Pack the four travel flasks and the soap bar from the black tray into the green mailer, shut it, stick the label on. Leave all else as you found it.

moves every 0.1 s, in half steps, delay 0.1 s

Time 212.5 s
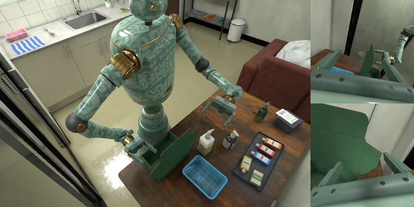C547 R478715355579508439447457427110e403650366 L559675383433510427426493567110e563669488

hold
L511500515504496498500
L528500538508488497500
R500498502 L548502565512480495500
L561504582516474493500
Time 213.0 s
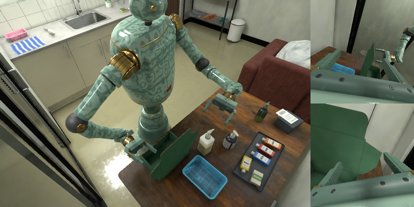C547 R478715355579508439447457427110e403650366 L562675388437514423422491562110e564670493

L566504590520472493500
L568504591520470493500e512502601
L568504591520470493500e508496597
L568504593520472493500e508488593
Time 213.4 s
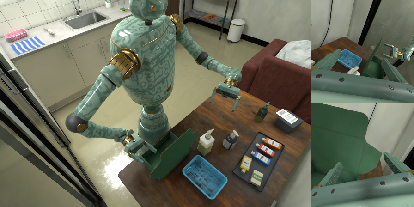C547 R478715355579508439447457427110e403650366 L577676407456529415410488542110e568672515

L568504593521472491500
L568504593521472491500
L568504593520472493500
L568504595518472493500
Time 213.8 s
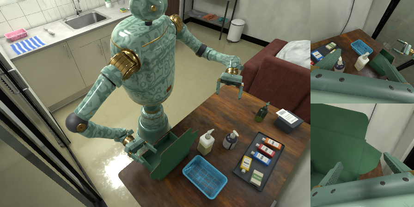C547 R478715355579508439447457427110e403650366 L591677427477544413403489521110e570669534

L568504595519472491500
L568504595521470491500e494466568
L570504595520470493500e492464562
L568504597520470493500e492458560
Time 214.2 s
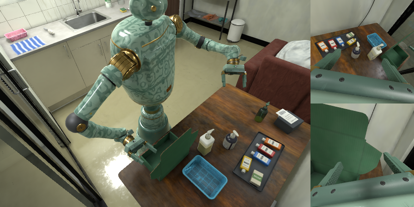C547 R478715355579508439447457427110e403650366 L606677447498557418400493498110e569661551

L563502588518474493500e493460552
L551502575516478493500
L535502550512486497500
L517500521506494498500
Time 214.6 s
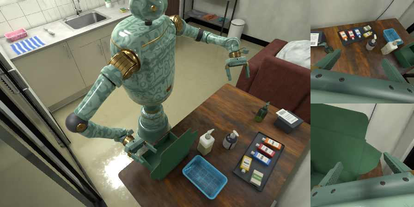C547 R478715355579508439447457427110e403650366 L618678464515566426402500480110e567653562

hold
hold
L498500500
hold
R498494498 L498500506500500502494
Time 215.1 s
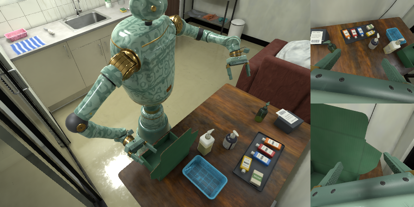C547 R478715355579508439447457427110e403650366 L619678466516567428402500478110e568652563

R491472485 L490496531502502506500
R482448473 L484490561505504510483
R476426460 L482478587507504512500
R473416452 L486462595505504514473
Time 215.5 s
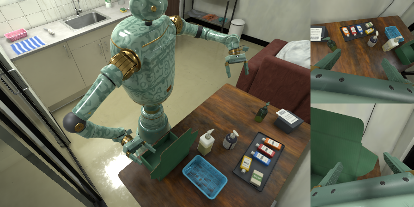C547 R476709352579508439447457426110e403643361 L618677472513569429402497480110e566647568

R471408448 L494440592503502514500e479418553
R473410452 L503424578501500512490e481426539
R476420460 L512410561499500508500
R480436471 L519402545500498504491
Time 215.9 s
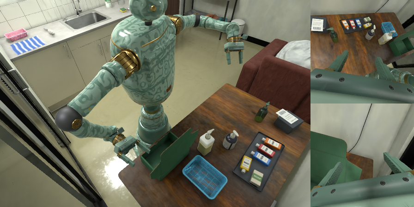C547 R470691342579509439448457426110e412621348 L616666490505571430403488480073e561631579

R487464483 L526396528498498500500
R496486494 L531392512496498496500
L534392496497496492500e512382495
L535394482497496490500e509364485
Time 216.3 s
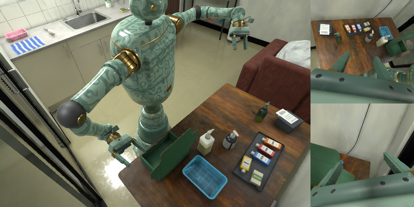C547 R468682338579508439447457426110e420611343 L622645497506570429403488480064e562619580

L536400466497498488500e512380471
L533406454497498486500
L527422452497500486500
L519442459497500490500
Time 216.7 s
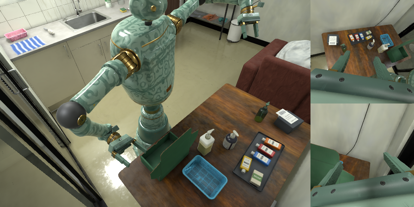C547 R468682338579508439447457427110e420611343 L629623490513568428403495478064e565593575

L510468477498500494500
hold
L500498500
hold
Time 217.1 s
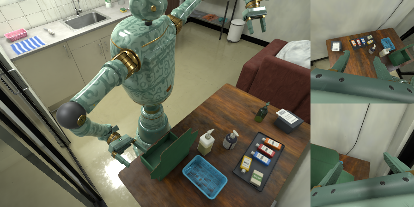C547 R468682338579508439447457427110e420611343 L631616484516567428402500478064e567586570

R500500500
R500508500e498506500 L500506500e500506500
R500518500e498518500 L500518502e500514500
R498530500e498530500 L500532502e500526500
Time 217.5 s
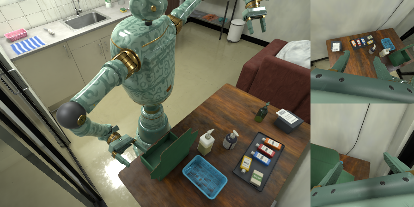C547 R468683338579508439447457427110e419612343 L631616484516567427402500478064e567587570

R500542500e496540502 L502544500e500534500
R500550500e496548502 L500550498e502542500
R500548500e498546500 L500548498e502542500
R500542500e502540498 L500542500e502542500
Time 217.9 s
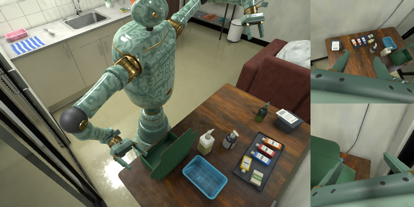C547 R468692338579508439447457427110e418621344 L631625484516567428402500478064e567594570

R500540500e506538496 L500540502e502542500
R500540500e506540496 L500542500e502544500
R500542500e506542496 L500542500e504548500
R500544500e508542495 L500542500e504548500
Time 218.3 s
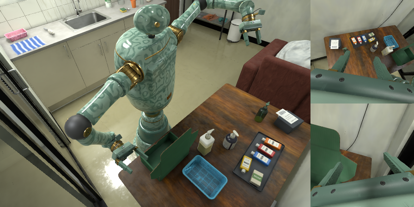C547 R468701338579508439447457427110e419630343 L632634485516567428402500478064e567603571

R500544500e508544495 L500542500e504548500
R500544500500500500500e506544496 L500546500e504550502
R500540500e506540496 L498542500e504548502
R498538502e508538495 L498538500500500502500e504544500
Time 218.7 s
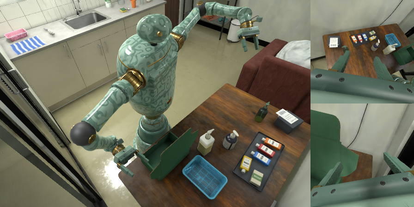C547 R468710338579508439447457427110e420639342 L632644484516567428402500478064e568614571

R498540502e508542495 L500538500e504546500
R500542500e508544495 L500542500e504550502
R500540500e506542494 L498540500e502550502
R500538500e510540495 L498538502e502550502
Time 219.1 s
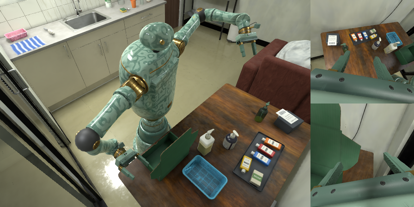C547 R468719338579508439447457427110e422648341 L632653484516567428402499478064e568624571

R500532500e515538491 L498530502e502550502
R500522500e512526493 L498520500500500498500e502536502
L498506500
hold
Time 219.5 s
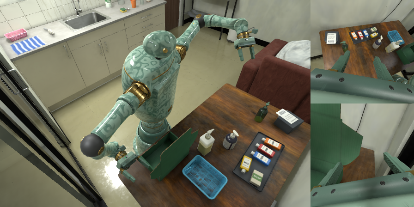C547 R468726338579508439447457427110e425656340 L631659484516567428403500478064e569634572

R498500502
hold
hold
hold
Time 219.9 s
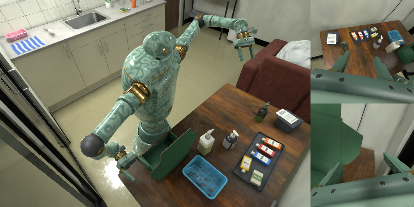C547 R468726338579508439447457427110e424656340 L631659485517567428402500478064e569634572

B500501497
B499502492
B498503485
B496505478
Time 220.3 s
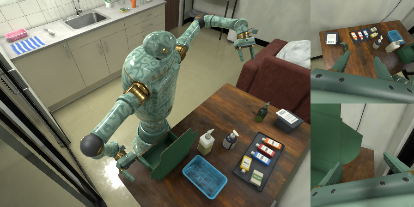C547 R466726338578508438446457427110e423656341 L631659483516567427402500479064e570634572

B495506471
B495508465
B494509459
B493510452
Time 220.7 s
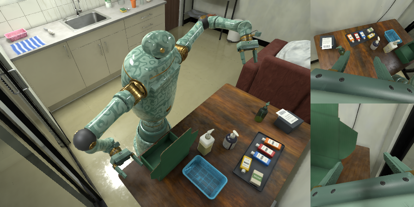C547 R456726343573508432441457432110e413656349 L632659474510567426401500487064e577634567

B493511447
B492513442
R500500500 B491514437
B490515432
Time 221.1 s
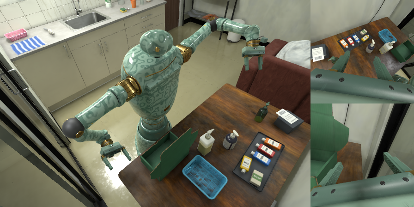C547 R436726353562508422431457441110e395656365 L630659456499567426400500502064e591634556

B490516428
B490517425
B489518422
B489519419
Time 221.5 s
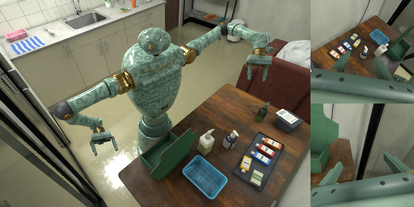C547 R413726372544508410420457457110e375656393 L624659432483567428403500523064e607633538

B488519416
B488519414
B488519413
B489520413
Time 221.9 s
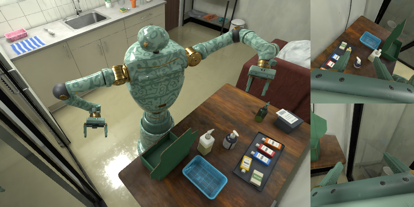C547 R392726400521508403412457478110e360656429 L611659407466567434411500546064e620633514

B488520413
B488519414
B488519414
B489519416
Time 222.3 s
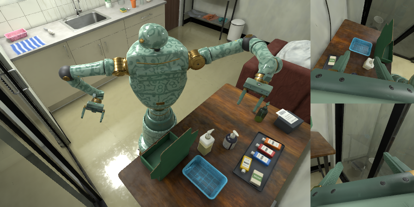C547 R377726434495508400410457501110e354656470 L591659385450567445426500567064e627633486

B489519418
B489518420
B489517423
B490516427
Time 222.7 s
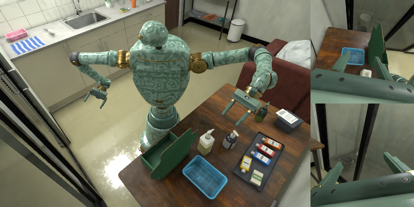C547 R372726468471508405412457523110e358656509 L568659368438567458444500583064e627633458

B490515431
B491514435
B492514440
B492513445
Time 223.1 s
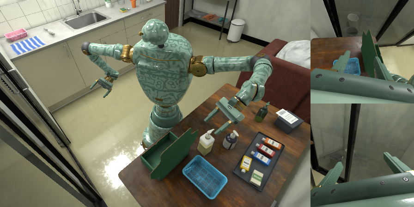C547 R374726498452508413419457540110e369656541 L545659360431567472463500593064e621633436

B493511451
B494509457
B495508463
L500500500 B495507468
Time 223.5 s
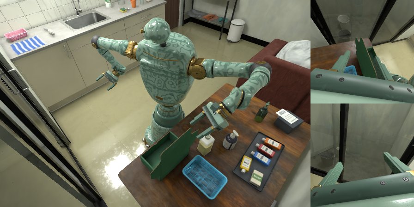C547 R379726518440508421426457552110e380656561 L528659357428567482477500597064e615633420

B496505475
B497504482
B498502489
hold
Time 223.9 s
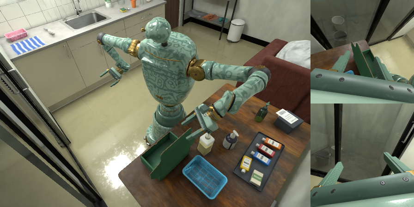C547 R383726529434508426430457557110e388656572 L519659356427567488484500599064e610634413

hold
hold
L525512490504498500500
L552526475506498502500
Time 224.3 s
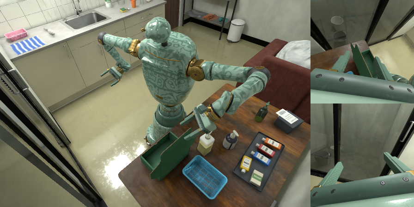C547 R383726530433508426431457558110e389656573 L518659356427567489485500599064e610634412

L572538465510496503500
L583546459512494503500
L587552461512492503500e517530513
L586556463512492503500
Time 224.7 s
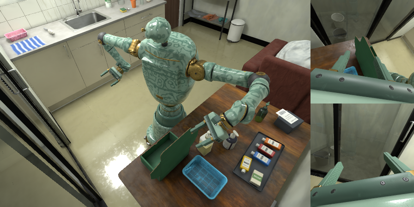C547 R383726530433508426431457558110e389656573 L532666349426566491482494598064e613644413

L588558464510490503500
L588562464510488503500
L586564465510486503500
L584568469510486501500
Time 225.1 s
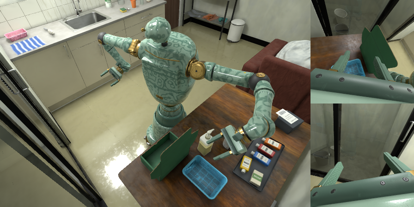C547 R383726530433508426431457558110e389656573 L550679341424564490476485596064e615645415

L584570475508484501500
L583574479508482501500
L581576483508482499500
L581578487506480496500
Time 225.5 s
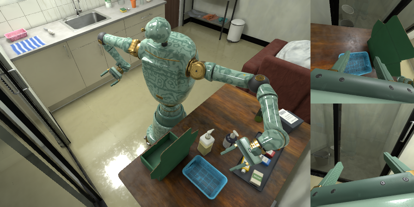C547 R383726530433508426431457558110e389656573 L568694335424564486465479591064e615648414

L581580493504478494500
L582580499504478492500
L582578505503478490500
L583578511501476488500
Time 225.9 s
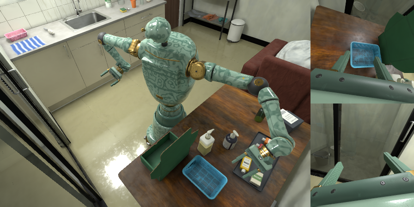C547 R383726530433508426431457558110e389656573 L585710334429567478451476584064e615651414

L585574517501476486500
L589570524501476484500
L590566530501476482500
L592560536501476478500
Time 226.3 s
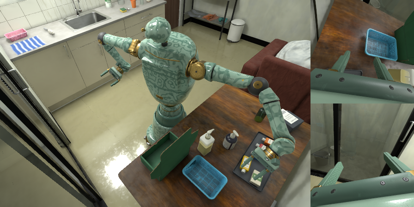C547 R383726530433508426431457558110e389656573 L603726337440573467436481574064e616651415

L596552542500478474500
L597542544500480474500
L588532540500484476500
L572520531499486480500
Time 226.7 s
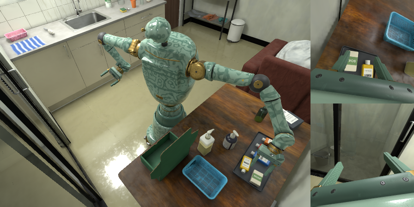C547 R383726530433508426431457558110e389656573 L623738345459581459422492562064e618649418

L541510519501492488500
L514502507
hold
hold
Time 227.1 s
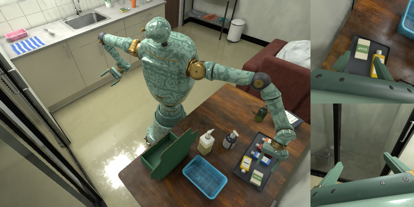C547 R383726530433508426431457558110e389656573 L633741349469585456418500557064e619648419

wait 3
L498498500
hold
hold
L500500500
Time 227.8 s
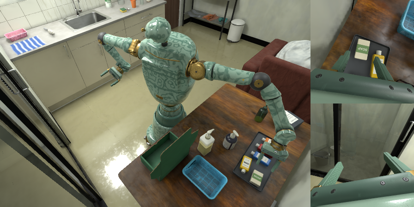C547 R383726530433508426431457558110e389656573 L632740349469585457418500557064e618647419

hold
L496512496
L489530489
L481550481
L477566477500500498500
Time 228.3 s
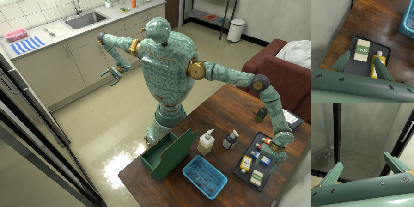C547 R383726530433508426431457558110e389656573 L631745348469585457418500557064e618650418

L477568477
L483556479
L489540485
L491530489
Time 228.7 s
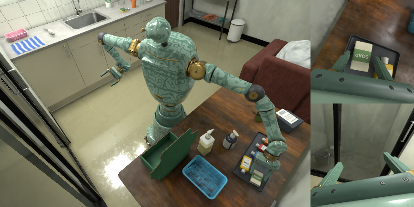C547 R383726530433508426431457558110e389656573 L627758343470585457418500557064e615662413

L494520494
hold
hold
hold
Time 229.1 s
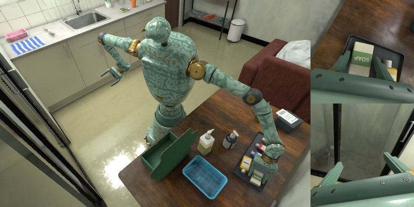C547 R383726530433508426431457558110e389656573 L626761342470585457418500557064e614667412

hold
L500500500500500500481
hold
hold
hold
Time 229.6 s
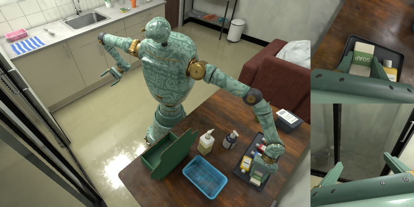C547 R383726530433508426431457558110e389656573 L626761342470585457418500557050e614667412

L500500500500500500495
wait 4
L502500500
hold
hold
hold
L502478504
L504454506
L507426508
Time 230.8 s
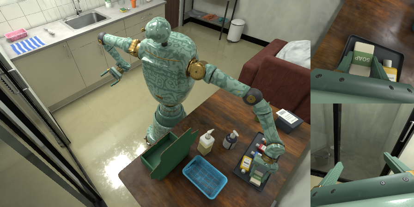C547 R383726530433508426431457558110e389656573 L626760342470585457418500557050e614666412

L505414510500502502500
L502416506
L500430502500500502500
L500456498
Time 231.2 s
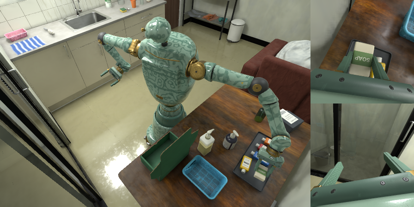C547 R383726530433508426431457558110e389656573 L627744344470585457418500558050e617651417

hold
hold
hold
hold
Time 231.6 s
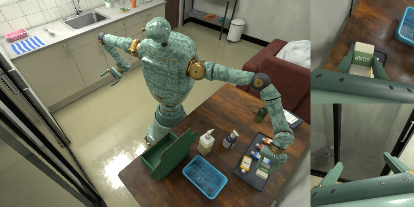C547 R383726530433508426431457558110e389656573 L627739343469585457418500558050e618648418

B498495509
B495486525
B493476543
B492469556
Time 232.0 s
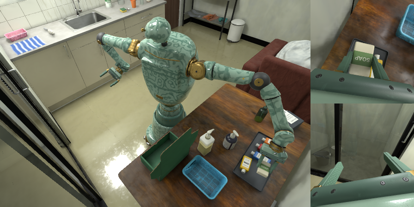C547 R382726527435508424429457556110e385656571 L631739348471585456416500555050e619648423

B490465564
B490464566
B491467561
B492473551
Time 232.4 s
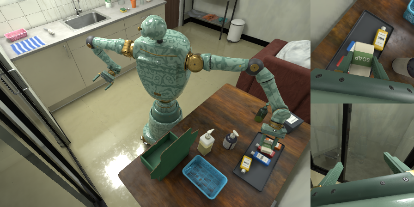C547 R371726515450508414420457542110e367656558 L648739383479585451408500539050e624648454

B494481535
B497490517
hold
hold
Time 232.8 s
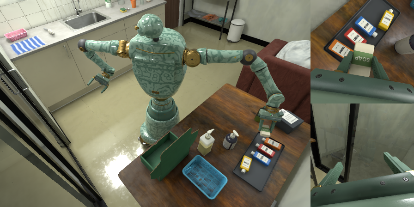C547 R365726506460508409416457533110e357656549 L656738406485585449404500529050e624648474

hold
hold
hold
hold
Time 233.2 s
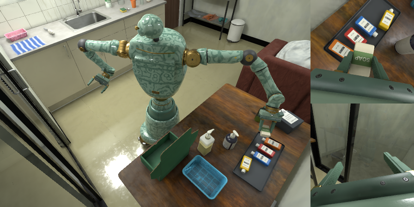C547 R366726506460508409416457533110e357656549 L656739405484585449404500529050e624648473

L477506517502494502500
L450514533502490502500
L425518545504484504500
L411522550506480506500
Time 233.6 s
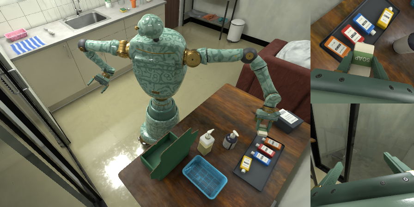C547 R366726506460508409416457533110e357656549 L651740409486585449403499525050e624644476

L403522550506476506500
L399518546506474506500
L397514542508472506500
L393510537509472509500
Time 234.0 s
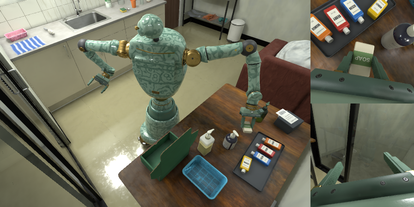C547 R366726506460508409416457533110e357656549 L631745419491586450400495508050e623637483

L392506527511470509500
L390502521511468509500
L389500513514468507500e503516484
L389494507514468505500
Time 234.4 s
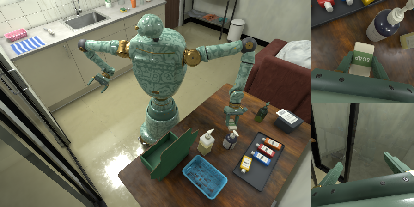C547 R366726506460508409416457533110e357656549 L608746425497589455402489485050e623635484

L392490501514468505500
L392486495514468503500
L392482489516470501500
L393478487516472499500
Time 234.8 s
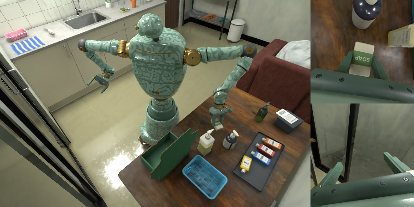C547 R366726506460508409416457533110e357656549 L585744425504593465409489460050e624643477

L395476483514476499500
L397474479512478497500
L399472476510480493500
L402472472509482491500e424602399
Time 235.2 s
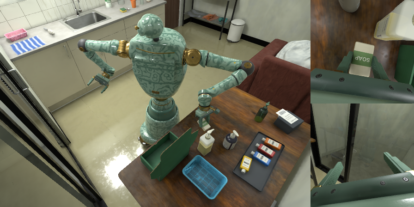C547 R366726506460508409416457533110e357656549 L563740422510597476418494443050e620664462

L402472466507484488500e405580394
L400474462503488486500e393552393
L400476458497492486500
L403480454493494486500
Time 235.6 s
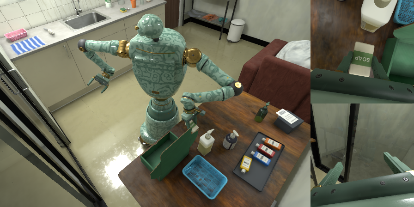C547 R366726506460508409416457533110e357656549 L541734415520597483425503434050e601681441

L403488448489496485500
L403496446485498487500
L405504444481502489500e387494455
L407512446477504488500e392500469
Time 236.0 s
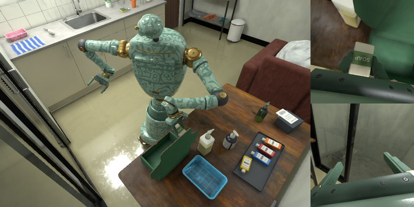C547 R366726506460508409416457533110e357656549 L521731404531592477428506431050e576681424

L419518453478504493500
L436518464482504495500
L465512480488502499500
hold
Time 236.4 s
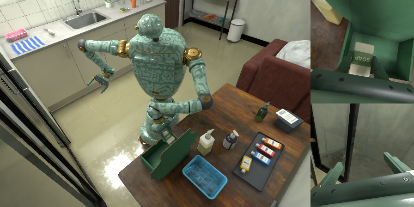C547 R365726506460508409416457533110e357656549 L503734394536586463427502432050e555683420

hold
L502500502
hold
hold
L521512485504502496500
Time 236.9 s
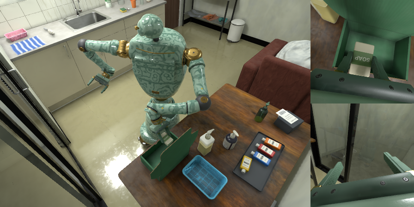C547 R366726506460508409416457533110e357656549 L502735393536585461427500432050e554684420

L544524469507502490500
L563538458511500489500
L565548458511500489500
L550564471506502492500
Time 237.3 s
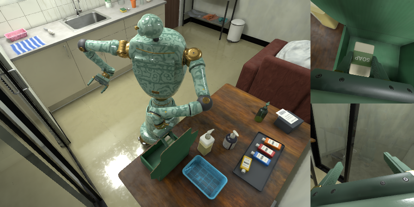C547 R366726506460508409416457533110e357656549 L509740388540585465426507433050e558687422

L531576488502502496500
L516572499
L506558502
L502542502
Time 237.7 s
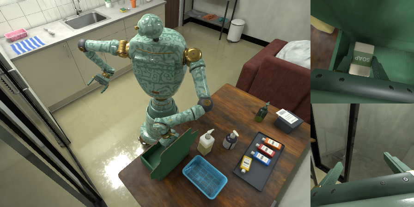C547 R366726506460508409416457533110e357656549 L517754383544584468427513433050e560694426

L500526502
L500514502
L500504500500500500510
hold
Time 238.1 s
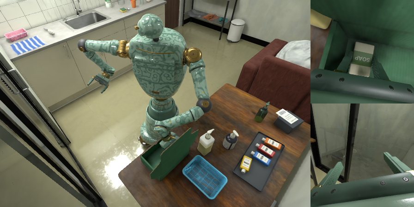C547 R366726506460508409416457533110e357656549 L518761384543584468426512433050e559697427

hold
hold
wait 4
L500498502
hold
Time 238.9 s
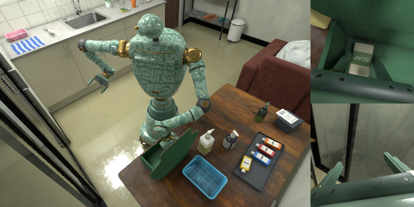C547 R366726506460508409416457533110e357656549 L518761384543584468426513433060e559697427

hold
hold
L492478507
L483456513
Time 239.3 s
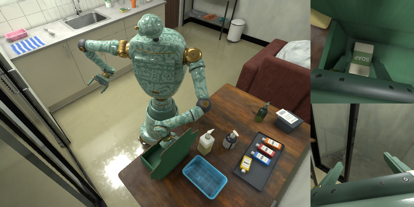C547 R366726506460508409416457533110e357656549 L517761384544584468427513433060e559697427

L477424515
L479404515500498500500
L495402522500494500500
L516416533502488502500e522428473
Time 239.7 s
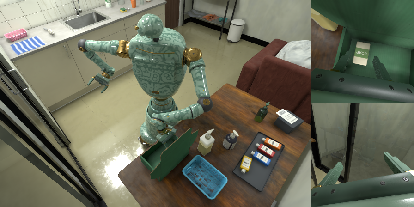C547 R366726506460508409416457533110e357656549 L513744387543584468427512433060e558691424

L547440551506476504500e549420481
L576462567508466506500e572430495
L593476574507462508500
L597480574508460506500
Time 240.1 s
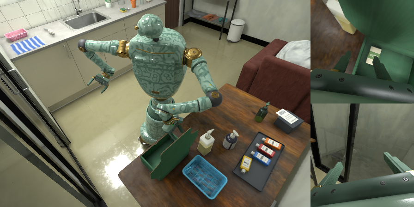C547 R366726506460508409416457533110e357656549 L524733399544587478439511421060e568677420

L600480570510458507500
L602480567510458505500
L604484561508458503500
L607486555508458503500
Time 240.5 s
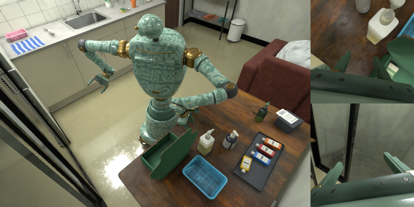C547 R366726506460508409416457533110e357656549 L545729413543590495463512408060e588668427

L607488549508458503500
L609490543508460501500
L612494535508460499500
L613494527506458496500
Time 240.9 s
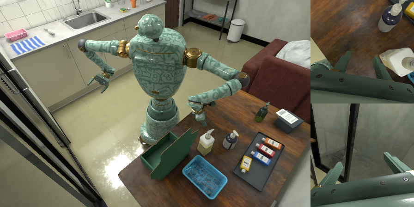C547 R366726506460508409416457533110e357656549 L567726422541591511490516402060e607664442

L613496517506458496500
L614498507504460494500
L612500497503460492500
L613502487501460490500
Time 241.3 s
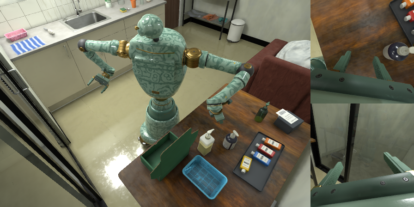C547 R366726506460508409416457533110e357656549 L591726425538589526520520404060e619660459

L612504475499462490500
L609506463497462488500
L603506450495464486500
L600506440493466484500
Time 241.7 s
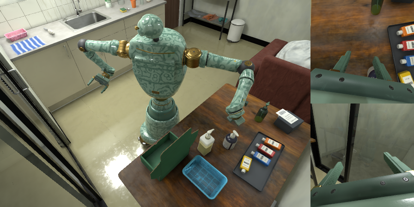C547 R366726506460508409416457533110e357656549 L614727419535586536548517414060e621659464

L593506430491468483500
L585508423489470483500
L571506426489476483500
L554504437489482485500
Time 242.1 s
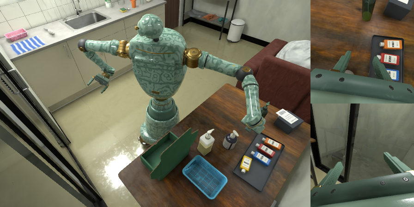C547 R366726506460508409416457533110e357656549 L633728405534585540568507427060e616662454

L528502462
L509500487496498496500
hold
hold
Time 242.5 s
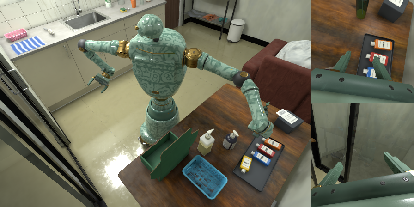C547 R366726506460508409416457533110e357656549 L638729398536585539573501432060e611665446

L500500498
B502500501
B506499503
B511498505
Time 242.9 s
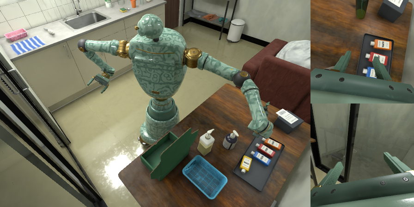C547 R366726506460508409416457533110e357656548 L638729398536585539573500432060e611665446

B515498507
B519498508
B522497510
B526497512
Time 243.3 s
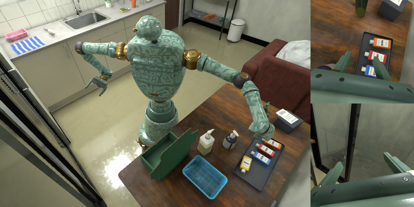C547 R363726497462508408415457531110e354656540 L638729395535585540574500433060e610665443

B529497513
B531496514
B532496515
B534496515
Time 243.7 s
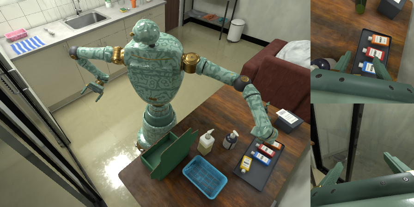C547 R359726480465508407414457528110e349656524 L638729389534585541577500436060e608665436

B534496515
B534495515
B534495516
B533496515
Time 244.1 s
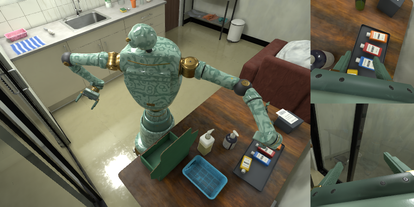C547 R356726460470508405413457524110e344656504 L638729382532585542580500440060e606665428

B531496514
B529497513
B526497512
B523497510
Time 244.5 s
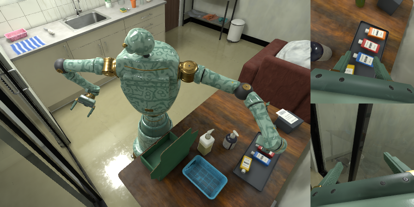C547 R353726443474508404412457521110e339656485 L639729376530585544582500443060e605665421

B519497508
B515498507
B511499505
B506499503
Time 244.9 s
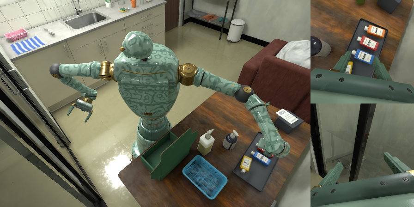C547 R352726432476508403411457518110e337656474 L639729373529585545584500445060e604665416

hold
hold
hold
hold
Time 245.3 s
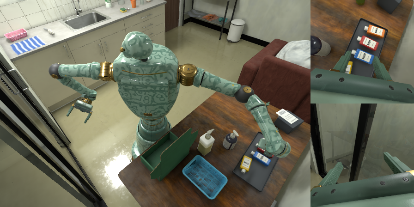C547 R352726431476508403411457518110e336656472 L639729372529585545584500445060e604665415

hold
hold
L481508489
L461518476
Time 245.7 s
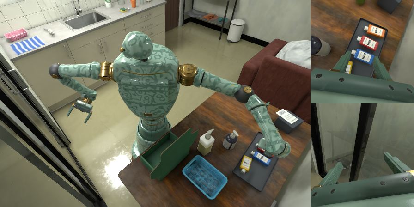C547 R352726431476508403411457518110e337656472 L639729372529585545584500445060e604665415

L444528462
L437534458
L431536458
L430534461
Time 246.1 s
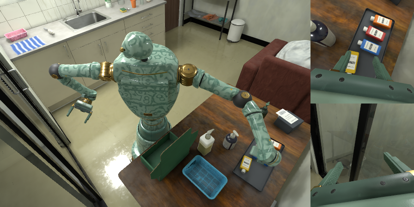C547 R352726431476508403411457518110e337656472 L627735364529585545584500445060e600668409

L438528466
L452520473
L471512486
hold
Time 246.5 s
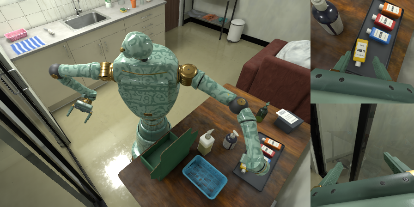C547 R352726431476508403411457518110e337656472 L615741357529585545584500445060e594671402

hold
hold
L509522511500500502497
L517546523
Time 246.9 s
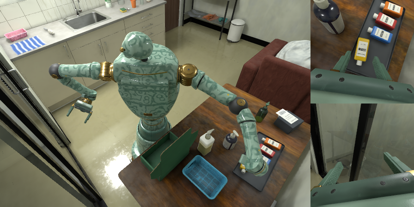C547 R352726431476508403411457518110e337656472 L615741357529585544584500445059e594672401

L524562534498500500500
L526566536
L520556529
L511538519
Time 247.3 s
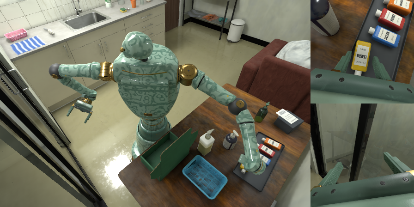C547 R352726431476508403411457518110e336656472 L619754364529585544584500445057e595676404

L503522508
L502510502
L508502495
L513502491
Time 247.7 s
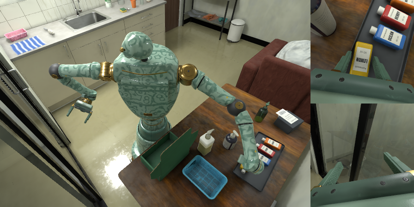C547 R352726431476508403411457518110e336656472 L621759366529585544584500445057e594679405

L508506495
L504512498
L502512500
L500510500
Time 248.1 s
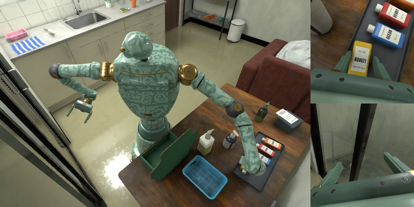C547 R352726431476508403411457518110e336656472 L622761365529585544584500445057e592680403

hold
hold
L500498500500500500487
hold
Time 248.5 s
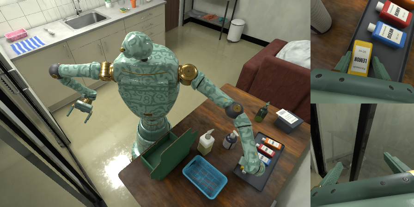C547 R352726431476508403411457518110e337656472 L622761365529585544584500445057e592681403

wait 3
L500498500500500500495
hold
hold
L498478498
L498456496
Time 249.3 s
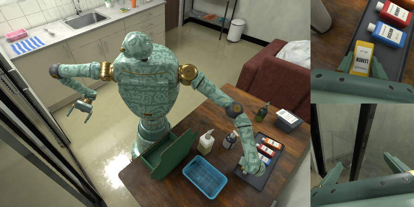C547 R352726431476508403411457518110e337656472 L622761364529585544584500445048e591681403

L504442500
L515438509
L539442524
L560450540
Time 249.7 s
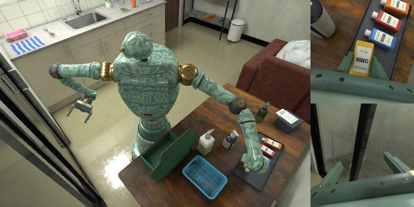C547 R352726431476508403411457518110e337656472 L623751365529585544584500445048e596675406

L575458549
L579464547
L572470539
L556478528
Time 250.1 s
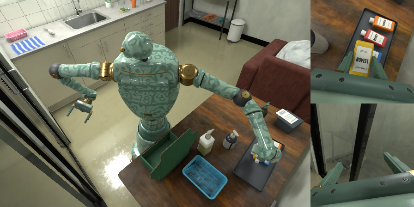C547 R352726431476508403411457518110e337656472 L638742374528585544584500445048e603670414

L533488516
hold
L502498502
hold
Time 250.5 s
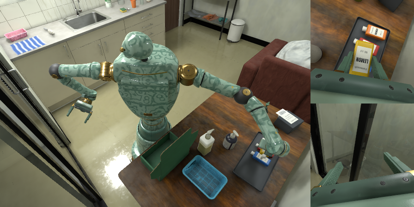C547 R352726431476508403411457518110e336656472 L646739377528585544584500445048e604669417

hold
B493501497
B480503491
B466506485
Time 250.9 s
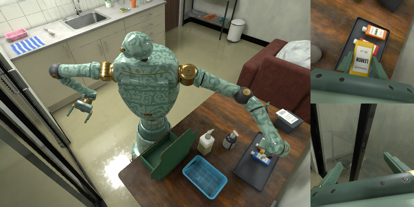C547 R352726432476508403411457518110e337656473 L646739377529585544584500445048e604669417

B455508480
B446510476
B440511474
B438512473
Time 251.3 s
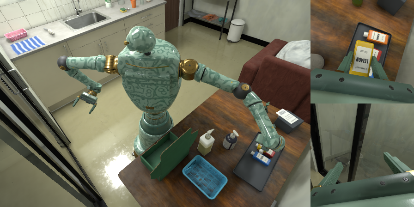C547 R356726456471508405413457523110e342656498 L646739386531585542580500441048e606669427

B440511473
B444510475
B452509479
B463507484
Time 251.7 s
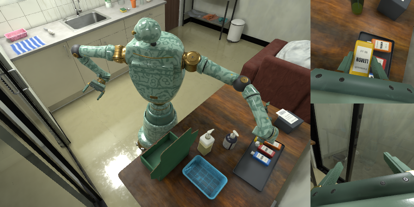C547 R363726491463508407415457530110e353656532 L646739398534585540576500435048e610669442

B476504489
L498500496
hold
hold
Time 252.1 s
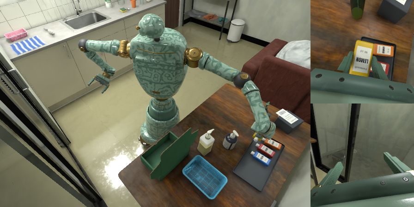C547 R367726506460508409416457533110e358656548 L647739403536585538573500432048e612669448

hold
hold
hold
hold
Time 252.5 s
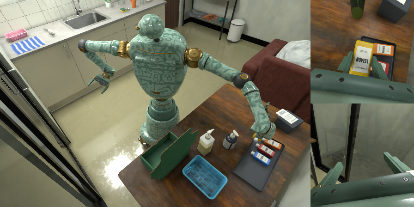C547 R367726505460508409416457533110e358656547 L647739402536585539573500432048e612669448

L490504527502510504500
L478510559503520508500
L463512582503528510500
L442512587503534512500
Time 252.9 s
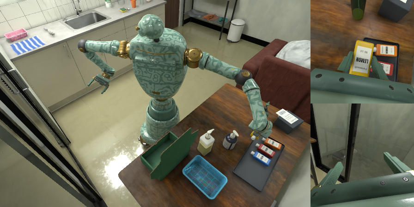C547 R367726505460508409416457533110e358656547 L645740408537586537568502427048e617666454

L423508579505536512500
L410502566505536512500
L401498550503538512500
L391496537501538510500
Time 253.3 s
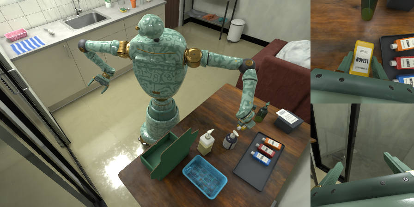C547 R367726505460508409416457533110e358656547 L630742424539588529547508412048e624658469

L386492523499536508500
L383490511498534506500
L384488501498532504500
L382488495498532504500
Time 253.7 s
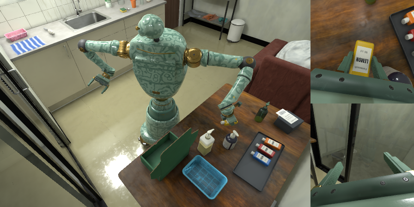C547 R367726505460508409416457533110e358656547 L607740429540590518521510403048e624657469

L383486487498532504500
L385486481496530502500
L385488477496530500500e455542421
L386488473496530500500
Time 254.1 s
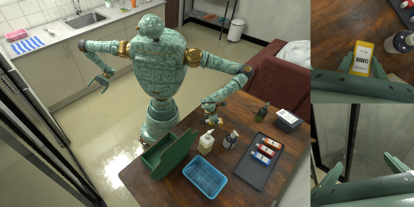C547 R367726505460508409416457533110e358656547 L583738427542591506498508400048e619665458

L388486467496528500500
L390488465496528500500
L390490461496528500500
L391492457494528500500
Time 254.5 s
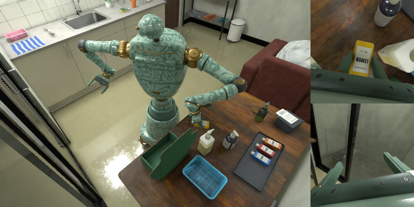C547 R367726505460508409416457533110e358656547 L559735420542590495477505403048e604673440

L391492455494526500500
L393492453494528498500
L393494449494528498500
L395496445494528498500
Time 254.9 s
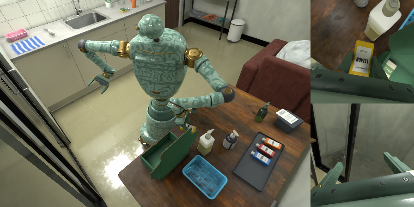C547 R367726505460508409416457533110e358656547 L535734410542589483458502409048e584676425

L397498443494528498500e406506472
L398500439494528498500
L400502438494528498500
L404506438494528496500
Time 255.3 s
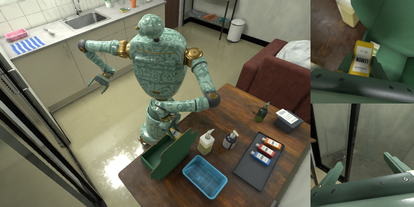C547 R366726505460508409416457533110e358656547 L513733398540587472441501419048e563678419

L417508443494526496500
L435506452496522498500
L466504472
L491502489
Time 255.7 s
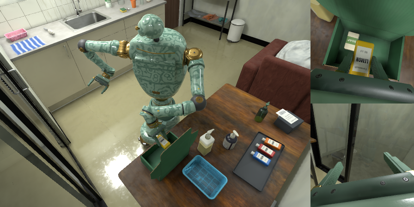C547 R366726505460508409416457533110e358656547 L495734387537585462428501431048e546683420

hold
L504500500498500500500
hold
hold
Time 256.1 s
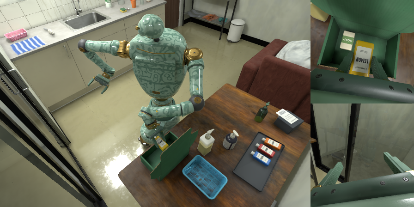C547 R367726505460508409416457533110e358656547 L494735385536585461426500432048e545684420

L517512481
L536526462
L549540449
L551550447500500502500
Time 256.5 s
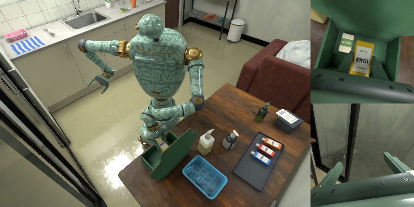C547 R366726505460508409416457533110e358656547 L497738381536585461427500432048e547686421

L538566462
L521578479
L508574495
L502560498
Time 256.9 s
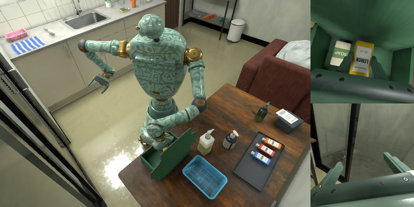C547 R367726505460508409416457533110e358656547 L505751373536585462427500432048e550692423

L500542500
L500526502500502500500
L500512502
L500504502500500500510
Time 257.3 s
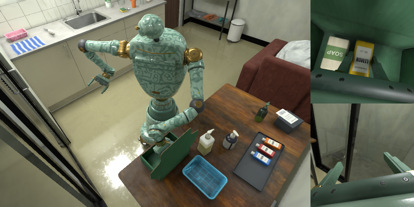C547 R367726505460508409416457533110e358656547 L506761373536585461426500432048e548696425

hold
hold
hold
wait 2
L494480508
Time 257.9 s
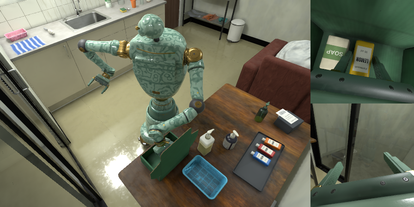C547 R367726505460508409416457533110e358656547 L505762373536585461426500432058e548696425

L487456515
L483426519
L487406519
L498404524502498500500
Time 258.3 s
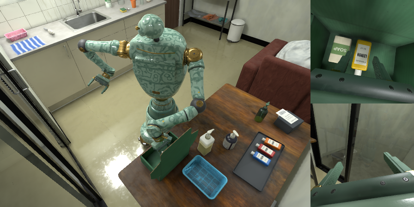C547 R366726505460508409416457533110e358656547 L503751376536585461426500433058e549694424

L518418533504498500500
L549450549506496500500
L576476561508492501500
L592492568510490501500
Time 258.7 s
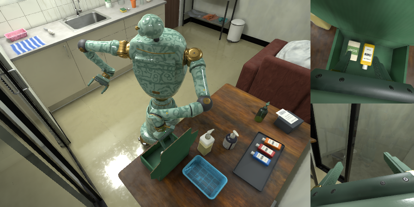C547 R366726505460508409416457533110e358656547 L509736384535586463427501431058e557687422

L596496570510490501500
L598498570510490501500
L600500568512492501500
L600502564512492501500
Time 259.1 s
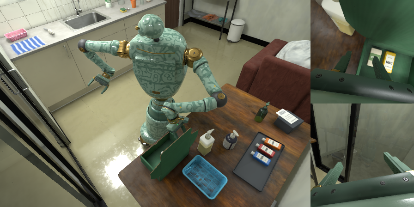C547 R366726505460508409416457533110e358656547 L529735399536589471432504427058e577683425

L602504563510490503500
L602506561508490503500
L605508557508490503500
L605510553508490503500
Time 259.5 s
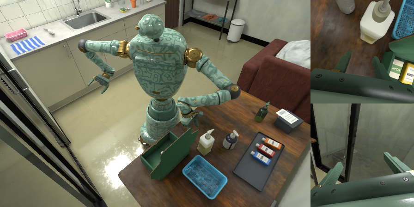C547 R367726505460508409416457533110e358656547 L550736411536591478436507424058e598679436

L605510547506492504500
L607512543504492504500
L610514537502492502503
L610516529502494502500
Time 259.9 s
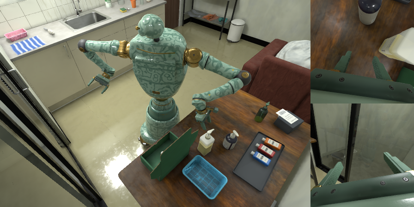C547 R367726505460508409416457533110e358656547 L572739421534593484441508420058e616670454

L611516523500494504500
L611516515498494504500
L612516509496496502500
L612516499496496500500
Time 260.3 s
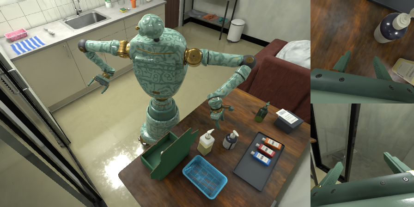C547 R367726505460508409416457533110e358656547 L596743425533593484444506418061e625655471

L613516491494496500500
L613512485492498497500e504480534
L612508479492500496500e502488524
L610506471490502495500e501494512
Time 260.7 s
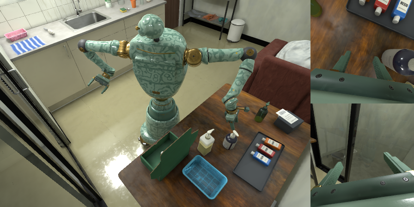C547 R367726505460508409416457533110e358656547 L620746423534592481445503416061e626647480

L611502463490502493500
L609496457489502491500
L605492455489504489500
L603488448489506487500
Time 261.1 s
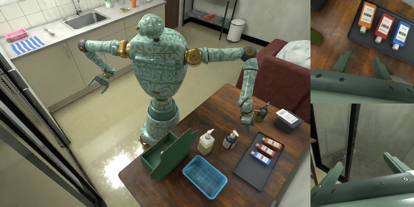C547 R367726505460508409416457533110e358656547 L643746415538589474444500417061e626646480

L600484446489506487500
L587482451491506487500
L567482460493504490500
L536488476494502494500
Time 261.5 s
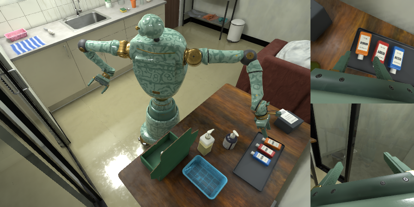C547 R367726505460508409416457533110e358656547 L663743405545583467440500420061e626649477

L511496491
hold
hold
hold
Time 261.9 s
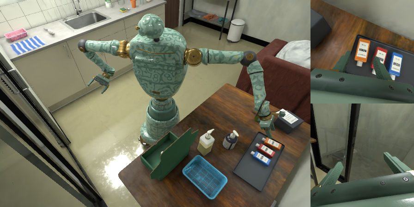C547 R367726505460508409416457533110e358656547 L666742403546582465440500420061e625651475

hold
hold
L498500500
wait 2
L500500500
hold
L506512494500502500497
L517532485
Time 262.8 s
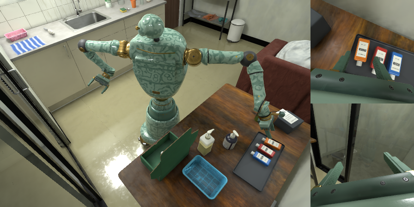C547 R367726505460508409416457533110e358656547 L666742402546582465440500420061e625651475

L526550476502502500500
L532562470502504498500
L530560474
L521546483
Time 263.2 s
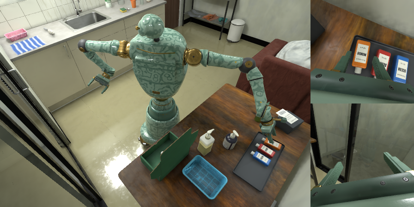C547 R367726505460508409416457533110e358656547 L671751398545582465438500421058e624660468

L511526491
L504514496498500500500
L500506498
L498502498
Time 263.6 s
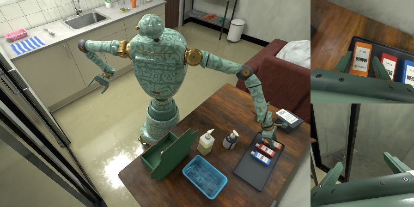C547 R367726505460508409416457533110e358656547 L674758395545582464438500422058e621668463

L498504496
L498510498
L500512500
L500512502
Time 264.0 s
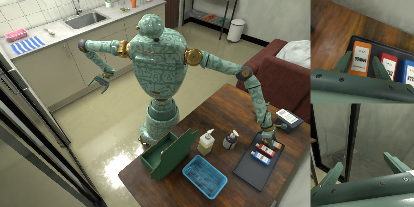C547 R367726505460508409416457533110e358656547 L673760394545581464438500422058e621669462

hold
L500502500
hold
L500500500500500500485
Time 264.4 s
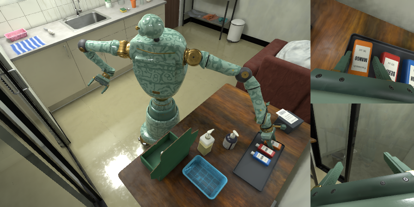C547 R367726505460508409416457533110e358656547 L673762395545581464438500422058e620670462

hold
hold
hold
hold
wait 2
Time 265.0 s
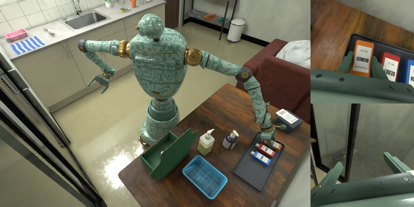C547 R367726505460508409416457533110e358656547 L673762395545582464438500422048e620670462

hold
L502498500
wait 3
L496476504
L490452507
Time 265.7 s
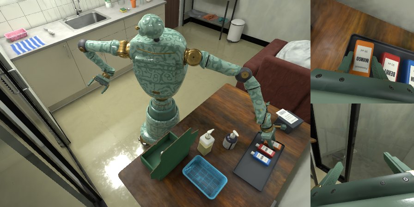C547 R367726505460508409416457533110e358656547 L674761395545582464438500422048e620670462

L477436519502498504500
L458438531503498508500
L435452548507496512500e519436555
L414468559509494517500e514446557
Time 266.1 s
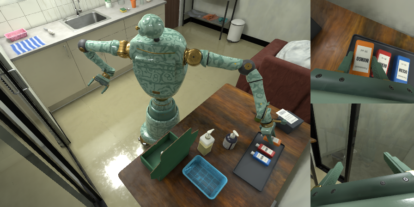C547 R367726505460508409416457533110e358656547 L669750398544583465438500421048e624658469

L402476562511492521500e509452551
L396478560513494521500
L392480555513494519500
L391480547513494517500
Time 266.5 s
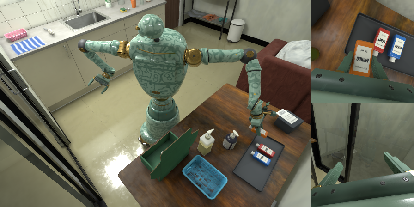C547 R367726505460508409416457533110e358656547 L649744410535590473442498419048e626648480

L389480541513496515500
L385480537513496515500
L384480531513496513500e500498502
L382482525513496513500
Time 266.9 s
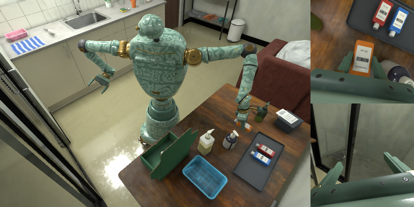C547 R367726505460508409416457533110e358656547 L626740419526595482445499416048e626642483

L383484519513498511500
L383484515513500509500
L381484508511500509500
L381484504510500507500
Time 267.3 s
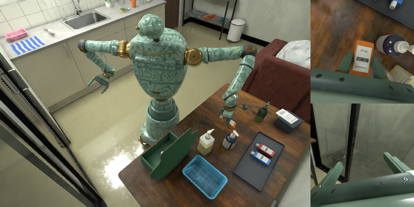C547 R367726505460508409416457533110e358656547 L602736424519598491446503416048e626644480

L382486498510500505500
L382486495510502505500
L384488489508502503500
L387488483506504500500
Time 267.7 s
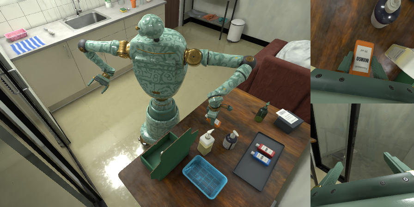C547 R367726505460508409416457533110e358656547 L577733424516599497446506416048e623657467

L389488477506504498500e436582404
L389488473504504496500
L392490469502506494500
L392494465500506494500
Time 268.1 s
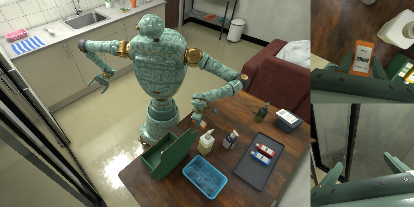C547 R367726505460508409416457533110e358656547 L554731419517599501444511418048e611674447

L394494459498506494500
L397494455495508492500
L399496451493510492500
L399498447491510491500
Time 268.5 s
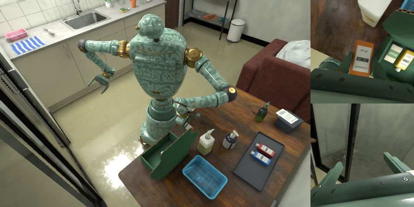C547 R367726505460508409416457533110e358656547 L531730411522597500441513421048e589680429

L402502442487510489500
L406506438485510489500
L408508434481512489500
L410510430475514486500e388508491
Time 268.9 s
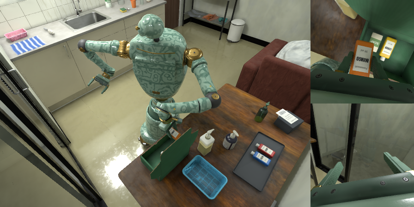C547 R366726505460508409416457533110e358656547 L510730398530595491436513424048e564680420

L414514426471516486500
L422516429469516488500
L440518440471514490500
L457514455474512492500
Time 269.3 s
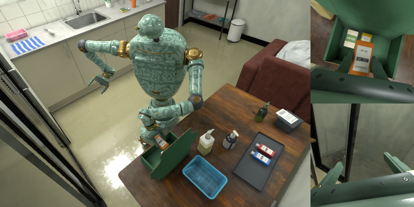C547 R366726505460508409416457533110e358656547 L492733383538588470430506429048e541683420

L478508475484508497500
L495504492492504499500
hold
hold
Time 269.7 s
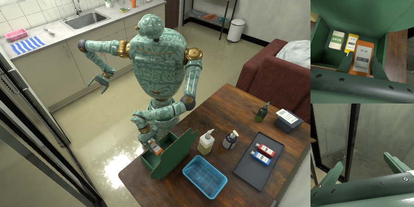C547 R366726505460508409416457533110e358656547 L486734377539582457426500433048e533685422

hold
hold
L513512479498498502500
L527526456496498504500
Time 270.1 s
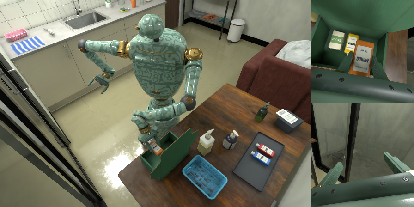C547 R366726505460508409416457533110e358656547 L486735377539582457426500433048e533685422

L538540440496498508500
L540552436494500508500
L527568452
L512578471
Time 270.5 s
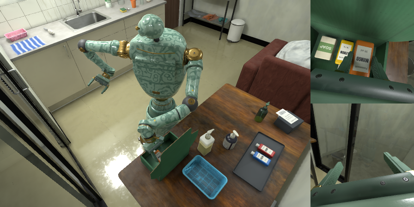C547 R367726505460508409416457533110e358656547 L493744365536582455427495432048e537688422

L501572488498500502500
L500558494
L500542498
L500528500
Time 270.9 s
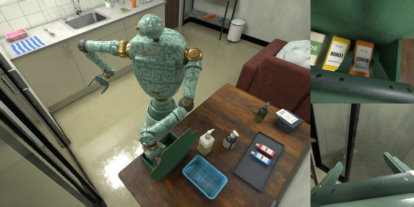C547 R366726505460508409416457533110e358656547 L494759362536581454428494431048e532692426

L500514502
L502504502500500500510
hold
hold
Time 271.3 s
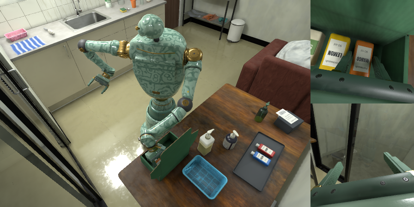C547 R366726505460508409416457533110e358656547 L494761362536581454427493432058e530694427

hold
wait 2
L493480510
L487458519
L487426523
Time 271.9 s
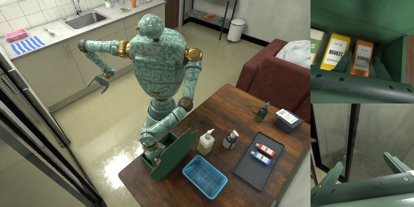C547 R366726505460508409416457533110e358656547 L493759363536582454427493432058e531694426

L492404526e533470478
L502392528e542464477
L516396535502500502500e549468479
L535406544502500504500e567470482
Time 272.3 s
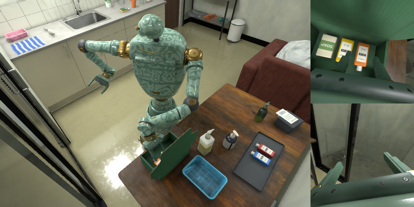C547 R366726505460508409416457533110e358656547 L492739369535582454427493432058e538688422

L553414551502502504500
L561418554504502504500
L563418554504500504500e583430485
L565420552504500504500e583412489
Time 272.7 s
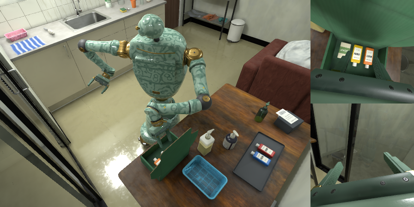C547 R367726505460508409416457533110e358656547 L502721380530583454426490433058e554681419

L569420550504500504500
L571420549504500506500
L573420547504500506500
L578422541504500506500
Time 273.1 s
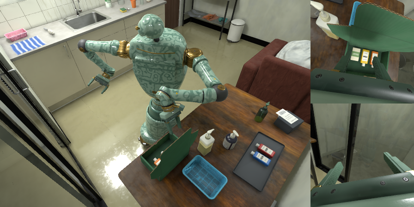C547 R367726505460508409416457533110e358656547 L517704390526585454426487434058e572665419

L582424535504500506500
L588430528504500506500
L593436520504502506503
L602450508504502504500
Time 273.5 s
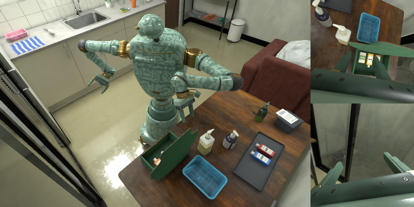C547 R367726505460508409416457533110e358656547 L534689397521587455426484435058e591654427

L608464497502500504500
L611486485502500502500
L612508475
L610526471
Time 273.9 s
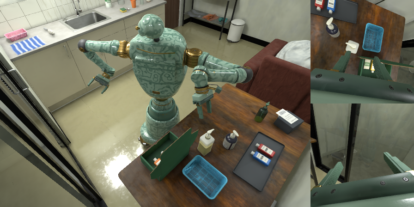C547 R367726505460508409416457533110e358656547 L557683396518588456425483436061e609655443

L608538471500498496500
L604548475
L600556476498498494500
L599560480498498494500
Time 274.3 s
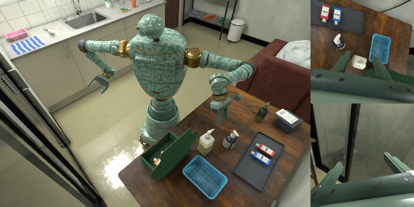C547 R367726505460508409416457533110e358656547 L579692390520588457426485435061e620657459

L597562484498498494500
L597566488498498494500
L597568492501498492500
L596568496501498492500
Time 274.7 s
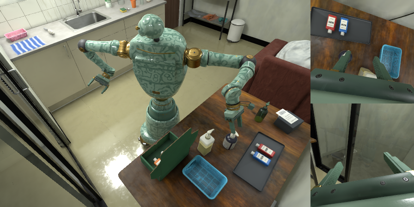C547 R367726505460508409416457533110e358656547 L600705386525587457426489434061e624655470

L596568500499498492500
L596570504499498492500
L596570506501498492500
L596568508501498492500
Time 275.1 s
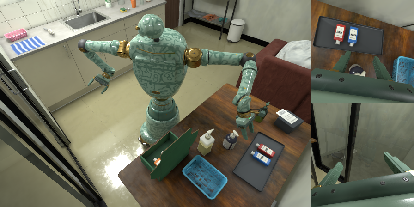C547 R367726505460508409416457533110e358656547 L620720386531585457426493433061e626653475

L595568512499498492500
L595568516499496492500
L593566518501496492500
L581558517500498494500
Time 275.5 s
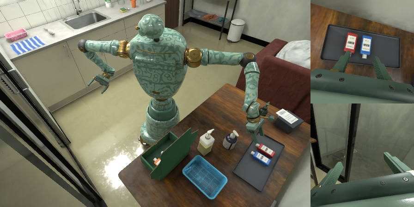C547 R367726505460508409416457533110e358656547 L641733389537583458427498432061e626653475

L563548514500498496500
L536528508
hold
hold
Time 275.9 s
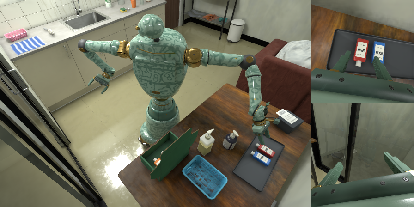C547 R367726505460508409416457533110e358656547 L652741391539582459428500431061e625655473

L498500502
hold
hold
L508520493500500498503
L515542485
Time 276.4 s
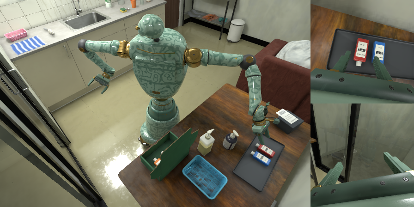C547 R367726505460508409416457533110e358656547 L652741391539582459428500431061e625655473

L521560479498500500500
L524566475
L521560481
L515546485500500498500
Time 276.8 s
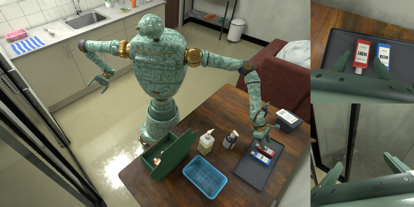C547 R367726505460508409416457533110e358656547 L656753387540582458428500431064e622663465

L511534491
L506524492
L504512496
L502504498
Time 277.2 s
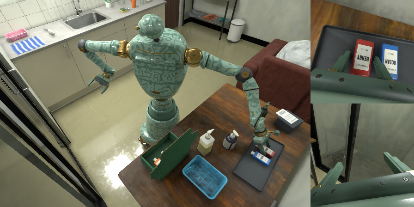C547 R367726505460508409416457533110e358656547 L659761384540582458428500431064e619669459

hold
hold
L500498500498500500479
hold
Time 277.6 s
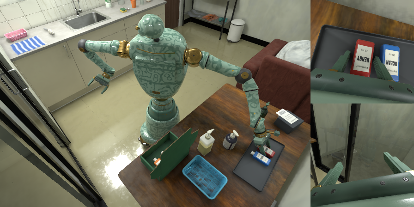C547 R367726505460508409416457533110e358656547 L659762384540581458428500431064e619670459

L500498500500500500500
hold
hold
hold
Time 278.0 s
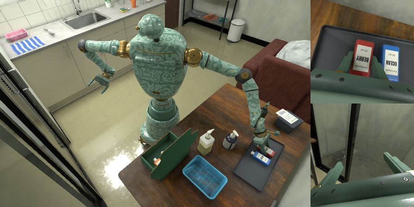C547 R367726505460508409416457533110e358656547 L659762384540581458428500431048e619670459

L498476504
L493452510500500502500
L484436525502498504500
L473436542505496508500
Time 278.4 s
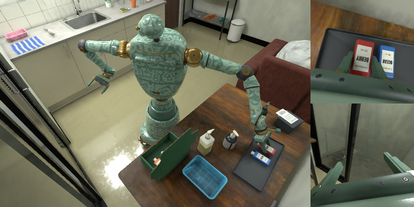C547 R367726505460508409416457533110e358656547 L658755385540582458428500431048e621666462

L456446563507492512500e526448566
L439458580511490517500e521454574
L426466587513490517500
L419468583513490515500
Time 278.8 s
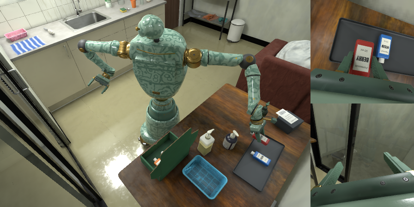C547 R367726505460508409416457533110e358656547 L648745399535587465432498427048e626656475

L411474577513492513500
L405474568515492513500
L400476560515492511500
L397476552513494509500e499492512
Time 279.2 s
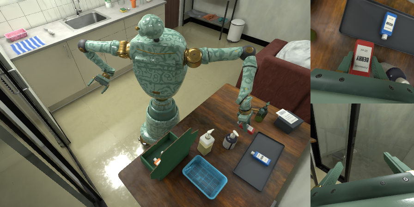C547 R367726505460508409416457533110e358656547 L629739415529593475437499422048e627648486

L391478543512496507500e500502500
L390480535512496505500e499508482
L386484527512496501500e499516460
L384486521510498499500e496528444
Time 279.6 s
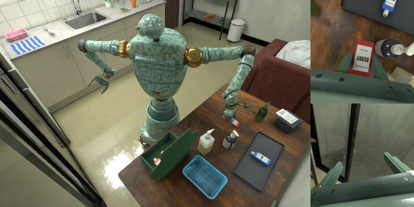C547 R367726505460508409416457533110e358656547 L607734423526595483440503420048e627647486

L385486511508500499500
L385488505506500498500
L384492497504500496500
L384492489502502494500
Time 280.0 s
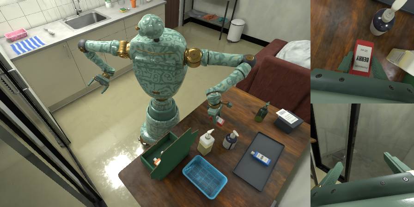C547 R367726505460508409416457533110e358656547 L583731425528595488440508420048e625654472

L387494481501504492500
L389496475499504492500e423566387
L392498469497506492500
L392498463495506492500
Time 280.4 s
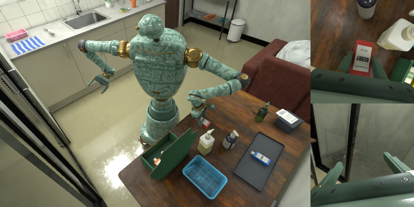C547 R367726505460508409416457533110e358656547 L559730421533594488439511422048e612670449

L394502459492506494500
L395502455490508493500
L397504453488508493500
L397506449486508493500
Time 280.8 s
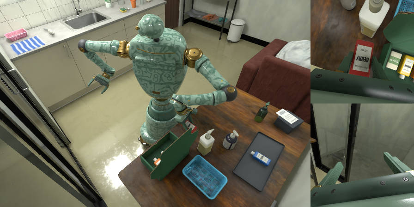C547 R367726505460508409416457533110e358656547 L536731411538591481435511425048e590676429

L399508445486508495500e393500455
L402508442484510495500
L402508440482512497500
L404510440482512499500
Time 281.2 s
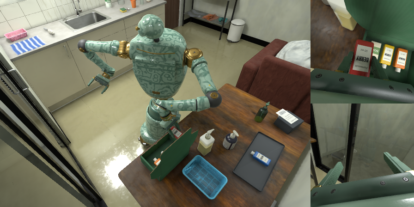C547 R367726505460508409416457533110e358656547 L515733400541586469431507428048e567677419

L417510447484510499500
L435508456488508499500
L463506476492504501500
L489502491
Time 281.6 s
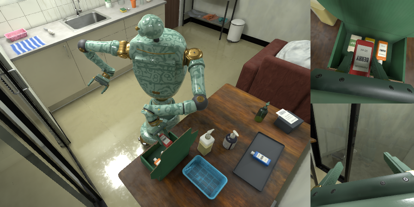C547 R366726505460508409416457533110e358656547 L498734389540582459427501432048e549682419

hold
hold
hold
hold
L523514483500502500500
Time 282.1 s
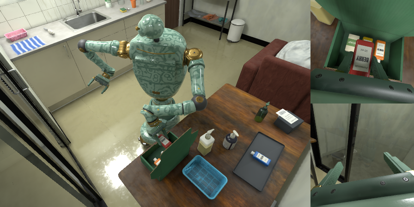C547 R366726505460508409416457533110e358656547 L498735389539582458427500432048e548682419

L546530465
L563546454
L561558454
L540566468
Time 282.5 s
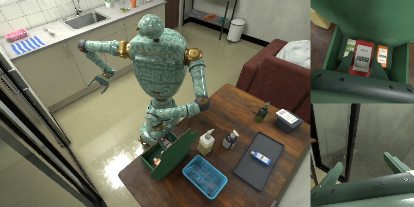C547 R367726505460508409416457533110e358656547 L506741383539582458427500432048e555687421

L519566487
L504550498
L500532502500502500500
L500514502
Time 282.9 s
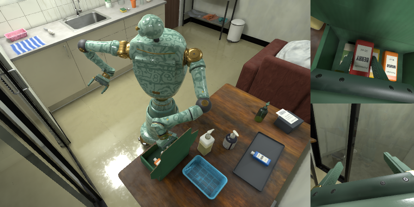C547 R366726505460508409416457533110e358656547 L512754378539582458427500432048e557693424

L500506500500500500510
L500500500500500500509
hold
hold
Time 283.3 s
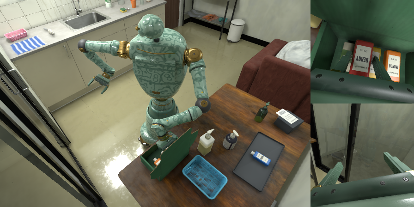C547 R367726505460508409416457533110e358656547 L511756378539582458426500433057e556694424

hold
hold
L491480509
L485458517
L479428521
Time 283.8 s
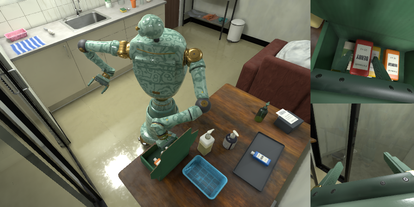C547 R367726505460508409416457533110e358656547 L510753380539582458426500433057e556694424

L485412521
L512424533506496500500
L547448547512494499500
L576470559516492499500
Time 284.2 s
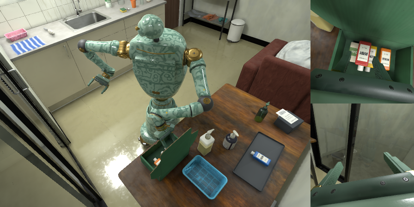C547 R366726505460508409416457533110e358656547 L510738386539583460427501432057e558687421

L594484564518492501500
L602494567518492501500
L602496565516492501500
L602498565516490503500
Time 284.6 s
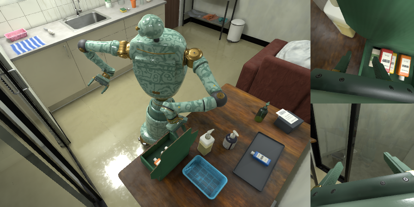C547 R367726505460508409416457533110e358656547 L529734399540587471430509429057e576680423

L604500563516490503500
L606502559516492505500
L607504555516494505503
L607506553514494505500
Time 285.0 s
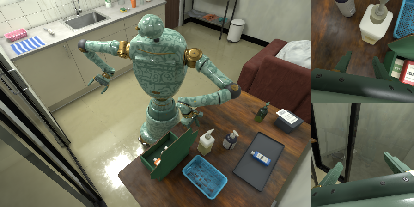C547 R367726505460508409416457533110e358656547 L551735411538591483433514427057e597676434

L607506549510494507500
L607508543508494506500
L608510539508494506500
L610512533508494506500
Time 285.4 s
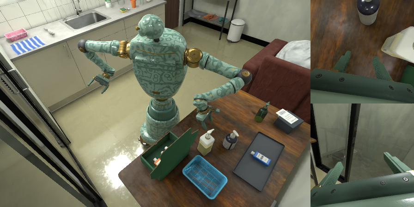C547 R367726505460508409416457533110e358656547 L573736421534594490435516425060e616668453

L611512525504496506500
L611514517501498508500
L612514509499498508500
L612514497498498506500
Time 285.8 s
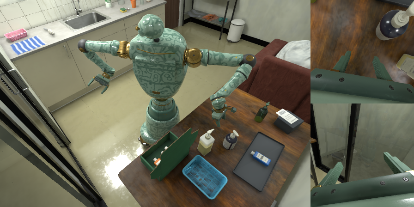C547 R367726505460508409416457533110e358656547 L597739426529596494437514424060e625654472

L611516485496500506500
L608516469492500503500
L603514452488502501500
L592510434486504499500
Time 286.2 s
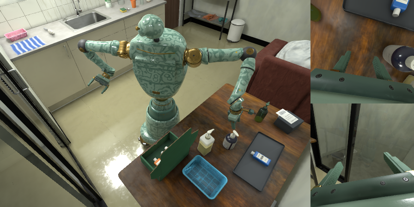C547 R367726505460508409416457533110e358656547 L620743421526596490437509423060e626647481

L581506419484504497500
L564500402482506493500
L547496391483508491500
L529492384483508489500
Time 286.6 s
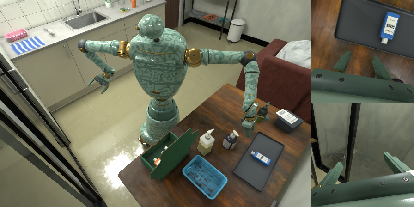C547 R367726505460508409416457533110e358656547 L637744403528594479434503425060e626651476

L517488383483506489500
L505486396485506489500
L497486416489506489500
L495492452
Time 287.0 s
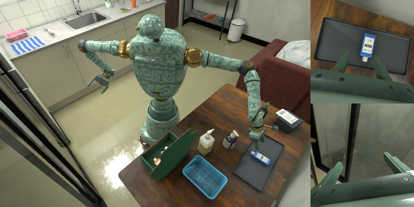C547 R367726505460508409416457533110e358656547 L641741381534589468431500428060e623660465

L493496482496500498500
hold
hold
hold
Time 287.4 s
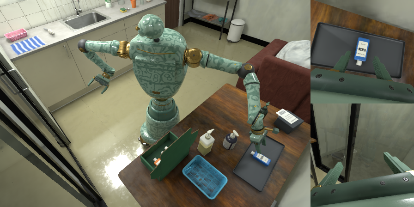C547 R367726505460508409416457533110e358656547 L640740377535587466430500428060e621663462

hold
hold
L498500498
hold
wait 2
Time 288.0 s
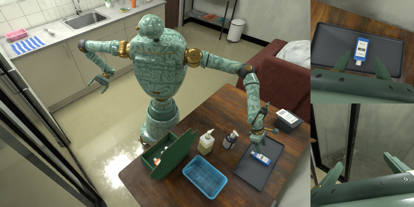C547 R367726505460508409416457533110e358656547 L640741377535587466430500428060e621663461

L506520496500500500504
L515544489
L519564483
L521568481e473534458
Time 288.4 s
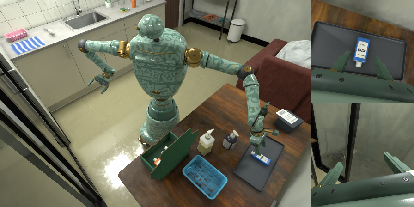C547 R367726505460508409416457533110e358656547 L641745376535587466430500428064e620666459

L519560483e472534462
L515544485
L510536493
L508524493
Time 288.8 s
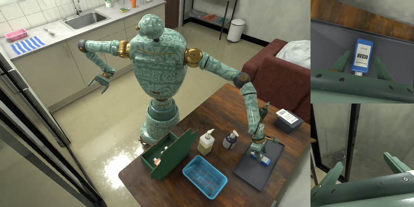C547 R367726505460508409416457533110e358656547 L645758372535587466430500428064e614673452

L504514496
hold
hold
L502498500500502500479
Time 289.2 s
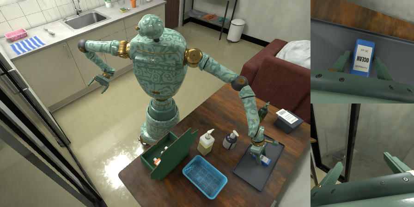C547 R367726505460508409416457533110e358656547 L646762371535587466430500428064e612676450

hold
L500500500500500500500
hold
hold
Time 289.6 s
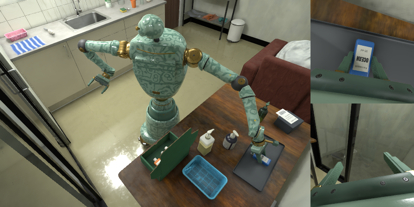C547 R367726505460508409416457533110e358656547 L646761371535587466430500429048e612676450

hold
L496476502
L492450503
L480430495
L465424482500500502500
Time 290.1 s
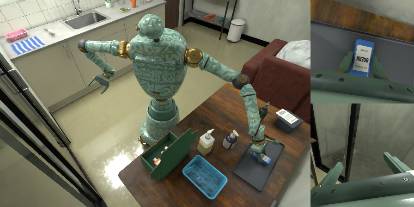C547 R367726505460508409416457533110e358656547 L646757371535587466430500429048e614673452

L444426464502500504500
L429428455502502506500
L416428459
L414426470500502504500
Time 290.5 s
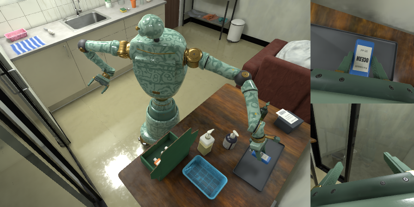C547 R367726505460508409416457533110e358656547 L635741365532588466430499429048e615668452

L411426484500504506500
L410426496502504506500
L411426510502502504500
L409428520502502504500
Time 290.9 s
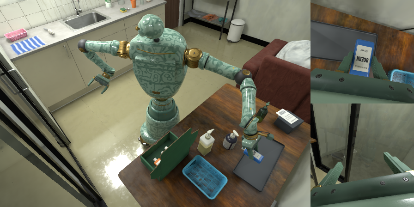C547 R367726505460508409416457533110e358656547 L616726361529589465428496430048e614665450

L410432532
L411434540502502502500
L411438546502502502500
L411442550502502504500e498482496
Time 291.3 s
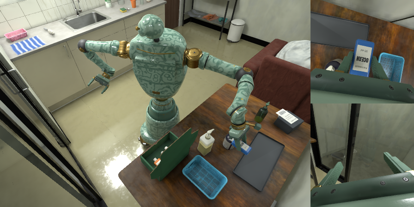C547 R367726505460508409416457533110e358656547 L597711367527590465427496431048e615662451

L410450554
L410452558
L408458562
L408462564504502500500
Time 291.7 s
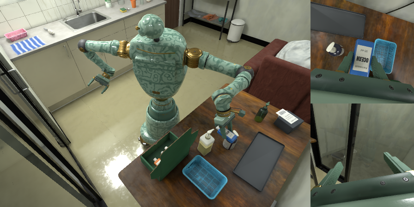C547 R367726505460508409416457533110e358656547 L579699378526590465427494432048e614659449

L406468564
L404474564
L400484562502500500500
L396492560502500498500
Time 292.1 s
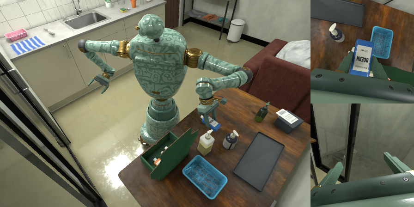C547 R367726505460508409416457533110e358656547 L559692392525590465426495433048e609656442

L394504553502500498500
L393514545502500498500
L392530533502500498500
L395542519500500496500
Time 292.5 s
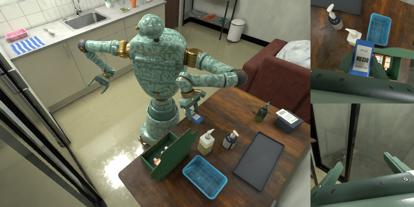C547 R367726505460508409416457533110e358656547 L537692402527590465426496433048e594650429

L400554504
L404564490500500498500
L411572476500498498500
L418576465
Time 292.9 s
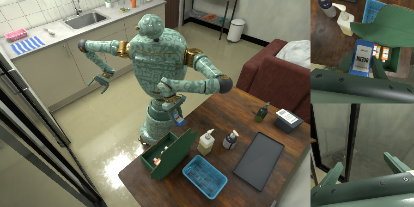C547 R366726505460508409416457533110e358656547 L516703403530589465426498433048e572651419

L427580455500500498500
L433582450
L439584444498500500500
L444582440498500500500e437586514
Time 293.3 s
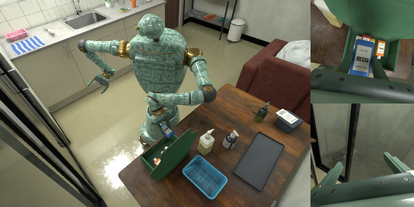C547 R367726505460508409416457533110e358656547 L500719394532588465426500432048e555665416

L455572447
L467558458498500500500
L482534475
hold
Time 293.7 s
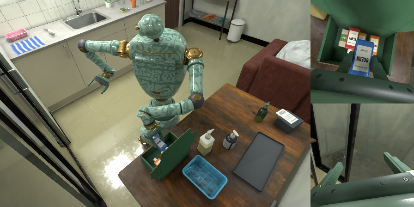C547 R366726505460508409416457533110e358656547 L490733383533588465427500432048e542679419

L500504500
hold
L504504496
L515514477
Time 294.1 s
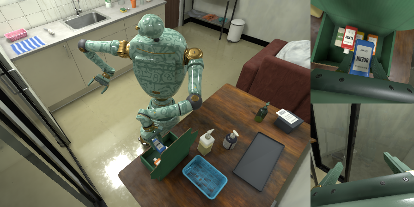C547 R367726505460508409416457533110e358656547 L489735382533587464427500432048e541680419

L531530458
L542548443
L544560441500502500500
L529566460
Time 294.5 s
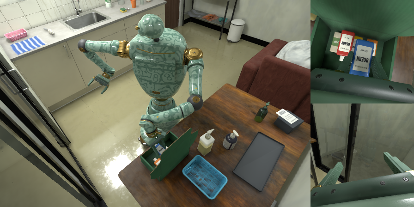C547 R367726505460508409416457533110e358656547 L495741374533588465427500432048e543683420

L513564483
L502550498
L500532502
L500514502
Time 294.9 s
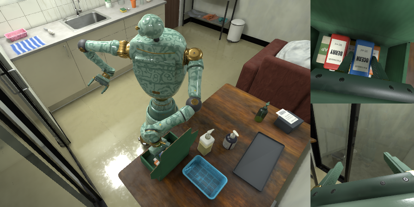C547 R366726505460508409416457533110e358656547 L499754368533587465426501432048e542689422

L502504500500500500510
hold
hold
hold
hold
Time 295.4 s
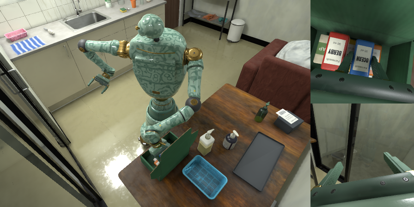C547 R366726505460508409416457533110e358656547 L499756368533587464426500432048e542690423

hold
hold
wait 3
L500498502
hold
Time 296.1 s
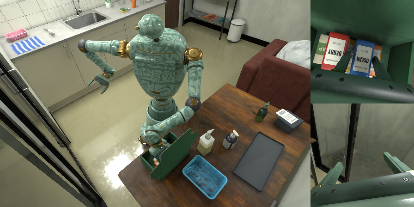C547 R367726505460508409416457533110e358656547 L499756368533587464426500432058e541690423

hold
hold
L491468511
L483434521
L482410527
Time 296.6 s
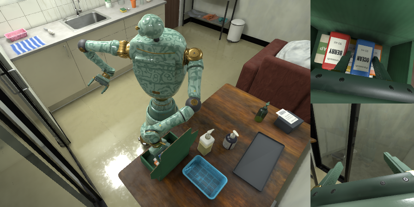C547 R367726505460508409416457533110e358656547 L498754369533587465426500432058e542689422

L486410527
L491438517
hold
hold
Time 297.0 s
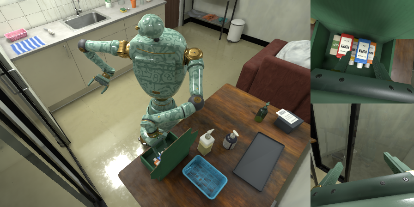C547 R367726505460508409416457533110e358656547 L495737374533587464426500433058e544683420

hold
R500496500 L500494502
R500488502e502488504 L500484502e498484500
R502474502e503476508 L500472500e498472506
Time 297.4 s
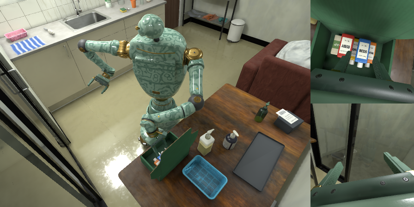C547 R366726505460508409416457533110e358656547 L495737374533587464426500432058e544683420

R502462500e503462512 L502460500498500500500e495462512
R502454502e503454512 L502454502e495456514
R500446502e503446508 L500446502e495452512
R500446500e504446506 L500448502e495456512
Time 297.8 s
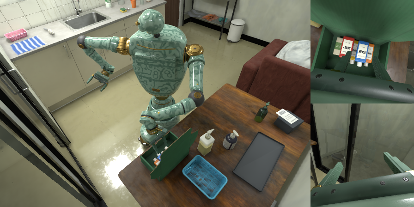C547 R367718505460508409416457533110e358648549 L495729374533587464426500432058e544675421

R500452500e503454510 L500454500e495458512
R500456500498500500500e503458510 L500456500e495460512
R500458502e503458510 L500456500e495460512
R500460500e503460510 L502460500e495460512
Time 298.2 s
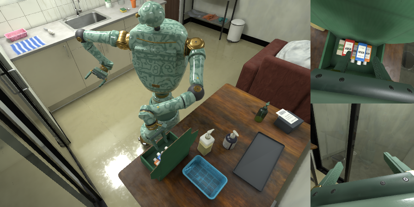C547 R367708505460508409416458533110e359638551 L495719374533587464426500432058e542666424

R502456500e503454510 L502458500e495460512
R502458500e503456510 L500458502e493460512
R500456500e503454510 L498456502e493458512
R500456502e503452508 L500456500e493460512
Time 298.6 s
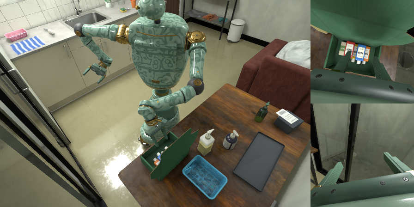C547 R367699505460507409416458533110e360628553 L495710374533587464426500432058e541657426

R500454500e503452508 L502456500e495460512
R502456500e503454508 L502456500e495460512
R500454500502500500500e503452508 L500454500e493460512
R500458502e503454510 L500460502e491462511
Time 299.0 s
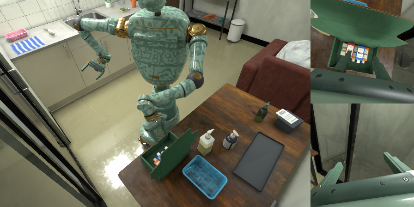C547 R367689505460507409416458533110e360619555 L495700374533587464426500432058e540648429

R500466500e503464514 L500468500e491466513
R500478500e503480512 L500480500e493480510
Le496496506
hold
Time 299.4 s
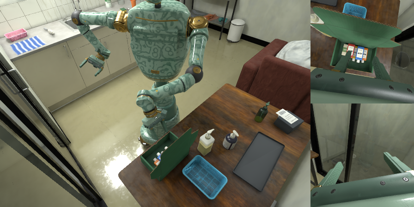C547 R367682505460508409416457533110e361611557 L495694374533587464426500432058e538641431

hold
hold
hold
hold
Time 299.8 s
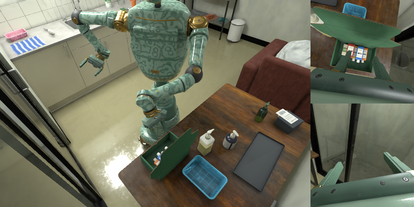C547 R366682505460508409416457533110e361611557 L495694374533587464426500432058e538642431

L500500502502498502500
L497506508502494506500
L495514514501486510500
L495522522501478516500
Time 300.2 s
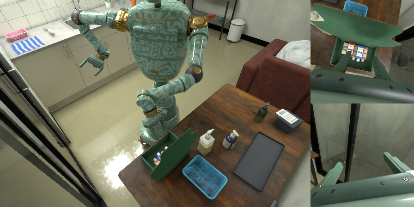C547 R366682505460508409416457533110e361611557 L495695375532588466429499430058e539642432

L490526527500470524500
L490532533502462528500
L487536541506452532500
L485540547508444535500e519538515
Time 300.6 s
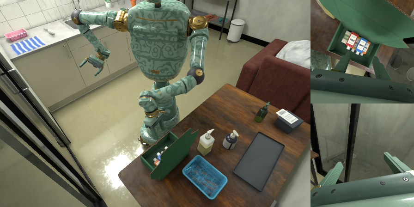C547 R366682505460508409416457533110e361611557 L492701381523594473449488415058e541646433

L485538551510436537500e523542519
L485538553514428537500e527542522
L486534555518422537500e531540522
L486530557520416535500e532542526
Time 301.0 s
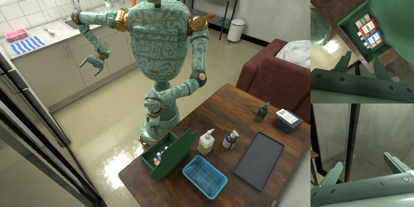C547 R366682505460508409416457533110e361611557 L489709392506599489498489401058e546654437

L488524557524408534500e534540528
L490518558530404530500e536540532
L495514554534402528500e538540534
L499508548539402524500e540540537
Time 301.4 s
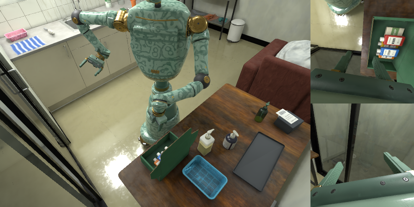C547 R366682505460508409416457533110e361611557 L487714404484599504561513422058e554663443

L503502544543400521500e542536539
L505498542545402517500e541532541
L510494537547406515500e541530541
L512490533549410513500e540528541
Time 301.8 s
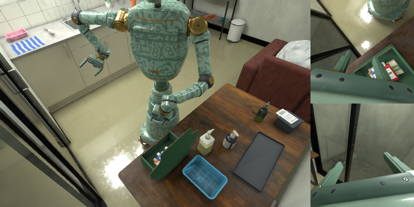C547 R366682505460508409416457533110e361611557 L487715413463592514591539489058e562671451

L516488527550414509500e538522540
L517486523550418507500e536518540
L519484521548426507500e536516538
L519484519546432507500e532514536
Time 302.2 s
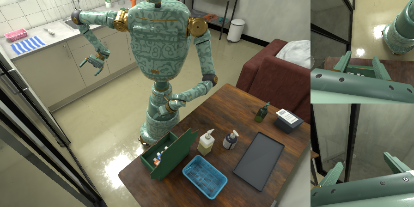C547 R366682505460508409416457533110e361611557 L491712419446583516574537557058e570676459

L521484515544440505500e530510532
L519486511540448505500e524508528
L517488509534456504500e522506525
L513488509530464504500e519504521
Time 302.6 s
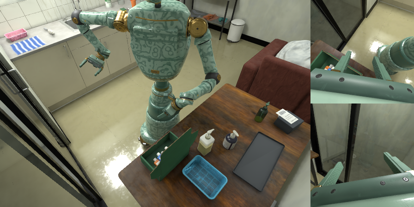C547 R366682505460508409416457533110e361611557 L495709422436576515541516590058e577678466

L512490507524472502500e515502517
L510492505518478501500e511502513
L506494502510486501500
hold
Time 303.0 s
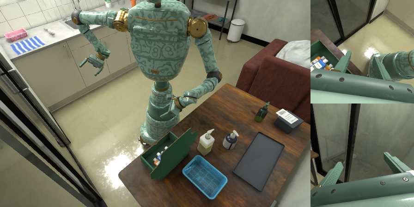C547 R366682505460508409416457533110e361611557 L497707423432572514522502598058e580679470

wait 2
R502500500
R504502496500498500500
R511506491500496500500
R517508483500492500500
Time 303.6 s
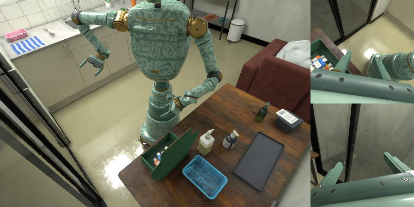C547 R367682505461508408416457532110e361611557 L497707423432572514521501598058e581679470

R524512475500490498500
R528516468502486498500
R534520462502484498500
R541522457502482498500
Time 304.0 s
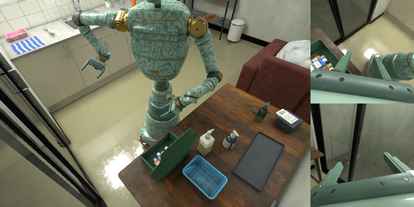C547 R371685500467509406413458526110e361614558 L497707423432572514521501598058e581679470

R547526453504480496500
R551528449506478496500
R554528445506476498500
R556528443508474499500
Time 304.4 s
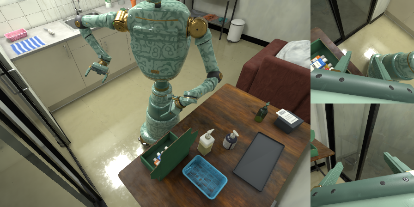C547 R381691489481512403410459513110e362620560 L497707423432572514521501598058e581679470

R558530442510472497500
R558530440510472497500
R558530440512472497500e513546509
R558528442514472497500e513544509
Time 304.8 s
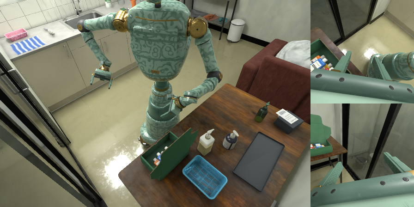C547 R393697477500517402408461493110e364629562 L497707423432572514521501598058e581679470

R555528447516474497500e516546505
R551524447516474499500e516548501
R547522449518474499500e518550497
R543520455520474497500e518548497
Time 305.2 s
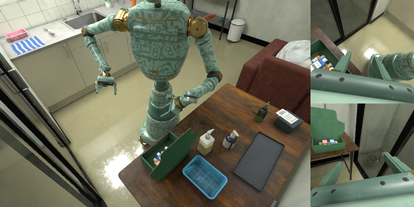C547 R404703464519527406411464472110e367639563 L497707423432572514521501598058e581679470

R537516460522476497500e520546495
R532514468522476499500e522546493
R528508474520478499500e525546492
R521508479522478499500e525546490
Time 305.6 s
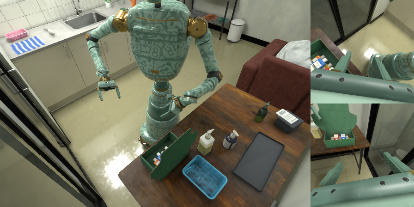C547 R412707455535540415417471452110e372650562 L497707423432572514521501598058e581679470

R515506485522480499500e525546488
R511502491522480501500e525544486
R508502497520482501500e527540486
R504500500520482501500e527538484
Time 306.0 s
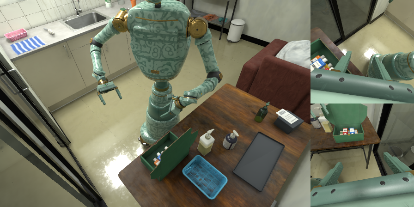C547 R416708452548552429426481436110e377660559 L497707423432572514521501598058e581679470

R502500506520484501500e527536484
R496498508518484503500e525532484
R493498512516486505500e525530484
R493498514514486505500e523528483
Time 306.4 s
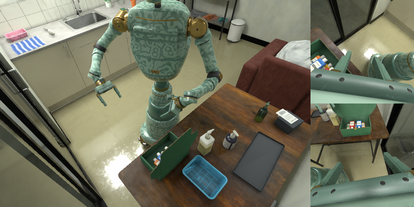C547 R416708452555561443434490426110e383667556 L497707423432572514521501598058e581679470

R493498514514488503500e523524483
R491498513512490503500e521522483
R489498513510490505500e519518485
R489500513508490504500e515516487
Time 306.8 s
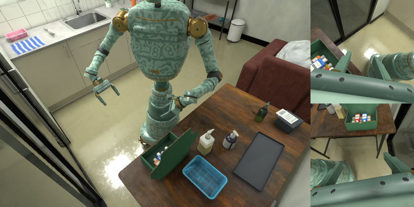C547 R414707455558567454441495419110e388672553 L497707423432572514521501598058e581679470

R491500511508492503500e513512489
R493500510506496502500e511512491
R494498508504496502500e508508493
R496500506504496502500e506506494
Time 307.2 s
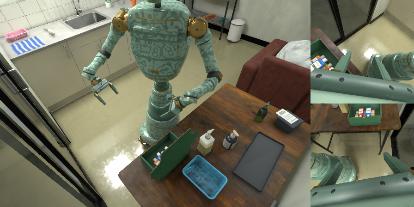C547 R412707457559571460445498416110e391675550 L497707423432572514521501598058e581679470

hold
hold
R502504504500502500460 L500500502502500500472
R507530516496510496460 L502504506
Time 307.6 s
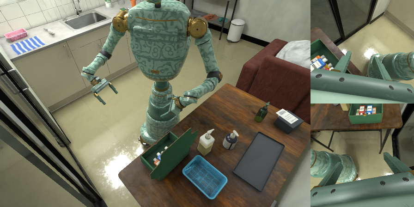C547 R412707458559572463447499415110e391676550 L497707423432572514521501598058e581679470

R512558531494518494460 L503506508502500500500
R516574539495522492478e581532557 L503504508502500500500
R514572537496522494500
R509546523500516496500
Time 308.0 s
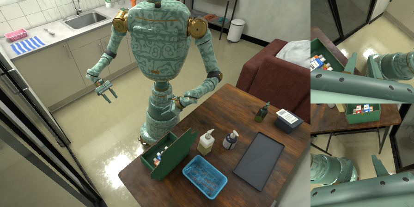C547 R414717463557568454438499421050e402681558 L498708424432572515521500598030e581679471

R503516508
hold
hold
hold
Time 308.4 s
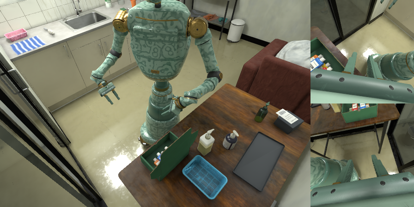C547 R415723466555567450433501426050e408682562 L498708424432572515521499598030e581679471

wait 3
R500498500
hold
hold
L500500500
B501499502
B503496508
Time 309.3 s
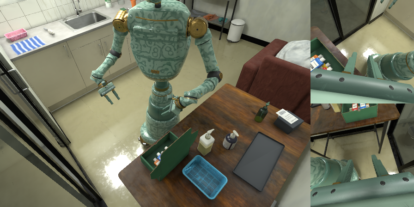C547 R415723466555567450433500426050e408682562 L498708424432572515521499598030e581679471

B506491517
B509486526
B513482535
B516478544
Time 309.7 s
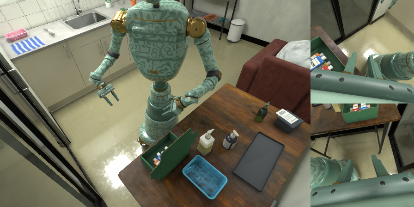C547 R414723461557567453436500423050e403682557 L499708423431572512517500599030e580679474

B519474552
B522470558
B524467564
B526465570
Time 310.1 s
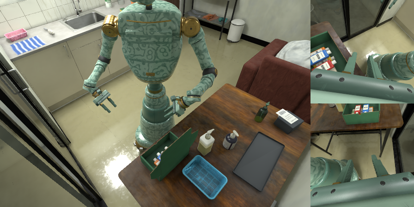C547 R413723445563567462448500415050e387682538 L502708420430572502502500600030e575679482

B529463575
B531461579
B532459582
B532459584
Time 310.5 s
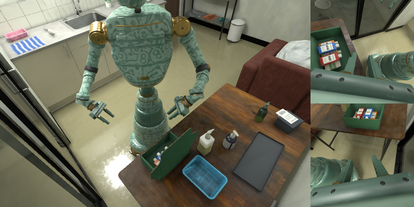C547 R414723422570567476468500405050e370682506 L507708416432572487480500598030e565679492

R500500500498500500500 B532458584
B532458584
B532459583
B531460580
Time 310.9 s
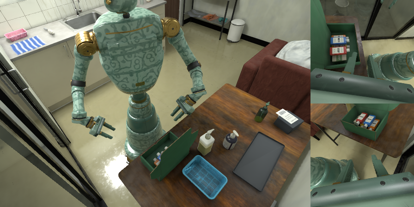C547 R423723396574567494492500400050e359682467 L514708413437572470457500590030e551679501

B529462577
R502498502 B528464573
B526466568
B523469561
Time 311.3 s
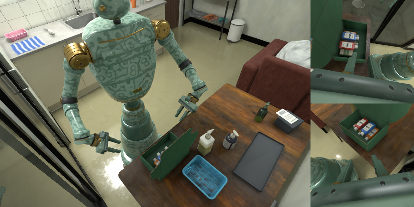C547 R436723374574567511515500401050e358682429 L521708412446572457437500578030e537679506

B520472554
B517476547
B514480540
B511485531
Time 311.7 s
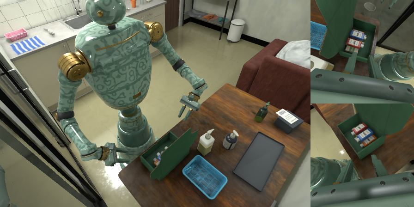C547 R449723361571567523531500405050e362682402 L526708412453572448425499567030e526679507

B508489522
B505493512
hold
hold
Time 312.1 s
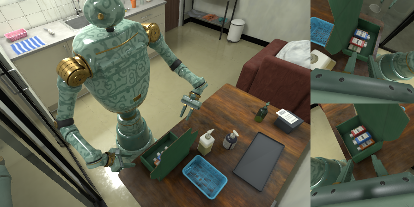C547 R455723356569567528538500407050e365682391 L528708412457572445421499561030e522679508

hold
hold
hold
R524492500496498506500 L506498504
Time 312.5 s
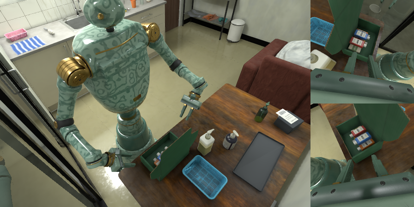C547 R455723356569567528538500407050e365682391 L528708412457572445421500561030e522679507

R546482501493494512500 L513498509500498498500
R553458493493486514500 L514498507
R539436480497480510500
R510432473502478502500e515474423
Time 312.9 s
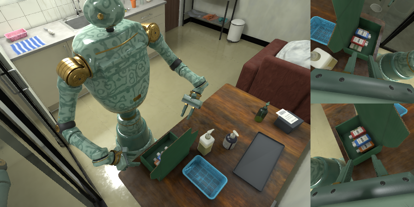C547 R462719355563572529542499409050e370682383 L530708413458572445420500561030e523678508

R486446475504480498500
R483468487502488496500
R492488496
R500498500
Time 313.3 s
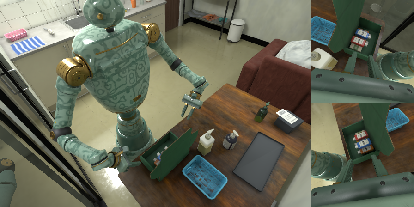C547 R462708350558572537554500416050e371677371 L530708413458572445420500561030e523678508

hold
hold
hold
hold
R500502502
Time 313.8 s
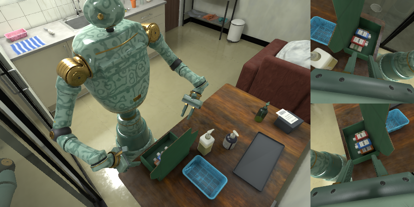C547 R462708350559572537554500416050e371677371 L530708413458572445420500561030e523678508

hold
hold
hold
R516498475500496500500 L508490476500504500500
R533498448500492500500 L517480449500510500500
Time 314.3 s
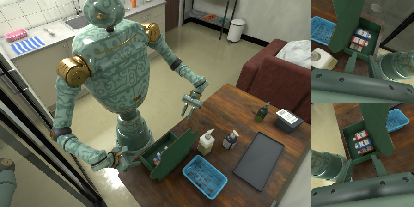C547 R462708351559572537554500416050e371677371 L530708413458572445420500561030e523678508

R549500423500488500500e578488443 L527472424500516502500
R556502413500486500500e596484440 L532470412500518500500
R560500410500486500500e608474439 L530468410500516500500
R560500414498486500500e612464445 L523474415498516500500
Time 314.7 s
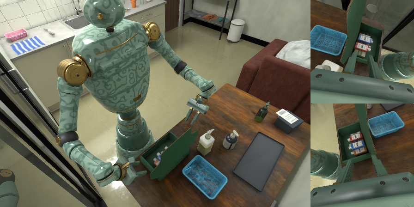C547 R471708336555572543561500420050e386675360 L535703399452572449427499568030e530674491

R556512435498488500500 L502500430498510500500
R552530465498492500500 L481528449500504498500
R544546503 L468542464
R536552528 L468540474
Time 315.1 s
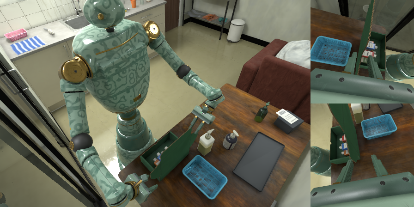C547 R483711322551571548568501426050e407668351 L536703384448572453433499574030e531669473

R526548534498500502500 L473534480
R516534527 L481528485
R509516515 L489516489
hold
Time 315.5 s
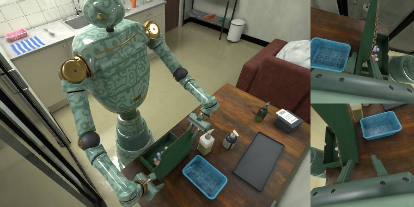C547 R489721328551572547568500427050e413670355 L530710379448572453433500574030e526671469

hold
R498500500 L500498502500500500470
hold
hold
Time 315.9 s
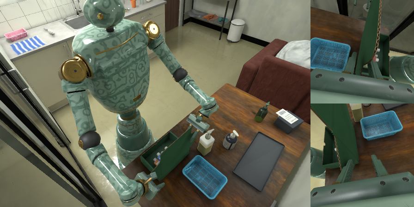C547 R490721329551572547568500427050e413671355 L530711378448572453433500574018e526671469

hold
hold
hold
R491498511502500498503
R482498527504500496511
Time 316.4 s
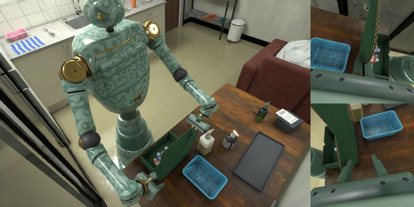C547 R489721329551572547568500427049e413671355 L530711378449572453432500574003e526672469

R477500545506500492500
R482500557509500489510
R502500566511500489500
R522500566511500489500
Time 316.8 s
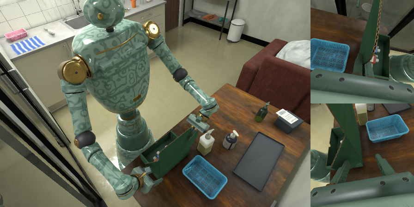C547 R486721338555566550567500426070e405676359 L530711378447572455435500576003e526671468

R540500561e518520533
R551500551504498496500e532514526
R552498539e535508516
R542498527
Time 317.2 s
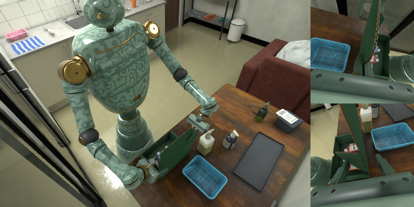C547 R494722349558562554568500427070e406680366 L530711379448572454433500574003e526671469

R523498513
R508498506500500500503
R502500500
R500500500500502500467
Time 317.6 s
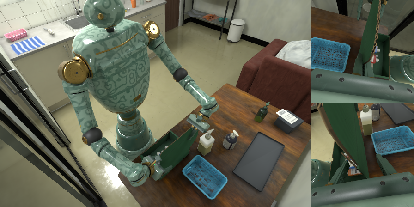C547 R498721352557562554568500427073e410680367 L530711379448572454433500574003e526671469

hold
hold
R500498498
R500498498500500500475
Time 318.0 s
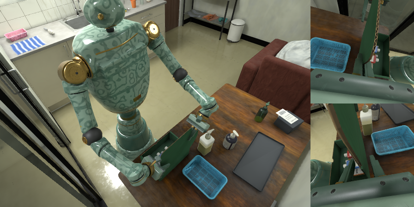C547 R498722352558562554568500426040e410680367 L530711378449572453432500574003e526672469

hold
hold
hold
R500500500498500500484
hold
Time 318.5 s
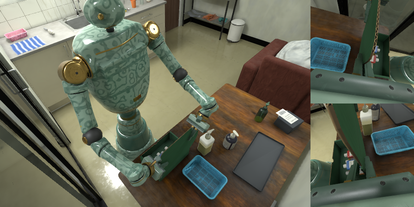C547 R498721352558562554568501427015e410680367 L530711378449572453432500573003e526672469

hold
hold
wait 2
L500498500500500500516
hold
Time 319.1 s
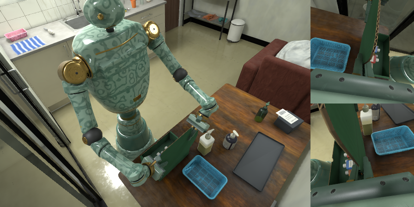C547 R498721352557562554568500427008e410680367 L530711378448572453433500574003e526672469

hold
hold
L508490506
L519472519
R500500500500502500500 L532456530
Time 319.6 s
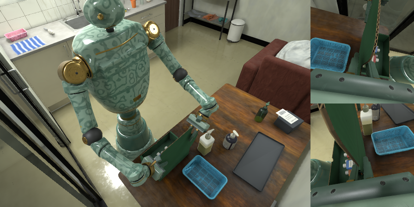C547 R498721352557562554568500427008e410680367 L530710378448572453433500574019e527671469

L540446537e526486526
L545452525500494500500
L550474499502484498500
L551504483502476498481
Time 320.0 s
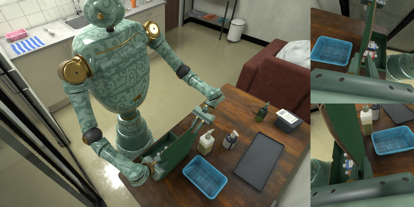C547 R498721352557562554568500427008e410680367 L538700385450572452431500573019e532669474

L549530481502474500500
L538558494
L521580509500500500500
L505582522500512498500
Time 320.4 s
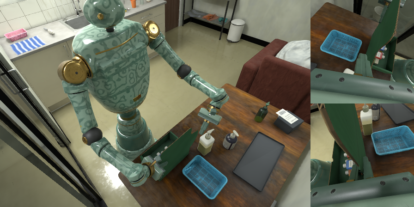C547 R498721352557562554568500427008e410680367 L548705382457573446421499562000e532668472

L490560529500520496500
L478536535502520496500
L467522542502516498500
L457512543502510500500
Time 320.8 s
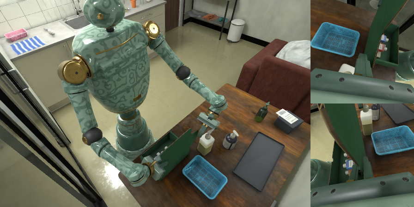C547 R498721352557562554568500427008e410680367 L547719387452574452429500571000e530669471

L446506537500506500500
L438502522
L432502504e468528524
L437502488e470522504
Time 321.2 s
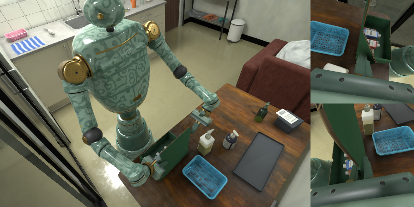C547 R498721352556562555570500428008e411680367 L537720394451574454433501574000e527675481

L447500481
R500500500498506496500 L463502484
R496500508491504491500 L476504496
R489502515485502485500 L481508509
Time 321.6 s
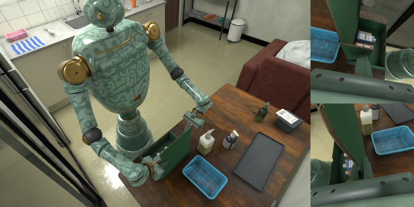C547 R498721352558562553568499427008e410680367 L527720392451574455433500574000e522679482

R485504519481502481500 L481512517
R483506523477502477500 L481518519
R483508523476502474500 L481522519
R483510523476500474500 L481524519
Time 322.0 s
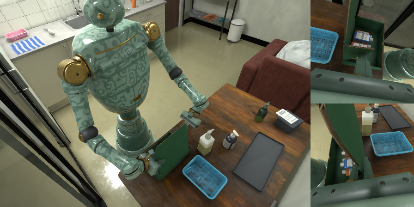C547 R495722355566561544567480428008e401685374 L523723395450574455433500574000e520680485

R483512523476500474500e464522564 L481524519
R483512523477502477500e470520566 L483526517
R483514521479502479500 L485526515
R485514519481500479500 L487524511
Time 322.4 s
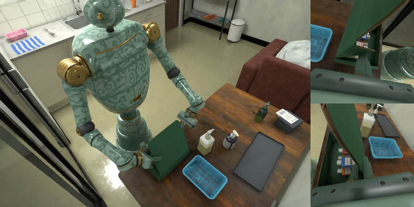C547 R491724359576556533561456434008e393689387 L519728399450574455433500574000e517683490

R489512515483500481500 L489522509
R491510511489500487500 L499506510
R496506508495500492500 L515480517
R496506508494500494500 L526452526
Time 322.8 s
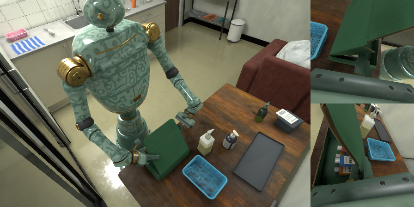C547 R488727362583550526554440441008e389690396 L518732402450574455433500574000e515684492

R495508512491500489500 L528434534500498502500
R493512512487500487500 L516420535498494504500e523484548
R491514513485500485500 L494406532496490504500e515486553
R491514511487500485500 L471412518494488506500e503492546
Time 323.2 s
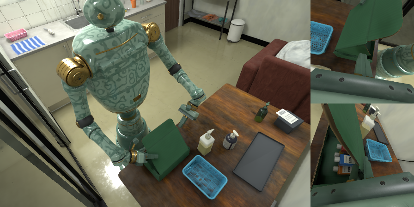C547 R487728364586546522550432446008e388691400 L523719408451573453431500572000e520681500

R493514510489500487500 L452432499494484508500e488504529
R496510508493500492500 L435460476491482509500e463520510
L419486453489480511500e437534490
L417502445487480509500e423538481
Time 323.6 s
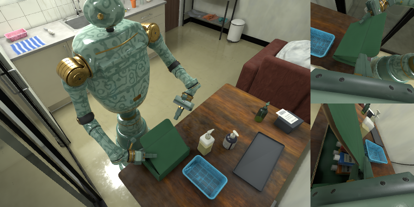C547 R485731365590540518544423453008e387691406 L513705408453569444423500564000e518682506

L427506451490482507500e425532481
L444514472492486505500
L460526501494488506500
R500502502 L470540524494488504500
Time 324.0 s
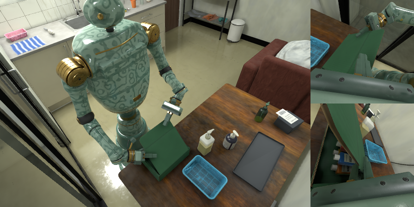C547 R485731365590540518543423453008e387691406 L498706399457561434416500554000e503688503

R498504504498498496500 L474550530492486503500
R498504504 L476556527490482505500
R500502502498502496500 L483562521490480505500
R500500502498502494500 L489568513488478505500
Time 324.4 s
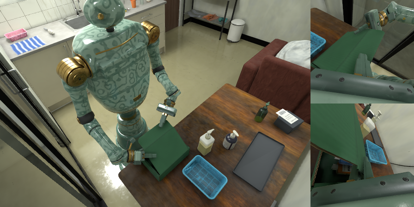C547 R485732366590539518543421456008e387691406 L493716403463555425410500544000e489689512

R500500502497502492500 L500574504488478505500
R498502502497502492500 L511574491488478505500e457502489
R498504502497502492500 L523570479488476503500
R498502502498502494500 L528560476490478503500
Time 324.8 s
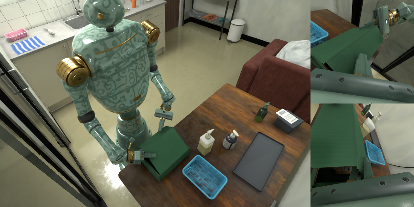C547 R484733367592536516539417460008e388691409 L492729404473545415405500530000e478689515

R498504504496500494500 L528544474492482501500
R496506506495500492500 L523530477496488502500
R496506506495500492500 L517522485498494500500
R496506508494498496500 L509514491
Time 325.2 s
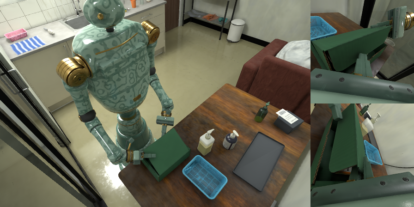C547 R484734367594532513534414463008e389691411 L497738399483539409402500518000e476690509

R498504506
hold
hold
R498508506496496494500 L498504498
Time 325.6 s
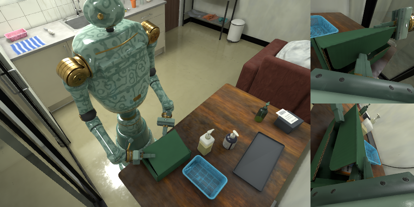C547 R484735367595530512532412465008e389691412 L498740398484538409401500517000e476691507

R496514508489496489500 L496508502
R493518510485498487500 L492508505
R493520510485500487500 L492504505
R493520510487498489500 L494502506
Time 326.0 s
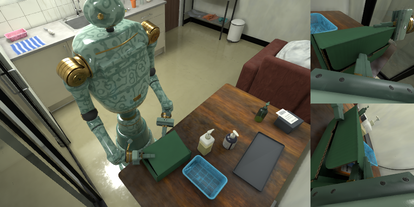C547 R483737368597523510525407472008e391691413 L497742399484539409401500517000e475690508

R495518510489498491500 L494502506
L485500515
L476492525
L476468527
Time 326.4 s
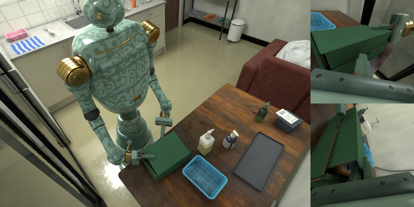C547 R483739368598518509519404478008e393691414 L494742402484539409401500517000e474690509

L485442517
L496430500504502500500e491494519
L507434478508508499500e505504490
L523464451514516497500
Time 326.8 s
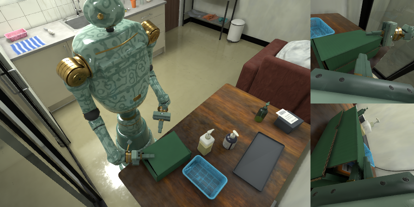C547 R483739369598518509519404478008e393691414 L492731404483541410402500518000e470688516

L535494430520520495500
L534514434522520495500
L525520451518516495500
L510526477510510497500
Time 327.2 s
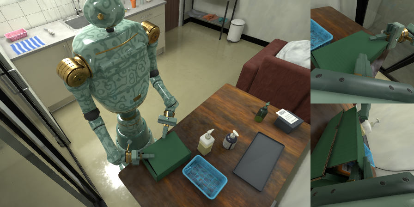C547 R482739369598518509519404478008e393691414 L498730391474553420405500531000e481691502

R498504502500498500510 L500526496
L496516504
L498508504
hold
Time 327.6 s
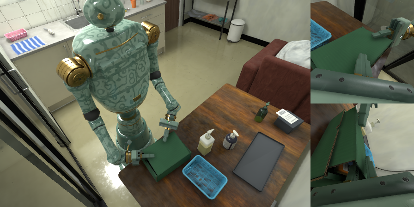C547 R482740369598518509519404479018e393691414 L499734389472555422406500534000e485692498

R496498500
R474494498
R446488495
R418484493
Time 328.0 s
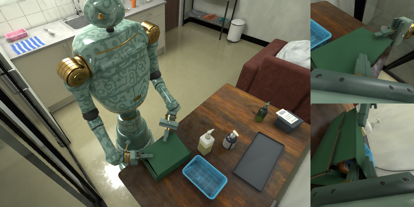C547 R479739369598518510520404479018e392691414 L499734389472555422406500534000e485692498

R404478490e435486512 L498504504
R412466492e437484514 L496512506
R432454494e443482514 L496520506
R460446495500498500500 L494530506
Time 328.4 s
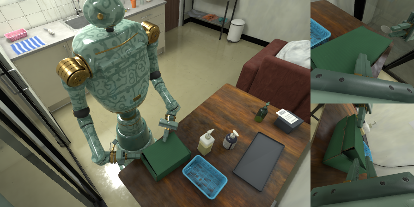C547 R461733367598518509520404479018e379688417 L498735390472556422406500534000e484692498

R482446499 L494534506
R494464500 L496534508
L498530506
L498522504
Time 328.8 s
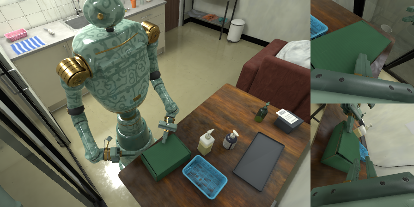C547 R457724366598518510520404479018e371685419 L497742391472555422406500534000e484692498

L498514500
hold
hold
hold
hold
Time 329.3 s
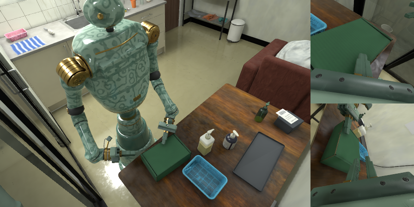C547 R457725366598518510520404479018e371685418 L497744391472555421406500534000e484692497

hold
R500476500 L504474506
R500448500 L509446513500500498510
R500424502 L527428522498502494506
R500412502e471486508 L546430531497502488508
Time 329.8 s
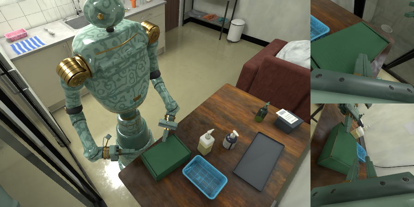C547 R457718366598518510520404479018e368684419 L498737393472556422406501534010e484691500

R500408500 L572442539493502480500
R500410500 L589456544492504475507e539490543
R502418500 L597460546492506473500
R500434502 L597462546490504471504
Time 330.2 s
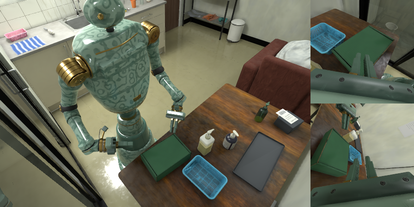C547 R457699366598519510521404479018e362681419 L514726402479556420408516536011e491690509

R500462500 L597462546490504471500
L597462548492504471504
L599462546492504471500e542478535
L597462546492504471504e536478528
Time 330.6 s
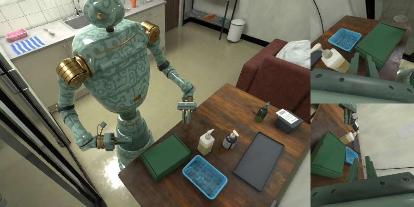C547 R457692366598518510520404479018e358680417 L535718412488554417415538537019e501686518

L595462546492504471500e534478526
L597462546490504471504e535478524
L597462546490504471500e533478520
L597460546492504471503e531480514
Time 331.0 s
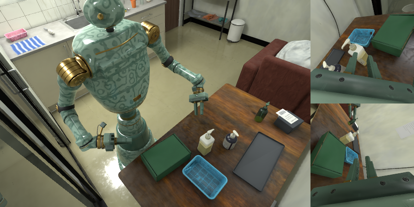C547 R457692366598518510520404479018e359680418 L555709421496550413426557536027e509681523

L595460546492504471500e530482508
L595462548492504473500e530482504
L595460548492502473500e532484498
L597460546492502471500e533484492
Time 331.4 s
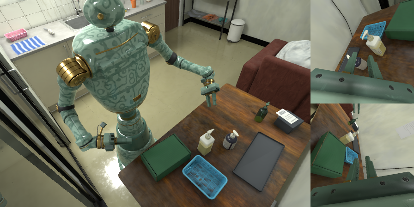C547 R457692366598518510520404479018e359680418 L576701431503544410441573534030e516677525

L595462546492504471500e537484486
L595460546492504471500e541480481
L595460546492504471500
L593460546492504471500
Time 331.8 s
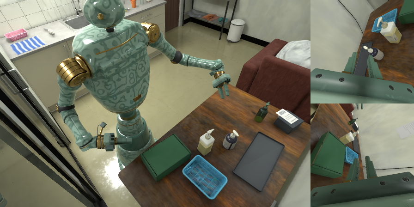C547 R457692366598518510520404479018e359680418 L596692441509537408458585531030e524673523

L580466539494502476500
L564472530495502480500
L535484516
L512494507
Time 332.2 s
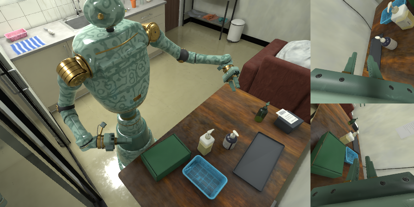C547 R457692366598518510520404479018e359680418 L612686449512531406474593527030e534667517

L500500502500498500500
hold
hold
hold
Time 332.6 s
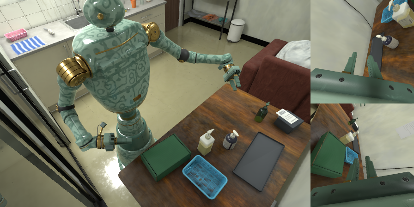C547 R457692366598518510520404479018e359680418 L612685449513531406474593527030e534666517

B500503499
B501508498
B502514496
B503519494
B504525492
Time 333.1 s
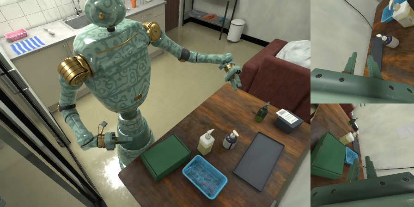C547 R458692368598518510520404478018e361680420 L614685450512531406474593527030e537666518

B504530490
B505535489
B506539488
R502498502 B506544487
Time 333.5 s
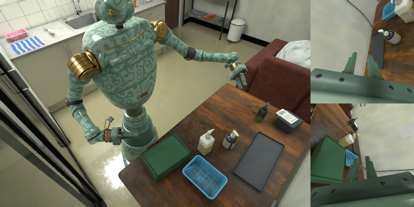C547 R466692375598518507519404478018e369680430 L623685453509531405475593528030e548666523

B507547485
B508550484
B508553484
B508555483
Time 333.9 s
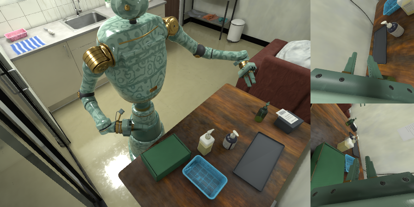C547 R478692386598518503518404477018e384680445 L639685457505531405476593529030e567666530

B508557482
L500500500 B509558482
B509558482
B509557482
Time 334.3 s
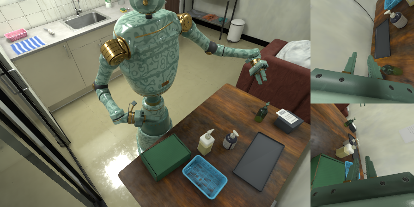C547 R493692399598518498517404476018e402680462 L658685462500531405477593530030e589666538

B508556482
B508555483
B508554484
B508551484
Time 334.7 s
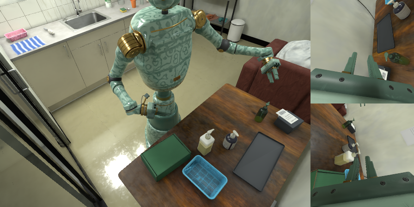C547 R509692411598518492516404475018e422680479 L677686465495531405479593531030e612666545

B507548485
B506544486
B506540488
B505536489
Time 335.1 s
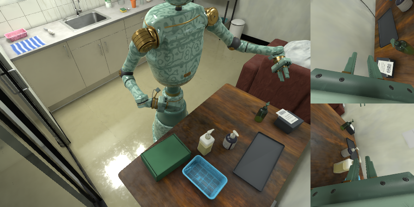C547 R524692421598518488515404475018e439680492 L693686467491531405480593532030e632666550

B505531490
B504526492
B503520494
B502515496
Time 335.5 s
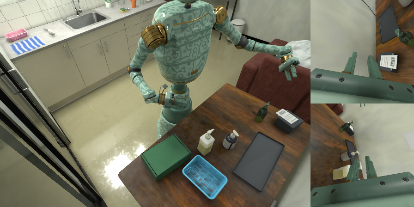C547 R533692427597518485514404474018e451680501 L704686468488531406481593533030e646666552

B501509497
hold
hold
hold
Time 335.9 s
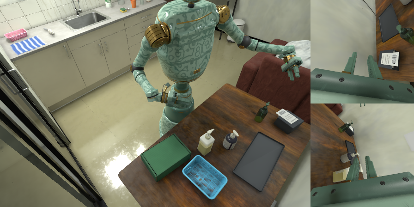C547 R536692428597518484514404474018e455680503 L708686468487531406481593533030e650666553

R500504500e490500495 L500502500
R502512500e473500486 L502514500e502510502
R500524500e461504479 L500526500e504522504
R498536500e461514479 L498536500e504534506
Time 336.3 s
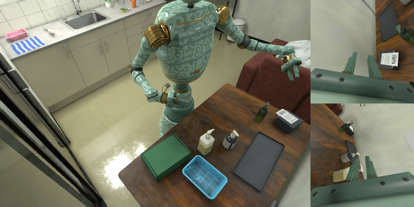C547 R536693428597518484514404474018e452680502 L708687468488531406482593533030e650667553

R498546500e467522480 L498546500e502542504
R500550500e475526482 L500552500e502544502
R502550500e481528485 L502550500e502544500
R500544500e485530487 L500544500e502544502
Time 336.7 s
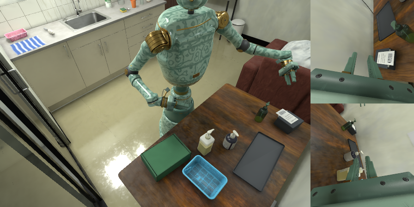C547 R536703428597518484514404474018e445684498 L707697468488531406482593533030e651675554

R498542500e487530489 L500542500e502544504
R500542502e489530491 L500542500e504542504
R500540502e491530491 L500540502e504542504
R500540500e493530492 L500540502e502542504
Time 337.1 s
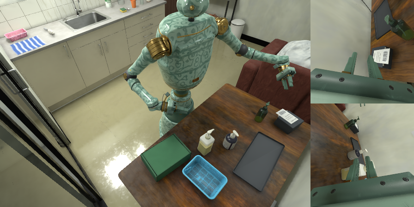C547 R536712428597518484514404474018e442690495 L708706468488531406481593533030e651685555

R500542500e493532492 L500542500e502542504
R500542500e493532492 L500542500e504542504
R500540500e495532492 L500540500e504542504
R500538500e494530494 L500538500e504542504
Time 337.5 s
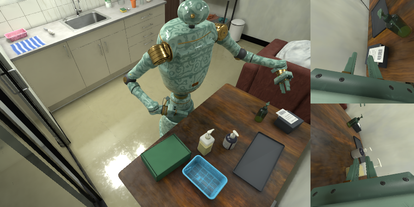C547 R536721428597518484514404474018e441697494 L708715468488531406482593533030e652694556

R500540500e494530494 L500540500e504542506
R498544500e496532494 L500542502e504542506
R500542502e496530494 L500540502e502542506
R500536502e494528494 L500534500e504540506
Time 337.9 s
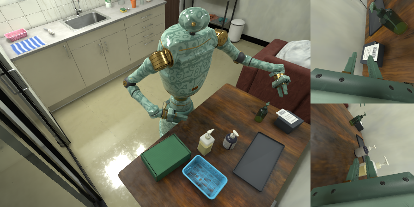C547 R536730428597518484514404474018e440703492 L708724468487531406482593533030e652703557

R500526500e491524491 L498526500e505536510
R498516500e491514491 L498516500e505524510
R500504500 L500502500
hold
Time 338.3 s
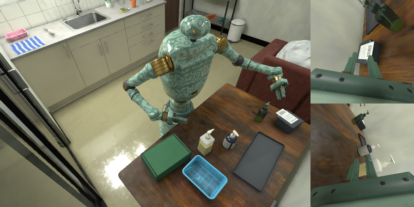C547 R536736428597518484514404474018e438708491 L707730468488531406482593533030e653710559

hold
hold
hold
L499518492492500496500
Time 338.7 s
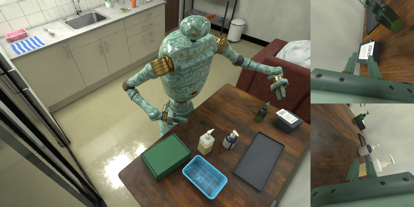C547 R536736428597518484514404474018e438708490 L708730468487531406482593533030e653710559

L499538482483500491500
L500556472473502486500
L500562468471502484500
L498554464475500484500
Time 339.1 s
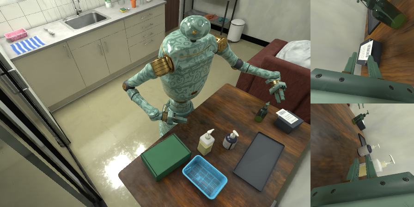C547 R536736428597518484514404474018e438708490 L708736465488520403487597522030e650715551

L496540464483500489500
L494524464490500493500
L496512464
L496504468
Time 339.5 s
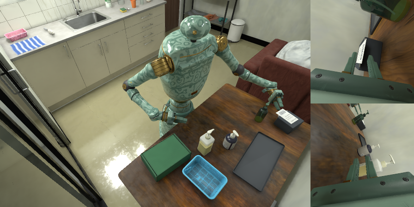C547 R536736428597518484514404474018e438708490 L707745457489507401496600507030e650717537

L498502476
L499502486
hold
hold
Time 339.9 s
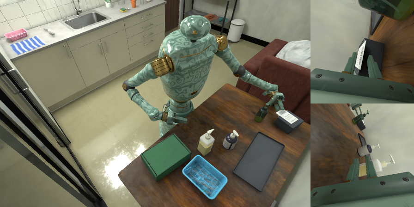C547 R536736428597518484514404474018e438708490 L706746451489507401496600508030e650717532

L500498502500500500471
hold
hold
hold
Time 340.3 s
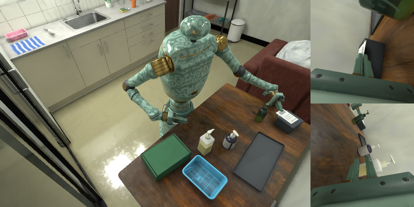C547 R536736428597518484514404474018e438708490 L707745451489507401496600507000e650717532

R500500500
hold
hold
L500494504
L499478508504500502500
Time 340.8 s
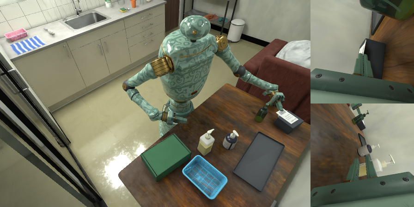C547 R536736428597518484514404474018e438708490 L707745451489506401496600507000e650717532

L501450516506500504500
L499428520508500504500
L489412511508502504500
L476406502506502504500
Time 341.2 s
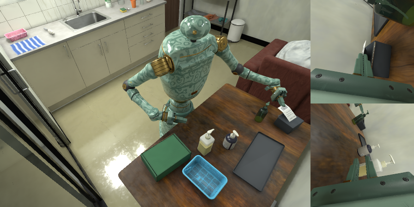C547 R536736428597518484514404474018e438708490 L706734454489511401494599512000e649718541

L462402498502502504500
L450400497500502502500
L442400496
L436402500
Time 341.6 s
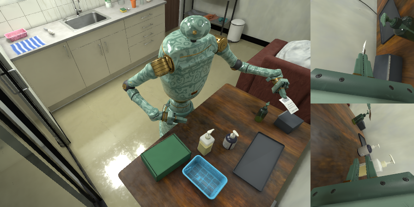C547 R536736428597518484514404474018e438708490 L698714454487513402492599515000e650715553

L433406508
L431410516
L439424520498500498500
L451442519496500498500
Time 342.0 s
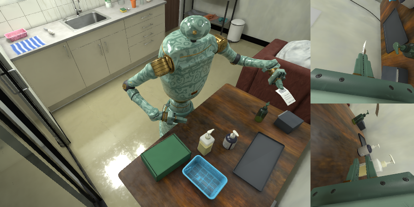C547 R536736428597518484514404474018e438708490 L683694456488513402492599514000e650710565

L471468512
L490488505498500500500
hold
L500500500
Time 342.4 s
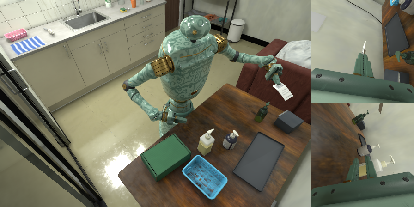C547 R536736428597518484514404474018e438708490 L678689458488512401493599513000e650707571

hold
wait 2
L502500500
hold
hold
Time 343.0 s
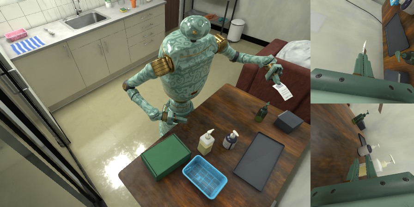C547 R536736428597518484514404474018e438708490 L679689458488512401493599513000e650708570

hold
hold
B499496500
B497491500
B495486500
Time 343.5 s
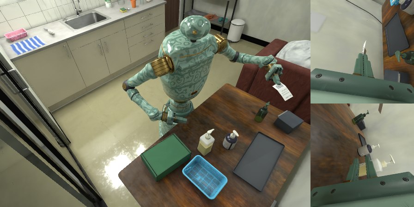C547 R535736428597518484514404474018e437708490 L678689458488512401492599513000e649708570

B493481500
B491477500
B490473500
B489469501
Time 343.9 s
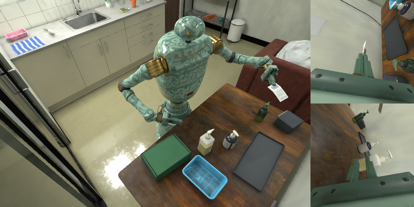C547 R526736426597518484514404474018e429708489 L669689456488512401493599513000e641708568

B488464501
B486461500
B485458500
B484455501
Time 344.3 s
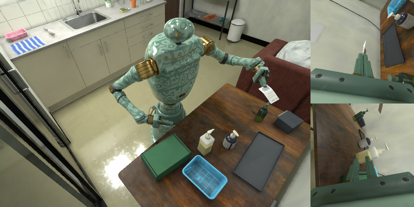C547 R510736422597518484514404474018e414708485 L653689452488512401493599513000e626708565

B484452501
L498500500 B483451500
B482449500
B481448501
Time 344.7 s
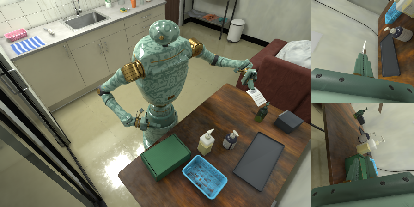C547 R490736417597518485514404474018e394708480 L632689448488512401493599513000e606708561

B481447501
B482447501
B482447500
B482448500
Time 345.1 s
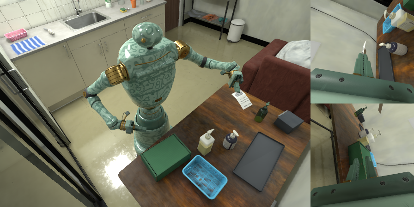C547 R467736412597518485514404474018e371708475 L609689443489512401493599513000e582708556

B482449501
B482451501
B483453501
B484455500
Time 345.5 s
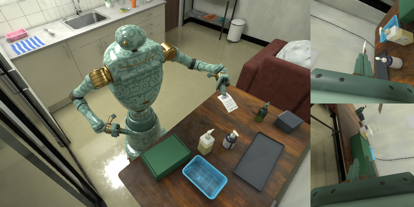C547 R445736407597518485514404474018e349708469 L587689438489512401493599513000e560708551

B485457500
B486461500
B488464501
B489468501
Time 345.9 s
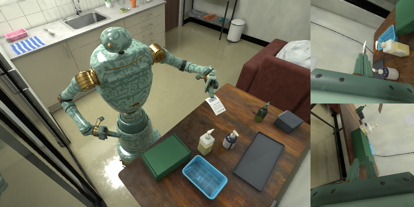C547 R426736403597518485514404474018e330708465 L569689434489512401493599513000e541708546

B490472500
B491477500
B493481500
B495486500
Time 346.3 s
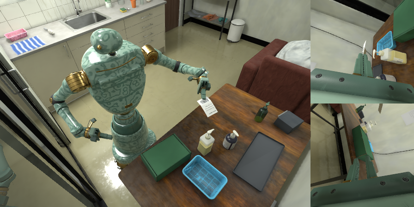C547 R415736400597518485514404474018e317708462 L557689431489512401493599513000e528708544

B497491500
B499495500
hold
hold
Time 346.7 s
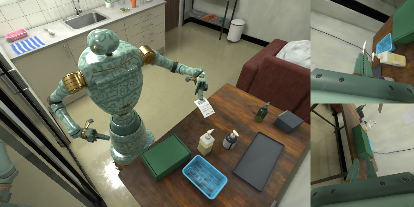C547 R412736399597518485514404474018e313708461 L554689430489512401493599513000e524708542

hold
hold
R526512506502502502500 L477512488496504496500
R556526510506504506496 L451528475490506493500
R582538509509504511500 L436548468490504493500
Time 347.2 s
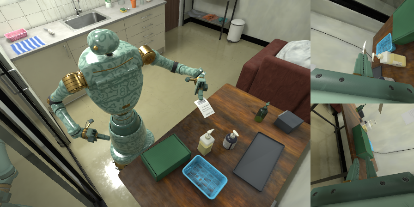C547 R414737400597519485514405474018e313709460 L552690429488511401494599512000e523709542

R592544502511506513493e538548442 L430562467492500494500
R593548482515508515500e567564454 L426568463496496498500
R589548462521510517500e592574470 L424566459498494500500
R574542437527510522500e601568462 L425560453500494502500e440544472
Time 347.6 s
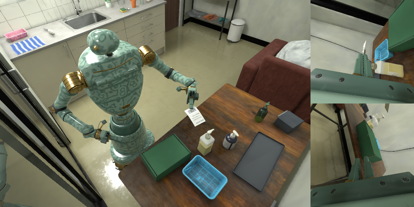C547 R432746399594528483521409465011e322719450 L538702422488506401498600506000e512720538

R559532420531510524496e596554444 L425558449504494502500e440542464
R544518409531510522500e583536423 L423552445504496502500e437540456
R536506408533510520495 L423548443504496502500e431538450
R532494412535510518500 L424546439506496504500e425534443
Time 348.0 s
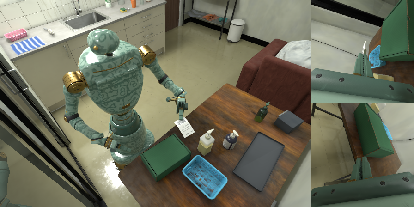C547 R445753384588545484531422446004e341730438 L522715411492507401496600507000e498729530

R531484420535510516500 L422544437506496504500e420530439
R533474430535508516500 L422540437506496502500
R538466440535508516500 L424536437506496502500
R545458451535506514500 L433530444504496502500
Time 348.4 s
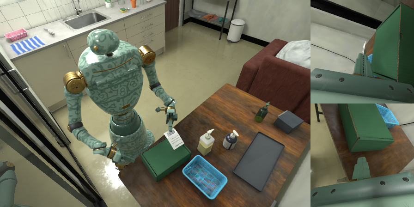C547 R452751366580559492535442426000e354730417 L506724398495510401493599510000e481736518

R553452461535506514500 L449524455504498502500
R560446474535504514500 L471514476
R567442486535504514500
R574438497535502514500 L500500502
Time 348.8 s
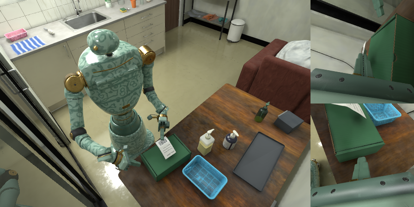C547 R463741358573568506537468413000e368722398 L495729388497512401492599513000e470737509

R578436505535502512500 L500500502
R572442509531502510500
R557454512523502510500
R534472508512500505500
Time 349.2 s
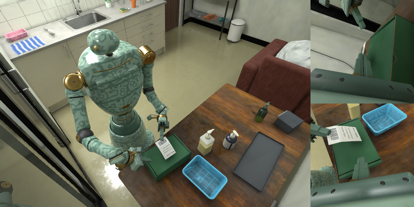C547 R479729358567571523538494408000e386710387 L495729388497513401492599513000e470737509

hold
hold
hold
hold
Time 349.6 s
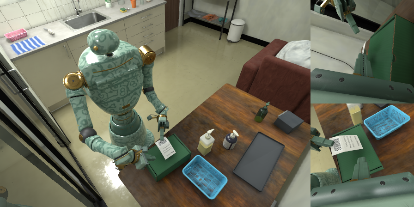C547 R483726359565571526538500407000e391706385 L495729388497513401492599513000e470737509

R479502481 L517480509508504503500
R456504461502500500500e480498493 L529460516514510503500
R443498454 L520438505520514503500
R446494463500502500500 L499430488520512503500
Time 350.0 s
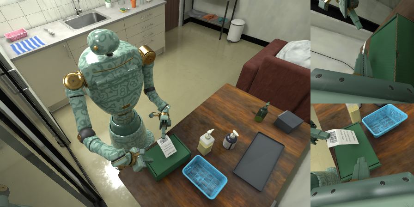C547 R479726355566571527538500407000e389706384 L498726390494518402491598518000e474737508

R465492478 L468446466
R486496493 L441478450500500500500
L435520454490494497500e441498486
L444552468482488497500e450502523
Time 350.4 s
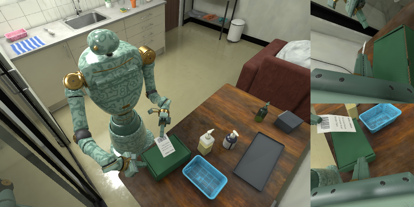C547 R472725349566571526537500407000e384705383 L492716384489526404491596527000e475735496

L461566485482488497500e467504540
L476562496484490497500e482504537
L490538501490492499500e492502524
L498514504496496500500e497502510
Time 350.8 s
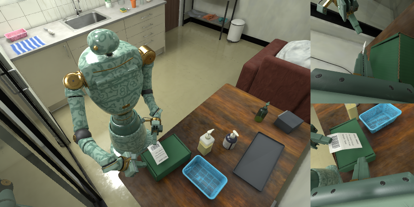C547 R472725349566571526537500407000e384705383 L484727379496514401491599515000e467736502

Le500500502
L500500502
R502500502 L504494502
R521502515 L531472512498500498500
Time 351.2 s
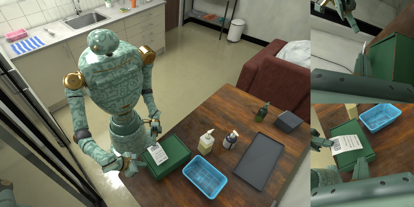C547 R472725349566571526537500407000e384705383 L483729379498513401491599513000e467736503

R544504531500498500500 L561456524498498498500
R558502540 L560492536500500500500
R554500537 L541536541502504502500
R533498524 L520540527
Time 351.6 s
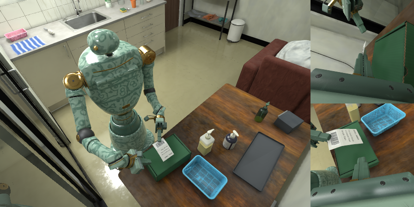C547 R479726354565571527538500407000e389705384 L492725384498512401492599512000e474736506

L507516510
hold
R498500500
hold
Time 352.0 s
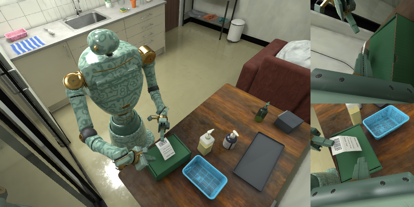C547 R483726357565571527538500407000e392705385 L495730387497513401491599513000e480736511

hold
hold
L496498502
hold
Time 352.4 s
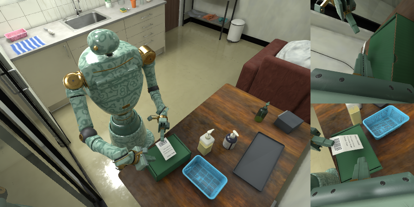C547 R484726357566571527538500407000e392705385 L495730387497513401491599513000e480736511

hold
hold
R518508507 L500516496
R535520516 L503534492
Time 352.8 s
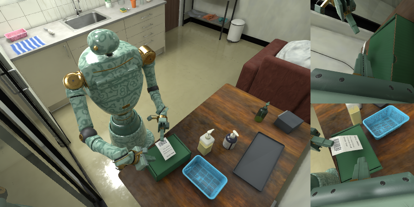C547 R484726357566571527538500407000e392705385 L495730387497513401491599513000e479736511

R552530525 L503548490
R560534530 L503550492
R564534532 L500540496500498500500
R564534530 L500526500
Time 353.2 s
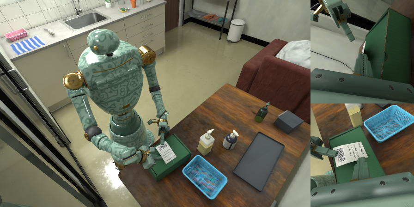C547 R493732362565571527538500407000e399706389 L495739385497513401491599513000e484736511

R556536526 L498514502
R545540521
R525542512
R508540504
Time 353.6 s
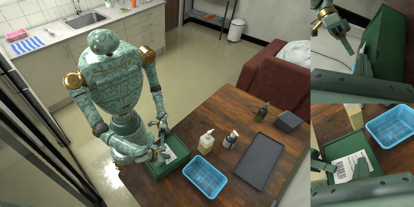C547 R505740367565571527538500407000e409704393 L495742385498513401491599513000e485736511

R500528500
R500518500
hold
hold
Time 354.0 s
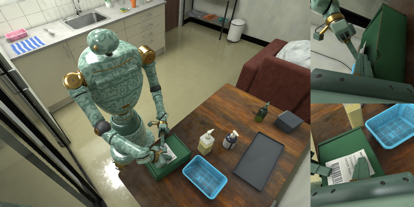C547 R507744368567570527538500407000e411703395 L495742385498513401491599513000e485736511

R494518502
hold
hold
hold
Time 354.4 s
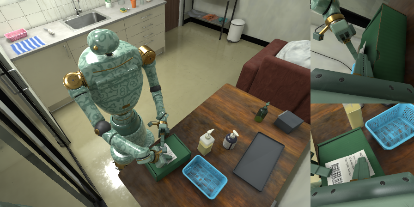C547 R507744368567569527537499407000e411704395 L495742385498513401491599513000e485736511

L500500500
hold
R496518500
hold
L500500500500500500513
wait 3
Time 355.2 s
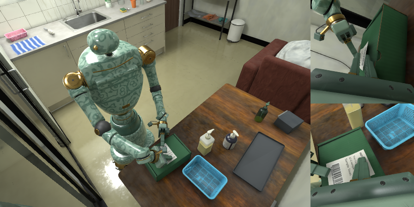C547 R507744368567569527537499407000e411704395 L495742385498512401491599512012e484736511

L499504510
L500502534
L500500558
R494516502 L503494572
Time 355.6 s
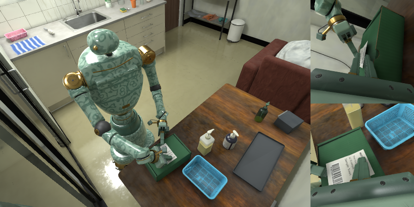C547 R507744368567569527537499407000e411704395 L495741389498512401492599512012e484736514

R494512502 L505486574500500500518
R494502504 L503468572
R487496513 L504462568502500500531
R472494538 L502454556
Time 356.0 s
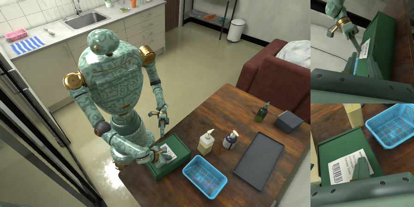C547 R506744368566570527537500407000e410704395 L496737405498513401492599513045e484733529

R465496550 L500460538
R476508535 L499476518
R491514513
R500514502
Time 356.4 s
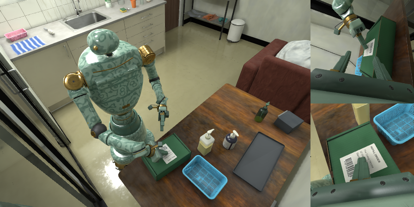C547 R501744376566571526537500407000e402712397 L496731411498513401492599513060e482731536

R498516500
hold
R498512502
R498502504
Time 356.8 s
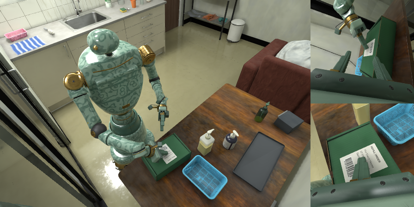C547 R501744376567570526537499407000e402713397 L496731411498513401492599513060e482731536

R491494515
R474492538
R465496548
R476508535500500500500
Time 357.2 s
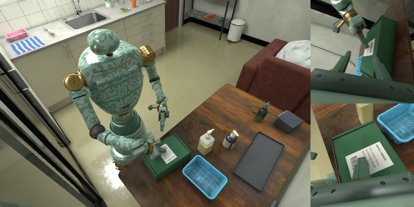C547 R498744381566571526537500407000e399715398 L496731411498513401491599513060e482731536

R493516514
R500516502
R500514500
hold
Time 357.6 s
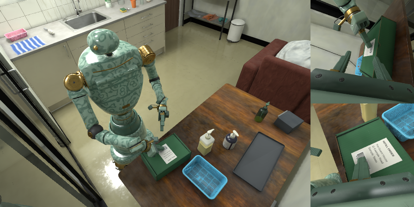C547 R496745384567570526537499407000e395718400 L496730411498513401492599513060e482731536

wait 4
L502502498
hold
L502500498
hold
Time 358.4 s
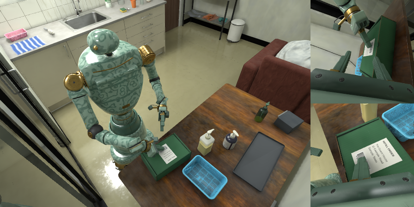C547 R496745384567570526537500407000e395718400 L496731411498513401492599513060e482731536

hold
R498498500
R496480496498500502523
R483454479494494500500
R466438460490490497540
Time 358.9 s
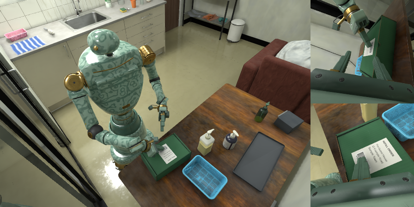C547 R495743383566570526537499407012e395718399 L496731411498513401491599513060e482731536

R455434447488486497500
R454438441486484497518
R457444447486486497500
R465456458490490497500
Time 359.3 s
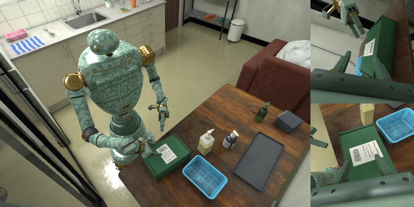C547 R487730373565571526545491411070e390712391 L496731411498513401491599513060e482731536

R479474477494494500500
hold
R500500500
hold
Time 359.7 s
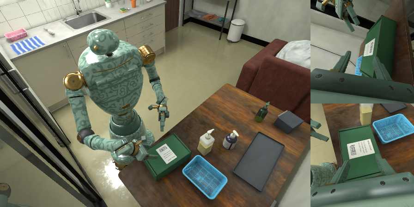C547 R482724367564572525550486414069e387709386 L496731411498513401492599513060e482731536

hold
hold
hold
hold
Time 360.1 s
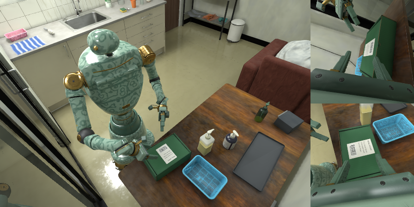C547 R482724367564572525550486414069e387709386 L496731411498513401491599513060e482731536

hold
hold
hold
hold
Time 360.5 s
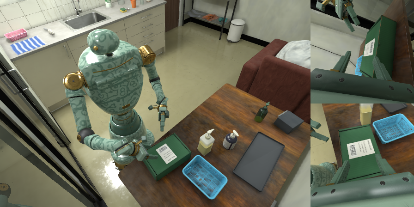C547 R482724367564572525550486414069e387709386 L496731411498513401491599513060e482731536

done
